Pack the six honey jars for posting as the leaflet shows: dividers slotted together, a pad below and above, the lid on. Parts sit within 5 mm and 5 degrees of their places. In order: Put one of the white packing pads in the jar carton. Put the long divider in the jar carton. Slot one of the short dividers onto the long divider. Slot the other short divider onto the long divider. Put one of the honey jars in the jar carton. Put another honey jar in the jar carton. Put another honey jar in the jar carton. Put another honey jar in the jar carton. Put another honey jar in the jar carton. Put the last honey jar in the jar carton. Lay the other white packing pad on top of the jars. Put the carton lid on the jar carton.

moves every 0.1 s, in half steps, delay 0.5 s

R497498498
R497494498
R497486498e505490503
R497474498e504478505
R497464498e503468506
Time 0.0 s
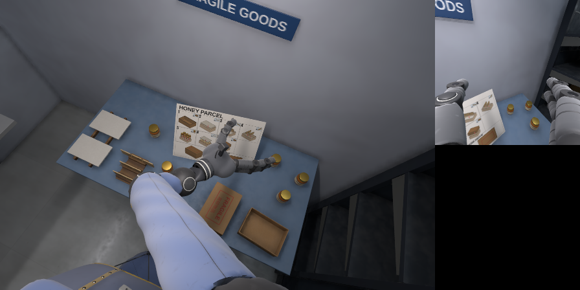C563 R540667329576525559561501421152t500408677i515590678m485590678e512560224

R496456500e505462503
R497446498e509458496
R497446498e510458494
R498450499e507460499
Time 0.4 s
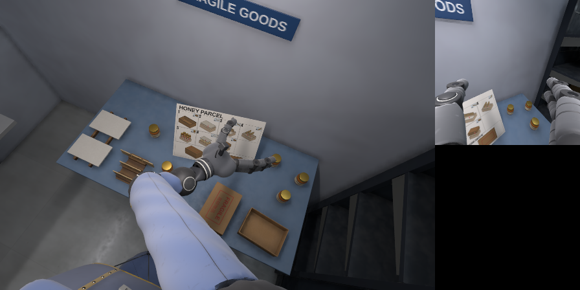C563 R540664329576525559561501421152t500408677i515590678m485590678e512558224

R498454499e504460505
R496452500e505458503
R496452500e504458500
R497456498e505460503
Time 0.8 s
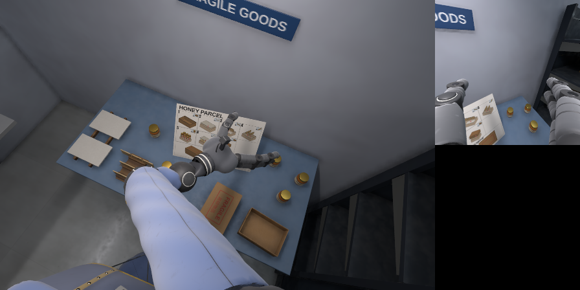C563 R540654329576525559561501421152t500408677i515590678m485590678e512549223

R497456496e505460503
R497454498e505460503
R497456498e504460505
R497458498e503460506
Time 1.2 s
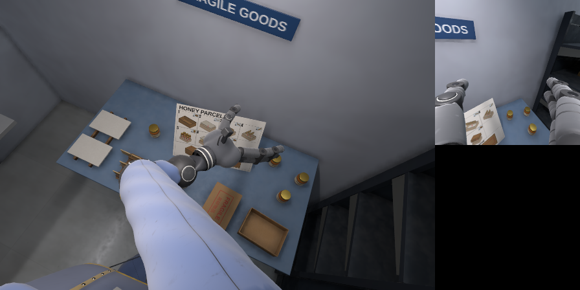C563 R540645329576526559561501421152t500408677i515590678m485590678e512539222

R497454498e505460503
R496454500e505460503
R497454498e505460503
R497456498e504460505
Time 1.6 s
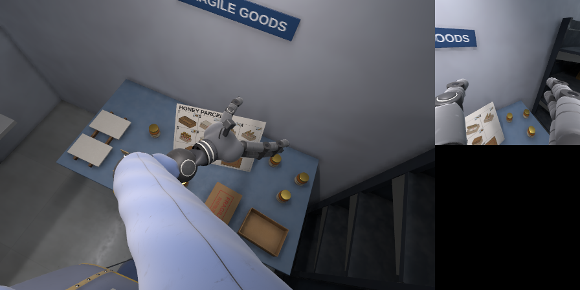C563 R540636329576526559561501421152t500408677i515590678m485590678e512530222

R495456497e504460505
R495458497e506460506
R497460498e504460509
R497470498e500464516
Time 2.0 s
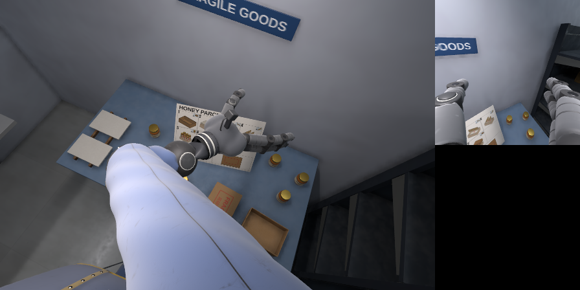C563 R540625329576525559561501421152t500408677i515590678m485590678e512521222

R496482500e500478512
Re504494505
hold
R497494496
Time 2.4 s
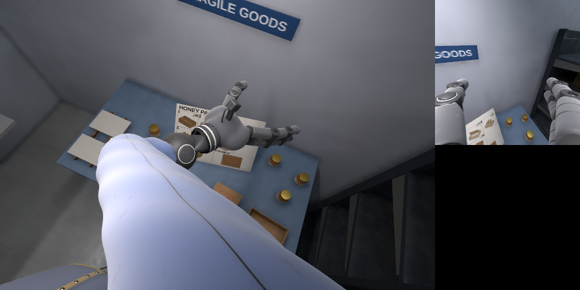C563 R540618329576526559561501421152t500408677i515590678m485590678e512512223

hold
hold
B500501500
B497505498
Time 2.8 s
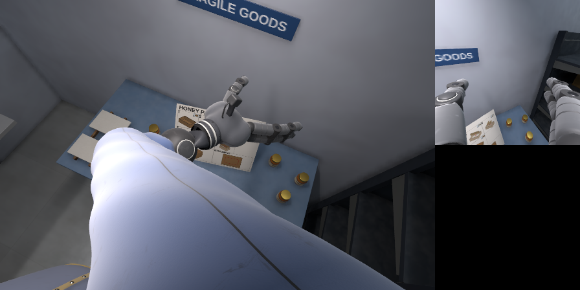C563 R540616329576526559561501421152t500408677i515590678m485590678e512509224

B493513494
B488522491
B484530488
B481538485
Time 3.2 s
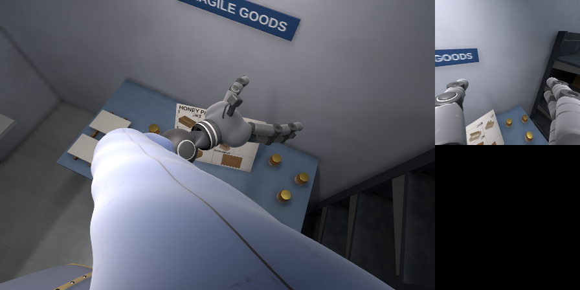C563 R540616329576526559561501421152t500408677i515590678m485590678e511509224

B478544482
B474550480
B471555478
B470559476
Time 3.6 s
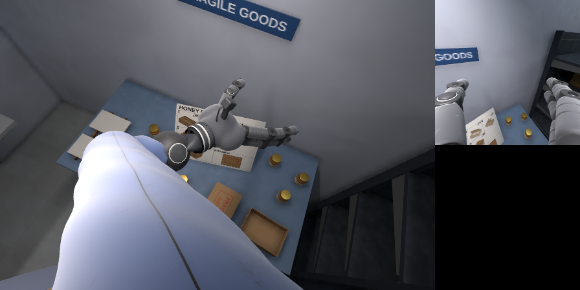C563 R532616323578525557559501419152t500408677i515590678m485590678e501509220

B469562475
B468563475
B468563475
B469562476
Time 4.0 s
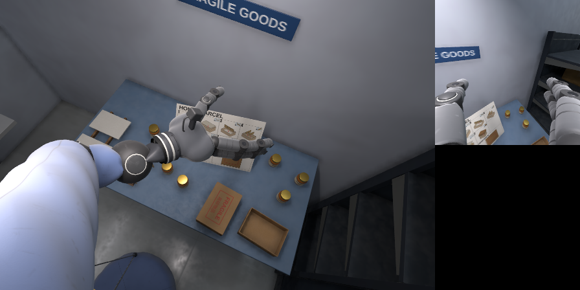C563 R516616314581526552554501416152t500408677i515590678m485590678e480509213

B470559477
B472555478
B475550480
B477545482
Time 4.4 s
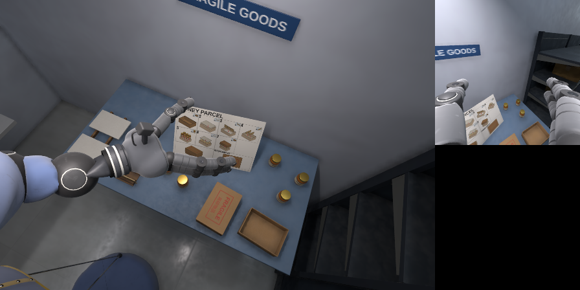C563 R497616305585525547548501412152t500408677i515590678m485590678e453509206

B480538484
B484530488
B488522491
B493514494
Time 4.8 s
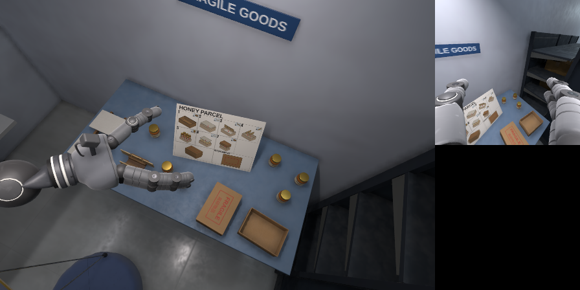C563 R476616297588525540542501409152t500408677i515590678m485590678e428509201

hold
hold
hold
hold
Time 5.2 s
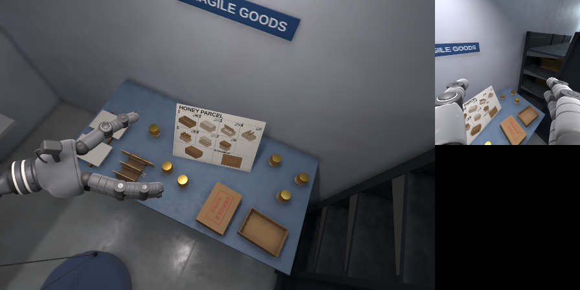C563 R467616293589525538539501408152t500408677i515590678m485590678e414509199

hold
hold
hold
hold
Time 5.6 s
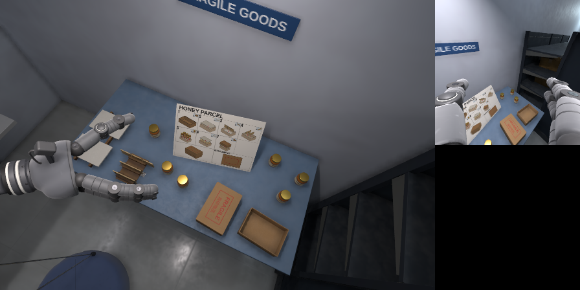C563 R467616293589526537538501408152t500408677i515590678m485590678e412509199

hold
hold
R480524512499502502500t500505500i500495500m500495500
R460552526497504505500
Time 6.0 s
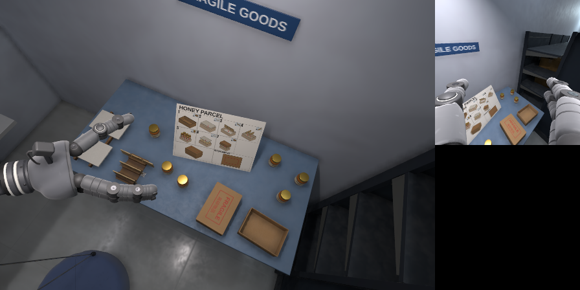C563 R466616293589525537538501408152t500408677i515590678m485590678e411509199

R444578542494508510500e473524602
R438592550493512517500t500501500e474532609
R435600551492514523500t500505502i500496501m500496501e487538602
R434600548492516527500t500501500i500499500m500499500e501542592
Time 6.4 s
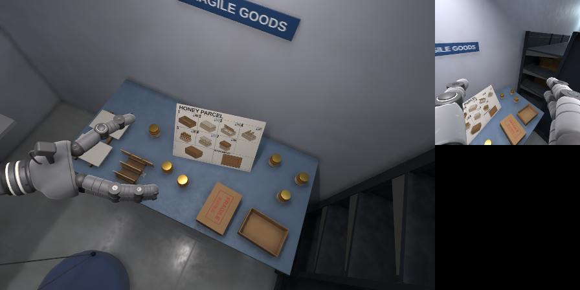C563 R465618293589526537538501407152t500409677i515589678m485589678e411509202

R438600546492518530500t500506502i500495502m500495502e492540585
R437598547494518531500t500498499i500501500m500501500e495542579
R433598550496518532500t500502500i500498500m500498500e514550578
R434600553496516532500t500506501i500495501m500495501e531556577
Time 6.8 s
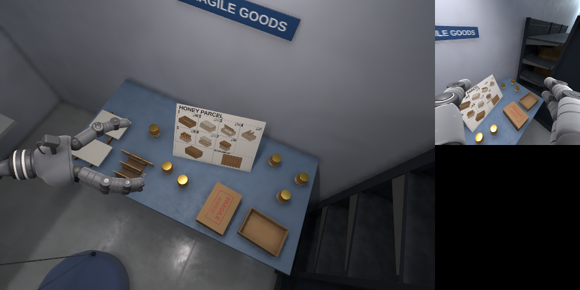C563 R451640305588540526529500404146t500415678i515584679m485584679e404516225

R437602552498516533500t500509502i500493501m500493501e540560572
R437602552499516534500t500497499i500503499m500503499e544566570
R436600549500516532500t500493498
R437598547500516532500
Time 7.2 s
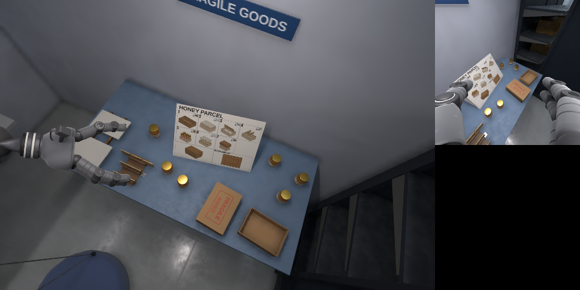C563 R438663314579559512515501401143t500417678i515582679m485582679e402525243

R436600549500518532500
R436602549502518533500e548582561
R436602549503516531500
R438600550505516532500
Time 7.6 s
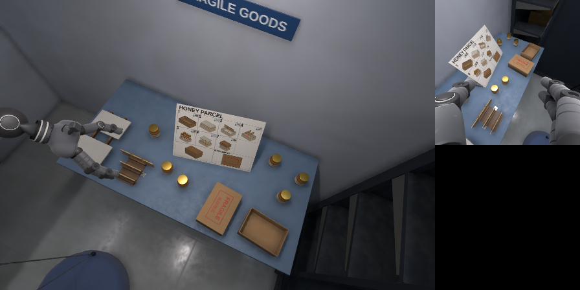C563 R424686325565576502502501400143t500416677i515582679m485582679e409539259

R436600549505518532500
R439600548508518532500e555598542
R437602547509516533500e555600537
R437602547510516531500e558604532
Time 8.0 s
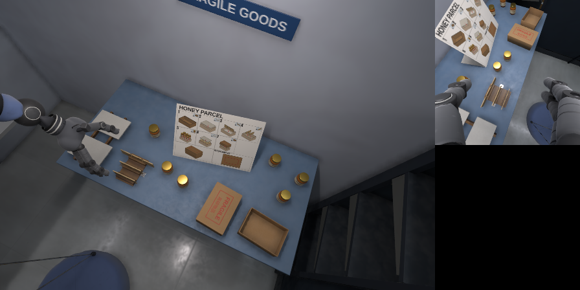C563 R410708335546589494487500401147t500414677i515583678m485583678e418556272

R439600548511516529500e552608529
R439602548512516527500e545610527
R440600547511514525500e527606529
R442594543510510519500
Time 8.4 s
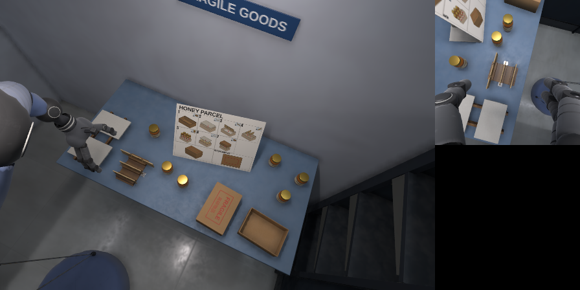C563 R398728344526596493475499403147t500414677i515583678m485583678e428576282

R455570532508506511500
R470544520506502506500
R483522511
R488514505503500502500
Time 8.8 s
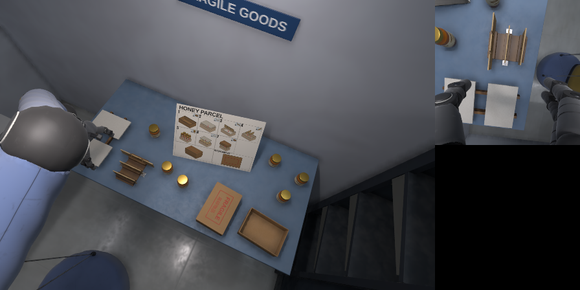C563 R385750355506600496464499407147t500414677i515583678m485583678e435598289

R494506503
R496502503
hold
hold
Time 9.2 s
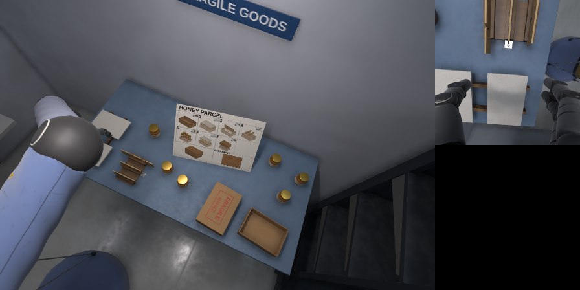C563 R378762360501600499461499408147t500414677i515583678m485583678e434610293

hold
hold
hold
hold
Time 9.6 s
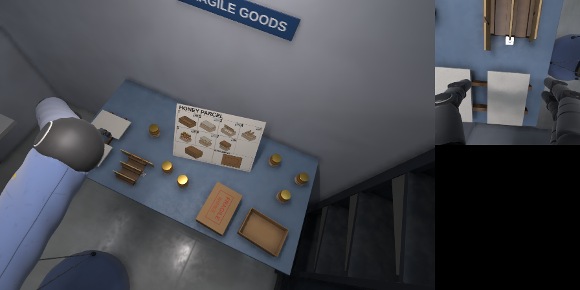C563 R377763361500600500461500408147t500414677i515583678m485583678e434611293

hold
R497496498
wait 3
R497520496500502500500t500506500i500496500m500496500e509538505
R496542495497502501500e517568507
R497554496i500496500m500496500e511570509
R498548499500502500500t500502500i500496500m500496500e500552509
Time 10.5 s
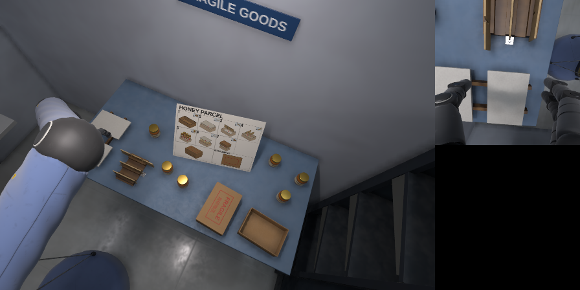C563 R377763361500600500461500408147t500414677i515583678m485583678e434611293

R497542498t500502500i500496500m500496500e496536507
R497532498i500496500m500496500
R498518499t500503500i500496500m500496500
R498510499t500503500i500496500m500496500
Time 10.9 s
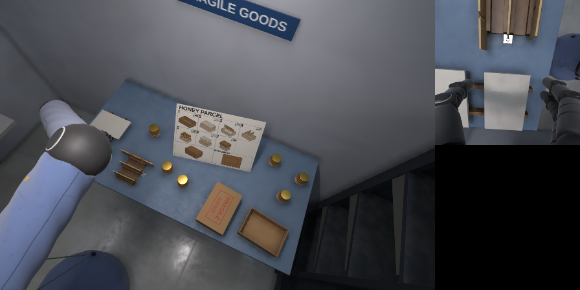C563 R377770360500600499460498408137t500420677i515579679m485579679e436620294

Rt500503500m500496500
Rt500503500i500496500m500496500
Rt500503500i500496500m500496500
Rt500503500m500496500
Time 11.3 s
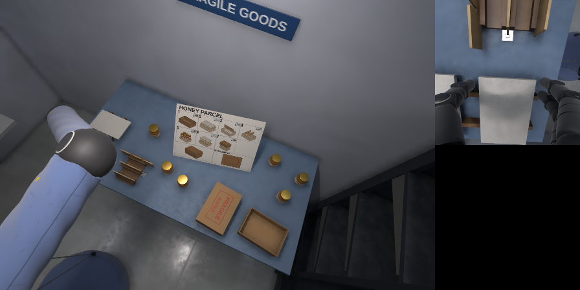C563 R377778360500600499459499409129t500423677i515574679m485574679e435626295

Rt500503500i500496500m500496500
Rt500503500i500496500m500496500
Rt500498500m500501500
Rt500502500i500499500m500499500
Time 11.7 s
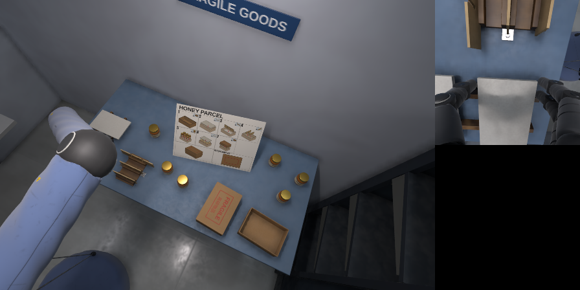C563 R377779360500600499459499409120t500427677i515570678m485570678e435626295

Rt500508501i500496501m500495501
Rt500514501i500493501m500491501
Rt500513501i500491501m500490501
Rt500513501i500489501m500489501
hold
R498494499
R498468499
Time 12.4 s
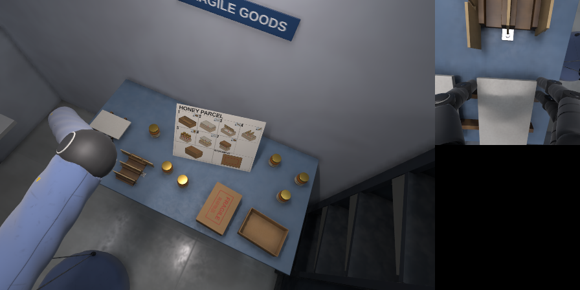C563 R377779360500600499459499409117t500429677i515568678m485568678e435626295

R497436496
R497404496
R499384497499500497500e503422483
R512376495e506412476
R527384485497500496500e517418469
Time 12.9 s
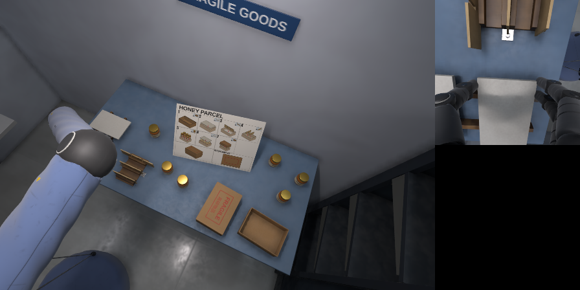C563 R377776360500600499459499409115t500429677i515567679m485567679e436625295

R565422470497500496500e541440459
R598462456496502495500e561464452
R617488446496502495500e567478450
R620496445497502494500
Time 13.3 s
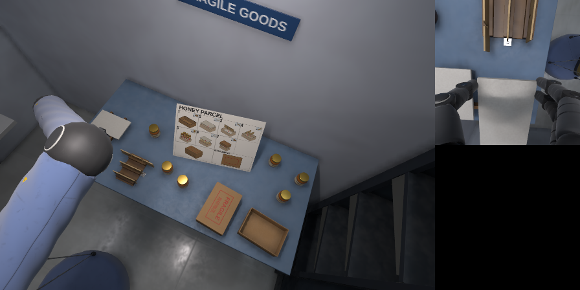C563 R378753359501600500459500409115t500429677i515567679m485567679e438608290

R618498444497502494500
R614496447495502493500
R612496446495502493500
R614496447497504494500e572514440
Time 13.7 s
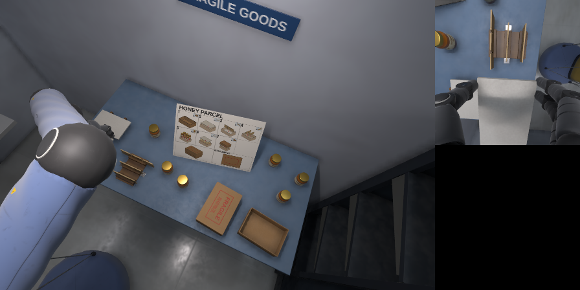C563 R396743351504600498459500409115t500429677i515567679m485567679e450597280

R615498445497504494500e574520436
R618498444497502494500
R614496447497502494500e565522436
R614496447495502493500e563526436
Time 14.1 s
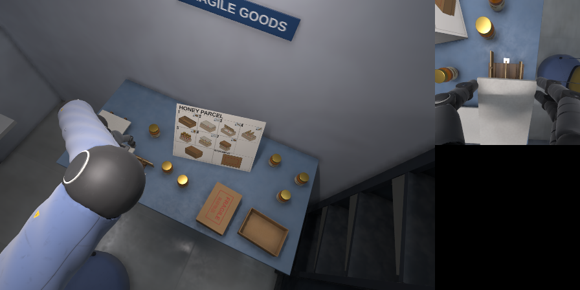C563 R422743339509600496458500409115t500429677i515567679m485567679e464594268

R613498444495502493500e553516438
R614496447498502492500e543502439
R615496445498502492500e537500441
R614494447496502491500e544518437
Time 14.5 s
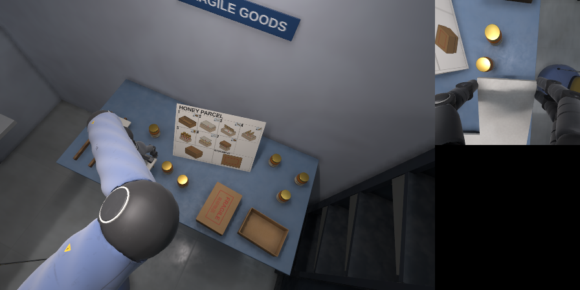C563 R451743326512599494456500410115t500429677i515567679m485567679e480597253

R614496447495504493500e550538434
R616496448497504494500e542526436
R615498445498502492500e530508441
R614494447498502492500e525504447
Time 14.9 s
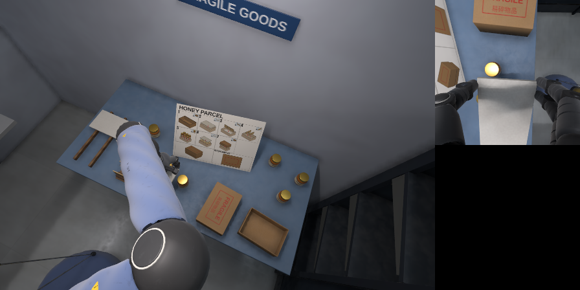C563 R473743316516598492455500411115t500429677i515567679m485567679e491598238

R612494446498502492500e523508451
R614494447496502491500e520508456
R615496445495502493500e523524454
R616496448497502494500e528536445
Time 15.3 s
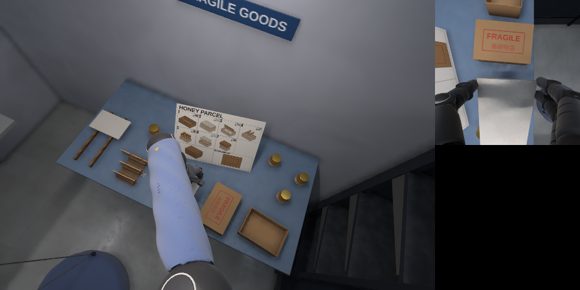C563 R499743305520597489453500412115t500429677i515567679m485567679e500602224

R617498446498502492500e524534452
R615496445498502492500e516520463
R612494446498502492500
R611494447498502492500e516532472
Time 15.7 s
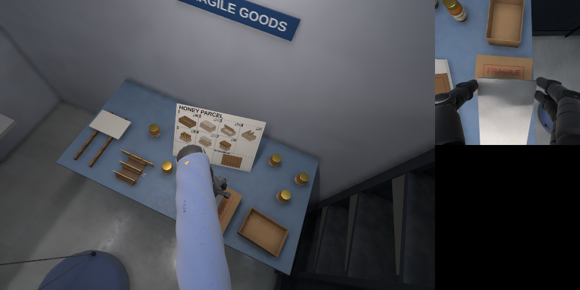C563 R524743293524596486452499412115t500429677i515567679m485567679e505603213

R608500450498502492500e517544473
R601508453497502494500e516552475
R574508466498502495500e514552483
R544506479498500495500e509540491
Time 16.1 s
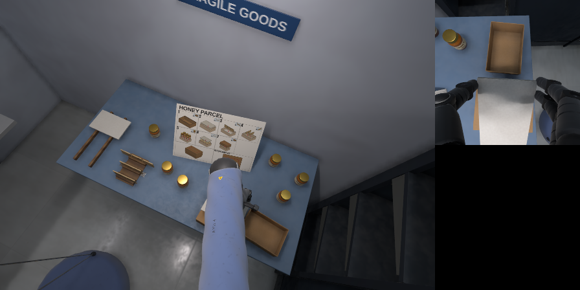C563 R550743281528595484451499413115t500429677i515567679m485567679e509608202

R521502491
R509498496
R504498497
hold
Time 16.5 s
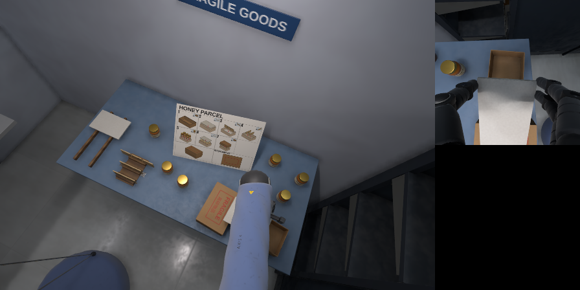C563 R571745272530593481449499414115t500429677i515567679m485567679e512616196

R499498497
hold
hold
hold
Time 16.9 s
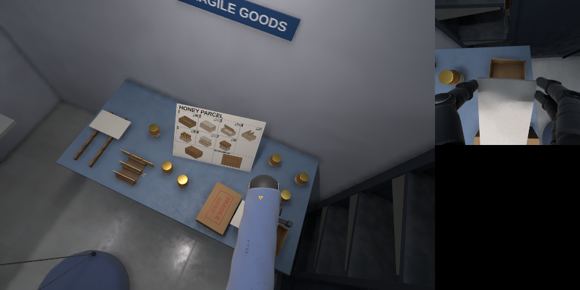C563 R575746270532593481450499414115t500429677i515567679m485567679e513618195

hold
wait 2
R496494500
hold
hold
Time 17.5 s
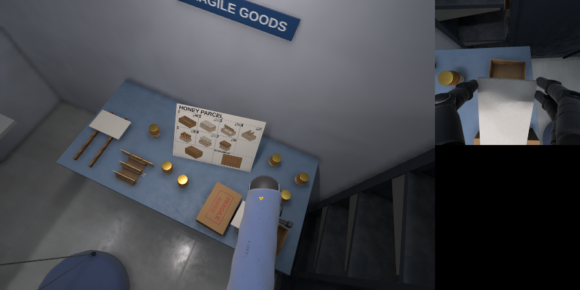C563 R575746270532593481450500414115t500429677i515567679m485567679e513618195

hold
R523504483500502500500
R550512468
R561522460503502499500e510544483
R553528466e510550483
R530534478e505542498
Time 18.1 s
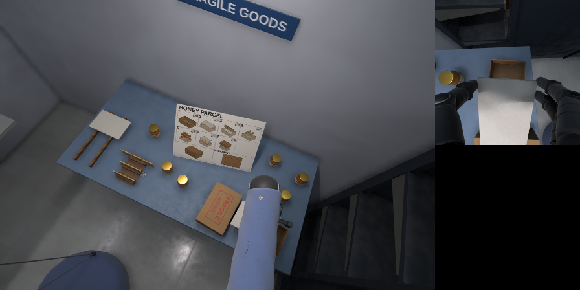C563 R576746270532593481450500414115t500429677i515567679m485567679e513618195

R507536495e502536513
R493540505
R491544504e501546510
R491540500e503554506
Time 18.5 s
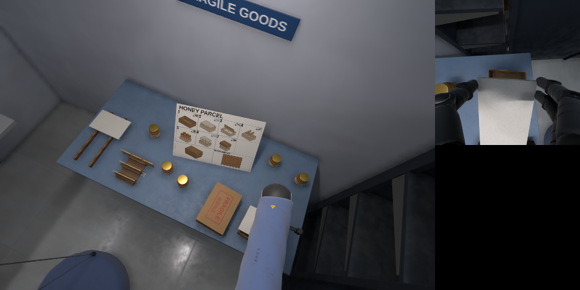C563 R587751263531593481448500414115t500429677i515567679m485567679e514625191

R494532499
R495520502
R495510502
hold
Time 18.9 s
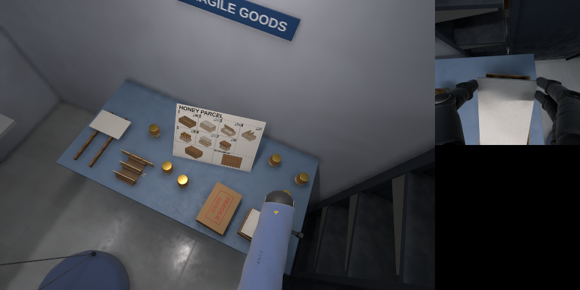C563 R588761263532593481448500414115t500429677i515567679m485567679e515631193

R496498500
hold
hold
hold
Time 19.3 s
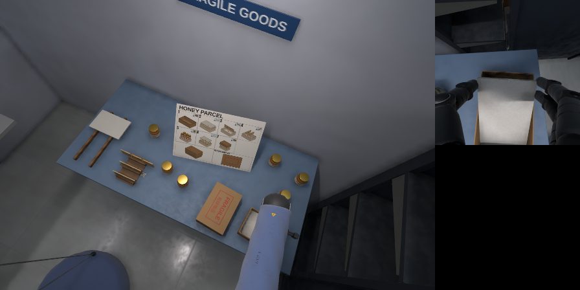C563 R587766263532593481448500414115t500429677i515567679m485567679e515636193

Rt500507500i500495500m500495500
Rt500501500i500500501m500500501
Rt500498500i500502500m500502500
Rt500497500i500503500m500503500
Rt500496500i500503500m500503500
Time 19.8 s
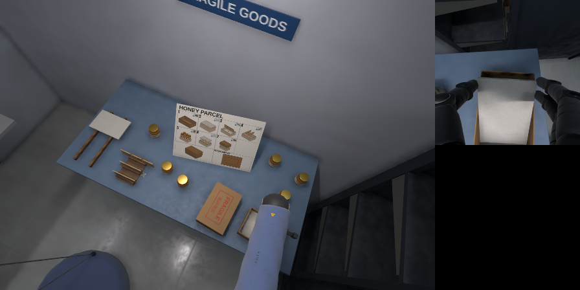C563 R587766263532593481448501414115t500429677i515567679m485567679e515636193

Rt500494500i500507500m500507500
hold
Rt500497500
Ri500502499m500502499
hold
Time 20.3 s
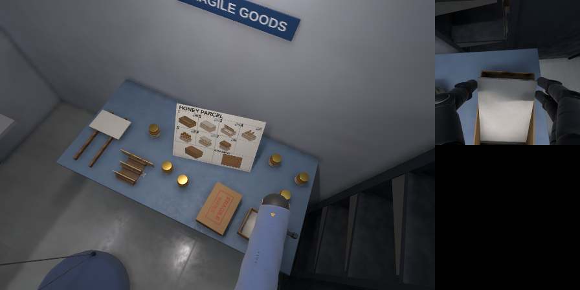C563 R587766263532593481448501414120t500427677i515569679m485569679e515636193

hold
hold
R497464498t500510500i500492500m500492500
R492432502t500514500i500488500m500488500
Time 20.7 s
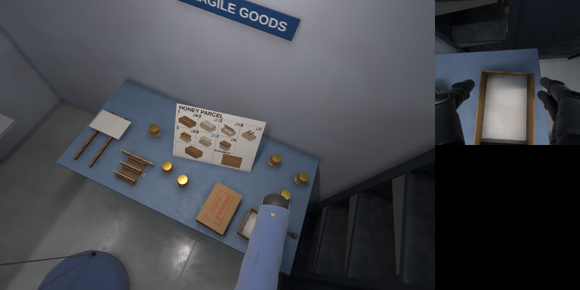C563 R587766263532593481448501414132t500421677i515576678m485576678e515636193

R466414516501500503500t500512500i500488500m500488500
R436420533502498505500t500507500i500488500m500488500
R410448551t500503500i500488500m500488500
R393480562500498504500t500503500i500488500m500488500e493490537
R384500566502498505500t500506500i500488500m500488500e493496546
R384500566502498505500t500508500i500488500m500488500
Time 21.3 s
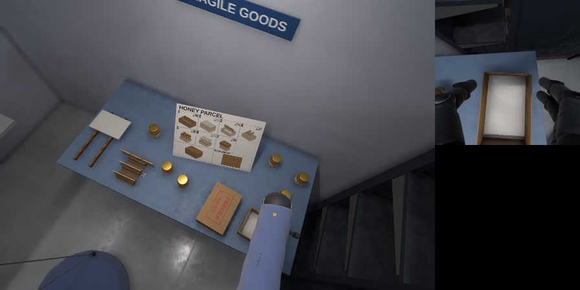C563 R586758263532593482449501414114t500432677i515568678m485568678e515631190

R384498564502498505500t500510500i500488500m500488500
R384498566502498505500t500509500i500488500m500488500e486490558
R383498563502498505500t500509500i500488500m500488500e481476567
R382496565502498505500t500511500i500488500m500488500e480484569
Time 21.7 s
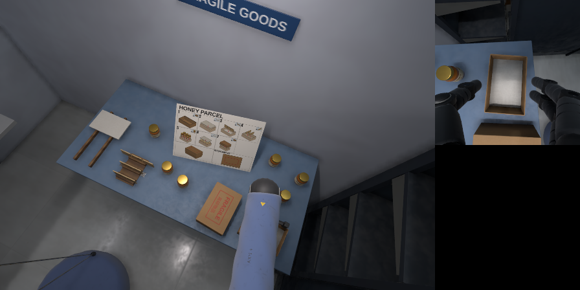C563 R564749276530594484450501413093t500437677i515553678m485553678e514626193

R384498566503498506500t500512500i500488500m500488500e482498561
R384500564503498506500t500512500i500490500m500490500e477488567
R385500562501496507500t500512500i500495500m500495500e470476575
R384496564502496505500t500512500i500496500m500496500e469486577
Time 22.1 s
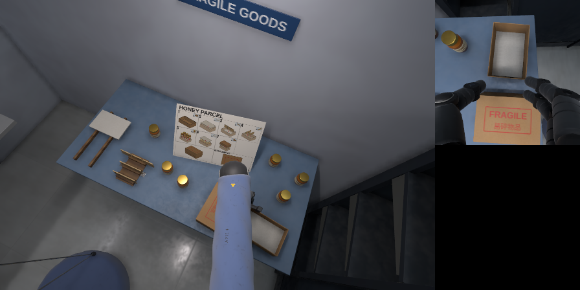C563 R543749288528595486452501412071t500447677i515541678m485541678e511622204

R386496565502498505500t500501500i500499500m500499500e467492576
R385498562502498505500t500505499i500494499m500494499e460478576
R387496563502498505500t500504500i500499500m500499500e457484577
R387496563502498505500t500507498i500497499m500497499e460500572
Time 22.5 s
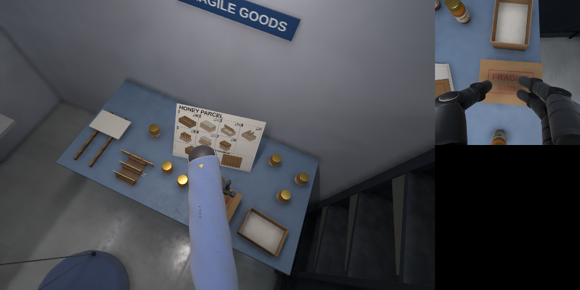C563 R515749304524596488454500411042t500462677i515527678m485527678e506618219

R384498564503498506500t500514496i500492497m500492497e460510572
R384498564504496505500t500502500i500500501m500499500
R385498562503496504500t500505499i500496499m500496499
R385498562502498505500t500495502i500506502m500506502e448508574
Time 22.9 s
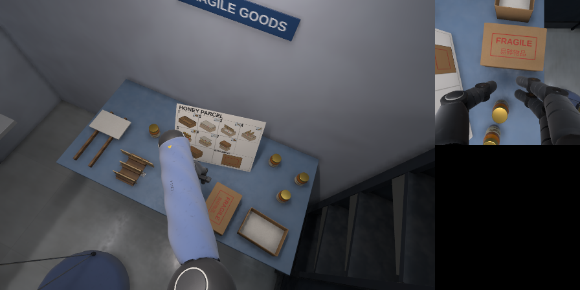C563 R494749316522597489455500411034t500468677i515524678m485524678e497614235

R387498563502498505500e433484580
R386498565503498504500e430486578
R386498565503498504500e435508572
R388506562502498505500e437522568
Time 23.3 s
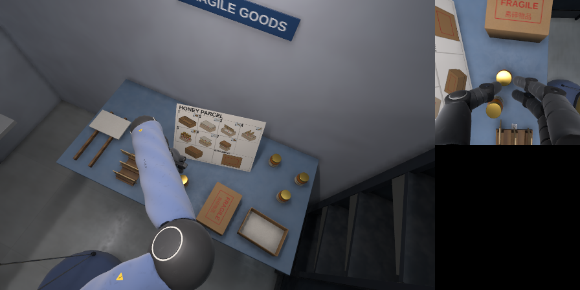C563 R470749329519598491457501410020t500477675i515520677m485520676e488615250

R396524559498498508500
R406540553493498508500
R430542539494500506500
R457530524495500504500
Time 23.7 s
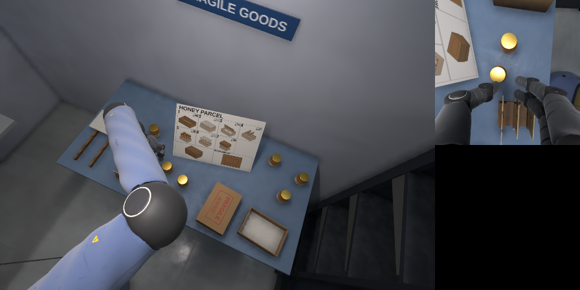C563 R446749343516598493458500409028t500474676i515524678m485524678e473613267

R478518511
R486508504
R492504502
R495502502500500500500
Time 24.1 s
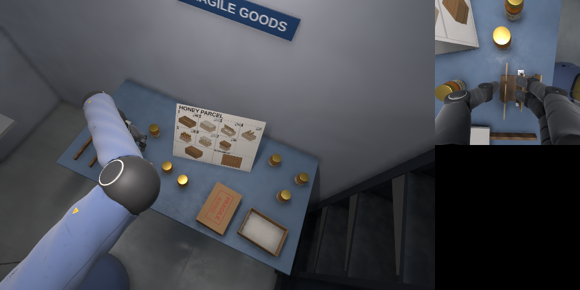C563 R424757356511599489459494409029t500473676i515525678m485525678e459621281

hold
hold
hold
hold
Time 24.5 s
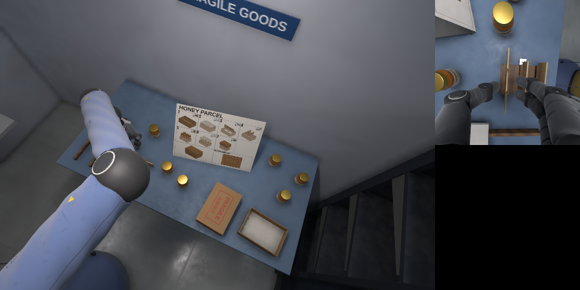C563 R421760358510599488459493409029t500473676i515525678m485525678e456624283

hold
hold
hold
hold
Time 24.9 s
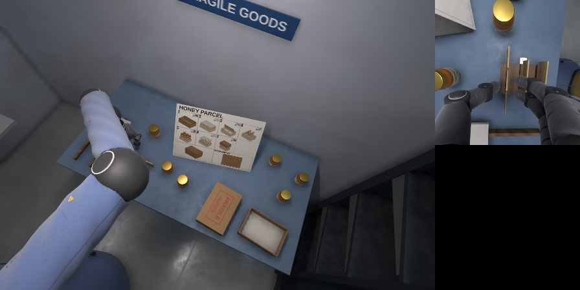C563 R420760358510599487459493409029t500473676i515525678m485525678e456625283

R498498499
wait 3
R497518498499500502500t500504501i500495500m500495500
R496540495
R497550496i500495500
R498544499500500500500t500505500i500495500m500495500
R497538498t500506500i500495500m500495500
R497530498t500506500i500495500
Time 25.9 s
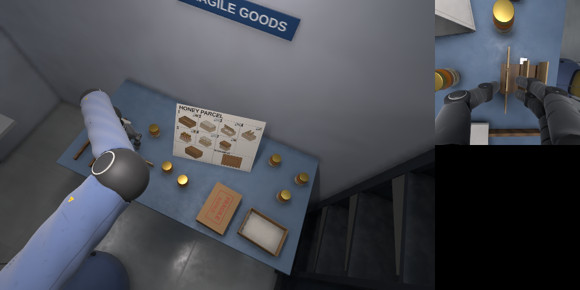C563 R420762358510599487459492409028t500474676i515524678m485524678e456626283

R497520498t500506500i500495500m500495500
R497508501t500506500i500495500m500495500
R497500501t500506500i500495500m500495500
Rt500506500i500495500m500495500
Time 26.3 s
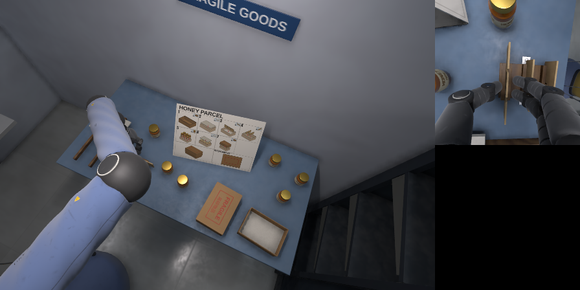C563 R420772357509599486459491409016t500480677i515518678m485518678e455633285

Rt500502500i500495500m500495500
Rt500505498i500497499m500497499
Rt500512494i500491496m500492496
Rt500520489i500486493m500487493
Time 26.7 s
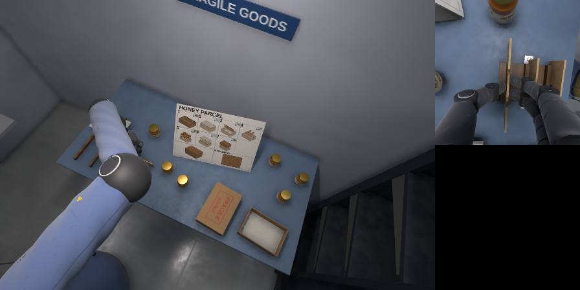C563 R420775357509599487459491409002t500488677i515512678m485512678e455635285

Rt500521488i500484492m500485492
Rt500521489m500484493
hold
Ri500484493
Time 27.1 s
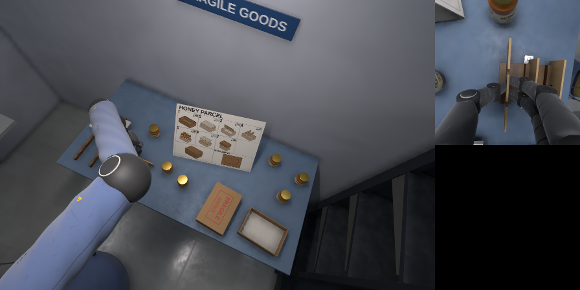C563 R420775357509599487459492409000t500488677i515511679m485511678e455635285

Rt500520490
hold
hold
R498488499
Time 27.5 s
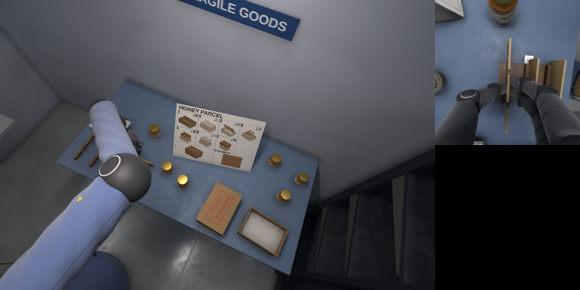C563 R420775357509599487459492409000t500490676i515510678m485510677e455635285

R498478499e494488503
R498468499
R497458498
R497434498
R502414497
R529414482499500497500
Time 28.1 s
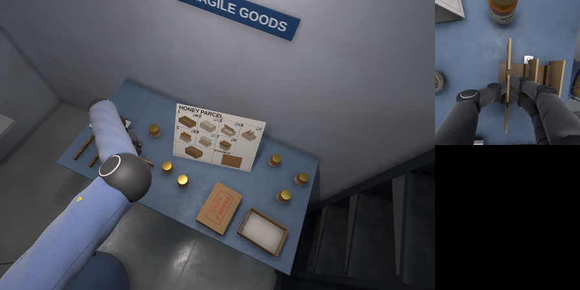C563 R420772357509599487459492409000t500490676i515510678m485510678e455633285

R560430462
R589460446e557464447
R605484439498502499500
R608496437498504499500
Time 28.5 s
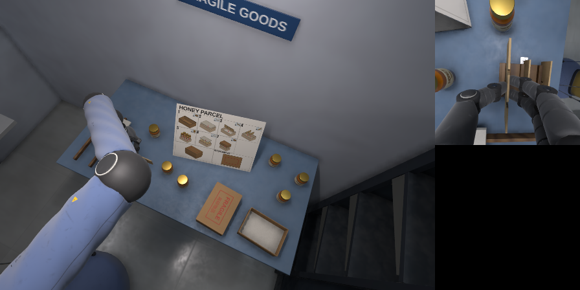C563 R421758357509599487459492409000t500490676i515510678m485510678e457625282

R608498437
R608498437498502499500
R607496436497502496500e555494434
R607496436497504496500e549492436
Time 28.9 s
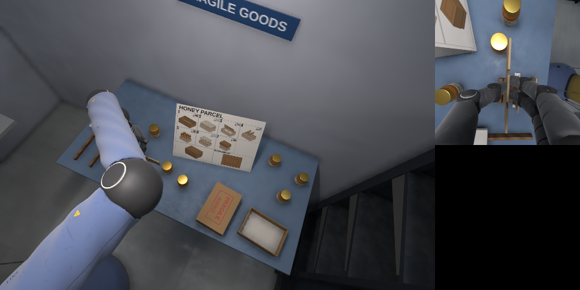C563 R438751347511599487459493409000t500490676i515510678m485510678e470615271

R607496436e548496433
R608496437499502497500e546500434
R608496437499502497500e540498435
R607496438e538500436
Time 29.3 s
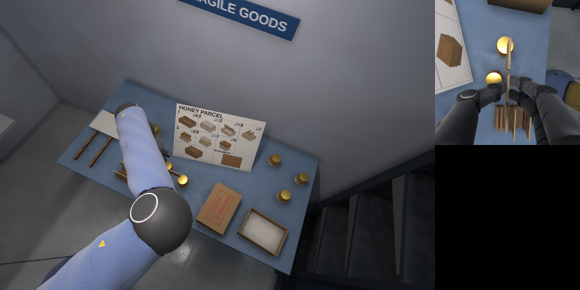C563 R462751334511598486457492410000t500490676i515510678m485510678e484614255

R608496437499504497500e535502437
R607496438e531502440
R608496437499502497500
R608494437499502497500
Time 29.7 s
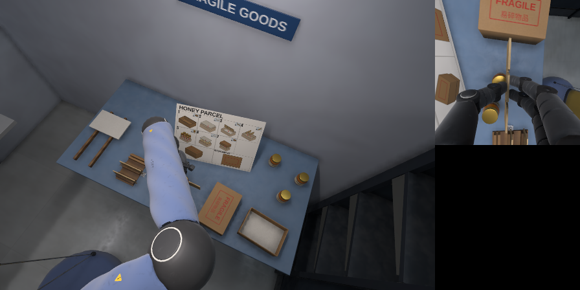C563 R486751320512598486455492411000t500490676i515510678m485510678e494612240

R608494437497504496500
R607496438e518504455
R607496438499502497500
R607494438499502497500e524530449
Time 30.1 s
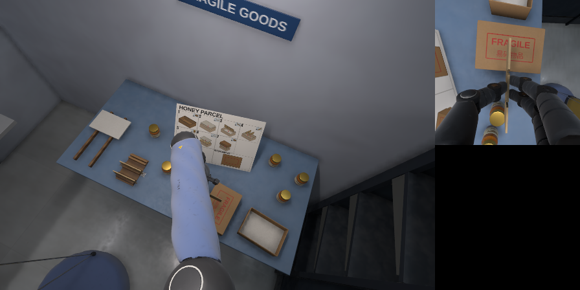C563 R513751305512598485453492412000t500490676i515510678m485510678e502611225

R607496438499502497500e524540449
R608498437499502497500e517530461
R607498438499502497500e511522476
R600510443497502496500e509532484
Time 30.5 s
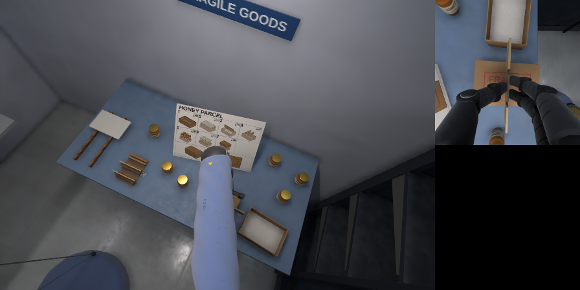C563 R534751294513598484451492413000t500490676i515510678m485510678e506612214

R587520450e510550485
R563522461499502497500e509550491
R538516477e504536500
R517508489e501520507
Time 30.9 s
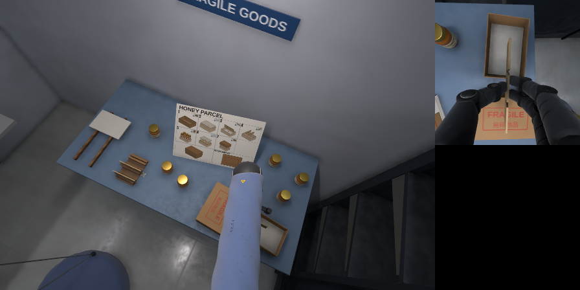C563 R558751280513598483450492414000t500490676i515510678m485510678e511617204

R507504492e500514509
R502500497
hold
R498498499501500498500
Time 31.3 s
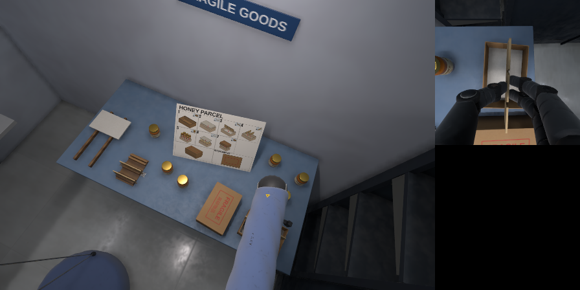C563 R573756272513598483449491414000t500490676i515510678m485510678e512624201

hold
hold
hold
hold
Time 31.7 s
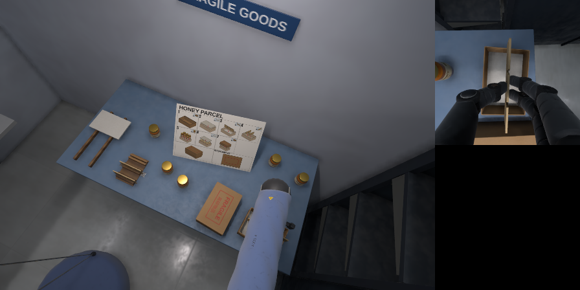C563 R574757271513598482449492414000t500490676i515510678m485510678e513625201

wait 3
Rt500519491i500483492
hold
hold
R496498500
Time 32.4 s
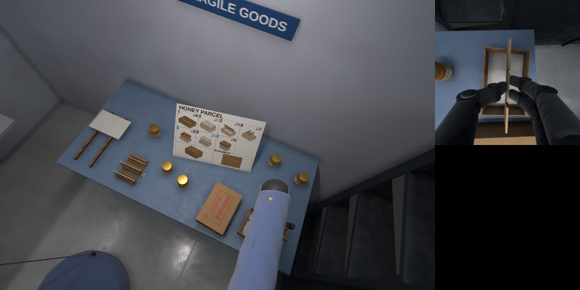C563 R574757271514598483449492414000t500490676i515510678m485510678e513625200

R496502500500502500500
R496506500498504499500
R496508500
R496508500498502499500
R497506498500502500500
R497506498
R497508498
R497508501
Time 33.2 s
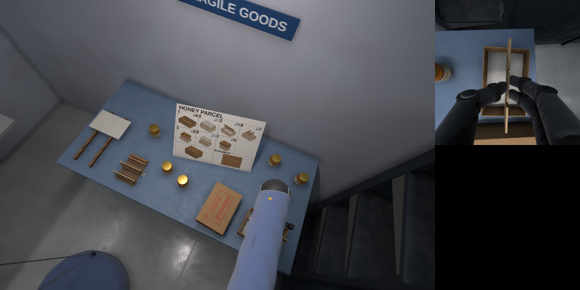C563 R574759271514597482447492415000t500490676i515510678m485510678e513626202

R495506502
R491504504502500501500
R492504502503500504500
R498504499505500507500
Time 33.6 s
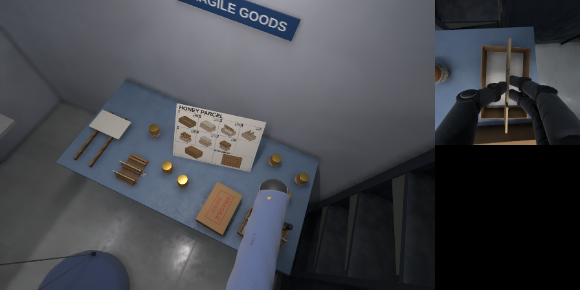C563 R574761271514597482447492416000t500490676i515510678m485510678e513628202

R502506497505500507500e503532499
R500506496
R500508496501500503500
R498506499e500528509
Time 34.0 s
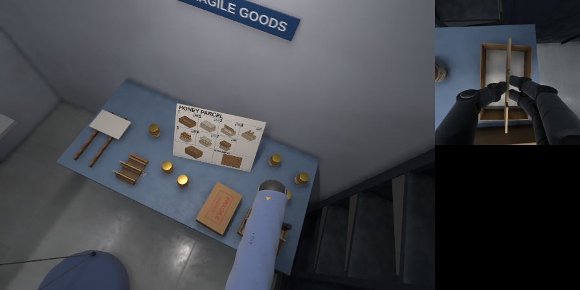C563 R573763272513598482447492416000t500490676i515510678m485510678e513629202

R497508498502500501500e498526508
R497510498
R498506499
R498502499
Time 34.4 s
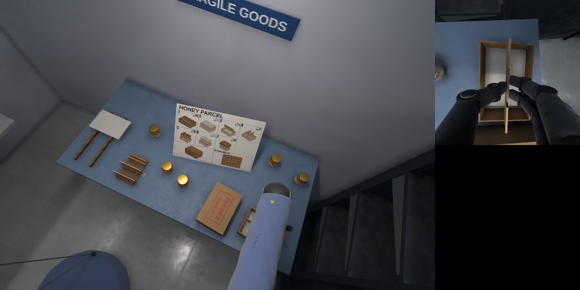C563 R574766271508598485447491416000t500490676i515510678m485510678e513632201

R496508500
R496510500
R497508498
R497508498
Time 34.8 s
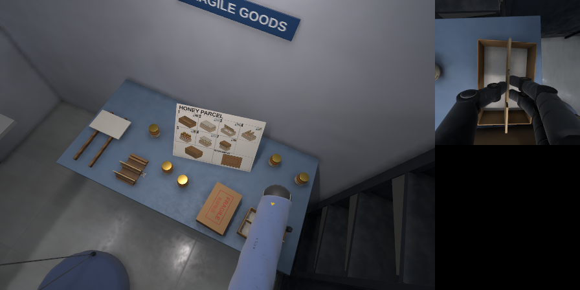C563 R574768271508599485447492416000t500490676i515510678m485510678e513635201

R498508499
R498508499
R498508499
R497506501
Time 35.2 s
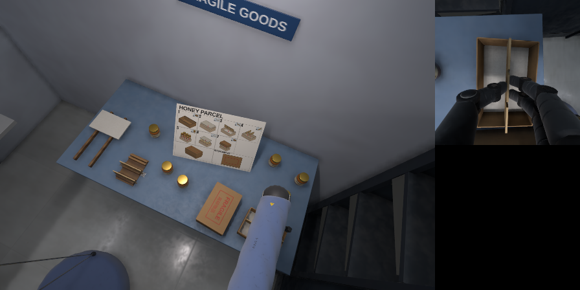C563 R574770271508599485447491416000t500490676i515510678m485510678e513636201

R496504500
R497500498
hold
hold
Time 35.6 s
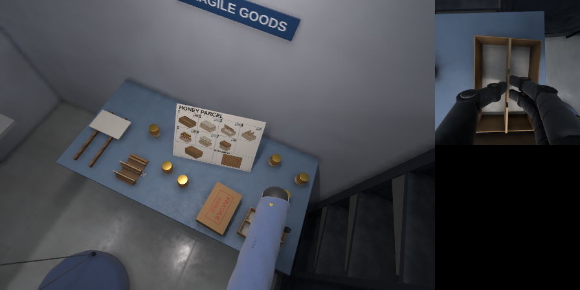C563 R574773271508599485447491416000t500490676i515510678m485510678e513638202

hold
Rt500514494i500488495m500489495
Rt500504499i500496499m500497499
Rt500499500i500501500m500501500
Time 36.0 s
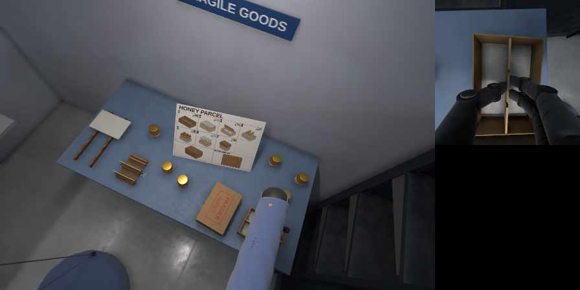C563 R574774271508599485447492416000t500490676i515510678m485510678e513639202

Rt500498500i500502500m500502500
Rt500497500i500503500m500503500
Rt500495500i500504500m500504500
Rt500490500i500509500m500509500
Rt500492500i500507500m500507500
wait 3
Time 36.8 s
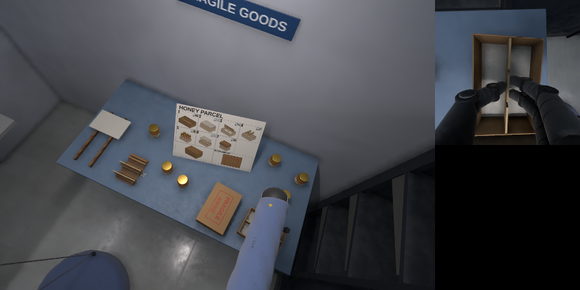C563 R574774271508599485447492416004t500486677i515513678m485513678e513639202

hold
R497464498501500498500t500496500i500505500m500505500
R496430500505500496500
R488396500509500496500m500504500
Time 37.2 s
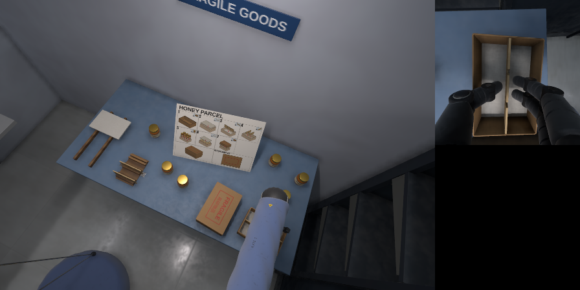C563 R574774271508599485447492416020t500478677i515520678m485520678e513639202

R472388505509498496500
R439412519506498497500
R405450534503498499500e497470489
R383478545502498501500
R378492547501496503500
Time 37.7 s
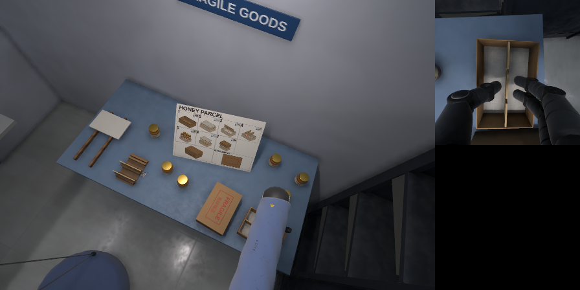C563 R574765271510599488447495415027t500475677i515524678m485524678e514631194

R375500545
R375500545501498503500e495500534
R374498547501496503500e493498542
R375498545e492500548
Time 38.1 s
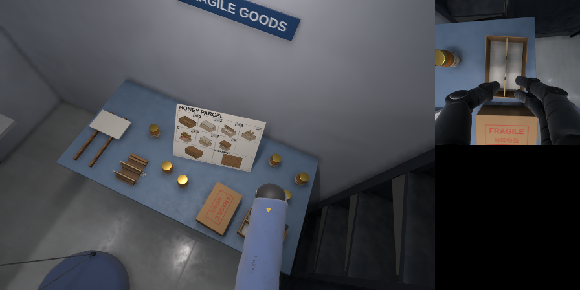C563 R560749276513599493448500414029t500474677i515525678m485525678e514623188

R375500545500496504500e492504548
R376500546e490502551
R377500544500498504500
R376500543501496503500
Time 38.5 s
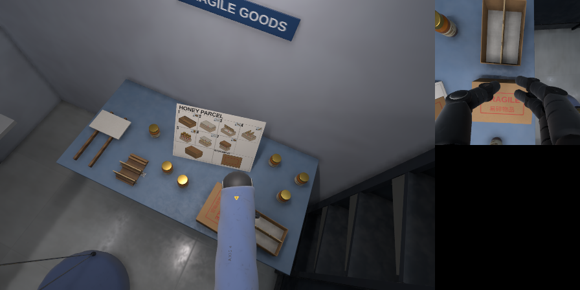C563 R534749286512599494450501413029t500474677i515525678m485525678e513622193

R375498545501496503500
R377498544e472484580
R379498545501498503500e464468585
R379496545501496503500e464480581
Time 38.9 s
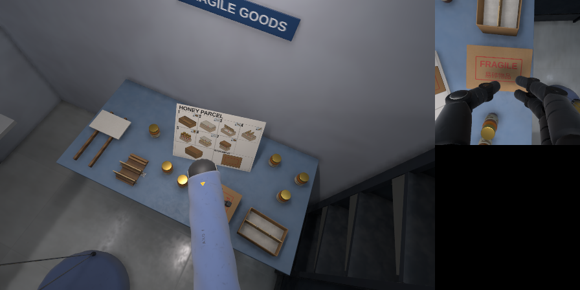C563 R508749295511599494452501412029t500474677i515525678m485525678e511621204

R378498542500496504500e467502576
R377498544501496503500e464506578
R380498543501496503500e457506581
R377500544
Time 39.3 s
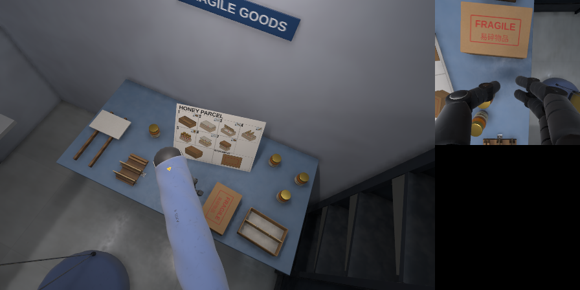C563 R482749305511599495454500411029t500474677i515525678m485525678e505618220

R377500544501498503500
R380508543499496502500
R387524543495496504500e444530585
R399542538493498505500e440534583
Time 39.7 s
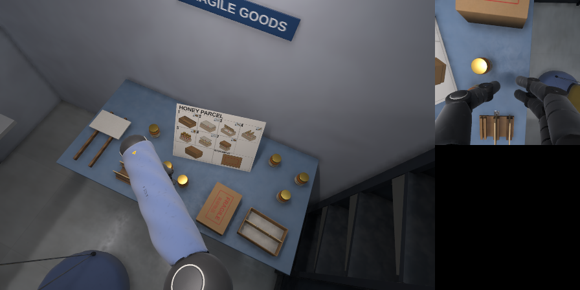C563 R457749314510599495457500410029t500474677i515525678m485525678e496617238

R428540527493500505500e449516563
R456530514495500504500e461496542
R480514507498500503500e480492519
R487508502499500502500
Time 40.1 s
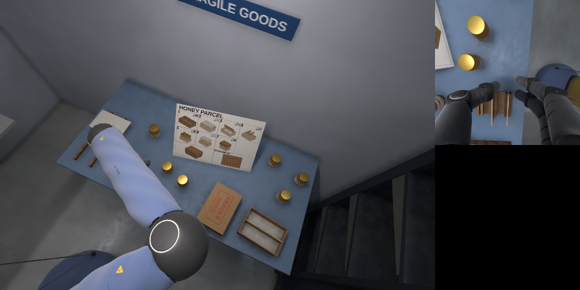C563 R431751324509599495459499409029t500474677i515525678m485525678e484621256

R493504501
R495500502
hold
hold
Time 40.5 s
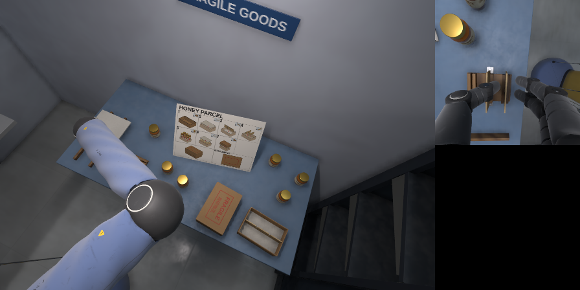C563 R418759329506599490459493409029t500474677i515525678m485525678e475621267

hold
hold
hold
hold
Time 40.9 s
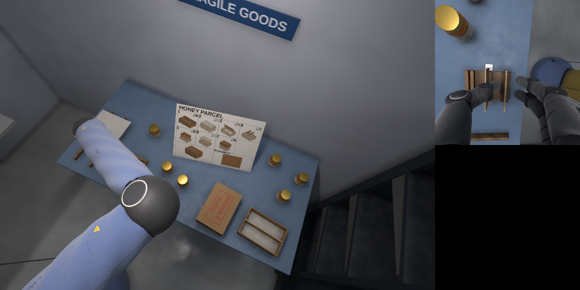C563 R417760329505599489459492409029t500474677i515525678m485525678e474622267

hold
R498500499
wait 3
R496518500t500506500i500494500m500495500
R497538498499500502500
R497546498t500506500
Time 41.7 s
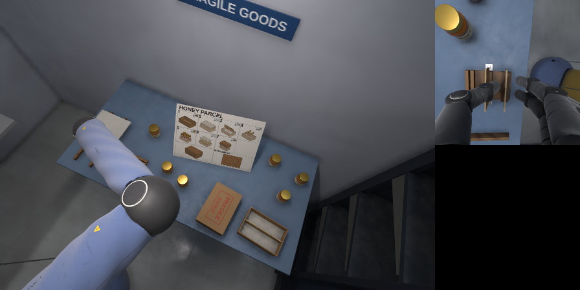C563 R417760329505599489459492409029t500474677i515525678m485525678e474622267

R500542500t500506500i500494500m500495500
R498538499t500506500i500494500m500495500
R498530499t500506500i500494500
R497518498t500506500i500494500m500495500
R497508498t500506500i500494500m500495500
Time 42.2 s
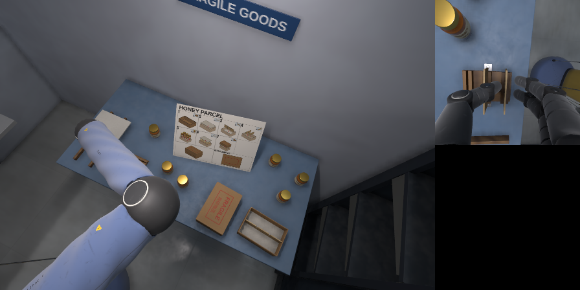C563 R417766329504599489459491409020t500479677i515521678m485521678e474627268

Rt500506500i500494500m500495500
R497498501t500501499i500499499m500495500
Rt500500499m500495500
Rt500507497i500494497m500497498
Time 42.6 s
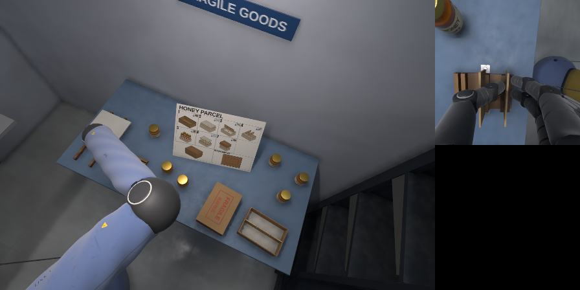C563 R417774329504599489459491409008t500485677i515514678m485516678e474632270

Rt500515494i500488496m500492496
Rt500523489i500482493m500487493
Rt500522489i500481492m500485493
hold
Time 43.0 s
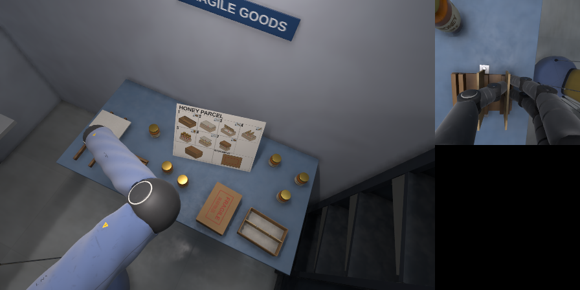C563 R417774329504599489459492409002t500488677i515512679m485512678e474632270

hold
hold
R498488499
R498476499
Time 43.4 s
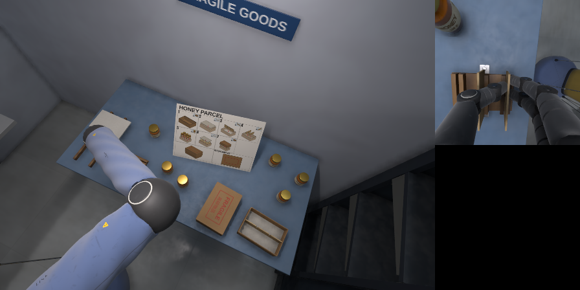C563 R417775329504599489459492409000t500490676i515511678m485511678e474632270

R497464498e499476497
R497452498498498499500
R498426499499494497500
R506406497499488497500
R546418482499480497500
R588446469499472497500e538448443
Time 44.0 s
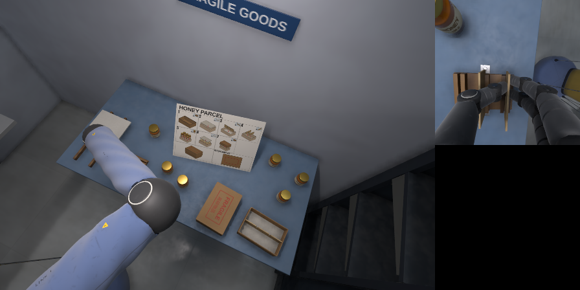C563 R417772329504599489459492409000t500490676i515511678m485511678e474629269

R615474461499466497500e550460430
R625490460497464496500e550474430
R625496460497466496500e549484429
R623496459497466496500e548484426
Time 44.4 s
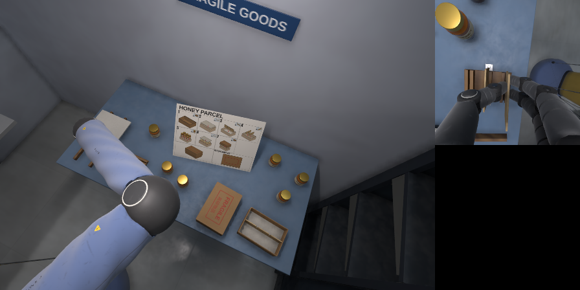C563 R418756328506599490465492406000t500490676i515511678m485511678e476617264

R624496457500466496500e544484424
R624494457500466496500
R626496458500466496500
R625494460500466496500
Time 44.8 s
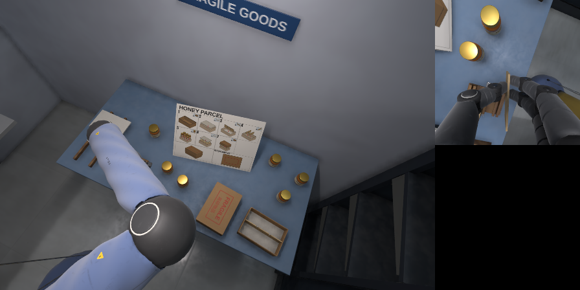C563 R444751321510599491489492401000t500490676i515511678m485511678e487610249

R623496459500466496500
R623496460500466496500e553544401
R624496461502466497500e562586388
R629498457500468496500e550572393
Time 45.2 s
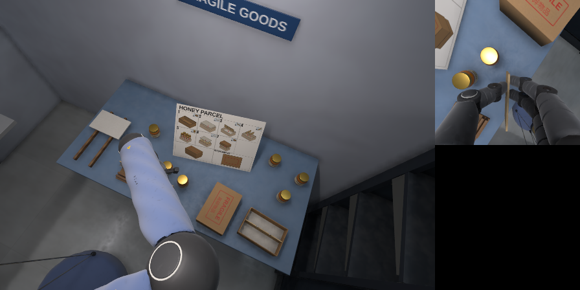C563 R471751312514599494515492401000t500490676i515511678m485511678e497606231

R628496459500468496500e532544413
R623494463500466496500e526540416
R623494460503466495500
R623496459503466495500e517536427
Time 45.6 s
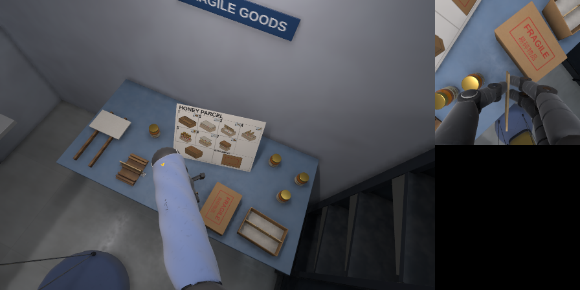C563 R498751304516599499539492408000t500490676i515511678m485511678e508614210

R627494461502466497500e514540433
R625498460502466497500e509528450
R622506462502470497500
R609512469502476497500
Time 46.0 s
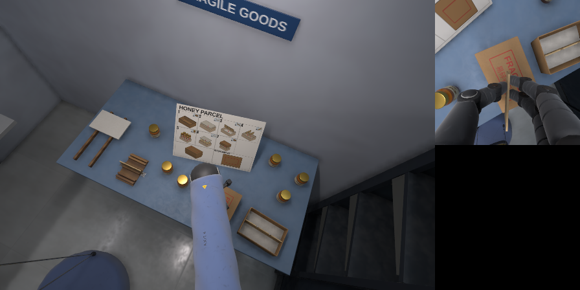C563 R526751295517598503561492421000t500490676i515511678m485511678e514622192

R577516476502482497500
R547514485502490497500
R524506493m500484493
R512502495501498498500
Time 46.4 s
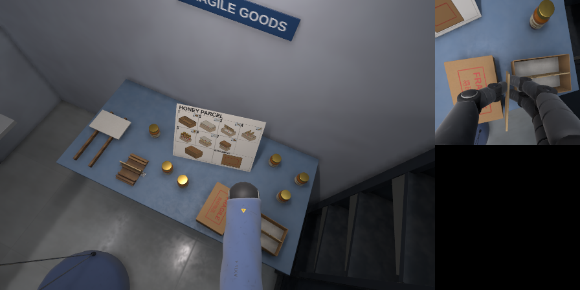C563 R554751287517598509578492438000t500490676i515510678m485511678e516626180

R504500497
R501500498
R498498499
hold
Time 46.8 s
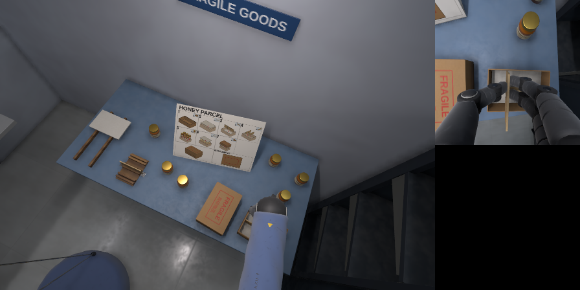C563 R570755282516598512585492447000t500490676i515510678m485511678e516629179

hold
hold
hold
hold
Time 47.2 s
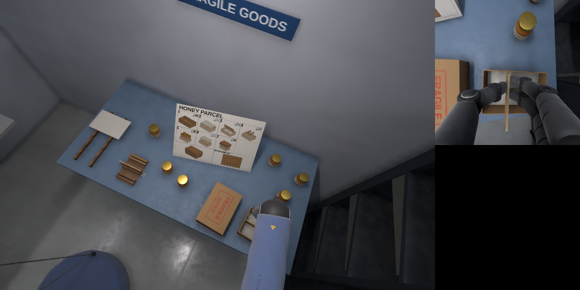C563 R572756282517598512585492448000t500490676i515510678m485511678e516630179

hold
hold
R496494500
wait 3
R497500501
R496504500
R494506499500502500500
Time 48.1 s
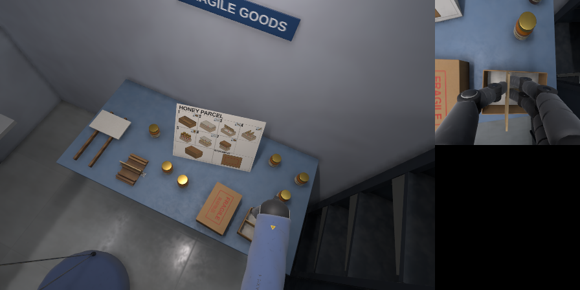C563 R571756282517598512585492448000t500490676i515510678m485511678e516629179

R495506497
R496506500502502501500
R496508500
R496508500
R497506501
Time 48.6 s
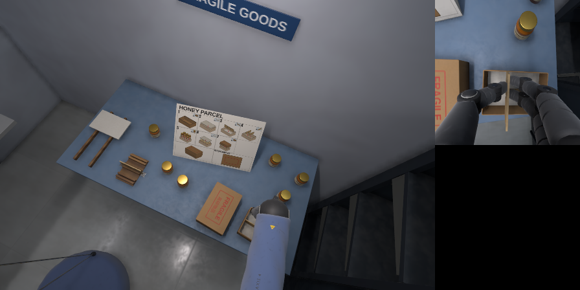C563 R571757282517598512585492447000t500490676i515510678m485511678e516630179

R497506501
R497506498
R494506494497500501500
R496506495495500502500
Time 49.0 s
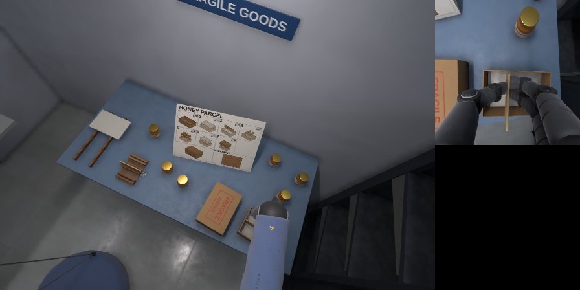C563 R571760282516598513584493446000t500490676i515510678m485511678e516631179

R497506501491500504500
R500506504490500506500
R500506504491500504500
R499506502
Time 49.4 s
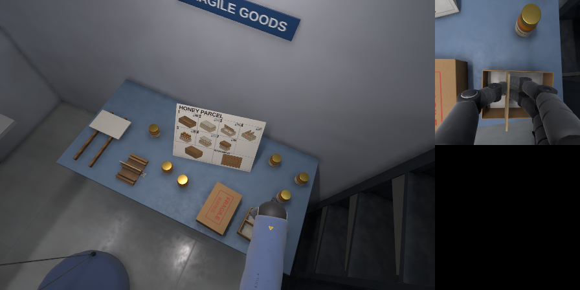C563 R570762281516598512584493447000t500490676i515510678m485511678e516632180

R499504502495500502500
R497506501
R497508501
R498510499
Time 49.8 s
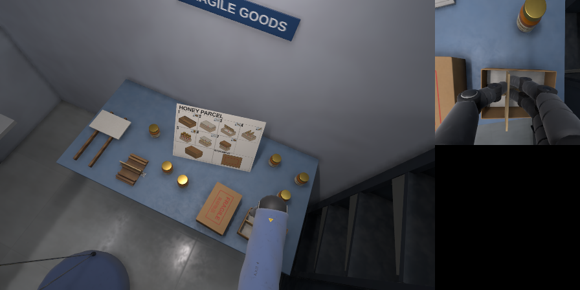C563 R571764282512599506585492447000t500490676i515510678m485511678e516633187

R497508501
R497506501
R497506501
R496508500
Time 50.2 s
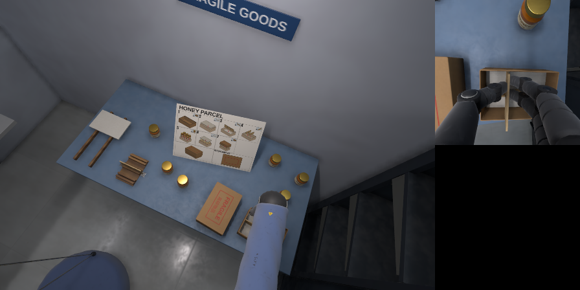C563 R571767282512599503585492447000t500490676i515510678m485511678e515634191

R497508498
R498508499
R498508499
R496508500
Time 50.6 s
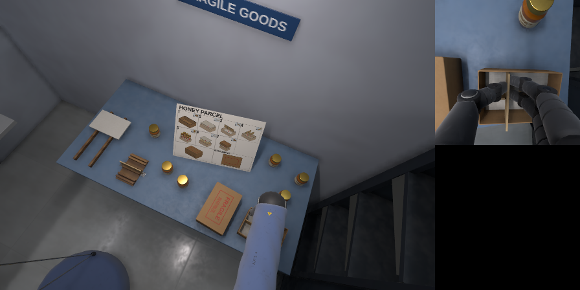C563 R571769282512599503585492447000t500490676i515510678m485511678e515636191

R498506499
R498506499i500483493m500483492
R497504501
R496502500
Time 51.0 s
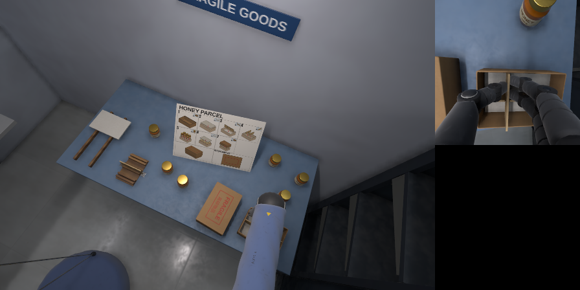C563 R571772282512599503585492447000t500490676i515510678m485511678e515637192

hold
hold
R498494499
hold
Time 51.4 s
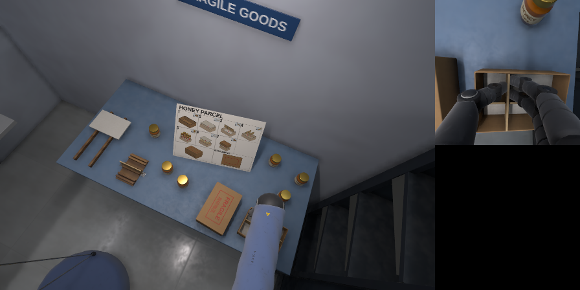C563 R571774282512599503585492447000t500490676i515511678m485511678e515638193

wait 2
Rt500512495i500490496m500491496
Rt500501500i500499500m500499500
Rt500499500i500501500m500501500
Rt500498500i500503500m500503500
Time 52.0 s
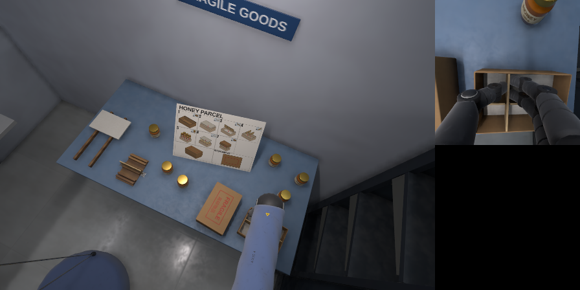C563 R571774282512599503585492447000t500490676i515511678m485511677e515638193

Rt500497499i500504499m500503499
Rt500492499i500507499m500507499
Rt500490499i500508499m500509500
Rt500492500i500506500m500505501
Ri500503500
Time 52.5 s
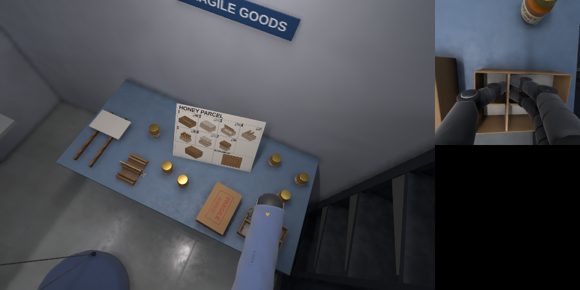C563 R571774282512599503585492447003t500488677i515513679m485514678e515638193

hold
hold
hold
R498464499503504504500t500495500i500504500m500505500
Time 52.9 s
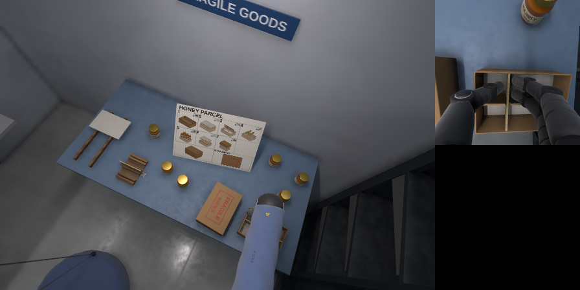C563 R571774282512599503585492447020t500478676i515520678m485521678e515638193

R496428500504506505500
R487396502505510507500t500496500i500504500m500504500e500458479
R470388509506514510500e498454483
R434412525505522507500
R397452541502530505500
R379484549499532502500
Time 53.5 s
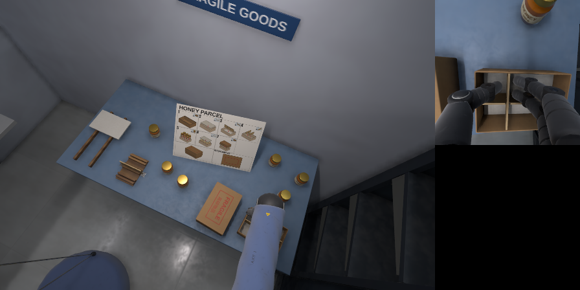C563 R571769282510599504584494446024t500476676i515522678m485522678e516635190

R373496551499532502500
R372498550501534503500e496506541
R373498548501534503500e493504549
R374496549501532503500e492506551
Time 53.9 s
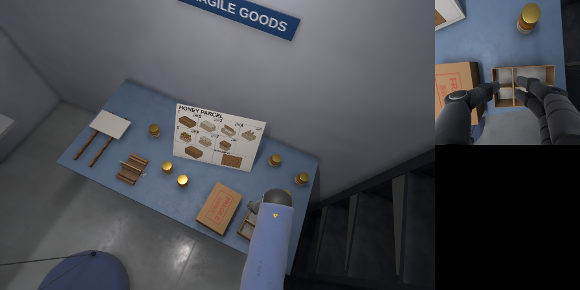C563 R561750286507599508576500435029t500473676i515525678m485525678e515627185

R374498549501532503500e490512559
R373498551499534502500e487508564
R374500549499532502500e483510575
R374496549499532502500e477486579
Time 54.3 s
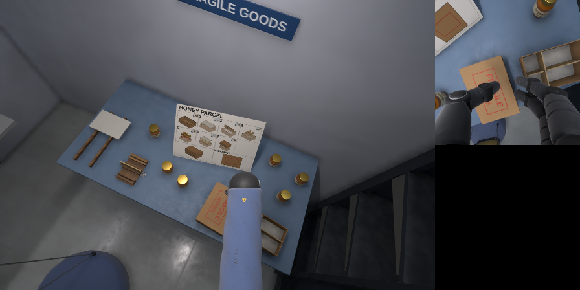C563 R536749297508600506557500418029t500473676i515525678m485525678e514627192

R377496549501534503500e470478586
R374496549501534503500e469488586
R374498549501532503500e461478591
R377498549500532500500e457482595
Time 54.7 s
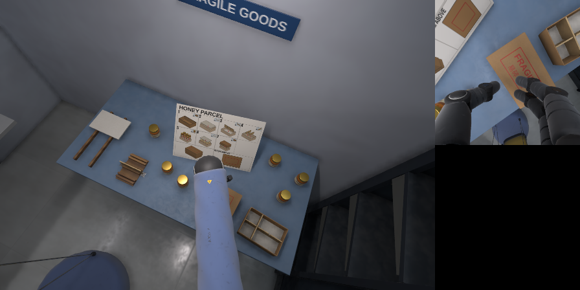C563 R509749307509600504536500407029t500473676i515525678m485525678e512628205

R377494549500532500500e457498590
R374498549499534502500e449490593
R377498549501534503500e438478596
R376498550499532502500
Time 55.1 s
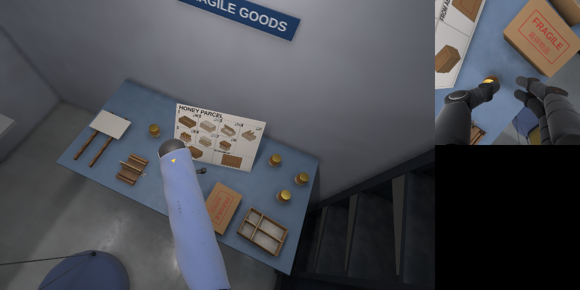C563 R483749318509600501512500401029t500473676i515525678m485525678e504623224

R378506547499530502500e432500595
R386524544496528503500e428504593
R397536541494524503500e428520588
R426540530493516505500
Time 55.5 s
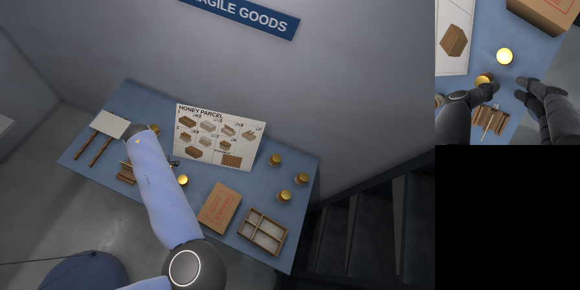C563 R454749330509600499484500401029t500473676i515525678m485525678e492618245

R455530519494508503500
R477518508496504503500
R485510503
R490504501
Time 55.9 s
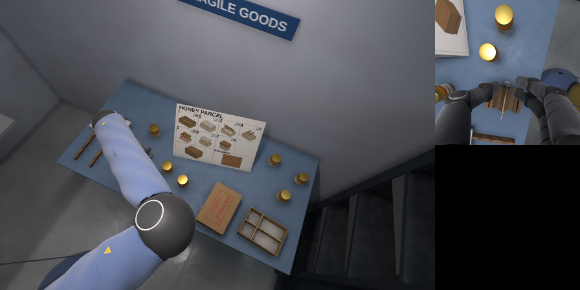C563 R432753338508600495465498406029t500473676i515525678m485525678e477620264

R492502502500500500500
hold
R497498501
hold
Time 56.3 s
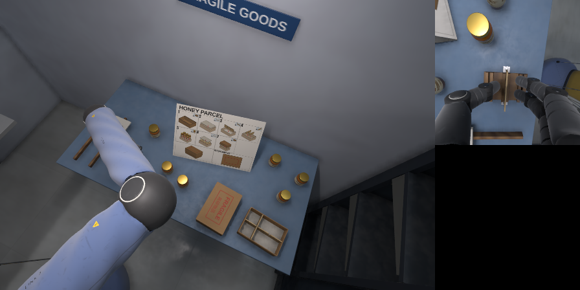C563 R423759342505599490460493409029t500473676i515525678m485525678e472624270

hold
hold
hold
R498518499t500503500i500497500m500496500
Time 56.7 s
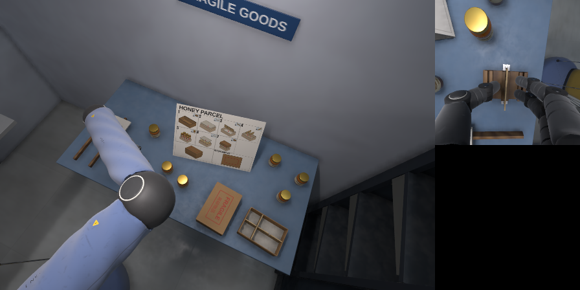C563 R422760342505599490460492409029t500473676i515525678m485525678e471625271

R499538497497500501500t500505500i500495500m500495500
R499548497m500495500
R498546499t500505500i500495500m500495500
R497540498500500500500t500505500i500495500m500495500
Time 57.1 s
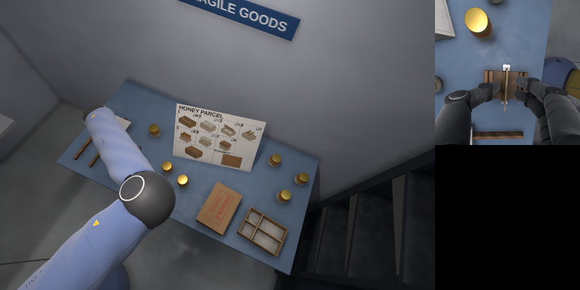C563 R422760342505599490460493409029t500473676i515525678m485525678e471625271

R497530498i500495500m500495500
R498518499t500504500i500495500m500494500
R498508499t500504500i500495500m500494500
R498502499t500504500i500495500m500494500
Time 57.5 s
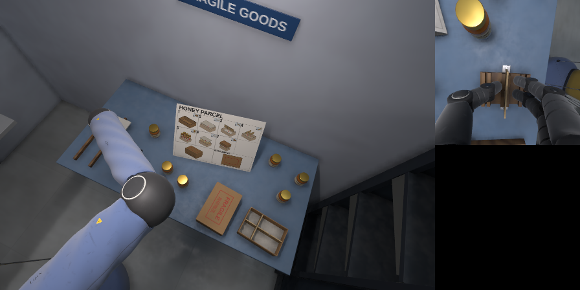C563 R422769342504599488460491409019t500478676i515520678m485520678e471632272

Rt500504500i500495500m500494500
Rt500504500i500495500m500495500
Rt500499500i500495500m500499499
Rt500507497i500495498m500494497
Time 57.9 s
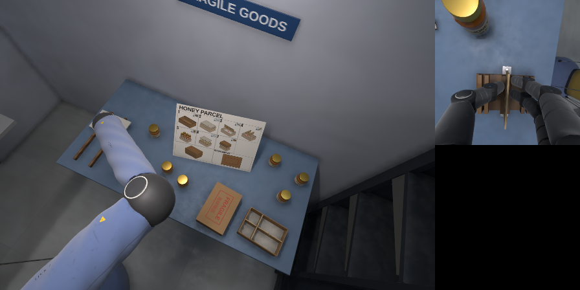C563 R422774342504599488460491409008t500484676i515515678m485513678e470635273

Rt500515493i500490495m500488494
Rt500522489i500487492m500484492
Rt500520490
Ri500486493m500483492
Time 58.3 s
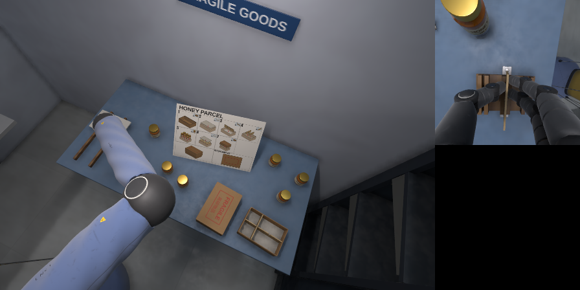C563 R422774342504599488460491409001t500486677i515510679m485510679e470635273

Rm500483493
hold
hold
hold
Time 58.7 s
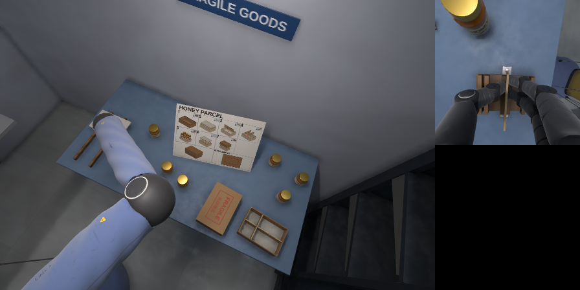C563 R422775342504599488460491409000t500488676i515509677m485509678e470635273

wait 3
R498490499
R498478499
R498464499
R497450498e499470497
R498424499501496498500e499446493
R507404495501490498500
R544418479499480497500
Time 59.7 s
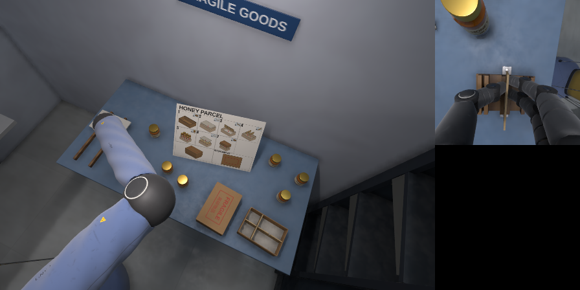C563 R423773342504599488460491409000t500488676i515509677m485509678e471634273

R586448461499472497500
R612476450499470497500
R619490447499470497500e555478430
R621496446497468496500e549478431
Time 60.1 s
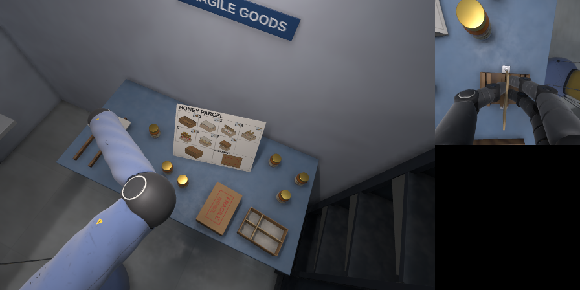C563 R423761341505599489462492408000t500488676i515509677m485508678e472623270

R619496447497468496500e545478431
R620496445499468497500
R619496447500470496500
R620496445500470496500
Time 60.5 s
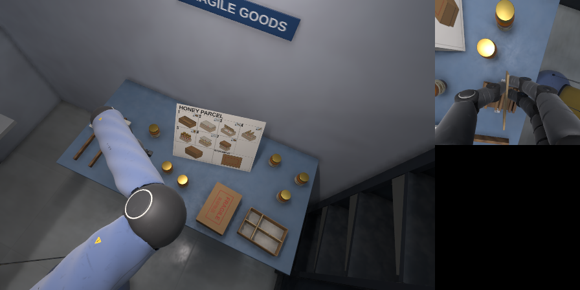C563 R442751333509599491481493402000t500488676i515509677m485508678e483615256

R619496447500470496500e547508416
R619496447500470496500e550524409
R620498445499468497500e546526409
R620496448500468496500e544536408
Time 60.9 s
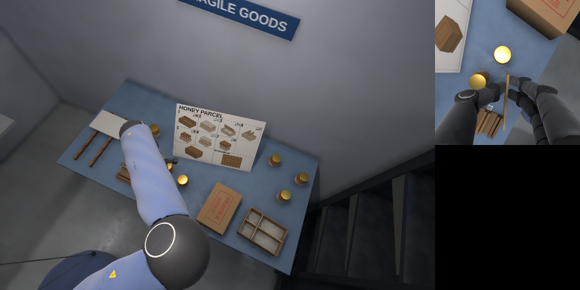C563 R469751322512599493505492400000t500488676i515509677m485508678e494610239

R620496448500470496500
R619496447502470497500e531528414
R620496448502470497500e530536409
R620496448502470497500e528552413
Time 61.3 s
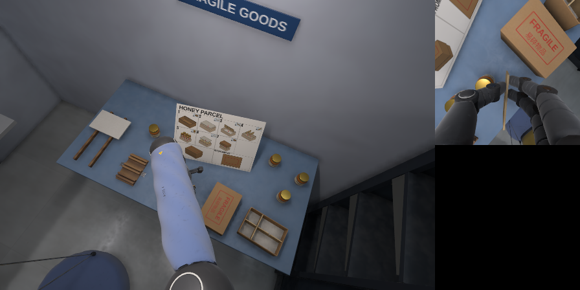C563 R495751311515599496527492404000t500488676i515509677m485508678e504613219

R621496446500468496500e522546419
R621496446500468496500e514528433
R620494448502470497500e509512443
R619496447502470497500e506506453
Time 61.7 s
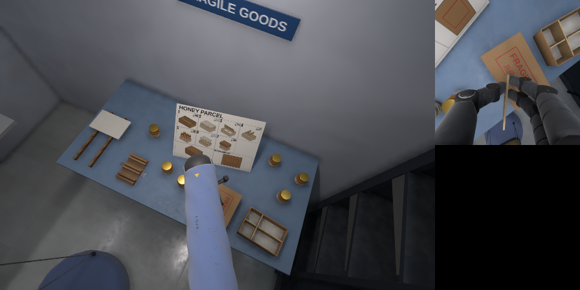C563 R522751300516599501548493413000t500488676i515509677m485508678e512619200

R620496448503470495500
R615504449502472497500
R606514453502476497500
R576516466502484497500
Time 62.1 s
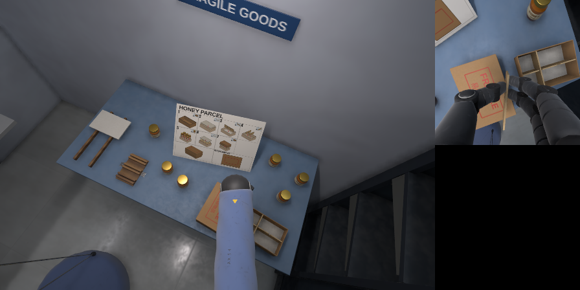C563 R552752287517598506569493428000t500488676i515509677m485508678e515624184

R546514480502492497500
R521508491501496498500
R510502494
R504498497
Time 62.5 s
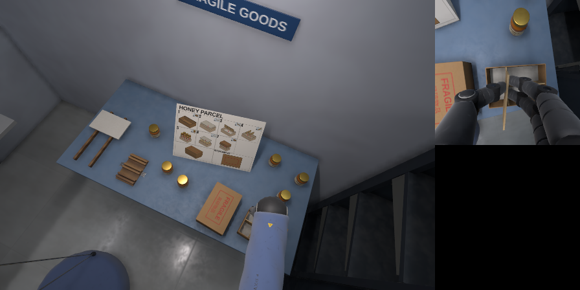C563 R574753278516598510581493442000t500488676i515509677m485508678e516627178

R502498497499500497500i500487495m500483492
hold
hold
hold
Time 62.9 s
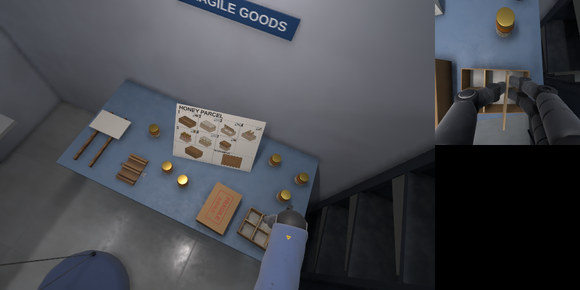C563 R584756274516598512585493447000t500488676i515509677m485508678e516629177

hold
hold
hold
hold
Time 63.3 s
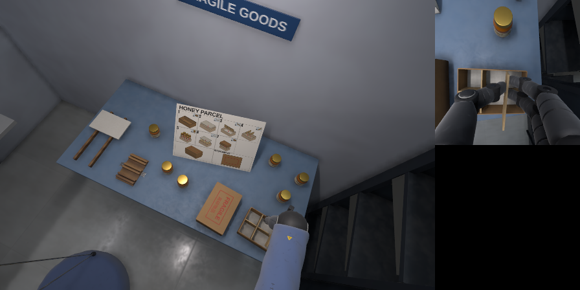C563 R585757273517598512585492447000t500488676i515509678m485508678e516629177

R496494500
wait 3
R497498501500498500500
R497504501499496502500
R497506501499494502500
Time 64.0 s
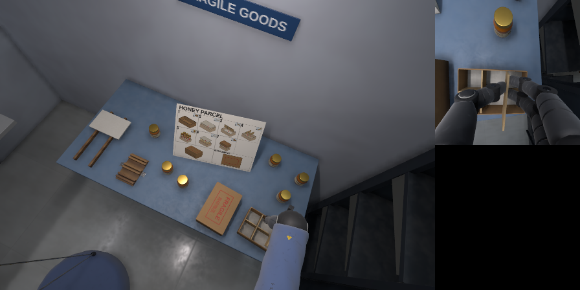C563 R585756273517598512584492447000t500488676i515509678m485508678e516629177

R497508501500494500500
R496508500500496500500
R496508500
R497508501
R497508498
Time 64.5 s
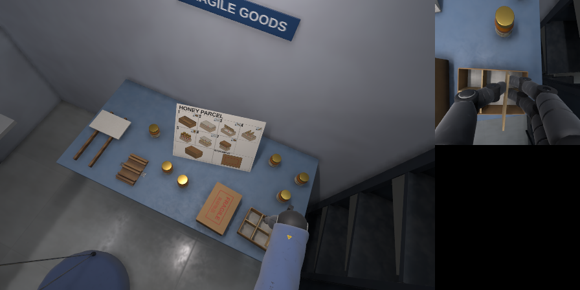C563 R585758274516598512586493449000t500488676i515509678m485508678e516629179

R496506495497500501500
R494502494
R497504498494500503500
R500506500491500504500
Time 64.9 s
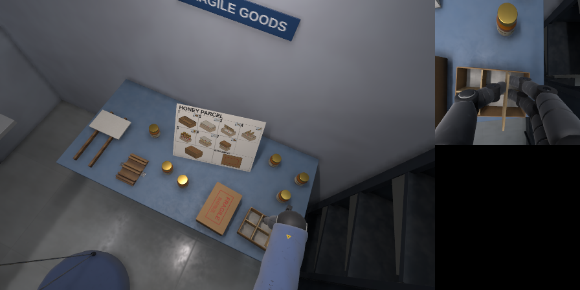C563 R585760274515598512587493451000t500488676i515509678m485508678e516630179

R501506507490500506500
R500506504491500504500
R497506505495500502500i500486494
R497506501497500501500
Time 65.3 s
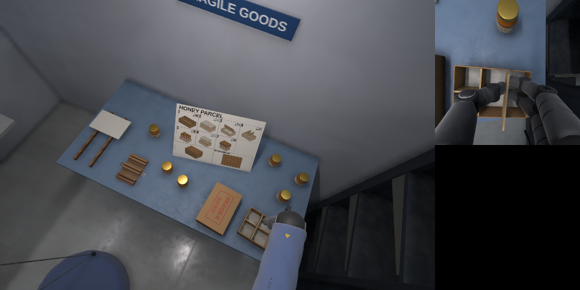C563 R585762273514599510587493451000t500488676i515509678m485508678e516631182

R497506501497500501500
R497506501
R497508501
R498508499
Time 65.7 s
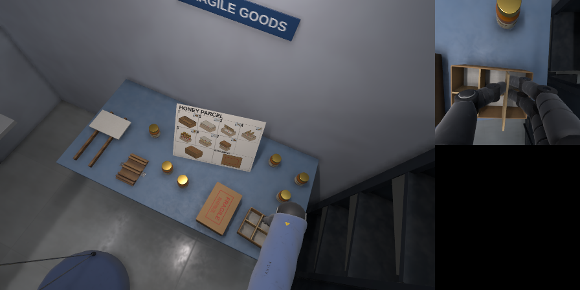C563 R585765274511599504587493452000t500488676i515509678m485508678e515632190

R497508498
R497508498
R497508498
R497506501
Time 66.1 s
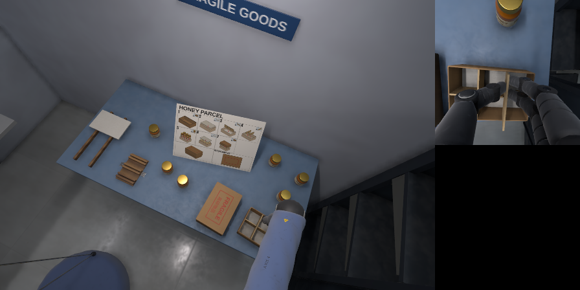C563 R585767274510599503587493452000t500488676i515509678m485508678e515634193

R497506501
R497506501
R498508499
R496508500
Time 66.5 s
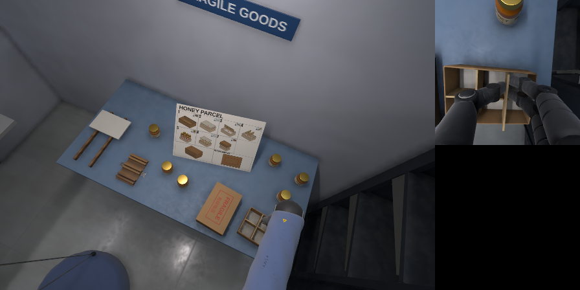C563 R585770274510599503587492452000t500488676i515509678m485508678e515635193

R496508500
R496504500
hold
hold
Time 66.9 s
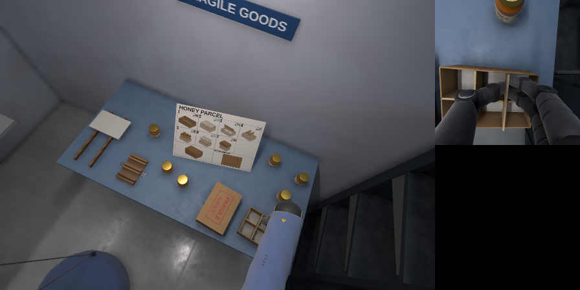C563 R585772274510599503587492452000t500488676i515509678m485508678e515637194

hold
hold
Rt500512495i500490496m500489495
Rt500503499i500498499m500497499
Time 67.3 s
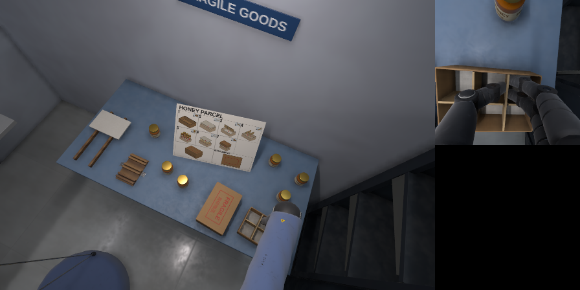C563 R585774274510599503587492452000t500488676i515509678m485508678e515638194

Rt500499500i500501500m500501500
Rt500498500i500503500m500502500
Rt500497500i500503500m500503500
Rt500495500i500506500m500507500
Rt500491500i500508500m500511500
Rt500494500m500509500
Rm500505500
Ri500502500
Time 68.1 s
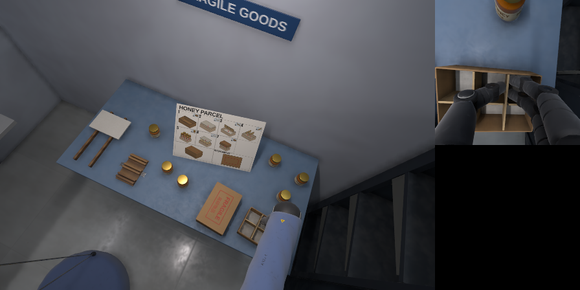C563 R585774274510599503587492452004t500485676i515512678m485511678e515638194

hold
hold
R498466499503500502500t500494500i500507500m500506500
R498432499505502503500t500485500i500515500m500515500
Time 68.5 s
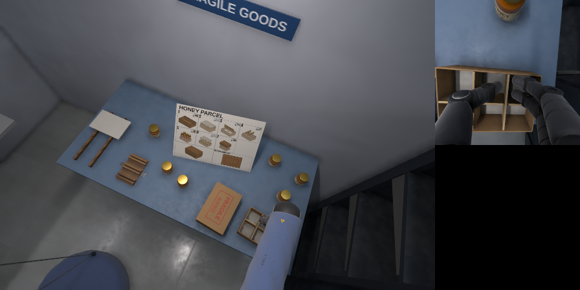C563 R585774274510599503587492452020t500478676i515520678m485520678e515638194

R499400497510504503500t500478500i500522500m500522500
R498390503515506502500t500478500i500522500m500522500
R504416521527516492500e505480429
R512456545538526480500e505508416
R515484556544532470500
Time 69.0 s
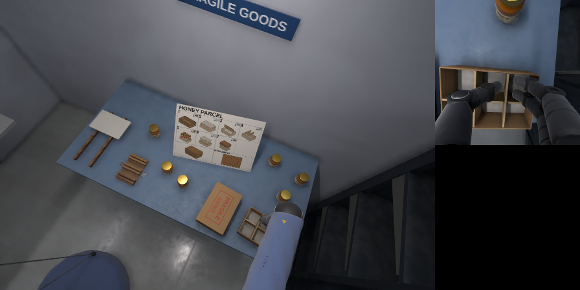C563 R585767274509599505587494451030t500473676i515525678m485525678e515634191

R514494561545534463500
R513500560543534460500m500501500
R512504561541532459500
R515518572533528461500
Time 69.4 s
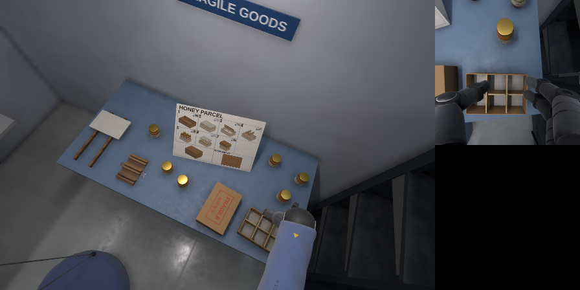C563 R587751280517596521581499441072t500452676i515546678m485546678e516629175

R520532580524524465500
R516536566514514476500e500542578
R510528540506506485500
R504514521
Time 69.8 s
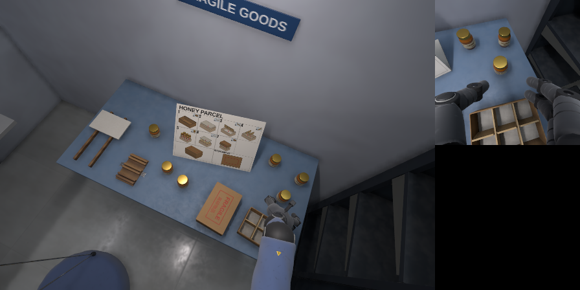C563 R592750293549578539564499423074t500451676i515547678m485547678e517637165

R499510511
R499502506
R500500504
hold
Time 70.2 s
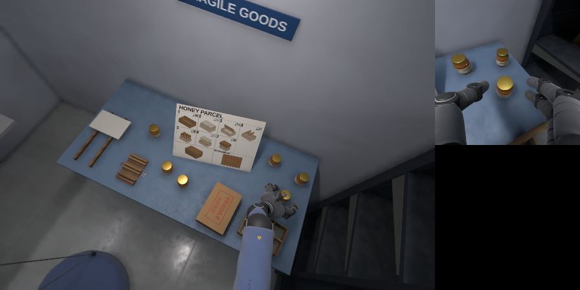C563 R597757306566564540554497416074t500451676i515547678m485547678e517644178

hold
hold
hold
hold
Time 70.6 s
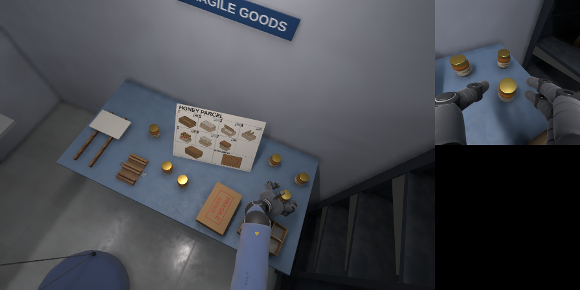C563 R597758308567563540554497416074t500451676i515547678m485547678e517645180

R512506507t500504500i500496500m500496500
R527518513498500499500t500505500i500495500m500495500
R527530513
R517534510498502499500t500505500i500495500m500495500
R507532504t500505500i500495500m500495500
R499528502500500500500t500505500i500495500m500495500
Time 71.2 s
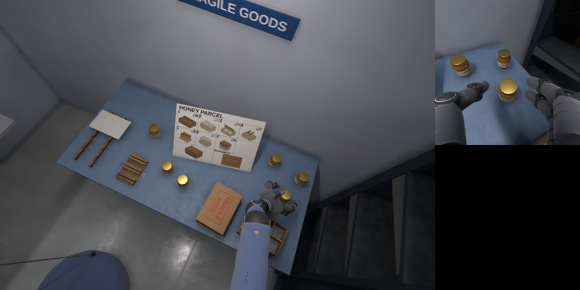C563 R598759308567563540554497416074t500451676i515547678m485547678e517646182

R499516497t500505500i500495500m500495500
R497506498t500505500i500495500m500494500
Rt500505500i500495500m500494500
Rt500505500i500495500m500494500
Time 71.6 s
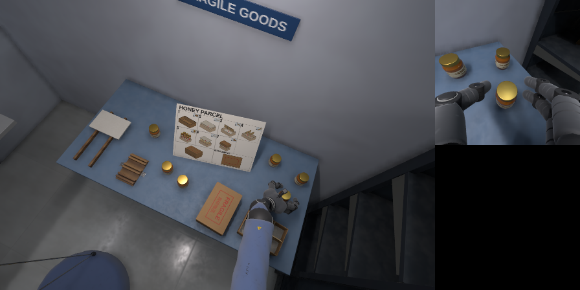C563 R603766311567564539553496415063t500457676i515542678m485542678e516651188

Rt500505500i500495500m500494500
Rt500505500i500495500m500499499
Rt500499500i500495500
Rt500499500i500495500m500500499
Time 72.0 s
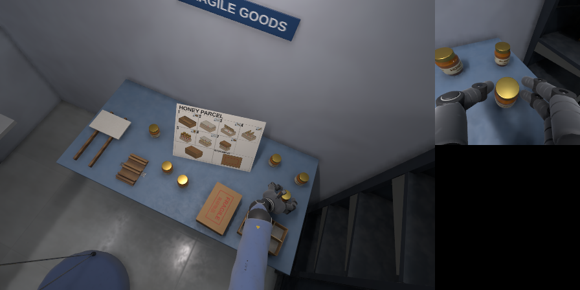C563 R603770311567564539553496415051t500463676i515536678m485536678e516652189

Ri500495500
Ri500495500
Ri500495500
Ri500495500
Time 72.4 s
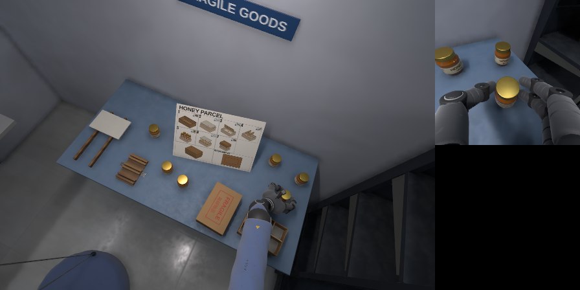C563 R603770311567564539553496415043t500467677i515530678m485534678e516652189

Ri500495500
Ri500495500
Ri500494500
Ri500494500
Rt500503499i500497499m500498500
Rt500508498i500494497m500494499
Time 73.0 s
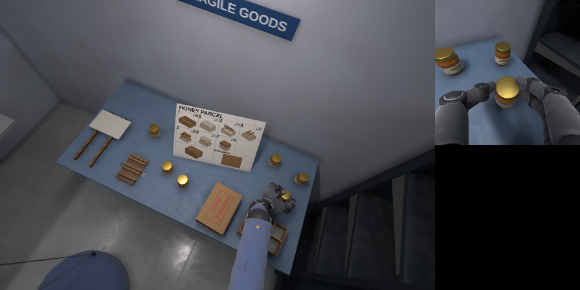C563 R603770311567563539553496415040t500465677i515522678m485534678e516652189

Rt500514497i500491496m500491498
Rt500514497i500489496m500490498
Ri500488496m500490498
Rt500513496i500487495
R498492499
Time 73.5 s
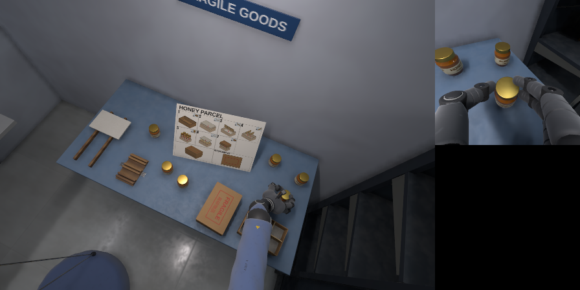C563 R603770311567563539553496415037t500466676i515520679m485532678e516652189

R498468499
R497434498
R497398498503502499500
R492382489503506499500
R481400455500522500500e504458472
R467434420500540500500e504474477
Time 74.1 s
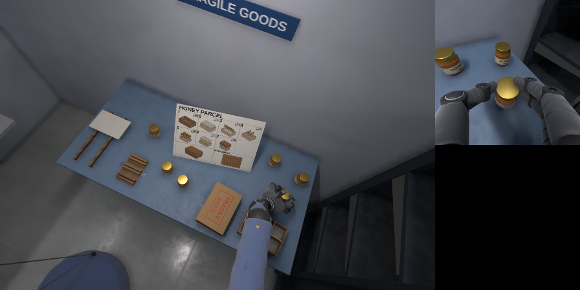C563 R603769311567564539553495416035t500468676i515520679m485532678e516651189

R460468398500552500500e501498487
R462492387499554502500e502514497
R464504388499546502500e501514494
R467510395498536499500
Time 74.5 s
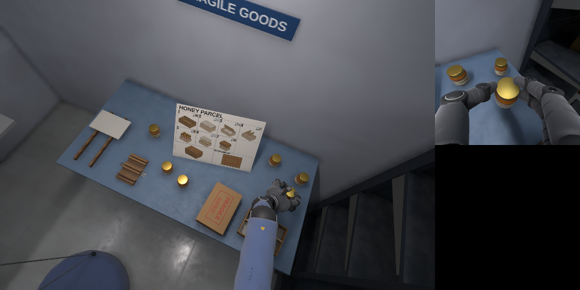C563 R602748307569563535547497412035t500469676i515520679m485532678e517641180

R475510422498522499500
R484506450
R490504472497506501500
R493502484t500512497m500489497
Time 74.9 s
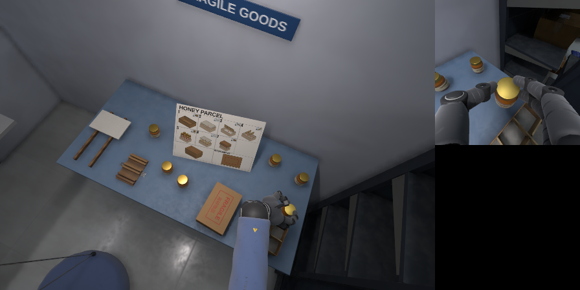C563 R594745283577563510515498401035t500469676i515520679m485532678e517641174

R494498494
R494496494
hold
hold
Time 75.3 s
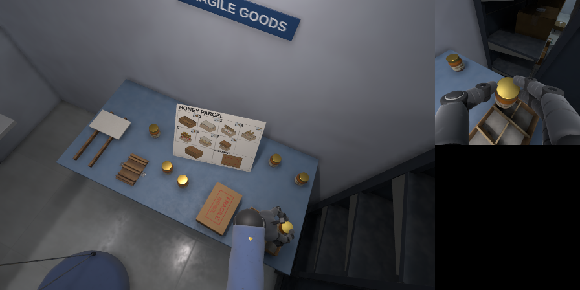C563 R591747270578563502505497400035t500469676i515520679m485532678e517643170

hold
hold
hold
R497516501497500498500
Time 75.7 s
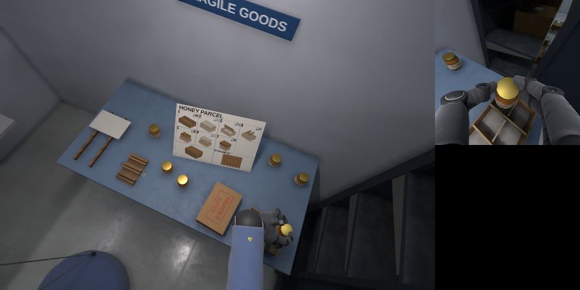C563 R591748269578563501504496400035t500468676i515520678m485532678e517643169

R498536503494500499500
R497542505
R496534503
R497534498
R497534498
R497532498
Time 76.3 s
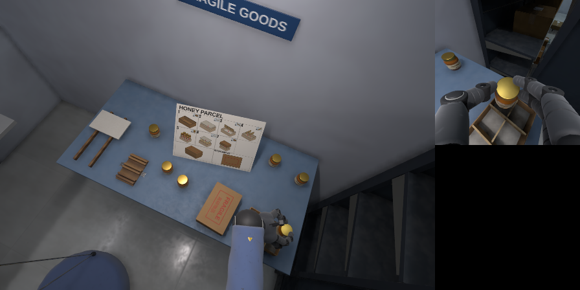C563 R591751269578563500504495400035t500468676i515520678m485532678e517645172

R496526500
R497516501
R496508500
R497502498
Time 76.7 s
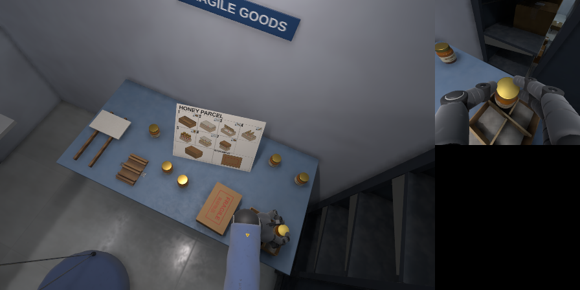C563 R591760270578563499504493400035t500468676i515520678m485532678e517649175

R497498498
R497496498
hold
hold
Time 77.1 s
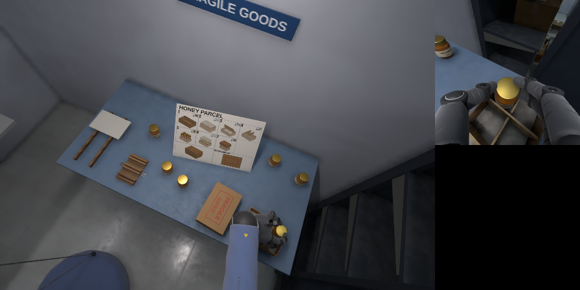C563 R591766270578563499504493400035t500468676i515520678m485532678e517651176

R498496499t500509498i500490497m500492498
Rt500503499i500497499m500497499
Rt500499500i500501500m500501500
R496496500t500498500i500503500m500502500
Rt500497500i500504500m500503500
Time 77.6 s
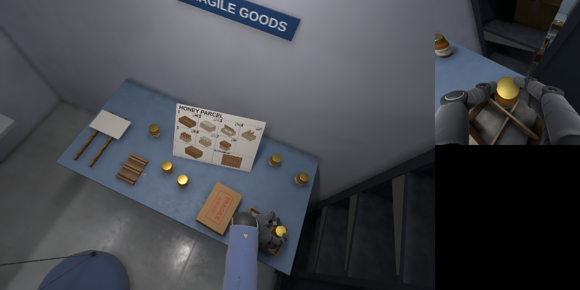C563 R591766270578563499504494400035t500468676i515520678m485532678e517651176

Rt500496500i500505500m500504500
Rt500490500i500517499m500510500
Rt500493500i500517499m500507500
Rt500496500m500503500
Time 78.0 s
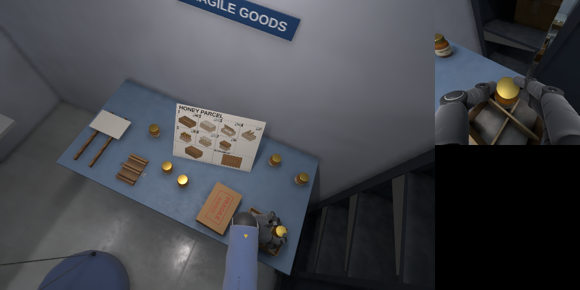C563 R591766270578563499504494400038t500466676i515521679m485533678e517651176

hold
Ri500502500
hold
hold
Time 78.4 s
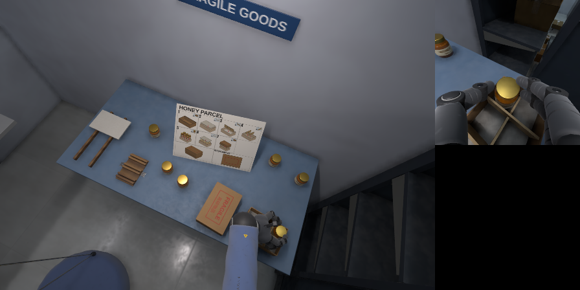C563 R591766270578563499504494400056t500459676i515534678m485541678e517651176

R498464499504498500500t500493500i500508500m500507500e502482485
R502432505507496499500
R515416531509488500500
R531426563506478501500
R548452591504472500500
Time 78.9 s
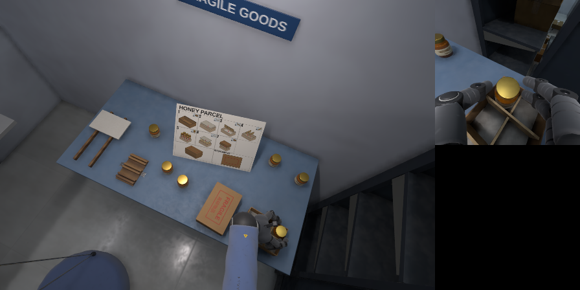C563 R591766270578563499504494400060t500458676i515540678m485541678e517651176

R557480607503468499500
R561492614501466498500
R562492612501466498500e495506571
R558492610501466498500e492510580
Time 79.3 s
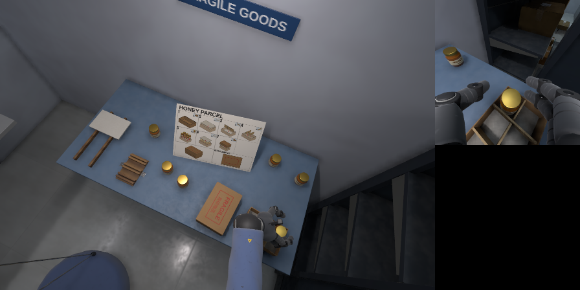C563 R595752277577563509513499401073t500452676i515547678m485547678e517644171

R558494610501468498500e488522592
R555510606499472497500
R552524600499478497500
R534530574499486497500
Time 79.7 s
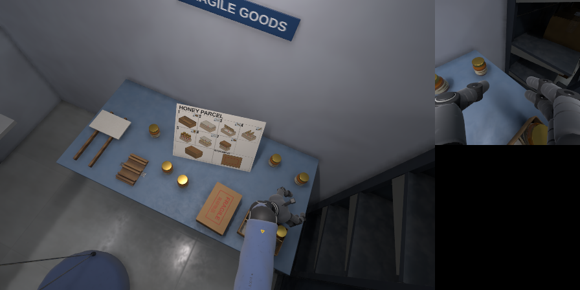C563 R608751301573563526535499406074t500451676i515548678m485547678e517643183

R519522547499492497500
R510512524500496496500
R502504513
R499500506
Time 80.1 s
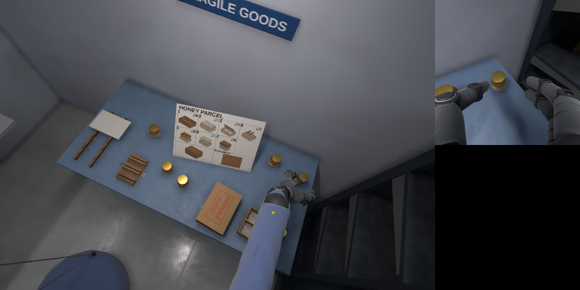C563 R621754323566564539552498415074t500451676i515548678m485547678e513649204

R498500503
R499500502498500499500
hold
hold
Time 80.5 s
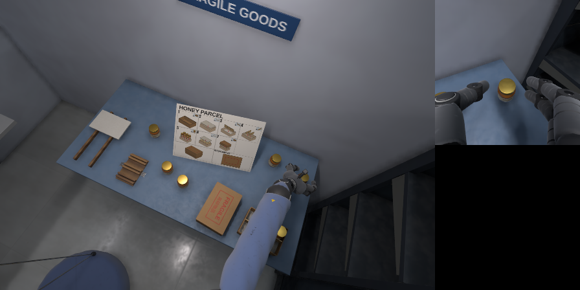C563 R624758330566563541555497417074t500451676i515548678m485547678e510654213

hold
R497494498
hold
R498496499t500504500i500496500m500496500
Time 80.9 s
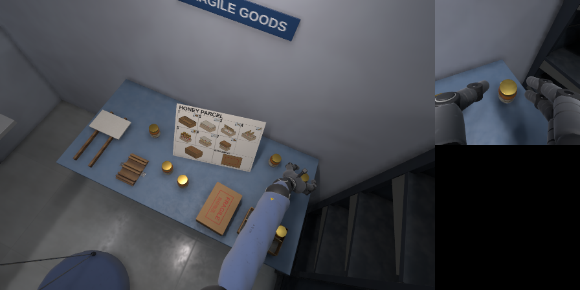C563 R625759331566563541555496417074t500451676i515548678m485547678e509655215

R511506504t500505500i500495500m500495500
R523518508499500502500
R521530512t500505500i500495500m500495500
R514532508t500505500i500495500m500495500
R505532503t500505500i500495500m500495500
R498526499t500505500i500495500m500495500
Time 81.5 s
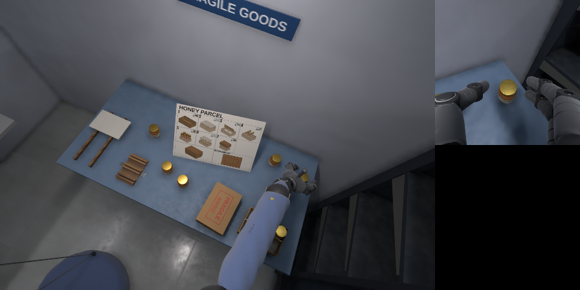C563 R625759331566563541555496417071t500453676i515546678m485546678e508656217

R497514498t500505500i500495500m500495500
R495504497t500505500i500495500m500495500
R494498499t500505500i500495500m500495500
Rt500505500i500495500m500495500
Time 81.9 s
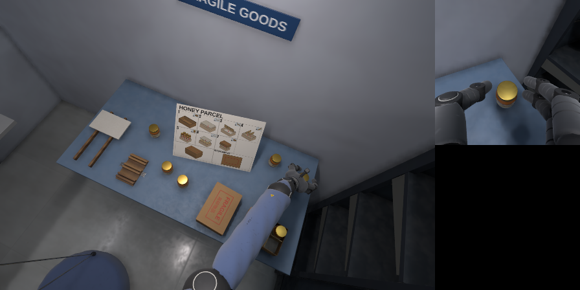C563 R630767333565564541555496417059t500459676i515541678m485540678e503665225

Rt500505500i500495500m500495500
Rt500499500i500495500m500499500
Ri500495500m500501500
Ri500495500
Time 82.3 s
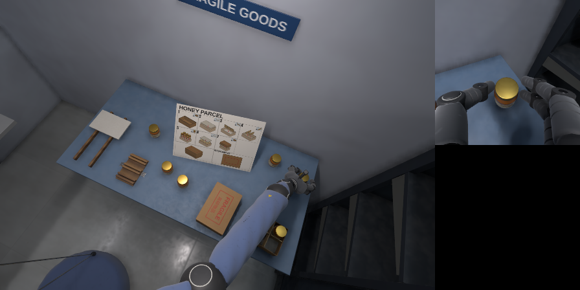C563 R630770333565564541555496417048t500464676i515535678m485535678e502668227

Ri500495500
Ri500496500
Ri500496500
R495494497i500496500
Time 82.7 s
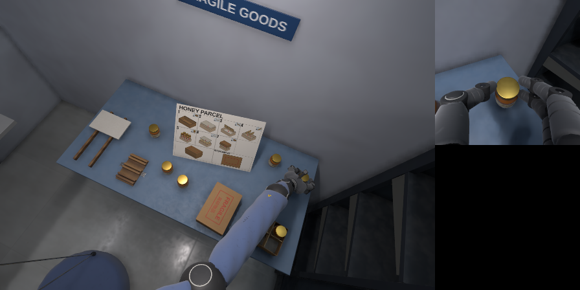C563 R630770333566564541555496417043t500466677i515529678m485533678e502668227

Ri500496500
Ri500496500
R495494497i500496500
Ri500499500
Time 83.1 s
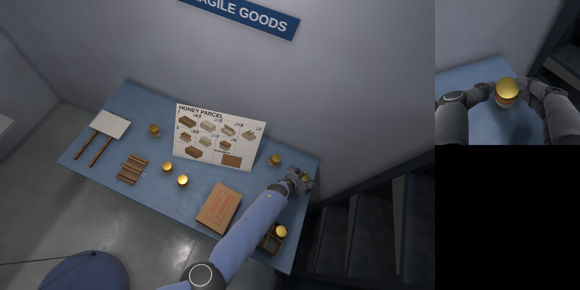C563 R630770333566564541555496417041t500465677i515524678m485533678e502668227

Rt500504499i500498499m500497499
Rt500507499i500496498m500495499
hold
Ri500494498m500495499
Rt500507498i500493498m500494499
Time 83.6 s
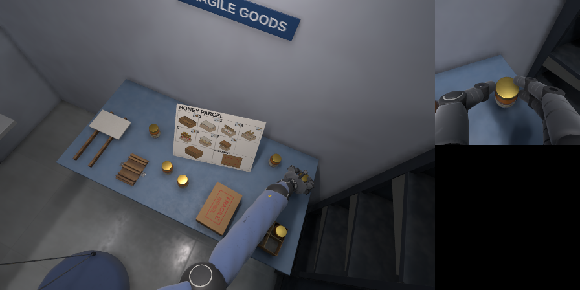C563 R630770333566564541555496417039t500465677i515520678m485533678e503667226

Rt500509498i500492498
Ri500492497
Rt500510498i500491497m500493499
hold
hold
Rt500510497i500490496m500492498
Rt500511497
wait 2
R495464497
R495428497501502498500
R495390493503504499500i500489496m500491498
R483378486502506501500t500513497i500488496m500490498
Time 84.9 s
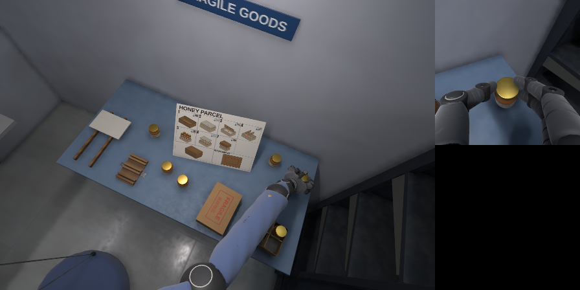C563 R630770333566564541555496417035t500468676i515520678m485531678e503667226

R461402463500514500500t500513496
R436440442500520500500
R420472426500524500500
R411488414499528502500
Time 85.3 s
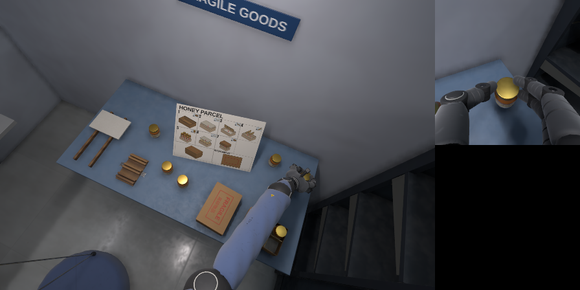C563 R630759333567563540554496416035t500468676i515520678m485531678e507657220

R405500408499530502500
R403498407499530502500e511494451
R402500405499530502500e506496460
R404500406499532502500
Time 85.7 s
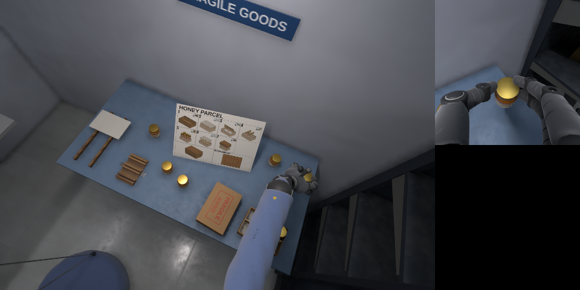C563 R618744322572562532543497410035t500469676i515520679m485531678e513643202

R408502406499530502500
R412510410499524502500
R430512425497518501500
R450512450t500512497i500487495m500489497
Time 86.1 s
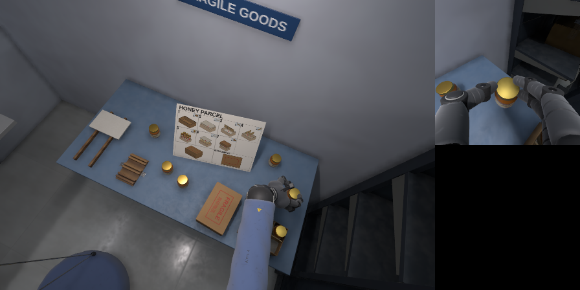C563 R598744301577562516523497403035t500469676i515520679m485531678e516640188

R472508473497506501500
R482506483e501500507
R489500491499504502500e501498510
R491496495e500504504
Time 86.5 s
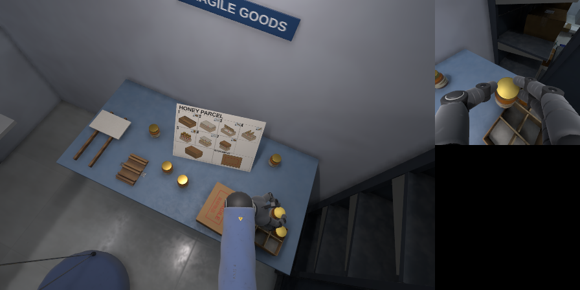C563 R581745282578562504507498400035t500469676i515520679m485531678e517642179

R495494497
hold
R496496500
hold
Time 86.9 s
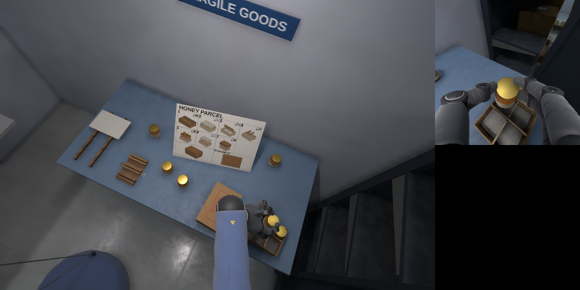C563 R577747278578563501504497400035t500468676i515520679m485531678e517642179

hold
hold
hold
hold
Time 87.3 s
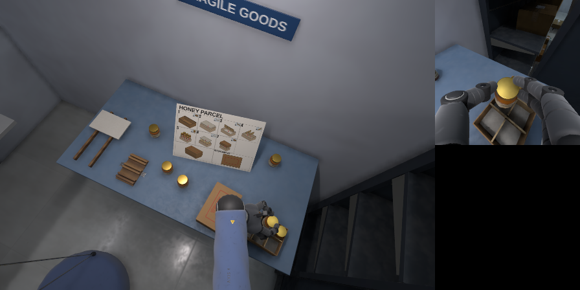C563 R577748278578563501504497400035t500468676i515520679m485531678e517642179

R497496501
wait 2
R496498500
R497514501497500498500
R498534503492500498500
R498540503
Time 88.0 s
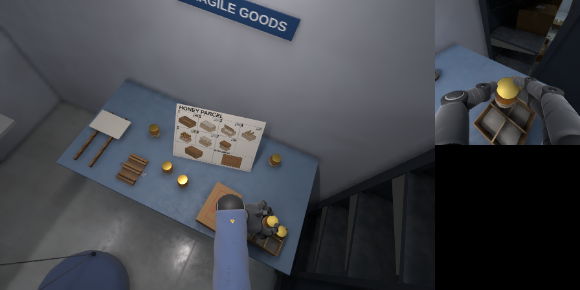C563 R577748278578563501504497400035t500468676i515520679m485531678e517642179

R496536503
R497534498
R497534498
R497532498
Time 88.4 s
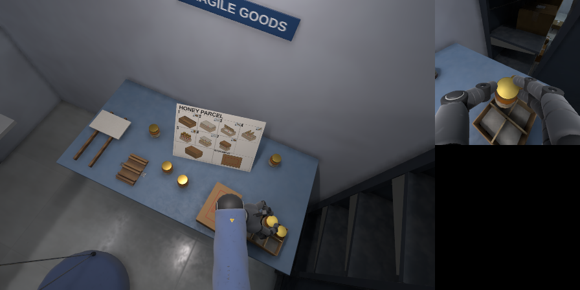C563 R577752278578563499504494400035t500468676i515520679m485531678e517644183

R497524498
R497516498
R497510498
hold
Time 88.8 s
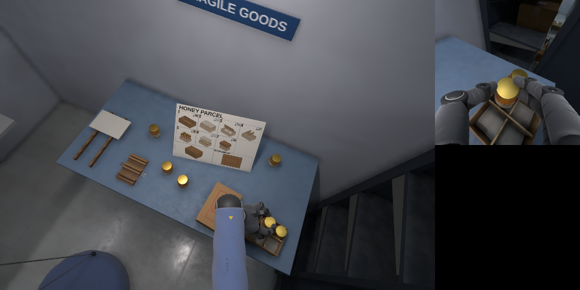C563 R577761278578563498504493400035t500468676i515520679m485531678e516649185

hold
R496496500
hold
hold
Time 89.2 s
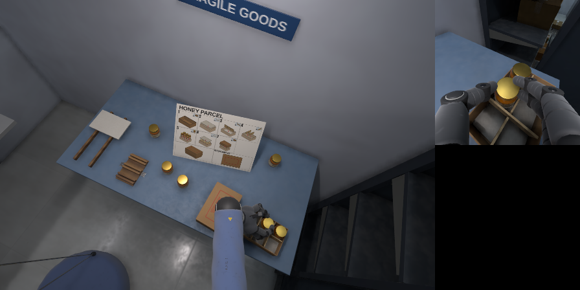C563 R577766278578562499504493400035t500468676i515520679m485531678e516651186

R497498501t500506499i500493498m500494499
Rt500499500i500501500m500499500
Rt500499500i500502500m500502500
Rt500497500i500503500m500503500
Rt500497500i500504500m500504500
R497496498t500492500i500512500m500508500
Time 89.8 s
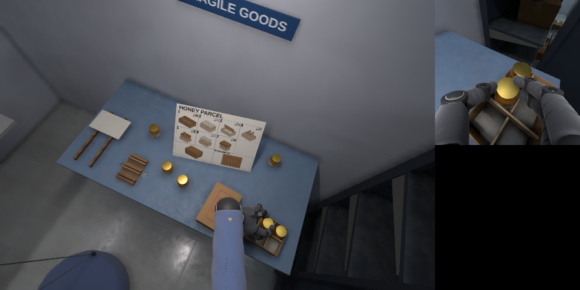C563 R577766278578562499504493400035t500468676i515520679m485531678e516651186

Rt500491500i500518499m500508500
Rt500495500m500504500
hold
hold
Ri500501500
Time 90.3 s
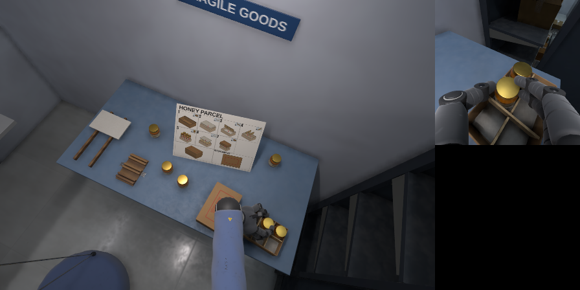C563 R577766278578563499504493400044t500464676i515525679m485536678e516651186

hold
hold
R497468501503498499500t500492500i500507500m500507500
R499438506507492499500
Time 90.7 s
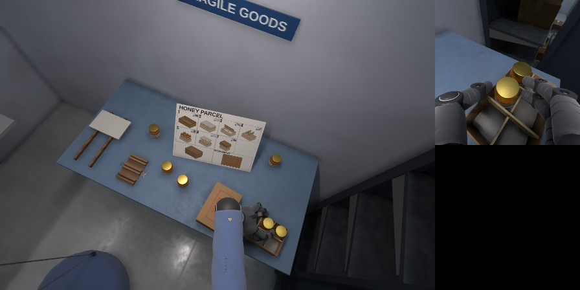C563 R577766278578563499504493400059t500459676i515540678m485540678e516651186

R505422528509480500500e504456447
R511426559508468502500i500503500m500503500
R520450589504458500500
R526478606502450501500
R529494612500448500500
R528494614503446499500
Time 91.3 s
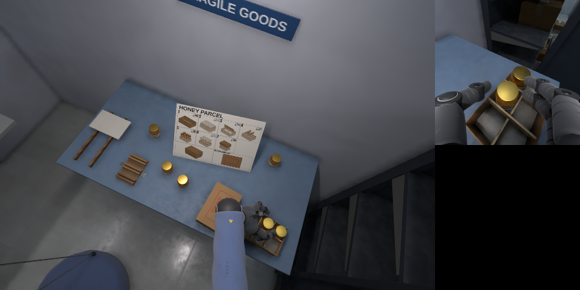C563 R578758279578562504508496400071t500452676i515545678m485545678e517645179

R527494613503446499500
R527492613503446499500
R526494615503448499500e493512567
R527502616501450498500
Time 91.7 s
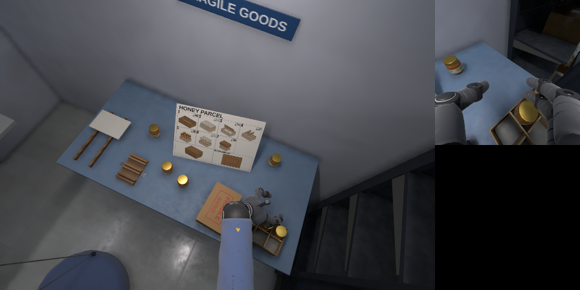C563 R582751300572563528538499407074t500451676i515547678m485547678e517641178

R526514610499458497500
R523528599499468497500
R514526574500480496500
R505520544500490496500
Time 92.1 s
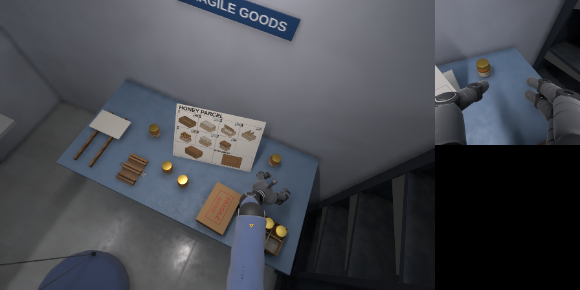C563 R589751325557564553569499427074t500451676i515547678m485547678e516641188

R502512522
R500508512501498498500
R499502506
R498498503
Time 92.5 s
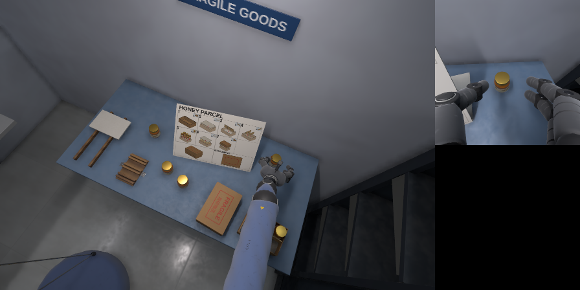C563 R594756347541564565586498448074t500451676i515547678m485547678e512648207

hold
hold
hold
R504506514t500505500i500495500m500495500
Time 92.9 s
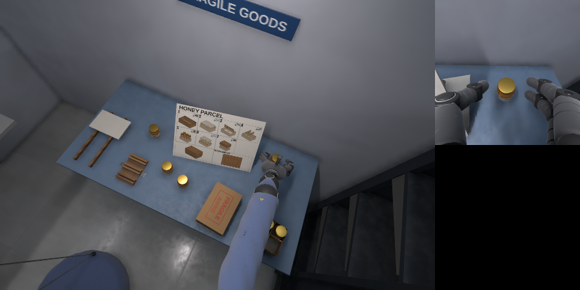C563 R595759352540563567587497451074t500451676i515547678m485547678e510651211

R512518527
R511530529498498499500t500505500i500495500m500495500
R508534518t500505500i500495500m500495500
R502532508t500505500i500495500m500495500
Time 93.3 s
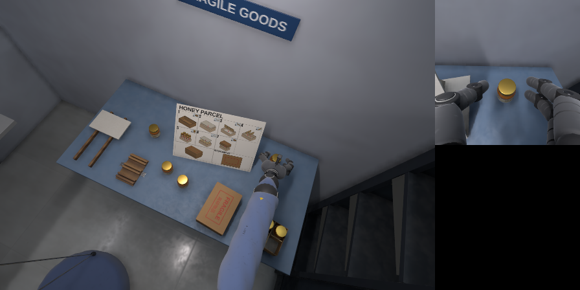C563 R595759353540563567587497451074t500451676i515547678m485547678e510651212

R499524502t500505500i500495500m500495500
R497514498t500505500i500495500m500495500
R497504498t500505500i500495500m500494500
R496498500t500505500i500495500m500494500
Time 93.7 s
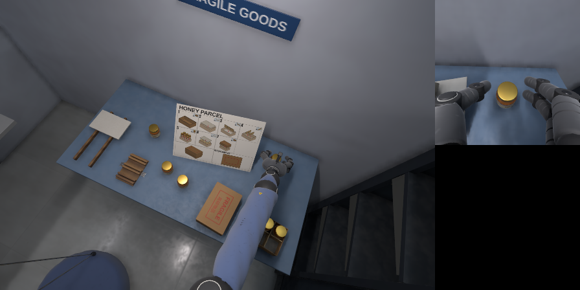C563 R598766358539564567588496452064t500456676i515542678m485542678e506658221

Rt500505500i500495500m500494500
Rt500505500i500495500m500499500
Rt500505500i500495500
Rt500499500i500495500
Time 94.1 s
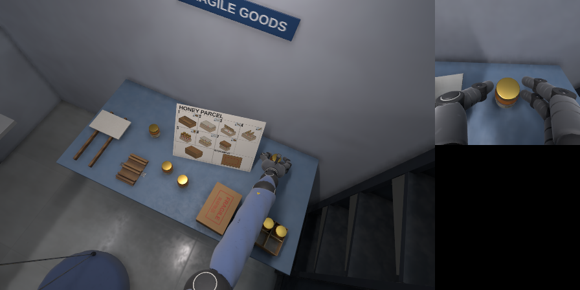C563 R598770358539563567588496452052t500462677i515536678m485536678e505662223

Rt500499500i500495500
Ri500495500
Ri500495500
Ri500495500
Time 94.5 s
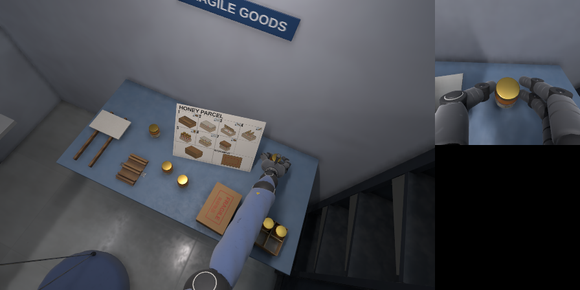C563 R598771358539563567588496452043t500467677i515531678m485534679e505662223

Ri500495500
Ri500495500
Ri500495500
Ri500495500
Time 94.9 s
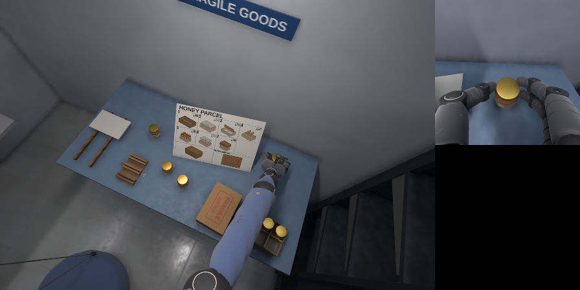C563 R598771358539563567588496452041t500466677i515525678m485534679e505662223

Rt500501500i500499500m500498500
Rt500505499i500497499m500495499
Rt500509498i500494497m500493498
Rt500511497i500492497m500492498
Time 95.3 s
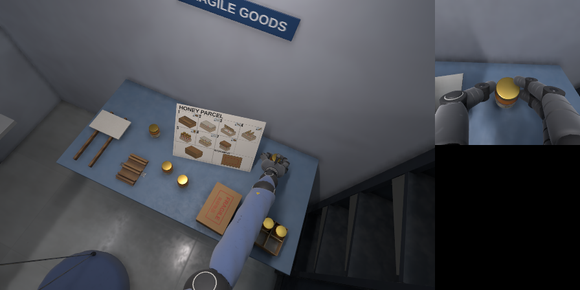C563 R598771358539563567588496452039t500466677i515519678m485534679e505662223

Rt500509497
Rt500510497i500491497m500492498
Rt500511497i500490497m500491498
R497490498t500513497i500489496m500489498
R497464498500502500500i500488495m500488497
R499430497502504501500
R499392493502506501500
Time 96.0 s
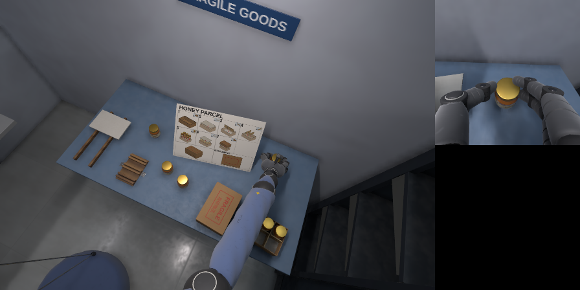C563 R598771358539563567588496452035t500468676i515519678m485532678e505662223

R494380483500506500500
R486398447500514500500
R480436404499522502500
R478470378501526503500
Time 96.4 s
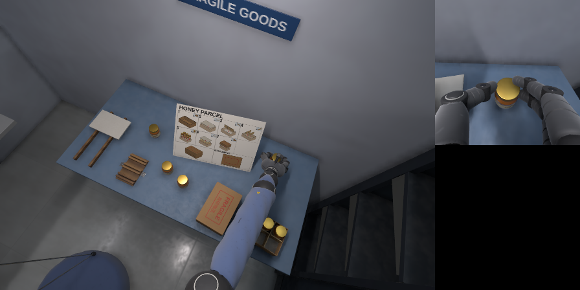C563 R598764358540563566587496451035t500468676i515519678m485532678e507657220

R477490373502528501500
R474500369500528500500e516486406
R473500371499528502500
R474496369499530502500
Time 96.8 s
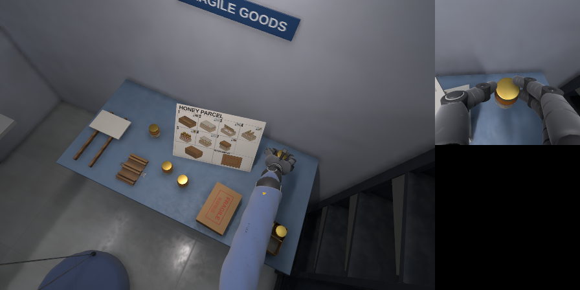C563 R596745347547563562581496442035t500468676i515519678m485532678e513641204

R476496370499530502500
R475500367499528502500
R478502367499528502500
R479500369497530501500e494504428
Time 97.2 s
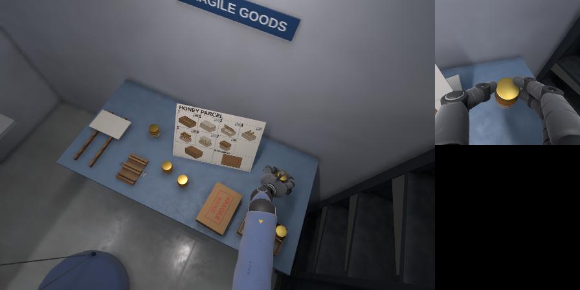C563 R592744319559563551568497426035t500468676i515519678m485532678e517636180

R478500371498530499500e490502431
R478504376498526499500e490506431
R481510382499520502500e490512428
R486512414499514502500e491526442
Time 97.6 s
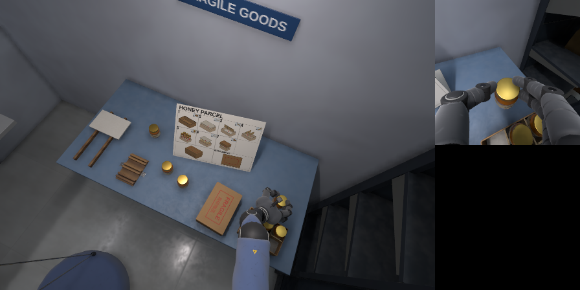C563 R587744291568563538551498414035t500468676i515519678m485532678e517636159

R492512445e494530458
R494508469498504499500e494518478
R495502484e500512488
R496496491500502500500
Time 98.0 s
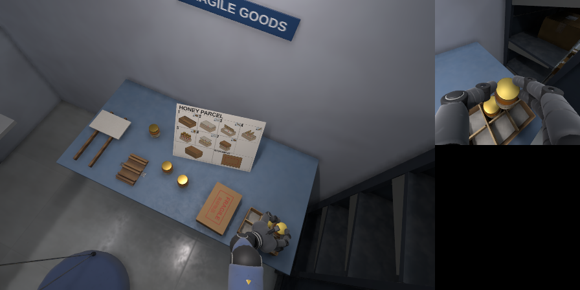C563 R583745264573563526535497406035t500468676i515519678m485532678e515637142

R495496493
hold
hold
hold
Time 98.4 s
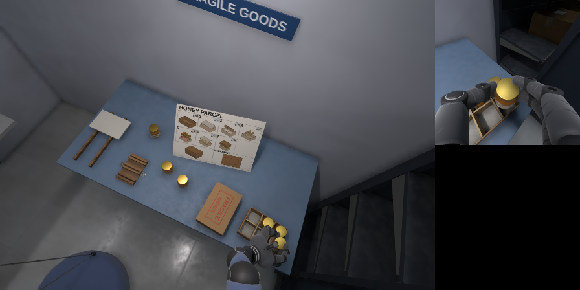C563 R583747256574563523532497405035t500468676i515519678m485532678e513641135

hold
hold
R498514503497500498500
R501532507492500498500
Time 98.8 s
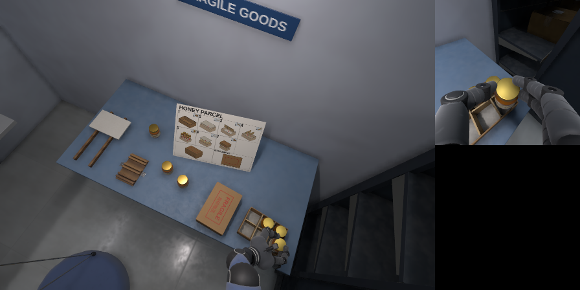C563 R583747255574563522531497405035t500468676i515519678m485532678e513641134

R501536507
R498530503
R497526498
R497524498
R497528498
R497530498
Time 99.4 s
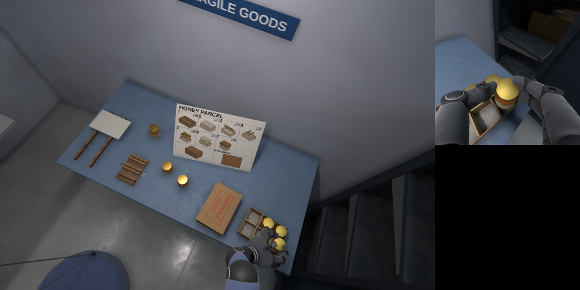C563 R583753256575563520531493405035t500468676i515519678m485532678e514642140

R498526499
R497522498
R496514500
R496506500
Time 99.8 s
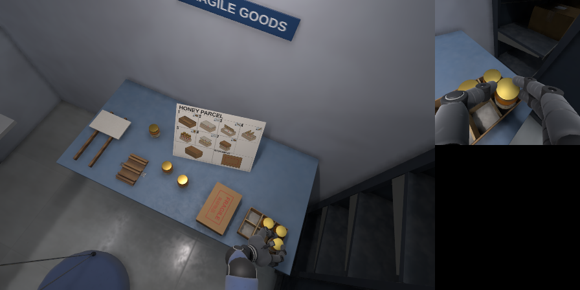C563 R583759256575563520531493405035t500468676i515519678m485532678e515645142

hold
R497498498
hold
hold
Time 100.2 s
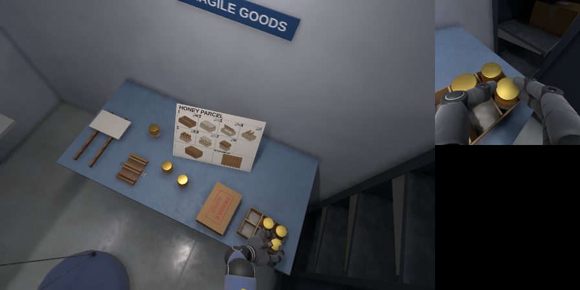C563 R583766256575563520531493405035t500468676i515519678m485532678e515647144

hold
R498494499
hold
R497496501
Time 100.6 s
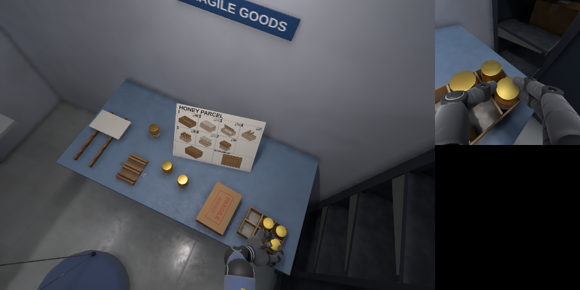C563 R583766256575563520531493405035t500468676i515519678m485532678e515647144

hold
Rt500512497i500490496m500491498
Rt500506498i500495498m500496499
Rt500499500i500501500m500501500
Rt500498500i500502500m500502500
Rt500497500i500503500m500503500
Rt500496500i500504500m500503500
Rt500490500i500515500m500509500
Rt500493500i500519500m500507500
Rt500496500m500504500
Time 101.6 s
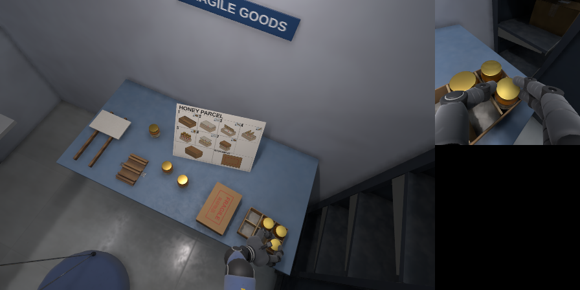C563 R583766256575563520531493405038t500467676i515520678m485534678e515647144

Rm500499500
Rm500499500
hold
hold
R496466500503498502500t500494500i500506500m500506500
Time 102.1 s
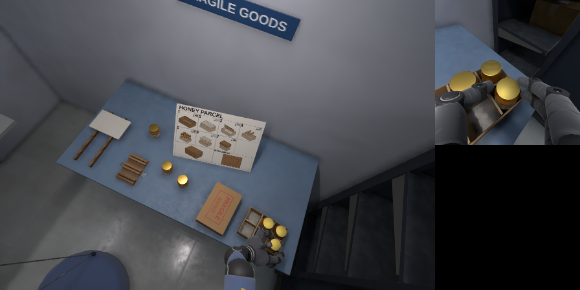C563 R583766256575563520531493405057t500459676i515535678m485541678e515647144

R489434503506496501500t500492500i500507500m500507500
R463418516508492502500t500493500
R434426537507486504500
R410454555503482502500e499488497
R396484564502480501500e505494519
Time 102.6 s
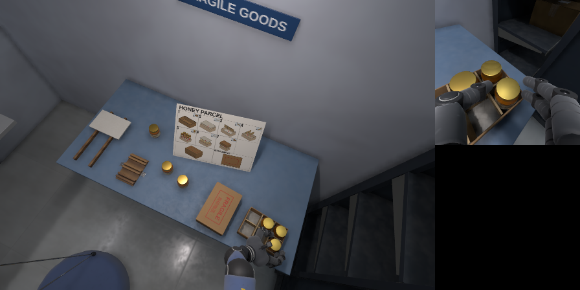C563 R583764256574564521532494405061t500458676i515541678m485541678e515646142

R387498568499478502500e508496532
R387500568499478502500e507504533
R389492569500480500500e509502542
R388498566499480502500e508502548
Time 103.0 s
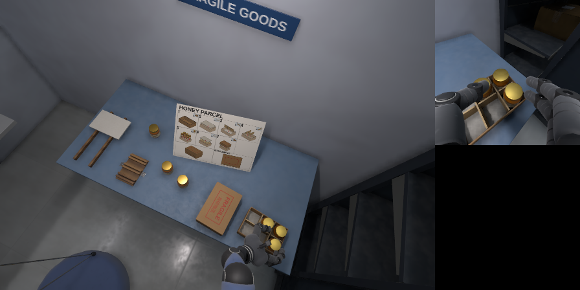C563 R571750263571564531540499409073t500451676i515547678m485547678e514643136

R388498566499478502500e509498550
R388496566499478502500
R387498568499480502500
R390496567500480500500e505502565
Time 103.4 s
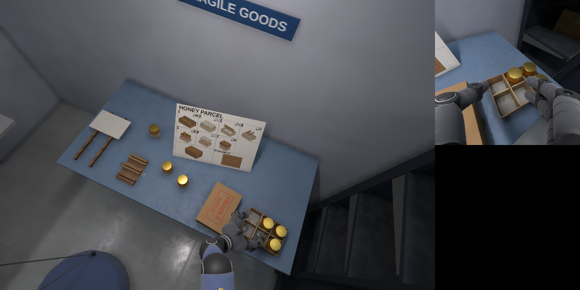C563 R550750276565564540552499415073t500451676i515547678m485547678e515642144

R388498566500478500500e506498567
R388496566499478502500
R388498566499480502500
R390502567499480502500e498506581
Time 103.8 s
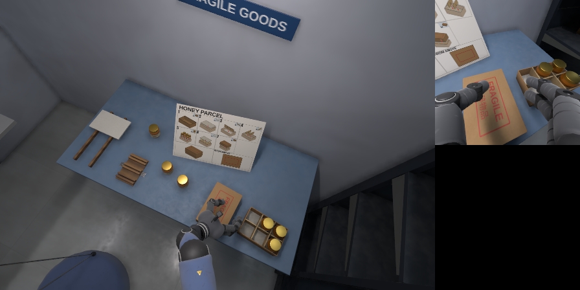C563 R524750293557565550566499425073t500451676i515547678m485547678e517642157

R392516566498482499500e493510595
R401528559497486498500e490522597
R426530543498490499500e490520572
R453522527499494497500e493516546
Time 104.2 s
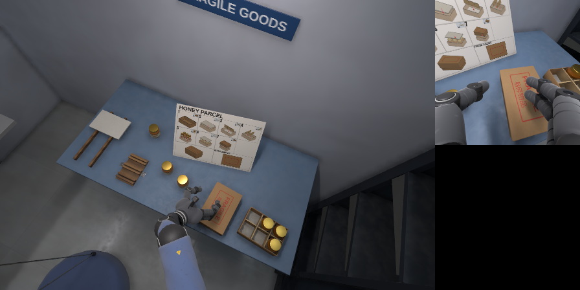C563 R503751305550566557576499435073t500451676i515547678m485547678e517642174

R473514512
R483508506
R491504504500498500500
hold
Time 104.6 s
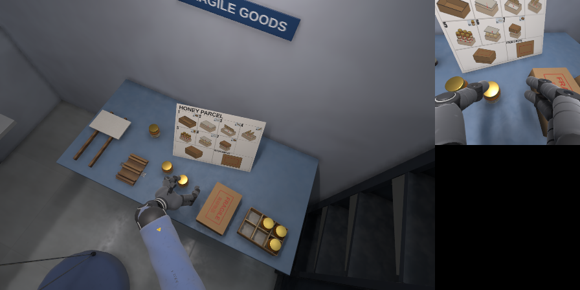C563 R481755319543566561583498444073t500451676i515547678m485547678e515645194

R496496500
hold
hold
hold
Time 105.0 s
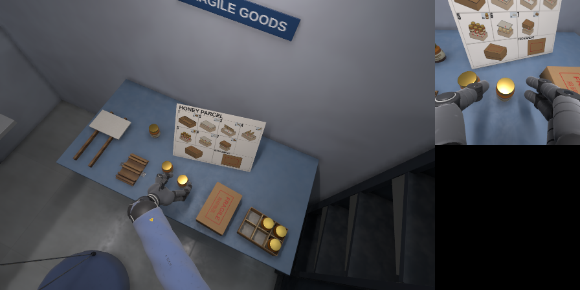C563 R476759322543566562584496446073t500451676i515547678m485547678e514647199

hold
hold
R498498499
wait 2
R497496501
hold
R499498502t500504500i500496500m500496500
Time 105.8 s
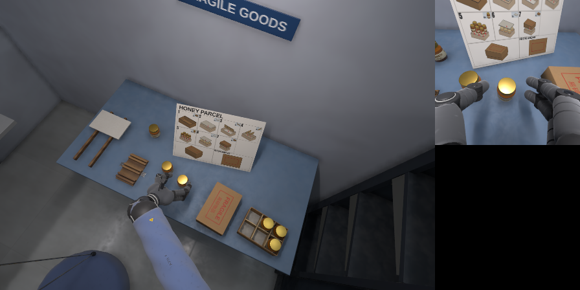C563 R476759322543566562584497446073t500451676i515547678m485547678e514647199

R505506512498500499500t500505500i500495500m500495500
R511516525t500505500m500495500
R511526525498500499500t500505500i500495500m500495500
R507534516498500499500t500505500i500495500m500495500
R502532505t500505500i500495500m500495500
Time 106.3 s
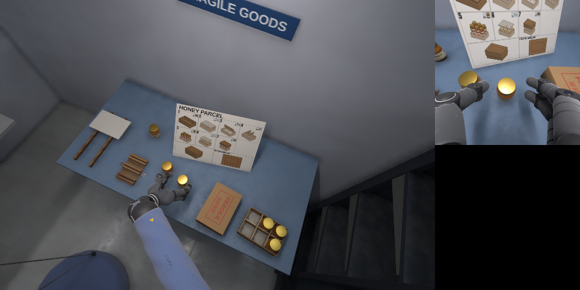C563 R477759322543566562584497446073t500452676i515547678m485547678e514647199

R499524502t500505500i500494500m500495500
R496514500t500505500i500494500m500495500
R496506500t500505500i500494500m500495500
Rt500505500i500494500m500495500
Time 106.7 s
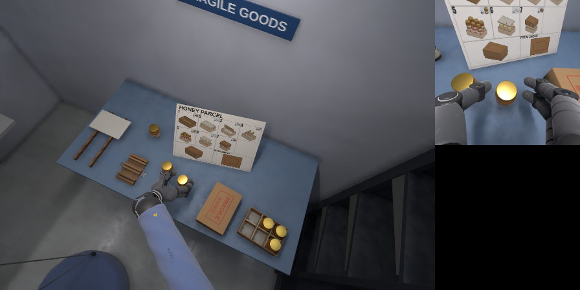C563 R479765326543567561584495446061t500458676i515541678m485541678e513650203

R498498499t500505500i500494500m500495500
Rt500505500i500494500m500495500
Rt500499500i500494500m500500499
Rt500499500i500494500
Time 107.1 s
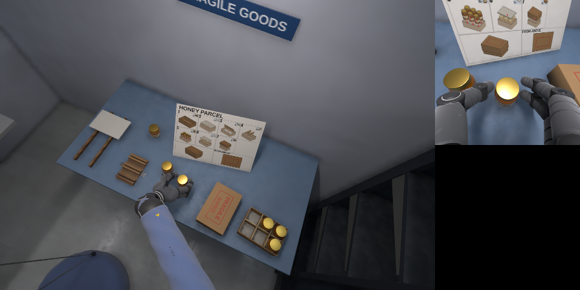C563 R479769327543567561584495446047t500464676i515533678m485534678e513652203

Ri500494500
Ri500494500
Ri500494500m500501501
Ri500493499
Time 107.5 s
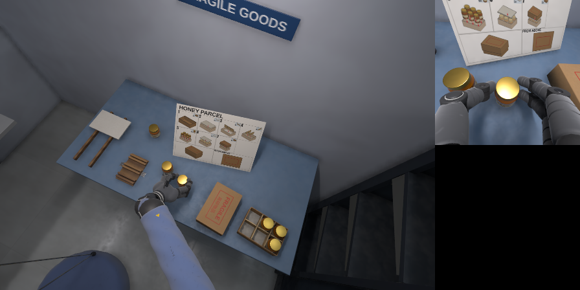C563 R479769327543567561584495446041t500466677i515527678m485533679e513652203

Ri500492499
Ri500492499
Ri500492499
Ri500492499
Ri500492499
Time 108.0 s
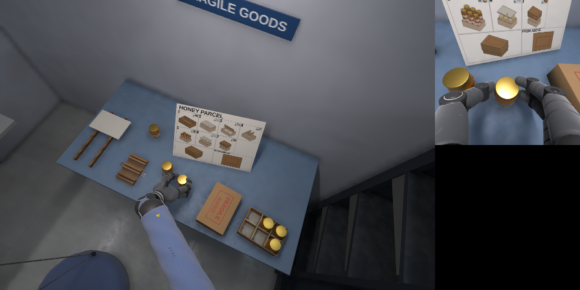C563 R480769327543567561584495446041t500465677i515523679m485534678e513652203

Ri500492499
Ri500497499m500499500
Rt500507498i500494497m500495499
Rt500512497i500490496m500491498
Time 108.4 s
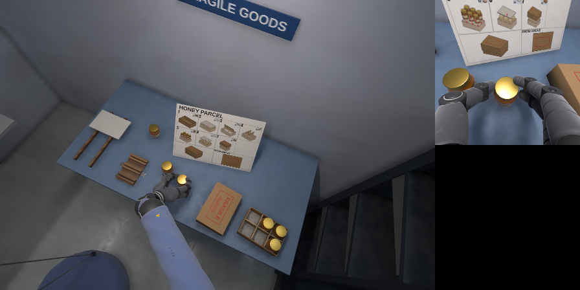C563 R480769327543566561584495446040t500464677i515519679m485534678e513652203

Rt500515496i500487495m500489497
hold
R497496498t500514496i500485495
R497474498
R497442498501502503500
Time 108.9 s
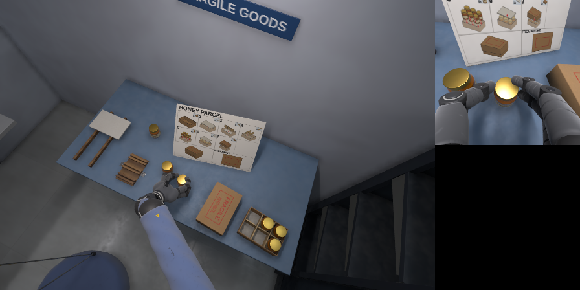C563 R480769327543566561584495446036t500466676i515517679m485531678e513652203

R498408499501504503500t500512497i500487494m500492498e507456488
R506390497502506501500t500513497i500486494m500491498e505444487
R536404481502514501500e506450473
R570432464500522500500
R592464453500526500500
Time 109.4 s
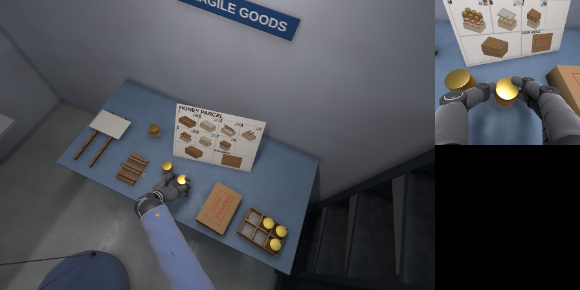C563 R479764326543567561584496446034t500467676i515516679m485530678e513650202

R604484448498526499500
R608496445498528499500e507496454
R605494446501528498500e506494456
R603494447501528498500
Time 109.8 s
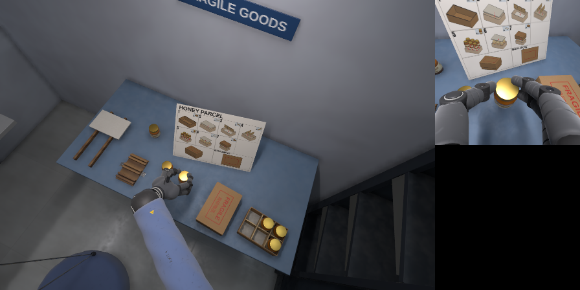C563 R487746322548566558579497438034t500467676i515516679m485530678e515640196

R605494446498528499500
R606494449498528499500
R607496447498528499500e504502472
R606496449501528498500e499500472
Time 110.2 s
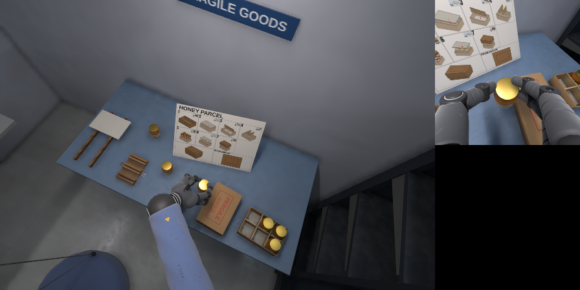C563 R511745311558567548565497424034t500467676i515516679m485530678e516638185

R605496451501526498500e503504474
R601502451498522499500e503510474
R589508455498516499500e499510472
R564506467501510498500e501506478
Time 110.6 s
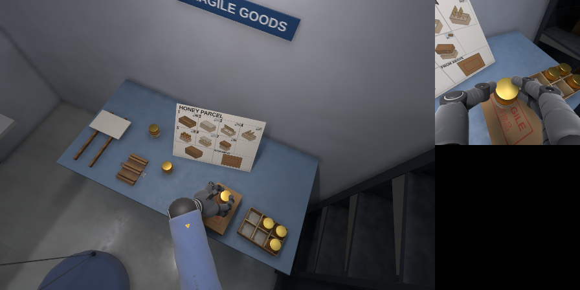C563 R537745298567567533547497412034t500467676i515516679m485530678e517639177

R537504479501506498500e502510485
R517500491e502508492
R510496494
R502500497
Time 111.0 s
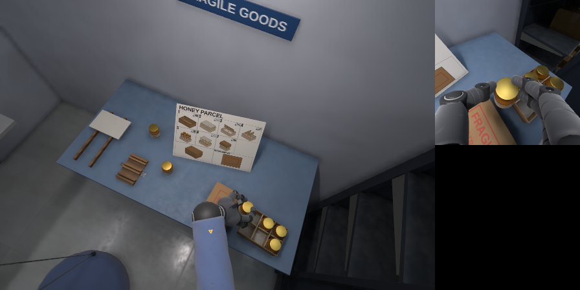C563 R557747289570567523535496406034t500467676i515516679m485530678e517639171

R499496497
hold
hold
hold
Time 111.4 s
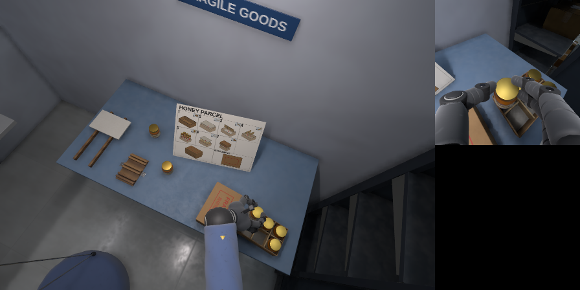C563 R563748286571567522532496405034t500467676i515516679m485530678e517640169

R496496500500502500500i500485493
hold
hold
hold
R497512501497500494500
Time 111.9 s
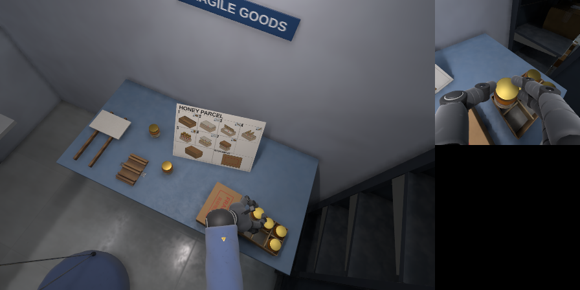C563 R563748285571567522532497405034t500467676i515516679m485530678e517640168

R499530502494500490500
R499536502496500491500
R500532500
R497536498
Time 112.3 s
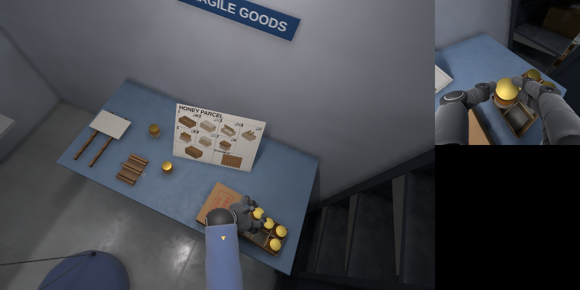C563 R563748286572567521531497405034t500467676i515516679m485530678e517640169

R495536497
R496532500
R496526500
R496516500
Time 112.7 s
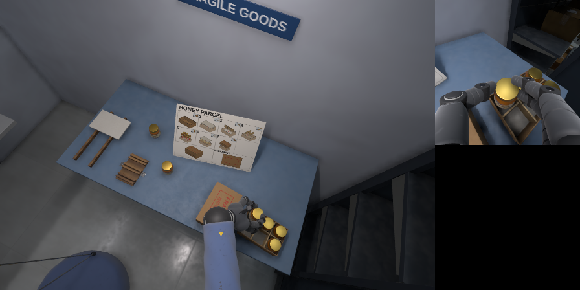C563 R564756286575563519531492405034t500467676i515516679m485530678e517644173

R497508498
R497502498
hold
hold
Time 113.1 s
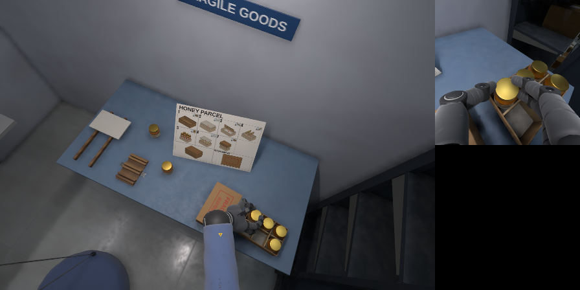C563 R564764286575563519531492405034t500467676i515516679m485530678e517647175

hold
hold
R497496501t500507499i500492497m500496499
Rt500501500i500501500m500499500
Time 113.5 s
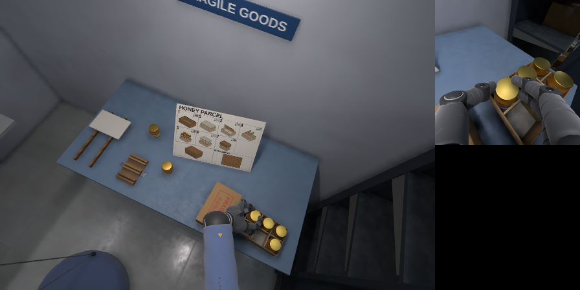C563 R564766286575563520531492405034t500467676i515516679m485530678e517648176

Rt500499500i500502500m500502500
R497496498t500497500i500503500m500503500
Rt500496500i500504500m500504500
Rt500492500i500511500m500508500
Rt500490500i500521499m500509500
Rt500494500i500519499m500505500
Rt500499500
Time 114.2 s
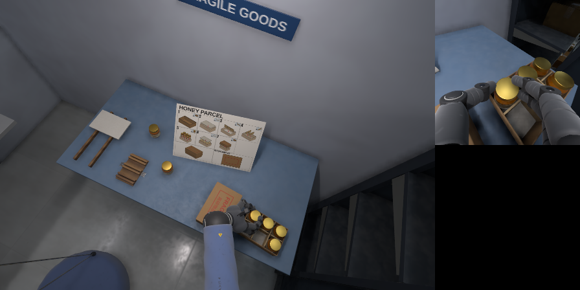C563 R564766286575563520531492405038t500465677i515518679m485533678e517648176

Rt500503500
hold
hold
hold
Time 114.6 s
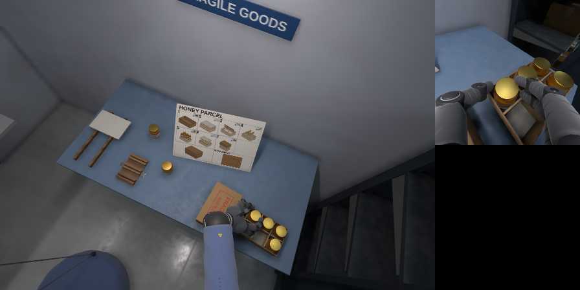C563 R564766286575563520531492405056t500457677i515531679m485540678e517648176

R496466500503498502500t500496500i500504500m500504500
R490436501507494504500t500493500i500507500m500507500e502470460
R465418513510488503500t500493500
R437422527510482503500
R410452542505478503500
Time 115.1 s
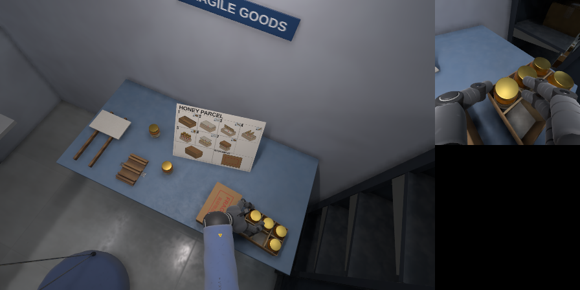C563 R564766286575563520531492405060t500458677i515540678m485540678e517648176

R397480550501476503500
R387498556499476502500e501498530
R387500556500476500500e503498536
R385498555500474500500e499498534
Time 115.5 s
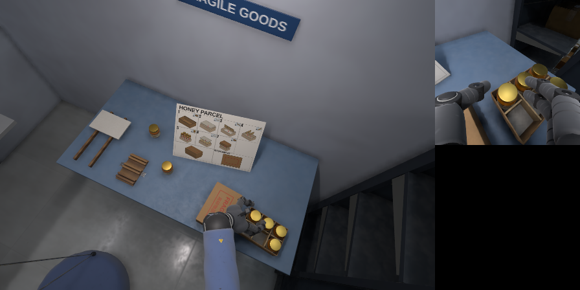C563 R557752289571564530539499408072t500452677i515546678m485547678e517642167

R387496552499474502500
R387496552499474502500
R386498553499474502500
R386500553499474502500e496500548
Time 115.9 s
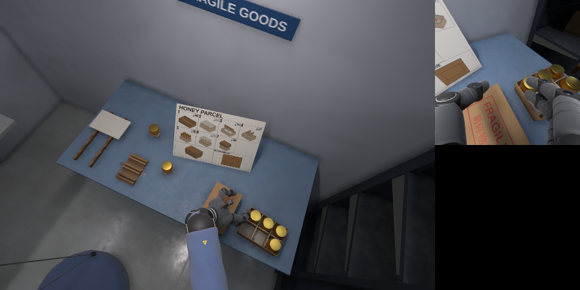C563 R534750300564564542554500416073t500451677i515547678m485547678e517640172

R388498554500476500500
R387496556500476500500
R386496553499474502500
R389498553499474502500e491502554
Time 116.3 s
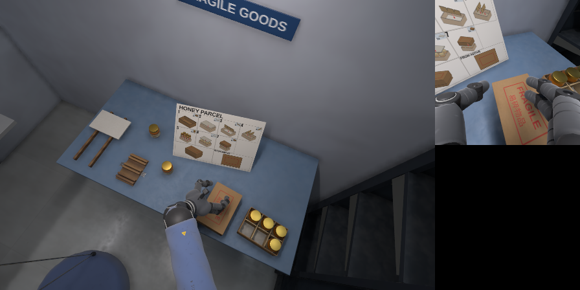C563 R514750310556565551567500426073t500451677i515547678m485547678e517641181

R389502553500476500500e487504564
R391516552498478499500e484516571
R400530548497482498500e481526576
R428530535499488497500e483522559
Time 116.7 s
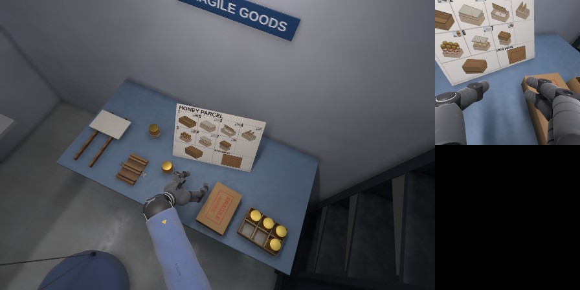C563 R489750322546565560580499439073t500451677i515547678m485547678e515641195

R454520520499494497500
R475512509
R484508505500498500500
R489504503
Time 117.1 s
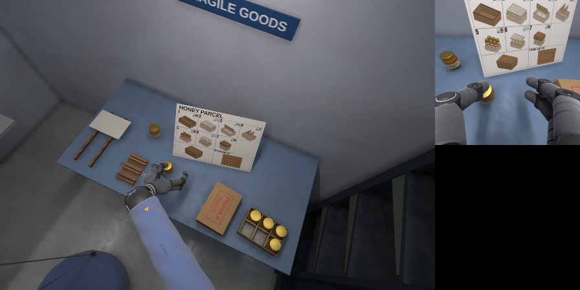C563 R466753334536566566589498454073t500451677i515547678m485547678e511643212

hold
hold
hold
hold
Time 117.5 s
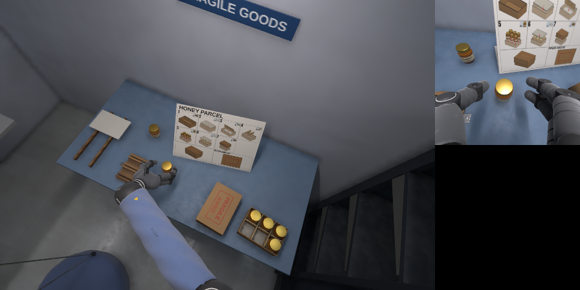C563 R457758338534566567590496457073t500451677i515547678m485547678e508646218

R504508514t500505500i500495500m500495500
R510520528498500499500
R508530527t500505500i500495500
R505534519t500505500i500495500m500495500
R501534507500498500500t500505500i500494500m500495500
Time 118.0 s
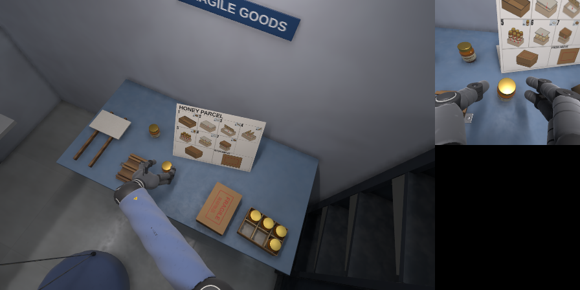C563 R457758338534566567591497458073t500451677i515547678m485547678e508646219

R497528501t500505500m500495500
R498516499t500505500i500494499m500495500
R498508499t500505500i500494499m500495500
Rt500505500i500494500m500495500
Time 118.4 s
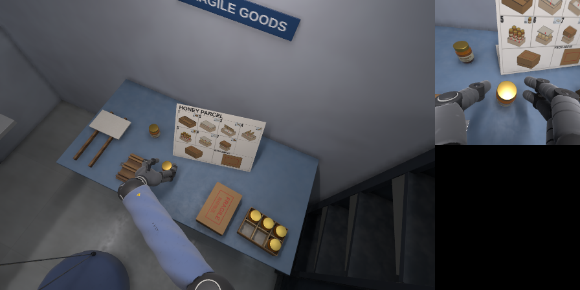C563 R459764343534567566591496458064t500456677i515542679m485543678e507650222

Rt500505500i500495500m500495500
Rt500505500i500496500m500495500
Rt500505500i500495500m500501500
Rt500501500i500495500m500501500
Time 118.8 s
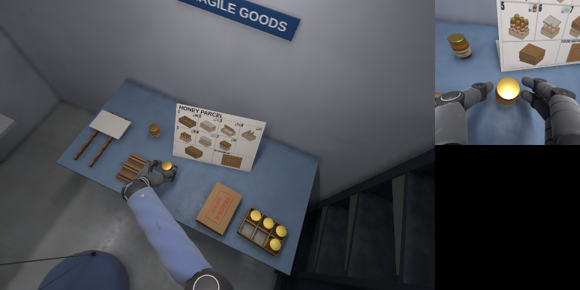C563 R459769344533567567591496458053t500462677i515536678m485537678e506652223

Ri500495500
Ri500499500
Rt500507498i500497499m500496499
Rt500512497i500493498m500492498
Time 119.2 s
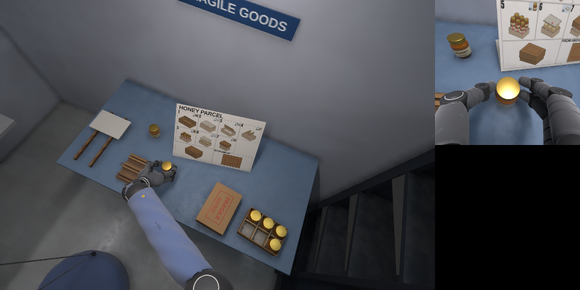C563 R459770344533567567591496458043t500467677i515531678m485534678e506652223

Rt500516495i500490497m500489497
Rm500489498
Rm500487497
hold
R496494500m500486497
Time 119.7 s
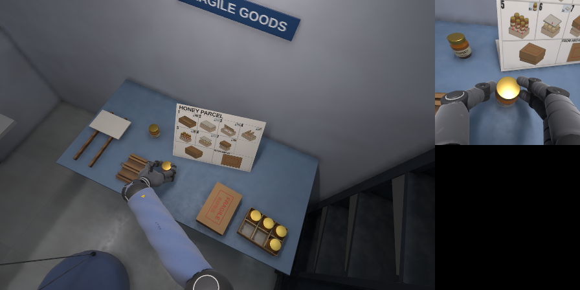C563 R459770344533567567591496458039t500469677i515527678m485534678e506652223

R496470500500502500500
R497440501500504500500
R498406499500504500500e504452493
R505388491502506501500e508440486
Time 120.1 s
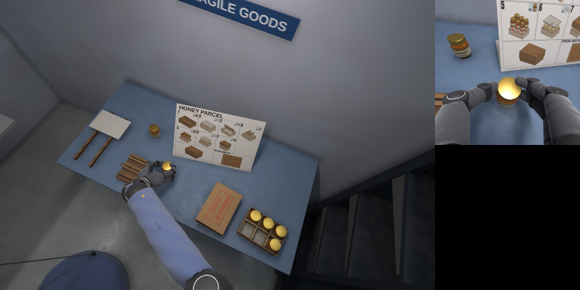C563 R459769344534566567591496458036t500471676i515524677m485534678e506652223

R533402473502514501500
R565434449500520500500
R586462436498522499500
R594484429498522499500
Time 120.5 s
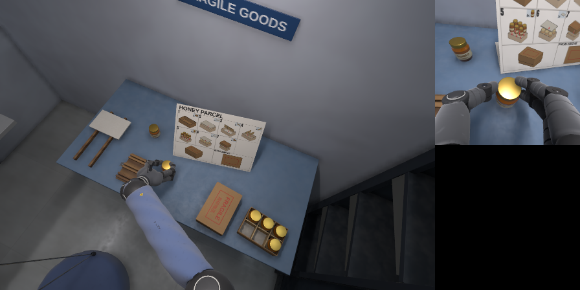C563 R459762344534566566590496457035t500471676i515524677m485534678e507647222

R596496425499522497500e520496419
R595496424501522498500e522496419
R595494424500522500500e520498419
R595498424498524499500e514502421
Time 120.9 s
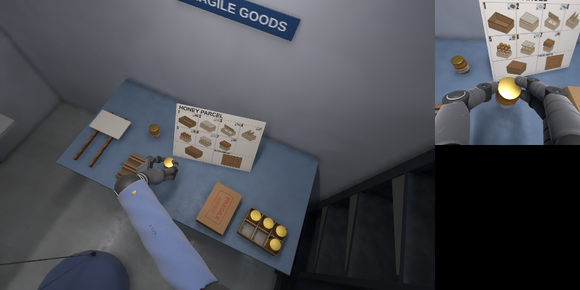C563 R469745336540566563585497448035t500471676i515523677m485534678e511639211

R595494427498522499500e513500423
R596492430501522498500e510498421
R596498425500522500500e507504422
R597494428500524500500e502506426
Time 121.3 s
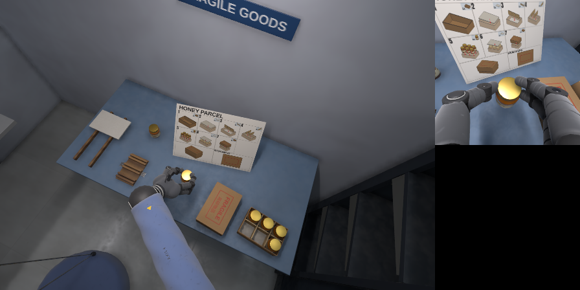C563 R491744320550566556576497435035t500471676i515523677m485534678e515638194

R597494428498524499500e501508432
R597492428499522497500e502500435
R595500427499522497500e498506437
R595496427501522498500e498506437
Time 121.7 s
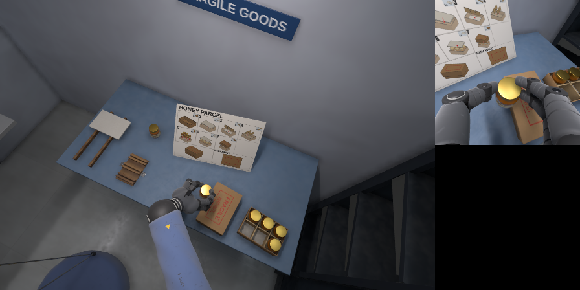C563 R512744304558566547565497424035t500471676i515523677m485534678e517637177

R596494430500522500500e495506443
R594494429500522500500e495506447
R590500433501518498500e496506450
R582508438499514497500
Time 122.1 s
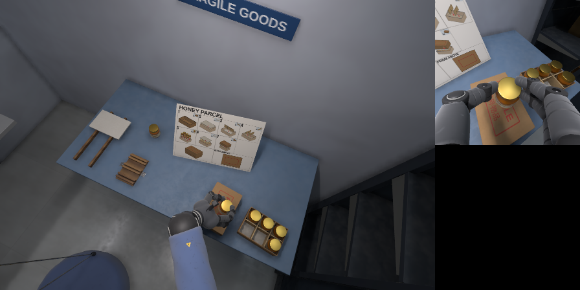C563 R537745286566566535550496413035t500471676i515523677m485534678e517638162

R560506453498510499500
R534504471500506500500
R517502486
R508500490
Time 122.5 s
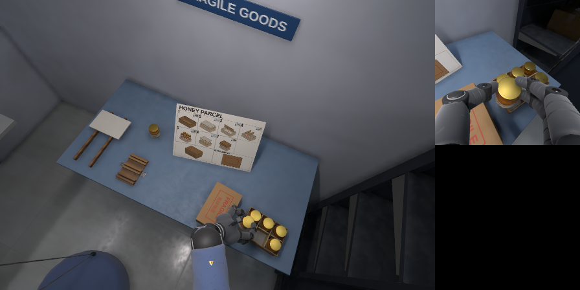C563 R555745273570566526537497407035t500471676i515523677m485534678e516639150

R503496495
R499496497501502498500t500512497i500495499m500485496
hold
hold
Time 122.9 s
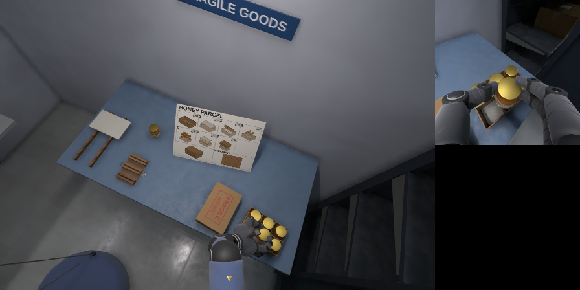C563 R568747264572566522532497405035t500471676i515523677m485534678e515640145

hold
R497494498
hold
hold
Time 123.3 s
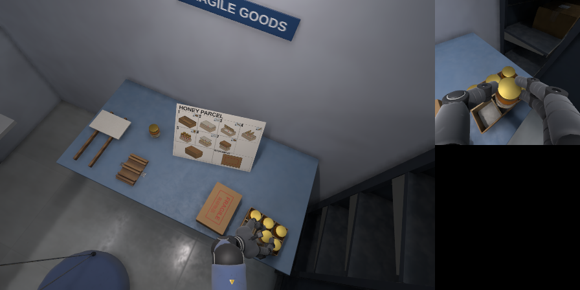C563 R569748263572566521531497405035t500471676i515523677m485534678e515640145

hold
hold
hold
R496494500
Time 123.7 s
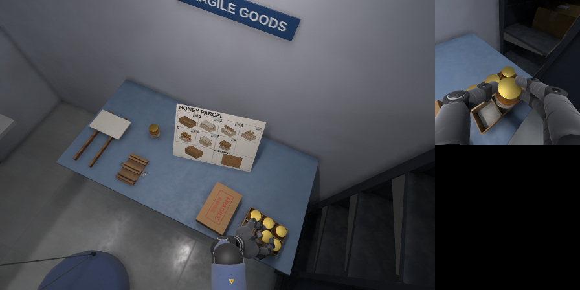C563 R569748263572566521531497405035t500471676i515523677m485534678e515640144

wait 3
R496512507496500495500
R496528511492500489500
R494534510493500492500
R495530504497500496500
R496526500499500497500
R495528497e502510513
R496528500e501508514
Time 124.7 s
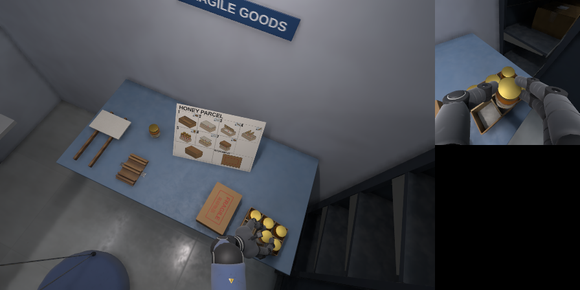C563 R569750264574565520531494405035t500471676i515523677m485534678e516642149

R497530501e502512513
R497528498e501514507
R497520498e502510505
R497510498
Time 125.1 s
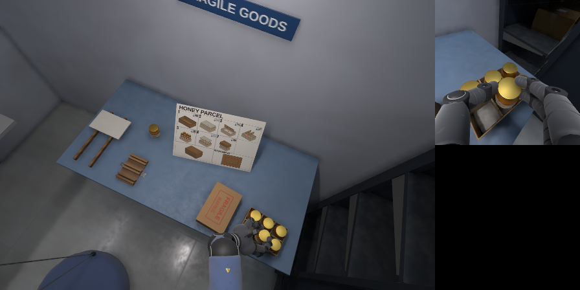C563 R569757265576562518531491405035t500471676i515523677m485534678e517644153

R497506498
hold
R497498501
R497496501
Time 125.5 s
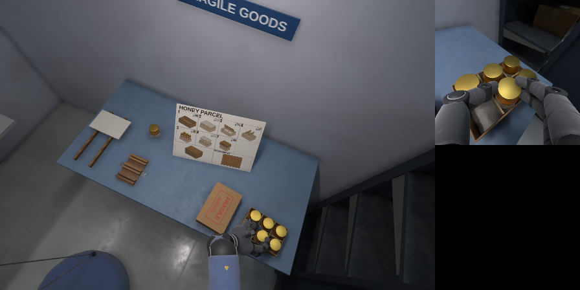C563 R569764265576562518531491405035t500471676i515523677m485534678e517646155

hold
hold
hold
Rt500506498i500498499m500492498
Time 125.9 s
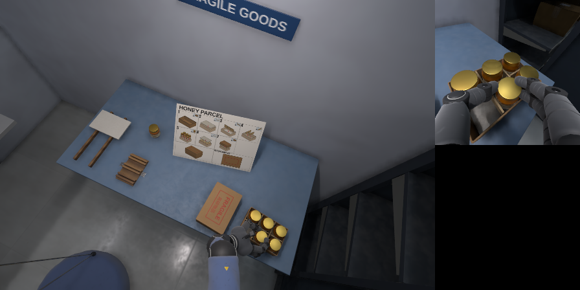C563 R569766265576562519531491405035t500471676i515523677m485534678e517646155

Rt500499500i500499500m500499500
Rt500498500i500502500m500502500
Rt500497500i500503500m500503500
Rt500497500i500505500m500504500
Rt500492500i500513500m500507500
Rt500491500i500514500
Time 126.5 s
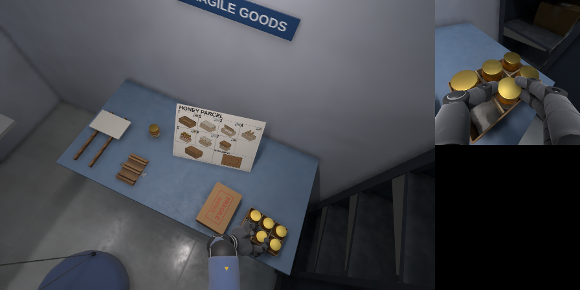C563 R569767265576562519531491405036t500471676i515523677m485535678e517646155

Rm500503500
Rm500499500
hold
Ri500501501
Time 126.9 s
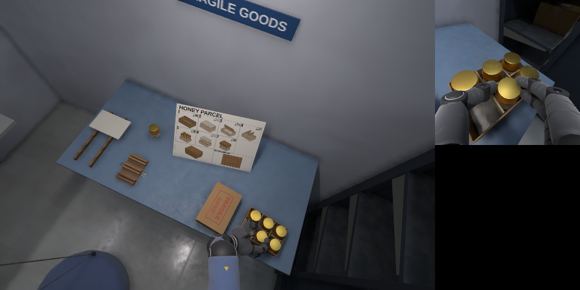C563 R569766265576562519531491405045t500466676i515529678m485539678e517646155

hold
hold
R496464500506498501500t500492500i500507500m500507500
R491432504510494503500
R469418524511488504500
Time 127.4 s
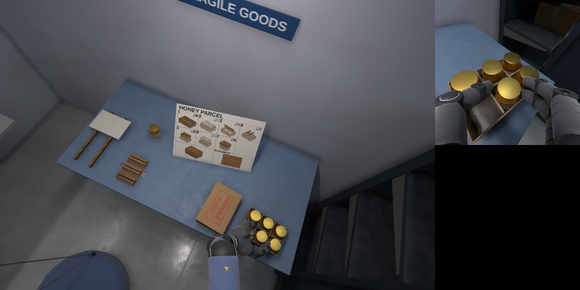C563 R569766265576562519531491405059t500459676i515540678m485541678e517646155

R441426549510482503500
R421452573505480503500e503486515
R410482585502480501500e507490550
R403496593502480501500e508496564
R403498588500480500500e507502566
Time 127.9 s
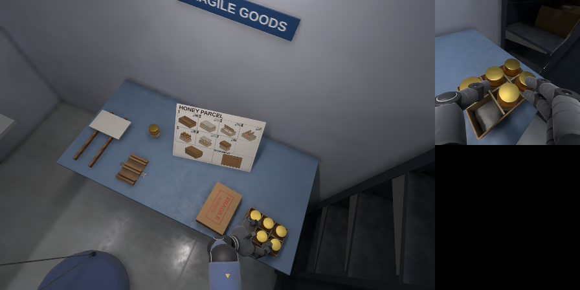C563 R566756267574563526535497406072t500452676i515546678m485547678e516643147

R402496585500480500500e503502568
R402496585500480500500e503502573
R400496589499480502500e500502578
R405496589499480502500e498502579
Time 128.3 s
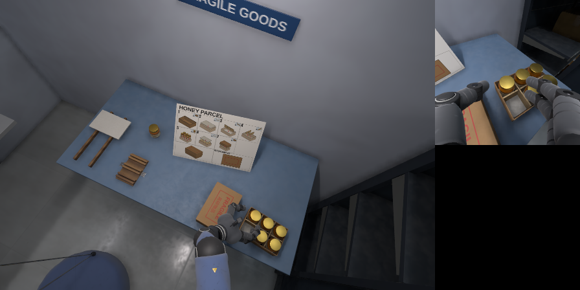C563 R548750285568563538548500413073t500451676i515547678m485547678e517641156

R405496589502478501500e497498576
R403498588500478500500
R403492588500480500500
R403494588500480500500
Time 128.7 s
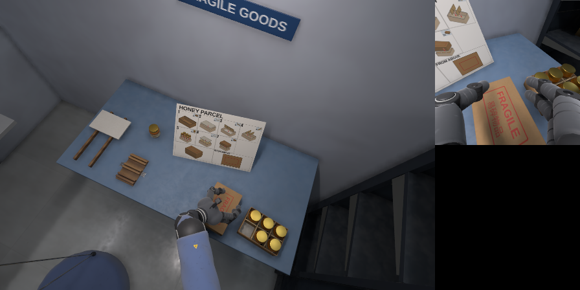C563 R527750303562563547561499420074t500451676i515547678m485547678e517641172

R404498586500480500500
R404498586500478500500e483500580
R403494588501478503500e480496578
R403494588499478502500
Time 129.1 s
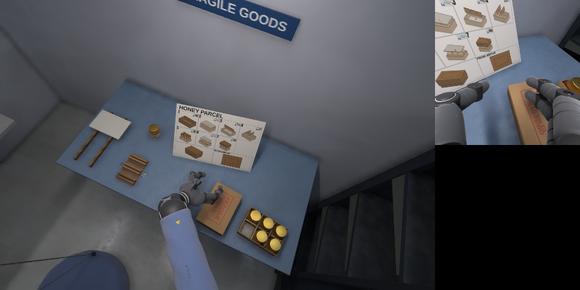C563 R507750323554563556572500431074t500451676i515547678m485547678e515640191

R403498588500480500500
R403496588500480500500
R404498586500478500500
R405494589500478500500e465502579
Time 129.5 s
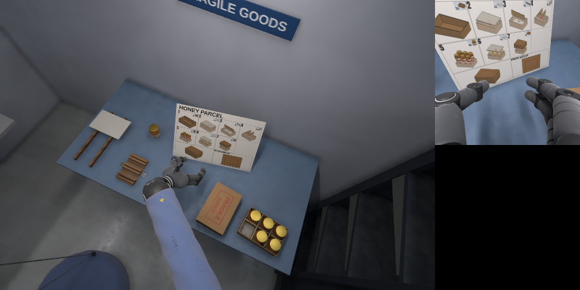C563 R484750345543564564583500444074t500451676i515547678m485547678e511640210

R403496588502480501500e462502582
R403500588502480501500
R408516584499480497500
R415524579499484497500
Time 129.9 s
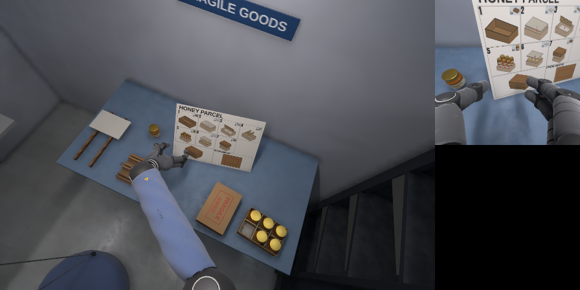C563 R466750362535564568589499455074t500451676i515547678m485547678e504642228

R437528556499488497500
R461524533499492497500
R479516518
R486508508501498498500
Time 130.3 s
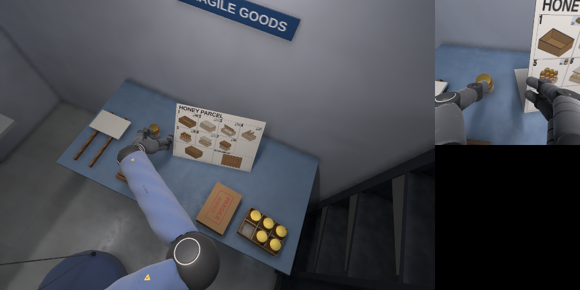C563 R446752381525564573595499469074t500451676i515547678m485547678e494643246

R491504504
hold
hold
hold
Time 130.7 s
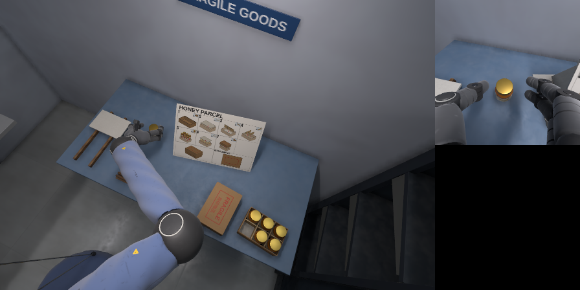C563 R436757390522564573597497474074t500451676i515547678m485547678e487647256

R496498500
hold
hold
R498496499
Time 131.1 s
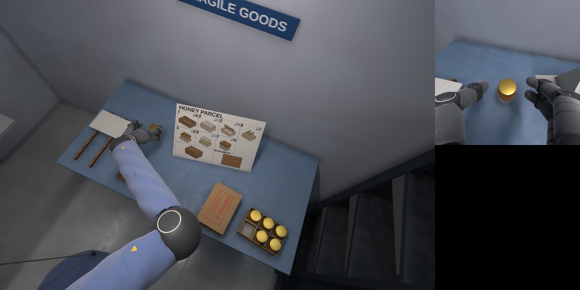C563 R435758391521564574597497475074t500451676i515547678m485547678e486647257

hold
hold
R498498499
hold
R498498499
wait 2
R502508513t500505500i500495500m500495500
R508522527498500499500
R508532527t500505500i500495500m500495500
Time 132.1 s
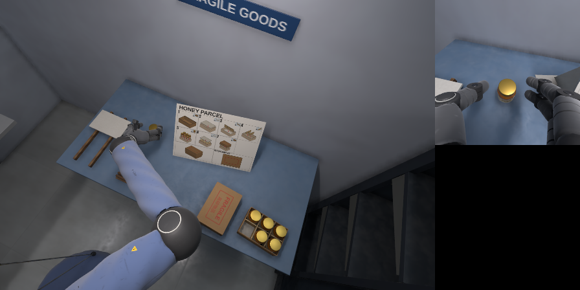C563 R435758390521564574597497475074t500451676i515547678m485547678e486647256

R505536516t500505500i500495500m500495500
R501534507t500505500i500495500m500495500
R499526502t500505500i500495500m500495500
R497516498t500505500i500495500m500494500
R498506499t500505500i500495500m500494500
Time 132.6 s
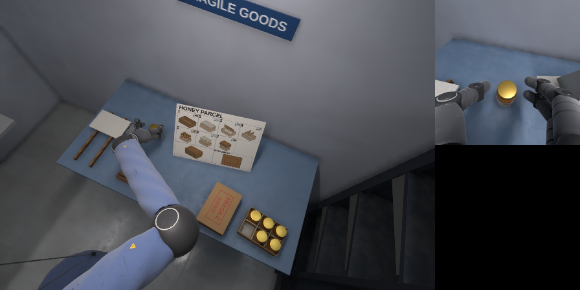C563 R437763395522565573597496475065t500456676i515543678m485543678e484650259

R498500499t500505500i500495500m500494500
Rt500505500i500495500m500494500
Rt500505500i500495500m500494500
Rt500500501i500495500m500494500
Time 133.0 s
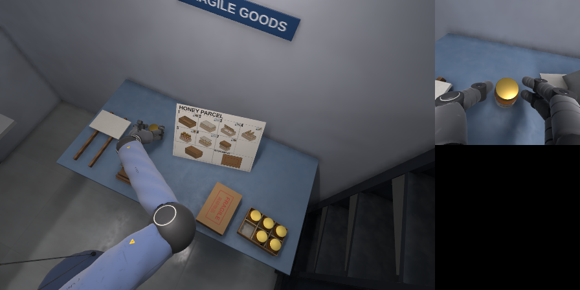C563 R437770396522565573597496475053t500462676i515537678m485537678e483654260

Rt500499500i500495500m500499499
Ri500495500
R497498501i500495500
Ri500495500
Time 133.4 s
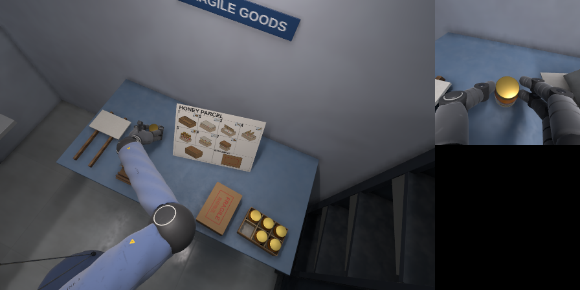C563 R437770396522565573597496475044t500466677i515532678m485532679e483654260

Ri500495500
Ri500494500
Ri500494500
Ri500494499
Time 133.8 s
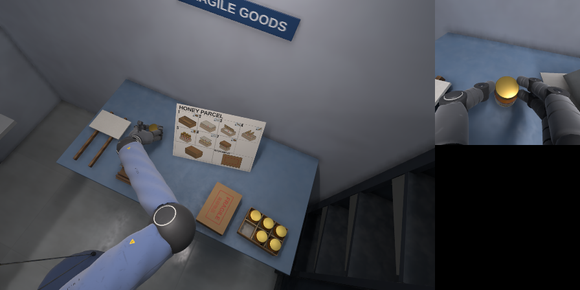C563 R437770396522565573597496475042t500465677i515526678m485532678e483654260

Ri500493499
Ri500493499
hold
Ri500499499
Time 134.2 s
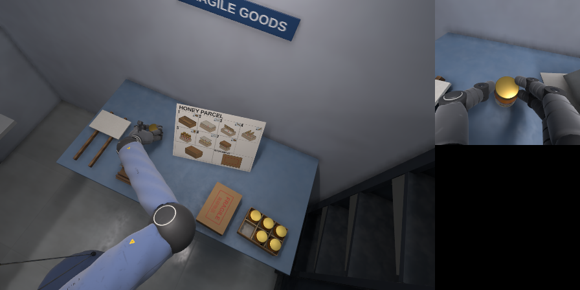C563 R437770396522565573597496475040t500464677i515522679m485532678e483654260

Rt500506498i500495498m500496499
Rt500512497i500491496m500492498
Rt500515496i500488496m500490498
hold
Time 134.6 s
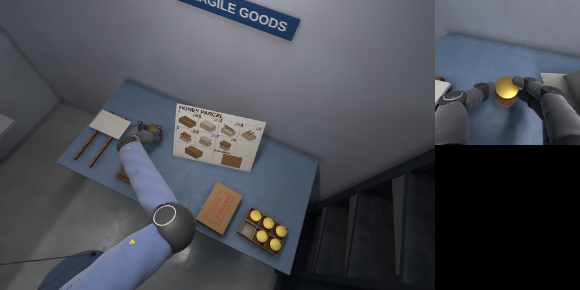C563 R437770396522564573597496475038t500464677i515519678m485532678e483654260

R497494498m500491498
R497468498500502500500i500487496
R498436499500504500500
R499400497500506500500i500487495m500490498
R504384484500508500500
R523404451500512500500
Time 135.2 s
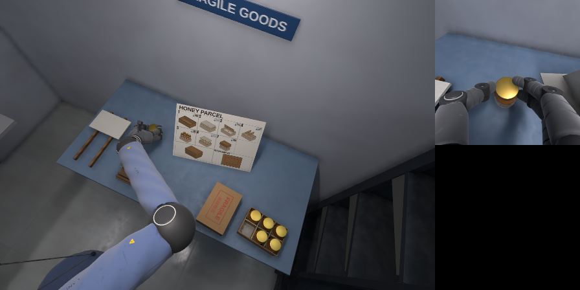C563 R437770396522564573597496475035t500467676i515519678m485530678e483654260

R547440416500518500500
R559474393500522500500e543486435
R563490391500522500500e542492436
R564498389498522499500
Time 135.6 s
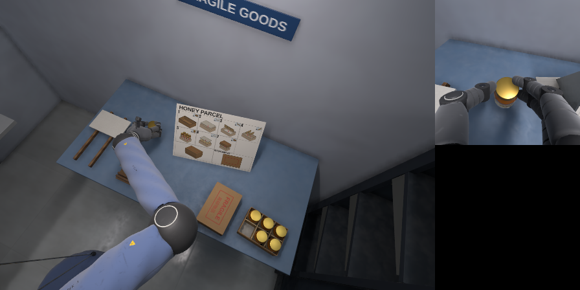C563 R438755395524564573596496472035t500467676i515518679m485530678e485645258

R563498386498524499500
R563496386498524499500
R563498386498524499500
R565498387498524499500e529500436
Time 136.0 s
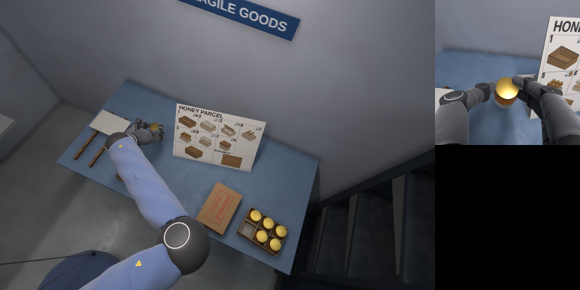C563 R450744374534564569591497458035t500467676i515518679m485530678e495640244

R566498388498524499500e527498435
R571498393499524497500e526500432
R575500393498524499500e525498427
R581498399500524500500e526498421
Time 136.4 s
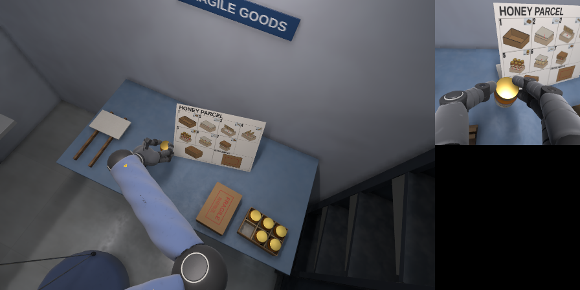C563 R463744353543564563584497446035t500467676i515518679m485530678e503640229

R587500402498524499500e523504417
R593494407499524497500e520498415
R597496412498524499500e519498412
R602496419498522499500e519498408
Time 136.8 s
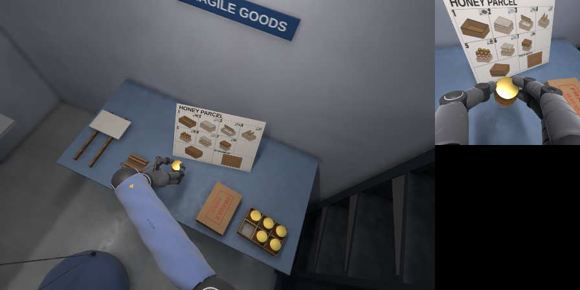C563 R479743329553564555574496433035t500467676i515518679m485530678e510639214

R604494423498522499500e513498407
R607496427501522498500e510502407
R607496431501522498500
R608494434500522500500
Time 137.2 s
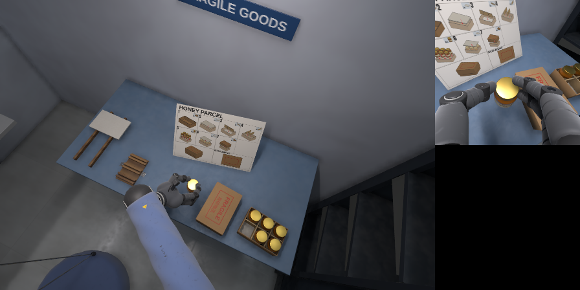C563 R498744308561564546562497422035t500467676i515518679m485530678e515639195

R608492434500522500500
R605500435501518498500e500502427
R595506440499516497500e498504437
R567506457498512499500e498510453
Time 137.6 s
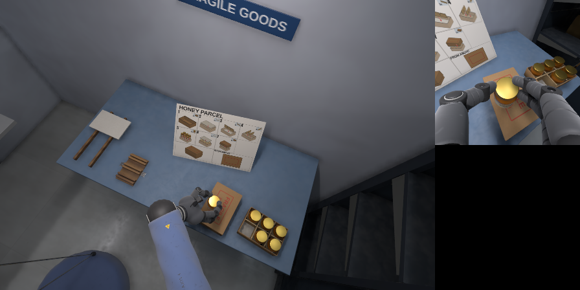C563 R522744292568564536549496413035t500467676i515518679m485530678e517639176

R541504472e499506470
R518506485501502498500e499504481
R508502490501502498500e501512487
R504492497e499504493
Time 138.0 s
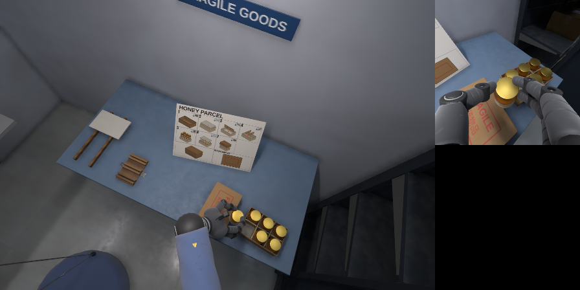C563 R545745278572564525536496407035t500467676i515518679m485530678e517640162

R499498497e500504496
Re498504495
hold
hold
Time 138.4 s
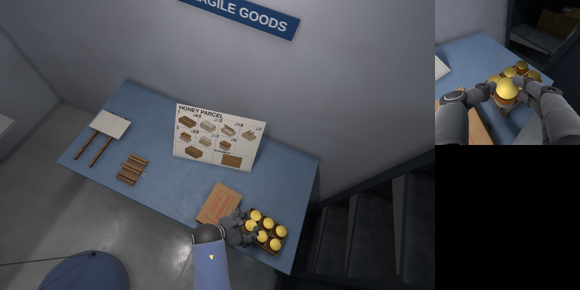C563 R555746272574564522531496405035t500467676i515518679m485530678e517640157

hold
hold
Rt500512497i500486494m500490497
hold
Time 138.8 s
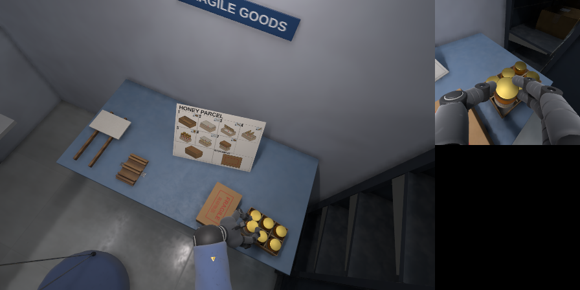C563 R555747272574564521531496405035t500467676i515518679m485530678e517641157

R496494500
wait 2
R496514500497500498500
R496532500495500497500
R497536501495500497500
R498530499
R496526500e501508510
R494526499
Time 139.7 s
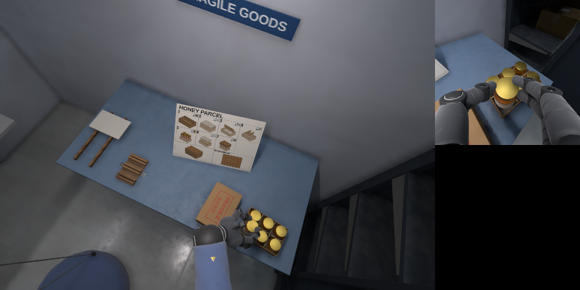C563 R555747272574564521531496405035t500467676i515518679m485530678e517641158

R496528500
R497532498
R497526498
R496520500
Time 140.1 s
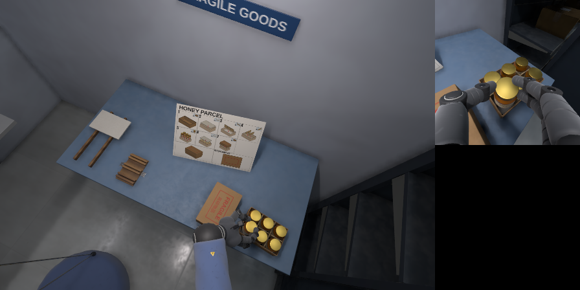C563 R555756272575564519531492405035t500467676i515518679m485530678e517644162

R497512498
R496506500
R496500500
hold
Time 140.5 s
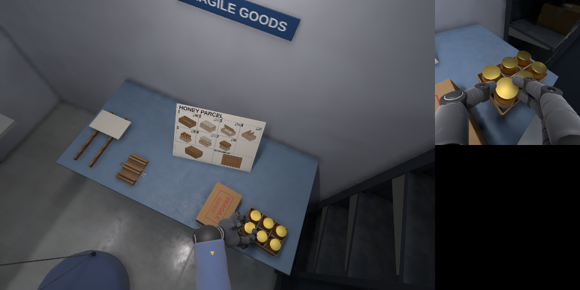C563 R555763272575563519531492405035t500467676i515518679m485530678e517646164

hold
hold
hold
R498496499t500506499i500493497m500495499
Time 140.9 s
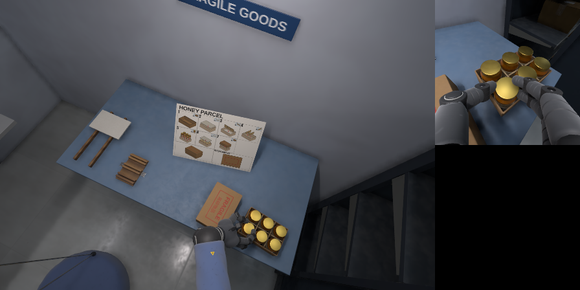C563 R555766272575563520531492405035t500467676i515518679m485530678e517648164

Rt500500501i500501500m500499500
Rt500499500i500502500m500502500
Rt500497500i500503500m500503500
Rt500496499i500504500m500504500
Rt500492500i500512500m500508500
Rt500491500i500520499m500508500
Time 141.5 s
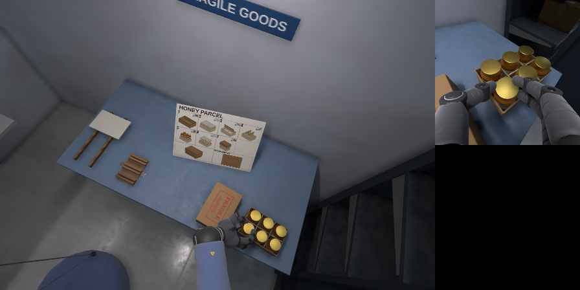C563 R555766272575563520531492405036t500466677i515518679m485530678e517647164

Rt500495500m500505500
Rt500501500
Rt500502500i500504500
hold
hold
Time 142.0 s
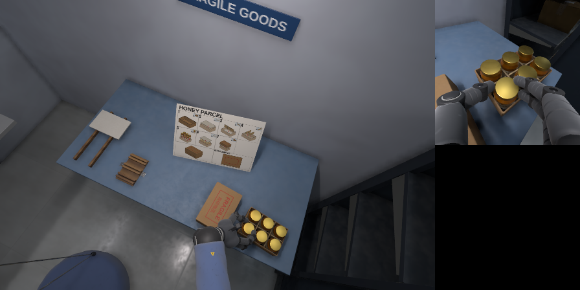C563 R555766272575563520531492405049t500460676i515526679m485536678e517647164

R495464502503502502500t500496500i500504500m500505500
R490430506508504507500t500488500i500513500m500513500
R463418525507508513500t500480500i500521500m500521500e503470515
R432428549505512516500t500474500i500526500m500526500e499470568
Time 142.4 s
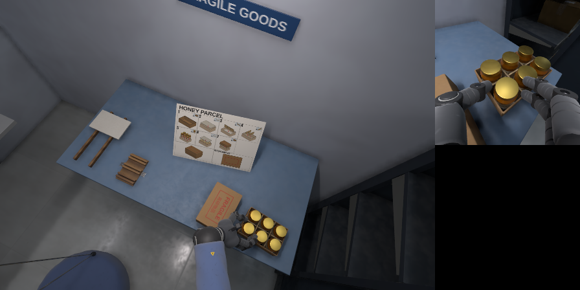C563 R555766272575563520531492405059t500458676i515540678m485539678e517647164

R409454573501514514500t500473500i500527500m500527500e500480619
R397482582497514514500t500475500i500522500m500522500e493490645
R392496584494514515500i500517500m500517500e485494654
R391496581494514515500t500493500i500509499e476492647
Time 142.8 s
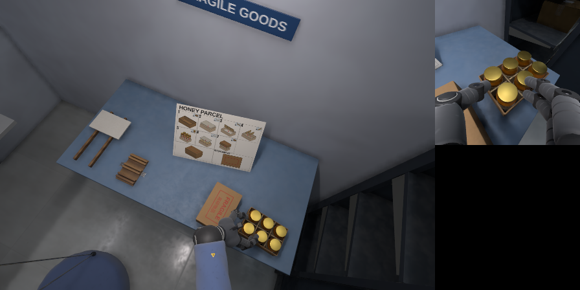C563 R552756274572566521529498404080t500448677i515551678m485550678e517644163

R389496580497514514500t500497500e468474649
R391496581497514514500e458452646
R390494583497512514500e449450646
R391494581496512516500e444456634
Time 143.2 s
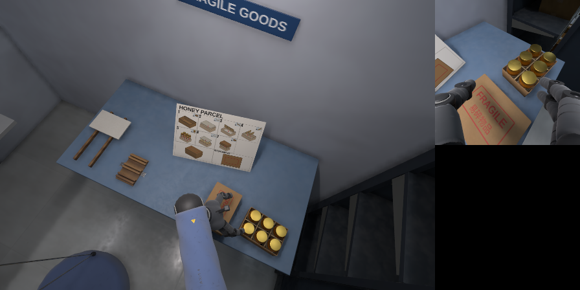C563 R532750290566574514520501402140t500417677i515580679m485579679e516640189

R394494581497512517500e434440628
R397496578498512515500e427436620
R399494575499510513500e432460602
R398494576500510516500e430466594
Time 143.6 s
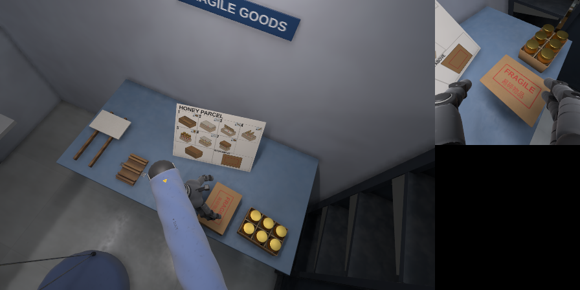C563 R506750309558581506510501400147t500414677i515584678m485584679e507631220

R397498575500512516500e424464593
R396494580500512516500e421472589
R394496581500510516500e432498577
R394496581503510515500e433506571
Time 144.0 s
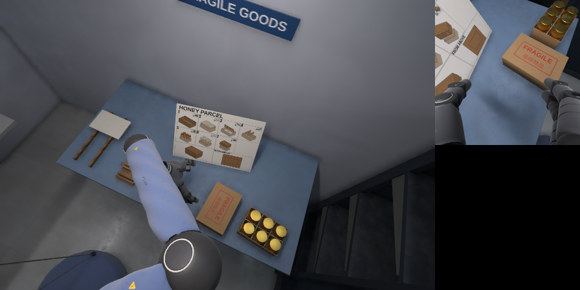C563 R487750323551586502502501400147t500414677i515584678m485584679e492619245

R395496579503512515500e427500569
R395496579503512515500e426506567
R395496579503510515500e435522560
R395498579503510515500e431522558
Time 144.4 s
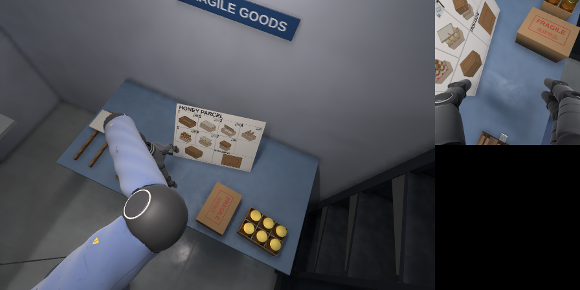C563 R462750342540592497492500400147t500414677i515584678m485584679e475613264

R395498579503512515500e420508558
R392496580505512516500e422514555
R393496578506510515500e430526548
R396498577506510515500
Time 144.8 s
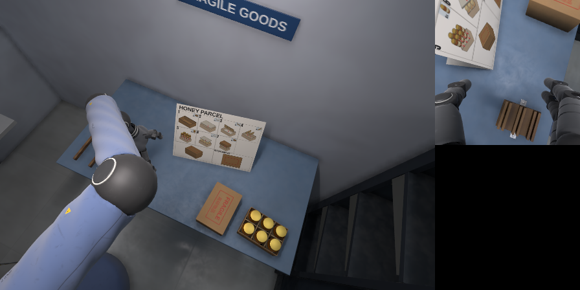C563 R442750357531595495484500401147t500414677i515584678m485584679e459614278

R396496580506512515500
R395498579507512513500
R395502579507510513500
R394510576507510513500
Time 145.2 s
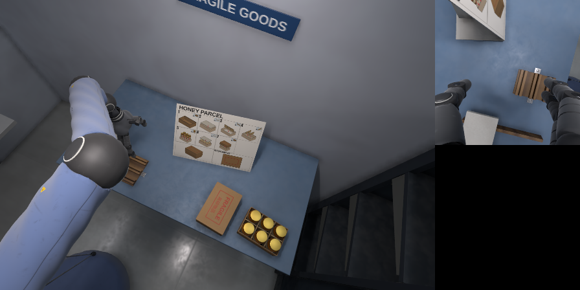C563 R416750376518598495474500403147t500414677i515584678m485584679e442617290

R404534570508510511500
R416558561508508511500
R441558545505506507500
R466544525505502503500
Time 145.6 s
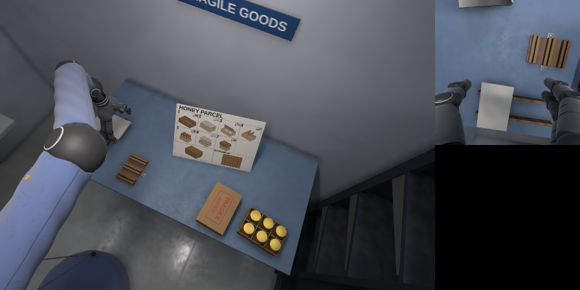C563 R397750391509600496467499406147t500414677i515584678m485584679e426625299

R483526511
R492516502503500502500
R497506501
R500502500
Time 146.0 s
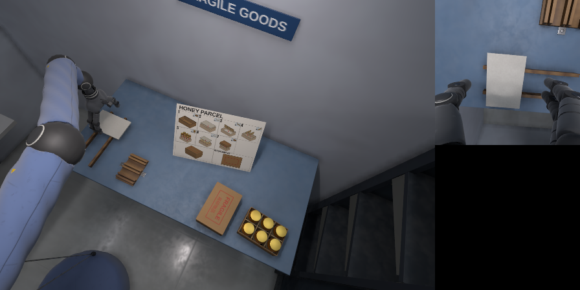C563 R378761405501600498460499408147t500414677i515584678m485584679e407639306

hold
hold
hold
hold
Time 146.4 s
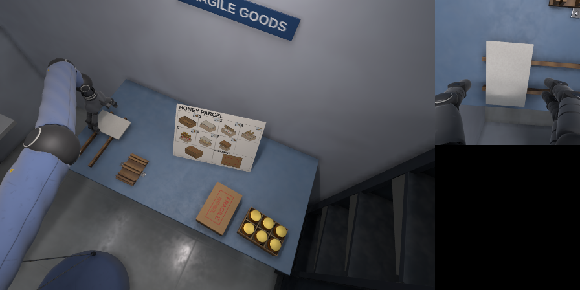C563 R376765406500600500460500408147t500414677i515584678m485584679e405643306

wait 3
R500498496
R503500495
hold
hold
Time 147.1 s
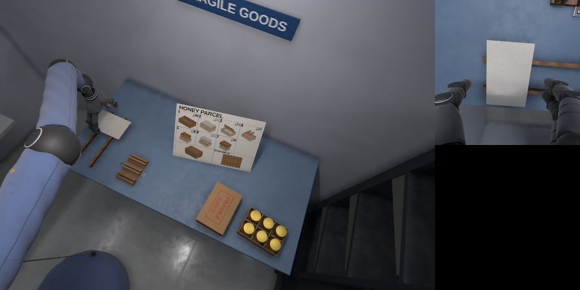C563 R376765407500600500460500408147t500414677i515584678m485584679e405643306

hold
R500516496500502500500t500506500i500494501m500496500
R501536494i500494501
R501548494i500495500
R502544497t500502500i500496500m500497500
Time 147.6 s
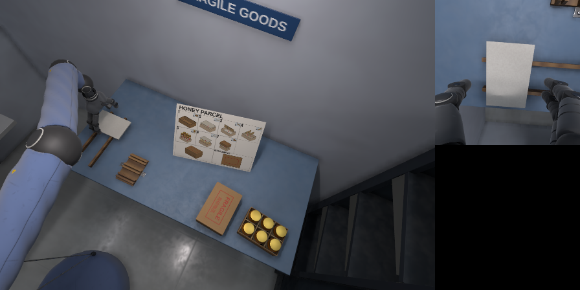C563 R377765406500600500460500408147t500414677i515584678m485584679e406643306

R502538497t500501500i500496500m500497500
R499532497t500502500i500496500m500497500
R499518497t500503500i500496500m500497500
R499508497t500503500i500496500m500497500
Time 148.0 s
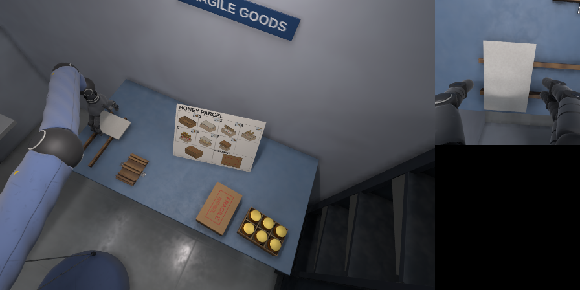C563 R377772406500600500460500409137t500420677i515578679m485580679e405648306

Rt500503500i500496500m500497500
Rt500503500i500496500m500497500
Ri500496500m500497500
Rt500503500i500496500m500497500
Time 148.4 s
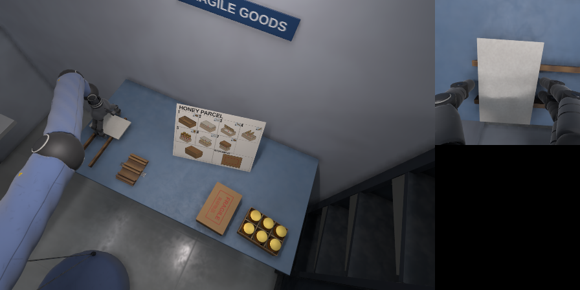C563 R377780406500600500460500409131t500422677i515574678m485576679e403653306

Rt500503500i500496500m500497500
Ri500496500m500497500
R499498497498500499500t500498500i500501500m500497500
Ri500501500m500497500
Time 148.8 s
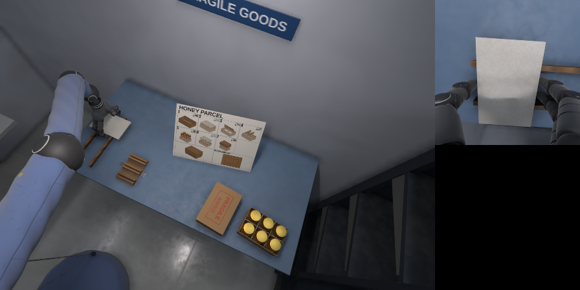C563 R377780406500600500460500409122t500426677i515569678m485573679e403653306

Rm500497500
Rm500496500
hold
Rm500496500
Rt500503500m500501500
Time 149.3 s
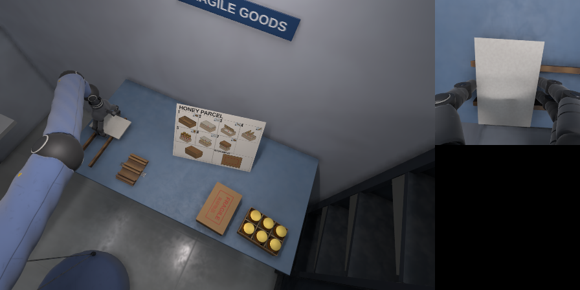C563 R377780406500600499459499409120t500426677i515568678m485569679e401654307

Rt500508500i500496500m500497500
Rt500513501i500492501m500494501
Rt500514501i500490501m500489501
Ri500490501m500488501
Rt500513501i500490501m500487501
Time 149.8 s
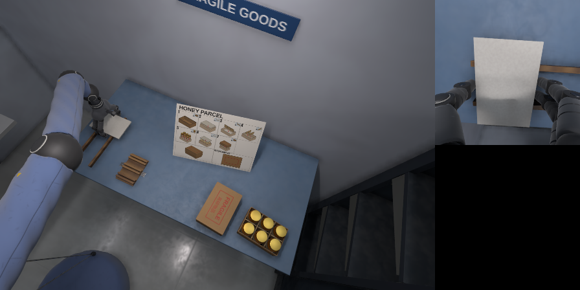C563 R377780406500600499460499409120t500425677i515568678m485566678e401654307

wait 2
R498466495
R498430495
R504396493502500501500
R515386485
R548406463500502500500
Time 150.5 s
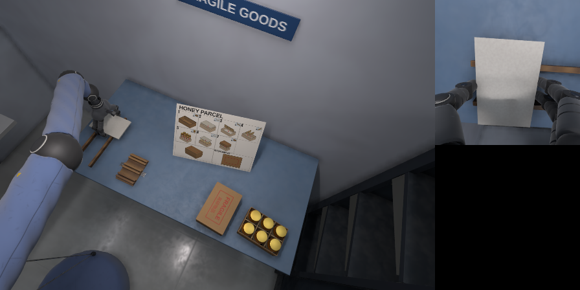C563 R377780406500600499460499409115t500429677i515566678m485566679e401654307

R581442440
R605474426499502502500
R613492421
R614498419497504501500
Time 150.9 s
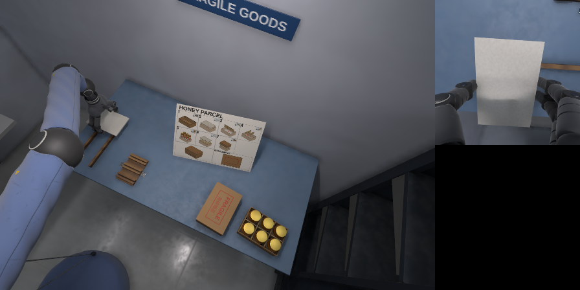C563 R378764405500600500460501408115t500429677i515566678m485566679e410640305

R611500420497504501500e607488438
R609500419e603488434
R608498420497502501500e594492433
R610498421e589494430
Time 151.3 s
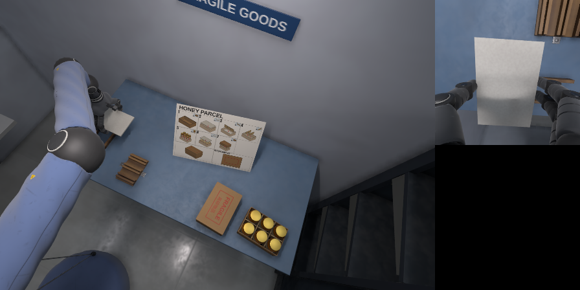C563 R395754393500600501459502409115t500429677i515566678m485566679e437631295

R609498423497502501500e583496429
R609498423e581496424
R607498422498502499500e575496423
R607498422498504499500e568494423
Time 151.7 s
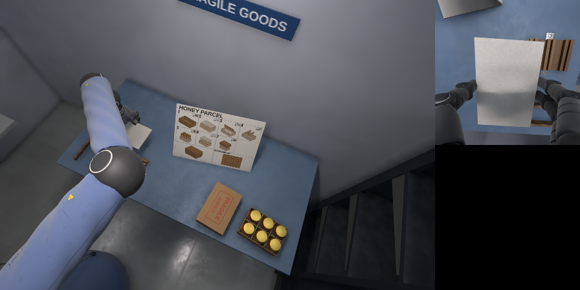C563 R419754377500600501457501410115t500429677i515566678m485566679e461627280

R607498422e564498421
R607496422e561498419
R609498423498502499500e555498421
R609498423500504500500e551498421
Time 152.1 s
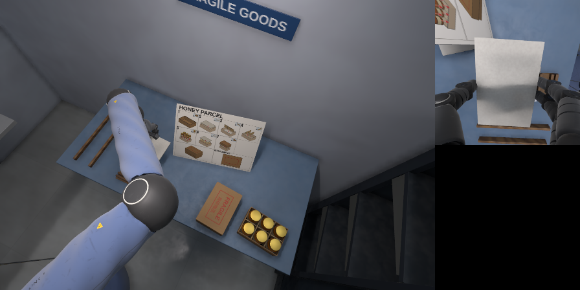C563 R446754358500600501456501410115t500429677i515566678m485566679e479625263

R608498425e545500422
R606498424498502499500e541500422
R606496424498502499500e536502426
R606494424e534498423
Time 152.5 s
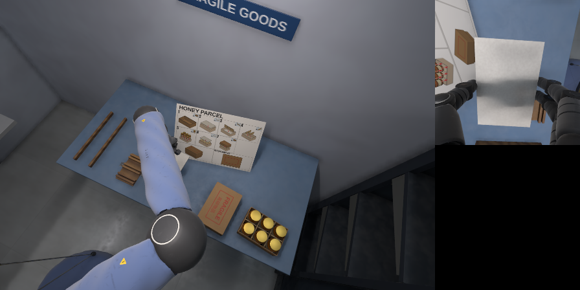C563 R467754344500600501455501411115t500429677i515566678m485566679e493623245

R607496422498502499500
R607496422498504499500
R609496423
R609496423e520504435
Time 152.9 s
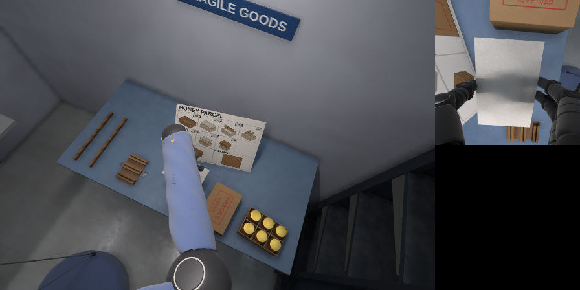C563 R491754327500600501453501412115t500429677i515566678m485566679e503622226

R606496424501502498500e518508439
R606496424e520528435
R606498424498502499500e517534445
R603506425498504499500e511524460
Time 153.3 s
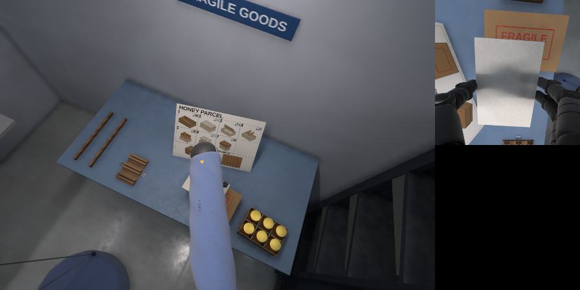C563 R518754309499600500451500413115t500429677i515566678m485566679e509622210

R593510435
R567510453
R540508469
R518506485
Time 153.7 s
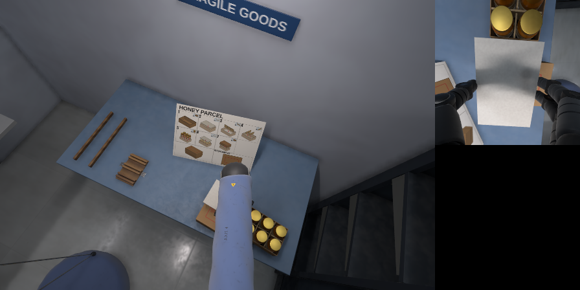C563 R541754292499600500450500413115t500429677i515566678m485566679e514626195

R509502491
R505498496
hold
R498496499
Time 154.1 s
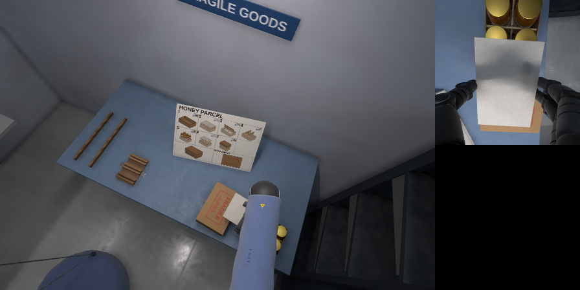C563 R557757282499600500449500414115t500429677i515566678m485566679e515628190

hold
hold
hold
hold
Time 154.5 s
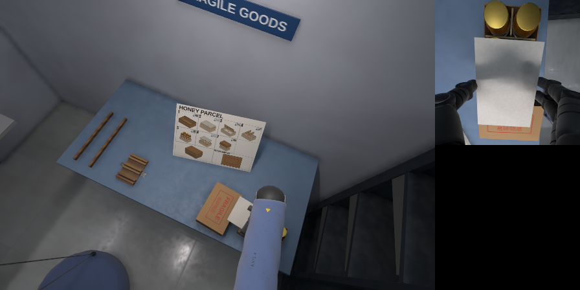C563 R559758280500600500449500414115t500429677i515566678m485566679e515628189

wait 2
R495496502
hold
R495496502
R496496500
hold
R499496497
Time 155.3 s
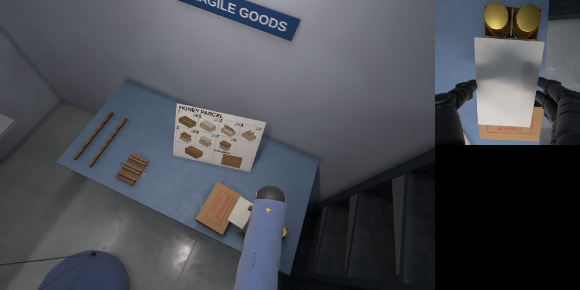C563 R559758281500600500449500414115t500429677i515566678m485566679e515628189

R514498487
R532500475
R546502466e504528493
R550504464e504532493
R549508465499502497500e503530499
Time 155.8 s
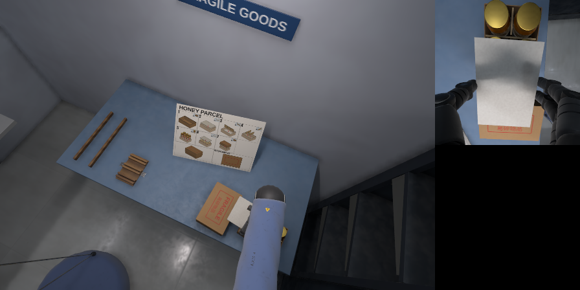C563 R559758281500600500449500414115t500429677i515566678m485566679e515628190

R541512472e501520507
R523512483
R507512492
R499508497
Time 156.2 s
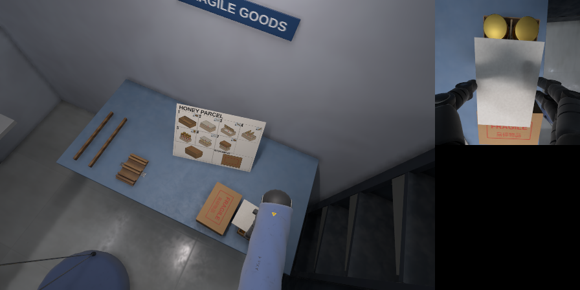C563 R568759275499600500449500414115t500429677i515566678m485566679e516632187

R498506499
hold
hold
R497496498
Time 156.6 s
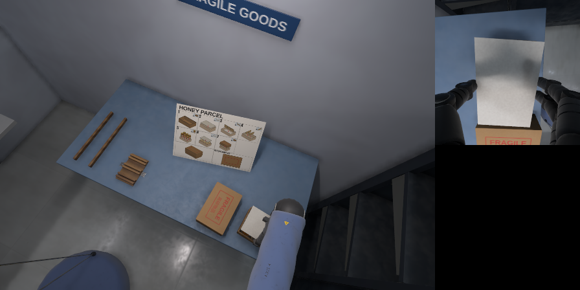C563 R574762271500600500448500414115t500429677i515566678m485566679e516634187

hold
hold
hold
Rt500508501i500495500m500494500
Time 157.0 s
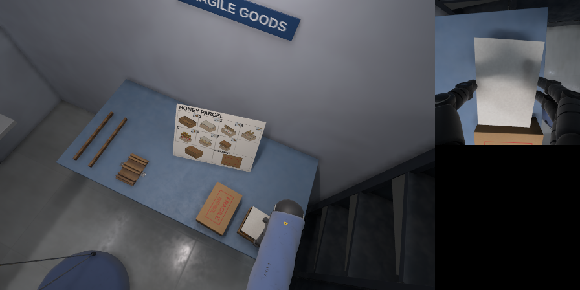C563 R574764271501600500448500414115t500429677i515566678m485566679e516635187

Rt500501500i500499500m500499500
Rt500499500i500501500m500501500
Rt500497500i500502500m500502500
Rt500496500i500504500m500504500
Rt500494500i500508500m500508500
Rt500494500i500508500m500508500
Rt500497500i500506500m500506500
Ri500503500
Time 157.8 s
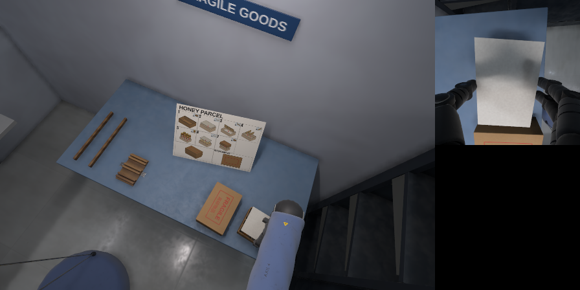C563 R574764270501600500448500414118t500427677i515568678m485568678e516635187

hold
hold
Rm500501500
hold
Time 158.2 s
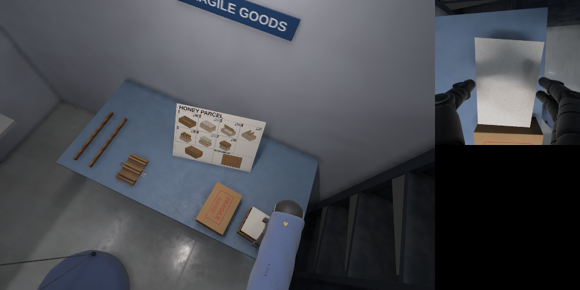C563 R574764270501600500448500414132t500421677i515575678m485575679e516635187

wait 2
R495466502499494497500t500497500i500504500m500504500
R488438505498484495500t500488500i500512500m500512500
R471430511495466488500t500491501
R454442518492450482500t500494501i500509500m500508500
R443462525492444477500t500497500i500503500
R439484528494442478500m500501500e500490488
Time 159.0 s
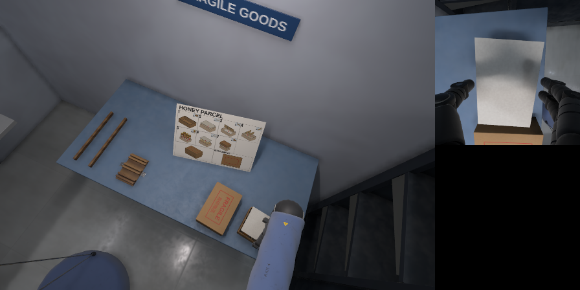C563 R574764270501600500449500414134t500421677i515577678m485578679e516634186

R437496527498440478500e504512472
R438500525501442478500e507534454
R438498525505442478500
R436496524505440478500
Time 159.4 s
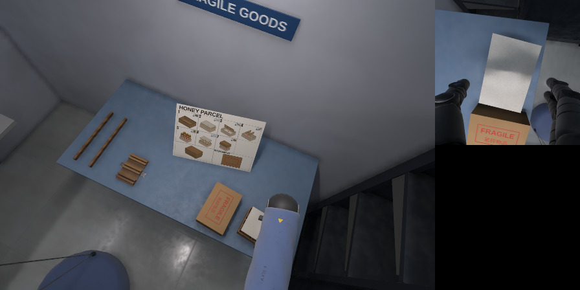C563 R567750275514599499480501402152t500410677i515591678m485590678e515624182

R435496526507440479500
R437498527509440480500
R438502525515442481500
R433508527518442485500
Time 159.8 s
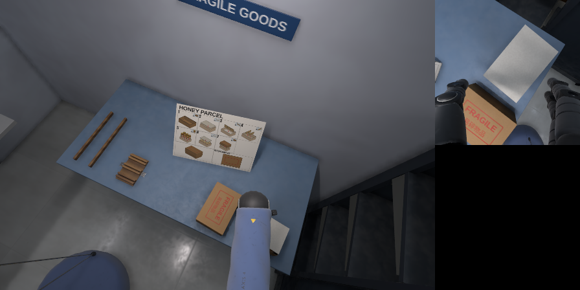C563 R556750280527596506519501402152t500408677i515591678m485591678e516627174

R426524530517444486500e499532444
R422536534516452488500e500532470
R438534530513468493500
R460526519507484499500
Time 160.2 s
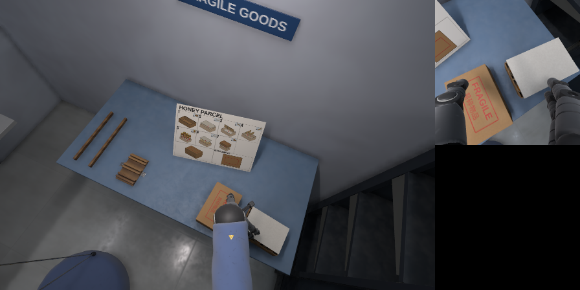C563 R542750287535589529564499423152t500408677i515591678m485591678e517629163

R477518508
R486510504503498502500
R492504502502498501500
R495500502
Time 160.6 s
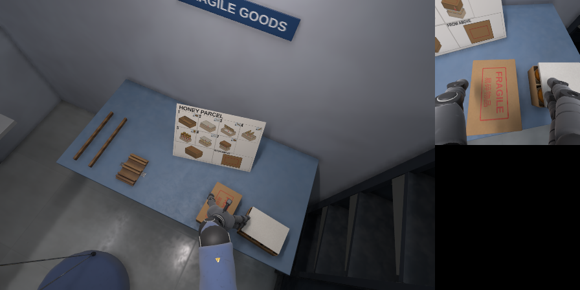C563 R528756293530583547585499448152t500408677i515591678m485591678e517634157

hold
hold
hold
hold
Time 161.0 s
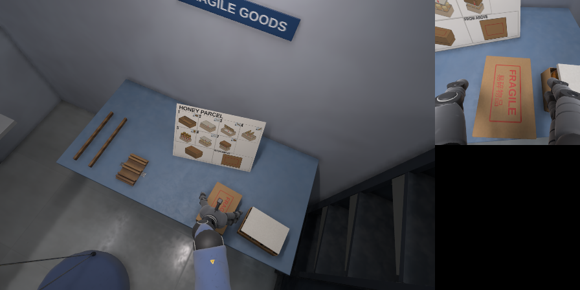C563 R524760295528582550587500452152t500408677i515591678m485591678e517636157

hold
R498516499t500505500i500495500m500495500
R501534498
R503544499
R501542498t500503499i500496499m500497499
R498536499t500503500i500496500m500496500
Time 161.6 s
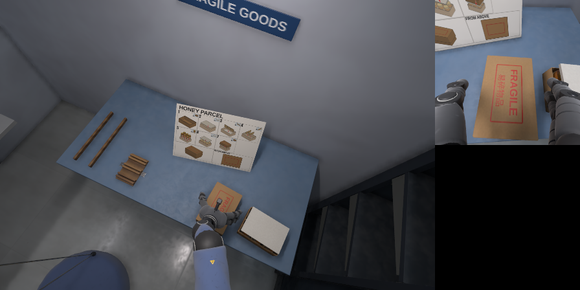C563 R524760295527582550588500452152t500408677i515591678m485591678e517636157

R496528500t500503500i500496500m500496500
R497516501t500504500i500495500m500496500
R496508500m500496500e502504508
Rt500503500i500496500m500496500
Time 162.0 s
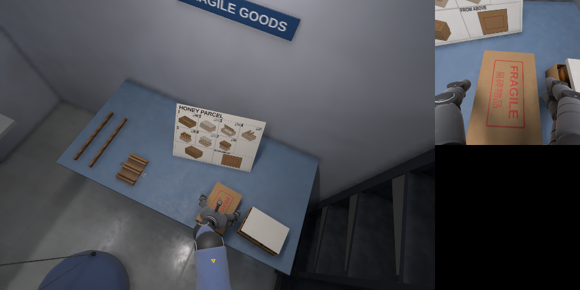C563 R525770295527582550588500452147t500414677i515584678m485584678e517640159

Rt500503500i500501500m500496500
Rt500498500i500501500m500500499
Rt500504502i500496501m500497501
R498496499t500510503i500490502m500492502
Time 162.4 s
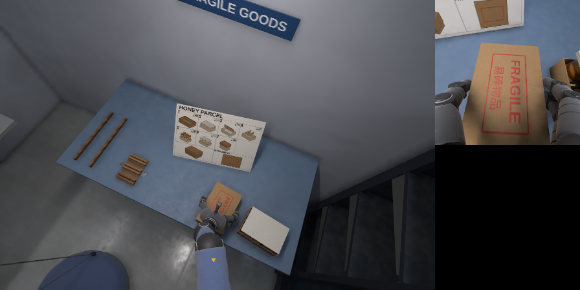C563 R525774295527582550588500452138t500418677i515579678m485579678e517642161

R498496499t500516503i500487502m500488503
hold
Rt500515502i500488502m500488502
R497480498i500488502
R496450500501502498500t500513502
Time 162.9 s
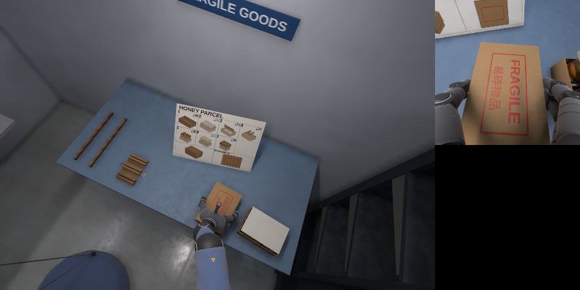C563 R524774295527582550588500452136t500419677i515578678m485577678e517642161

R497414501501506498500
R497384501500508500500e496452482
R498386499497520501500
R504408497498538499500
R510442499498554499500e502480558
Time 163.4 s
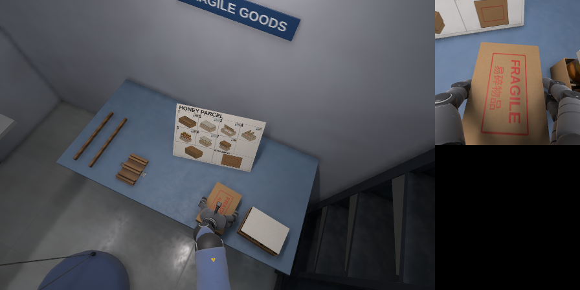C563 R524771295528582550588500452133t500421677i515577679m485576679e517641159

R513470498500564500500
R514490496500568500500
R515494494498568499500
R516492495498568499500e488484633
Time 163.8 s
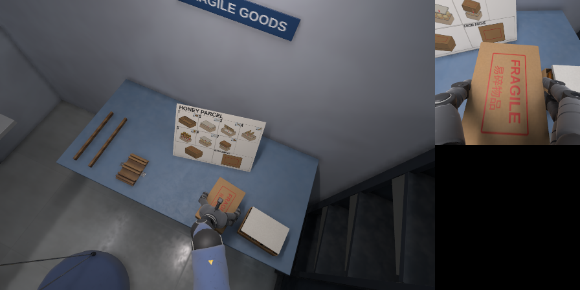C563 R525748295535582546579500439133t500421677i515577679m485576679e516631159

R516492495498570499500e480474640
R519492495497572498500e468448645
R522492494497572498500e456436649
R525492491497572498500e453448634
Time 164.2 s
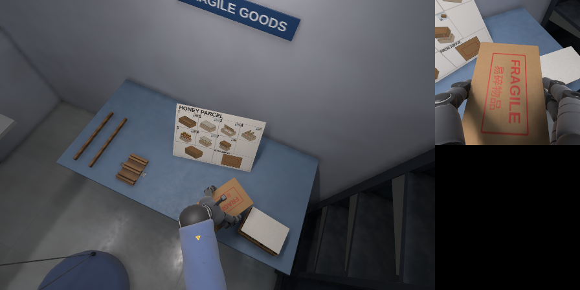C563 R529745293550582528548501412133t500421677i515577679m485576679e516629178

R531494490498570499500e456468613
R535500487498558499500e461480591
R534502484498538499500e474488559
R527504485498520499500e489502528
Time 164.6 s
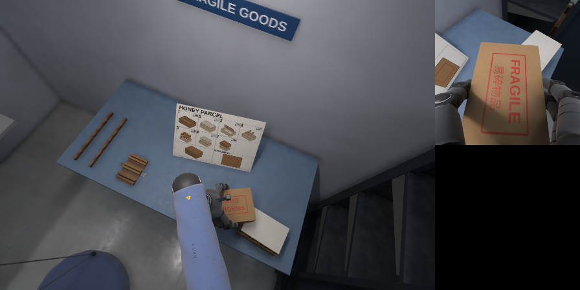C563 R533745291557582500499501400133t500421677i515577679m485576679e510619205

R517504489501510498500
R508502493
R504498497498502499500
R500498500498502499500
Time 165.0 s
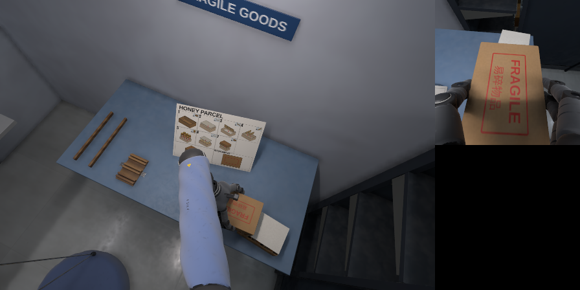C563 R540745288551582475456500410133t500421677i515577679m485576679e502612223

hold
hold
hold
hold
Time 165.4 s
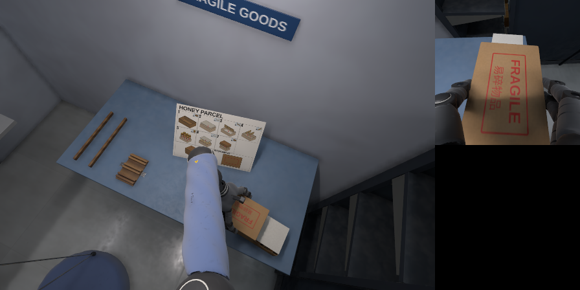C563 R544746286550582471449500414133t500421677i515577679m485576679e502613224

hold
R521496487
R547496473
R564498462
R567500462503498499500
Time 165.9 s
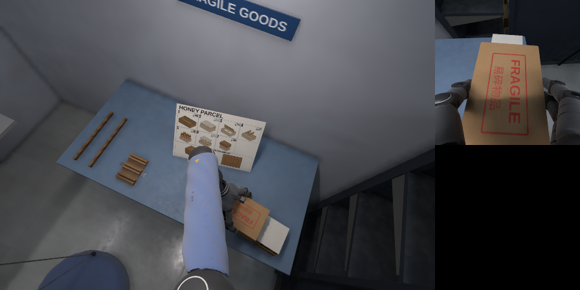C563 R544747286550581470449500414133t500421677i515577679m485576679e502613224

R569500463e515508465
R569498463501498498500
R565502465e515522469
R557512467e520546463
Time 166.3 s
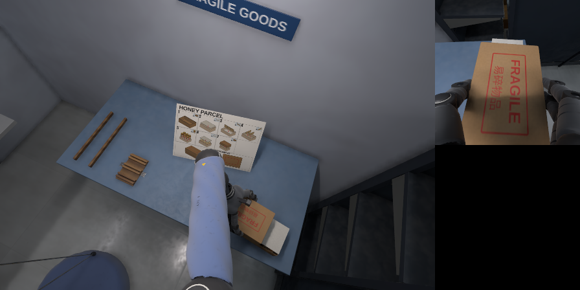C563 R555747281550582470449500414133t500421677i515577679m485576679e504614219

R532524479502498497500e517550477
R506534490502498492500
R488530498504500489500
R484520500505500487500i500487502m500489502
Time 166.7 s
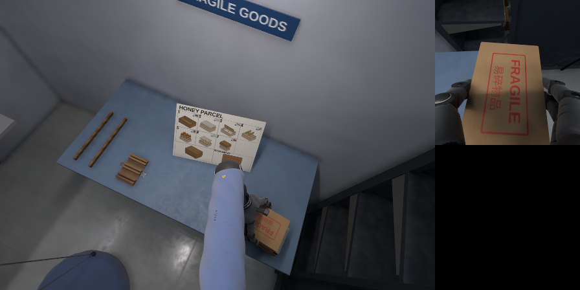C563 R568748274550582471450500414133t500421677i515577679m485576679e508616211

R488512498
R495510497
R503508499
R503508502
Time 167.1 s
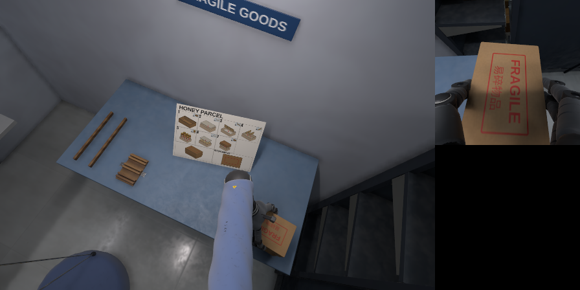C563 R572755271554579473450505414133t500421677i515577679m485576679e510623208

R501508503
R499510502e504532500
R501516503498500508500e505542498
R503522502497498514500e504540505
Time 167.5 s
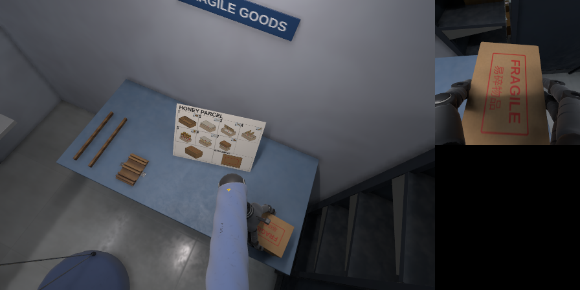C563 R572758271556578474450507413133t500421677i515576679m485576679e510625208

R502522501497498510500
R499518502
R497510501
hold
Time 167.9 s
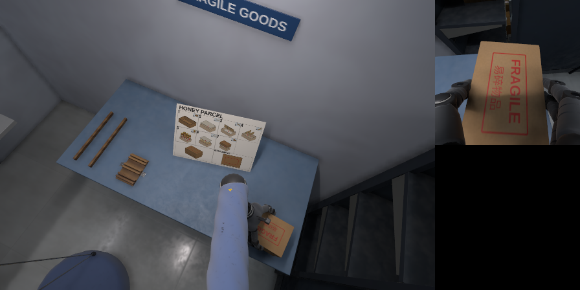C563 R572761271554579473450504414133t500421677i515577678m485576679e511629208

hold
hold
hold
hold
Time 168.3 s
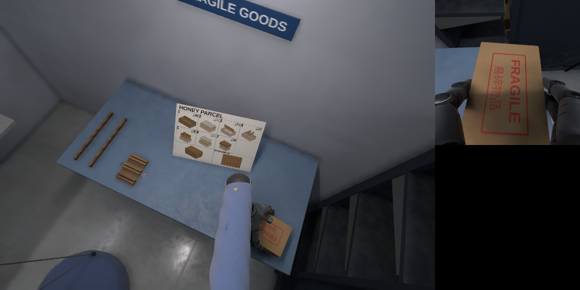C563 R573766272551581471450501414133t500421677i515577678m485576679e511633210

hold
R498496499
hold
hold
R496496500
hold
R498496499
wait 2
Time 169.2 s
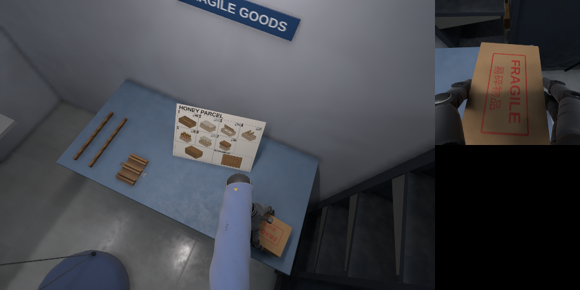C563 R573766272550581471450500414133t500421677i515576678m485576679e511633210

R497496501500500500500t500509502i500490502m500493501
Rt500503501i500497501m500498501
Rt500499500i500501500m500501500
R497496498t500498500i500502500m500502500
Rt500497500i500503500m500503500
Rt500496500i500504500m500504500
Rt500493501i500511500m500511500
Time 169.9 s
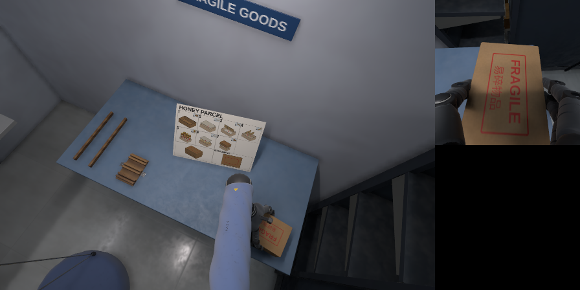C563 R573766272550582471449500414134t500421677i515577678m485577679e511633210

Rt500493500
Rt500493500
Rt500496499
hold
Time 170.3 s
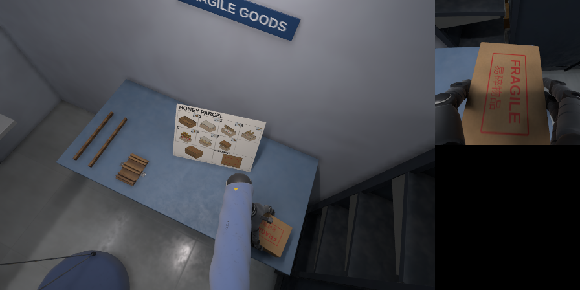C563 R573766272550582471450500414142t500417677i515581678m485581678e511633210

hold
R496474500
R494450499
R490428494
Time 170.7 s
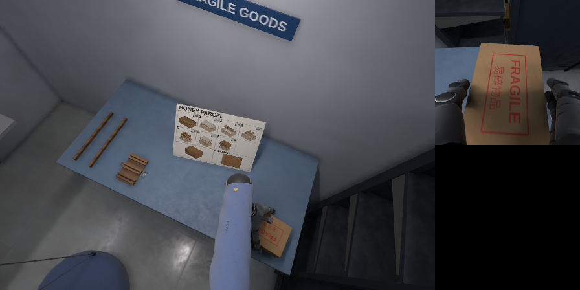C563 R573766272550582471450500414152t500409677i515591678m485591678e511633210

R481422489
R459428479500500500500
R441440470
R433448465e502468463
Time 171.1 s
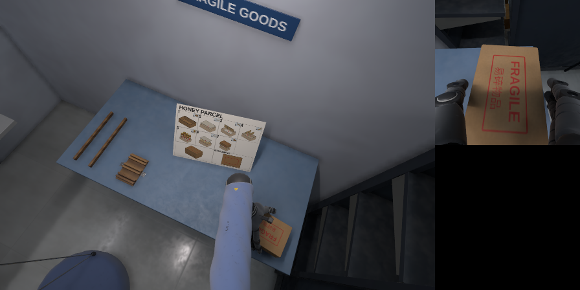C563 R573761272550582471450501413152t500408677i515591678m485590678e511630208

R433454465e496458477
R446466474e491454495
R464478482e493470505
R478486490
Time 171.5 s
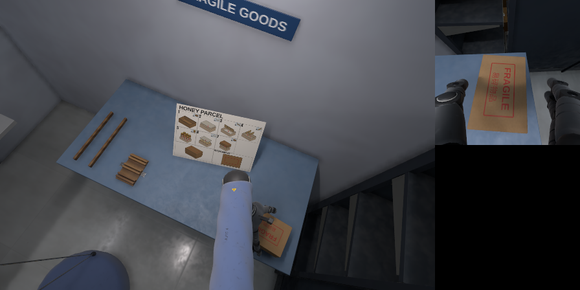C563 R565747268551582472450501413152t500408677i515591678m485590678e512621199

R488490493
R491494495
hold
hold
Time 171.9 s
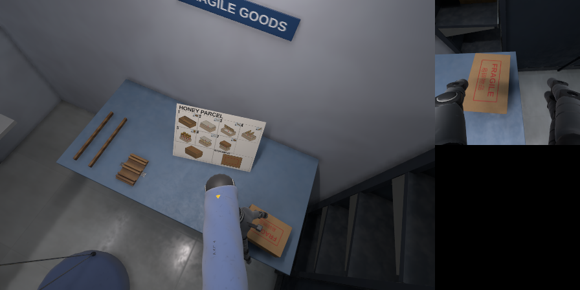C563 R554740262551581473451502413152t500408677i515591678m485590678e511612195

hold
hold
hold
hold
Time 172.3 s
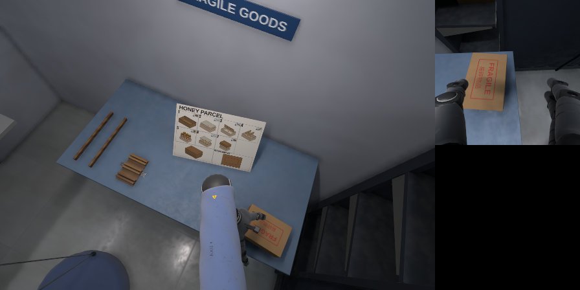C563 R553739261551582472450501413152t500408677i515591678m485590678e511611194

hold
hold
hold
hold
hold
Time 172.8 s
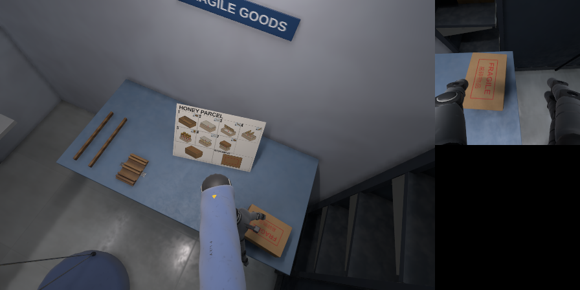C563 R553739261550582472450501413152t500408677i515591678m485590678e511611195

hold
hold
hold
hold
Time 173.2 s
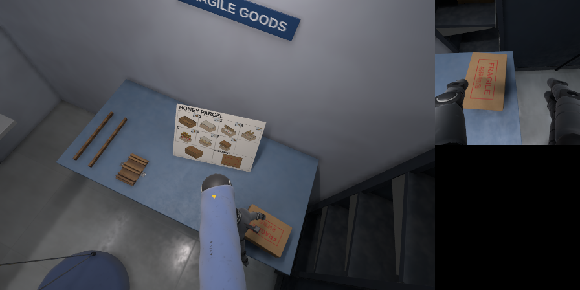C563 R553739261550582472450501413152t500408677i515591678m485590678e511611195

done
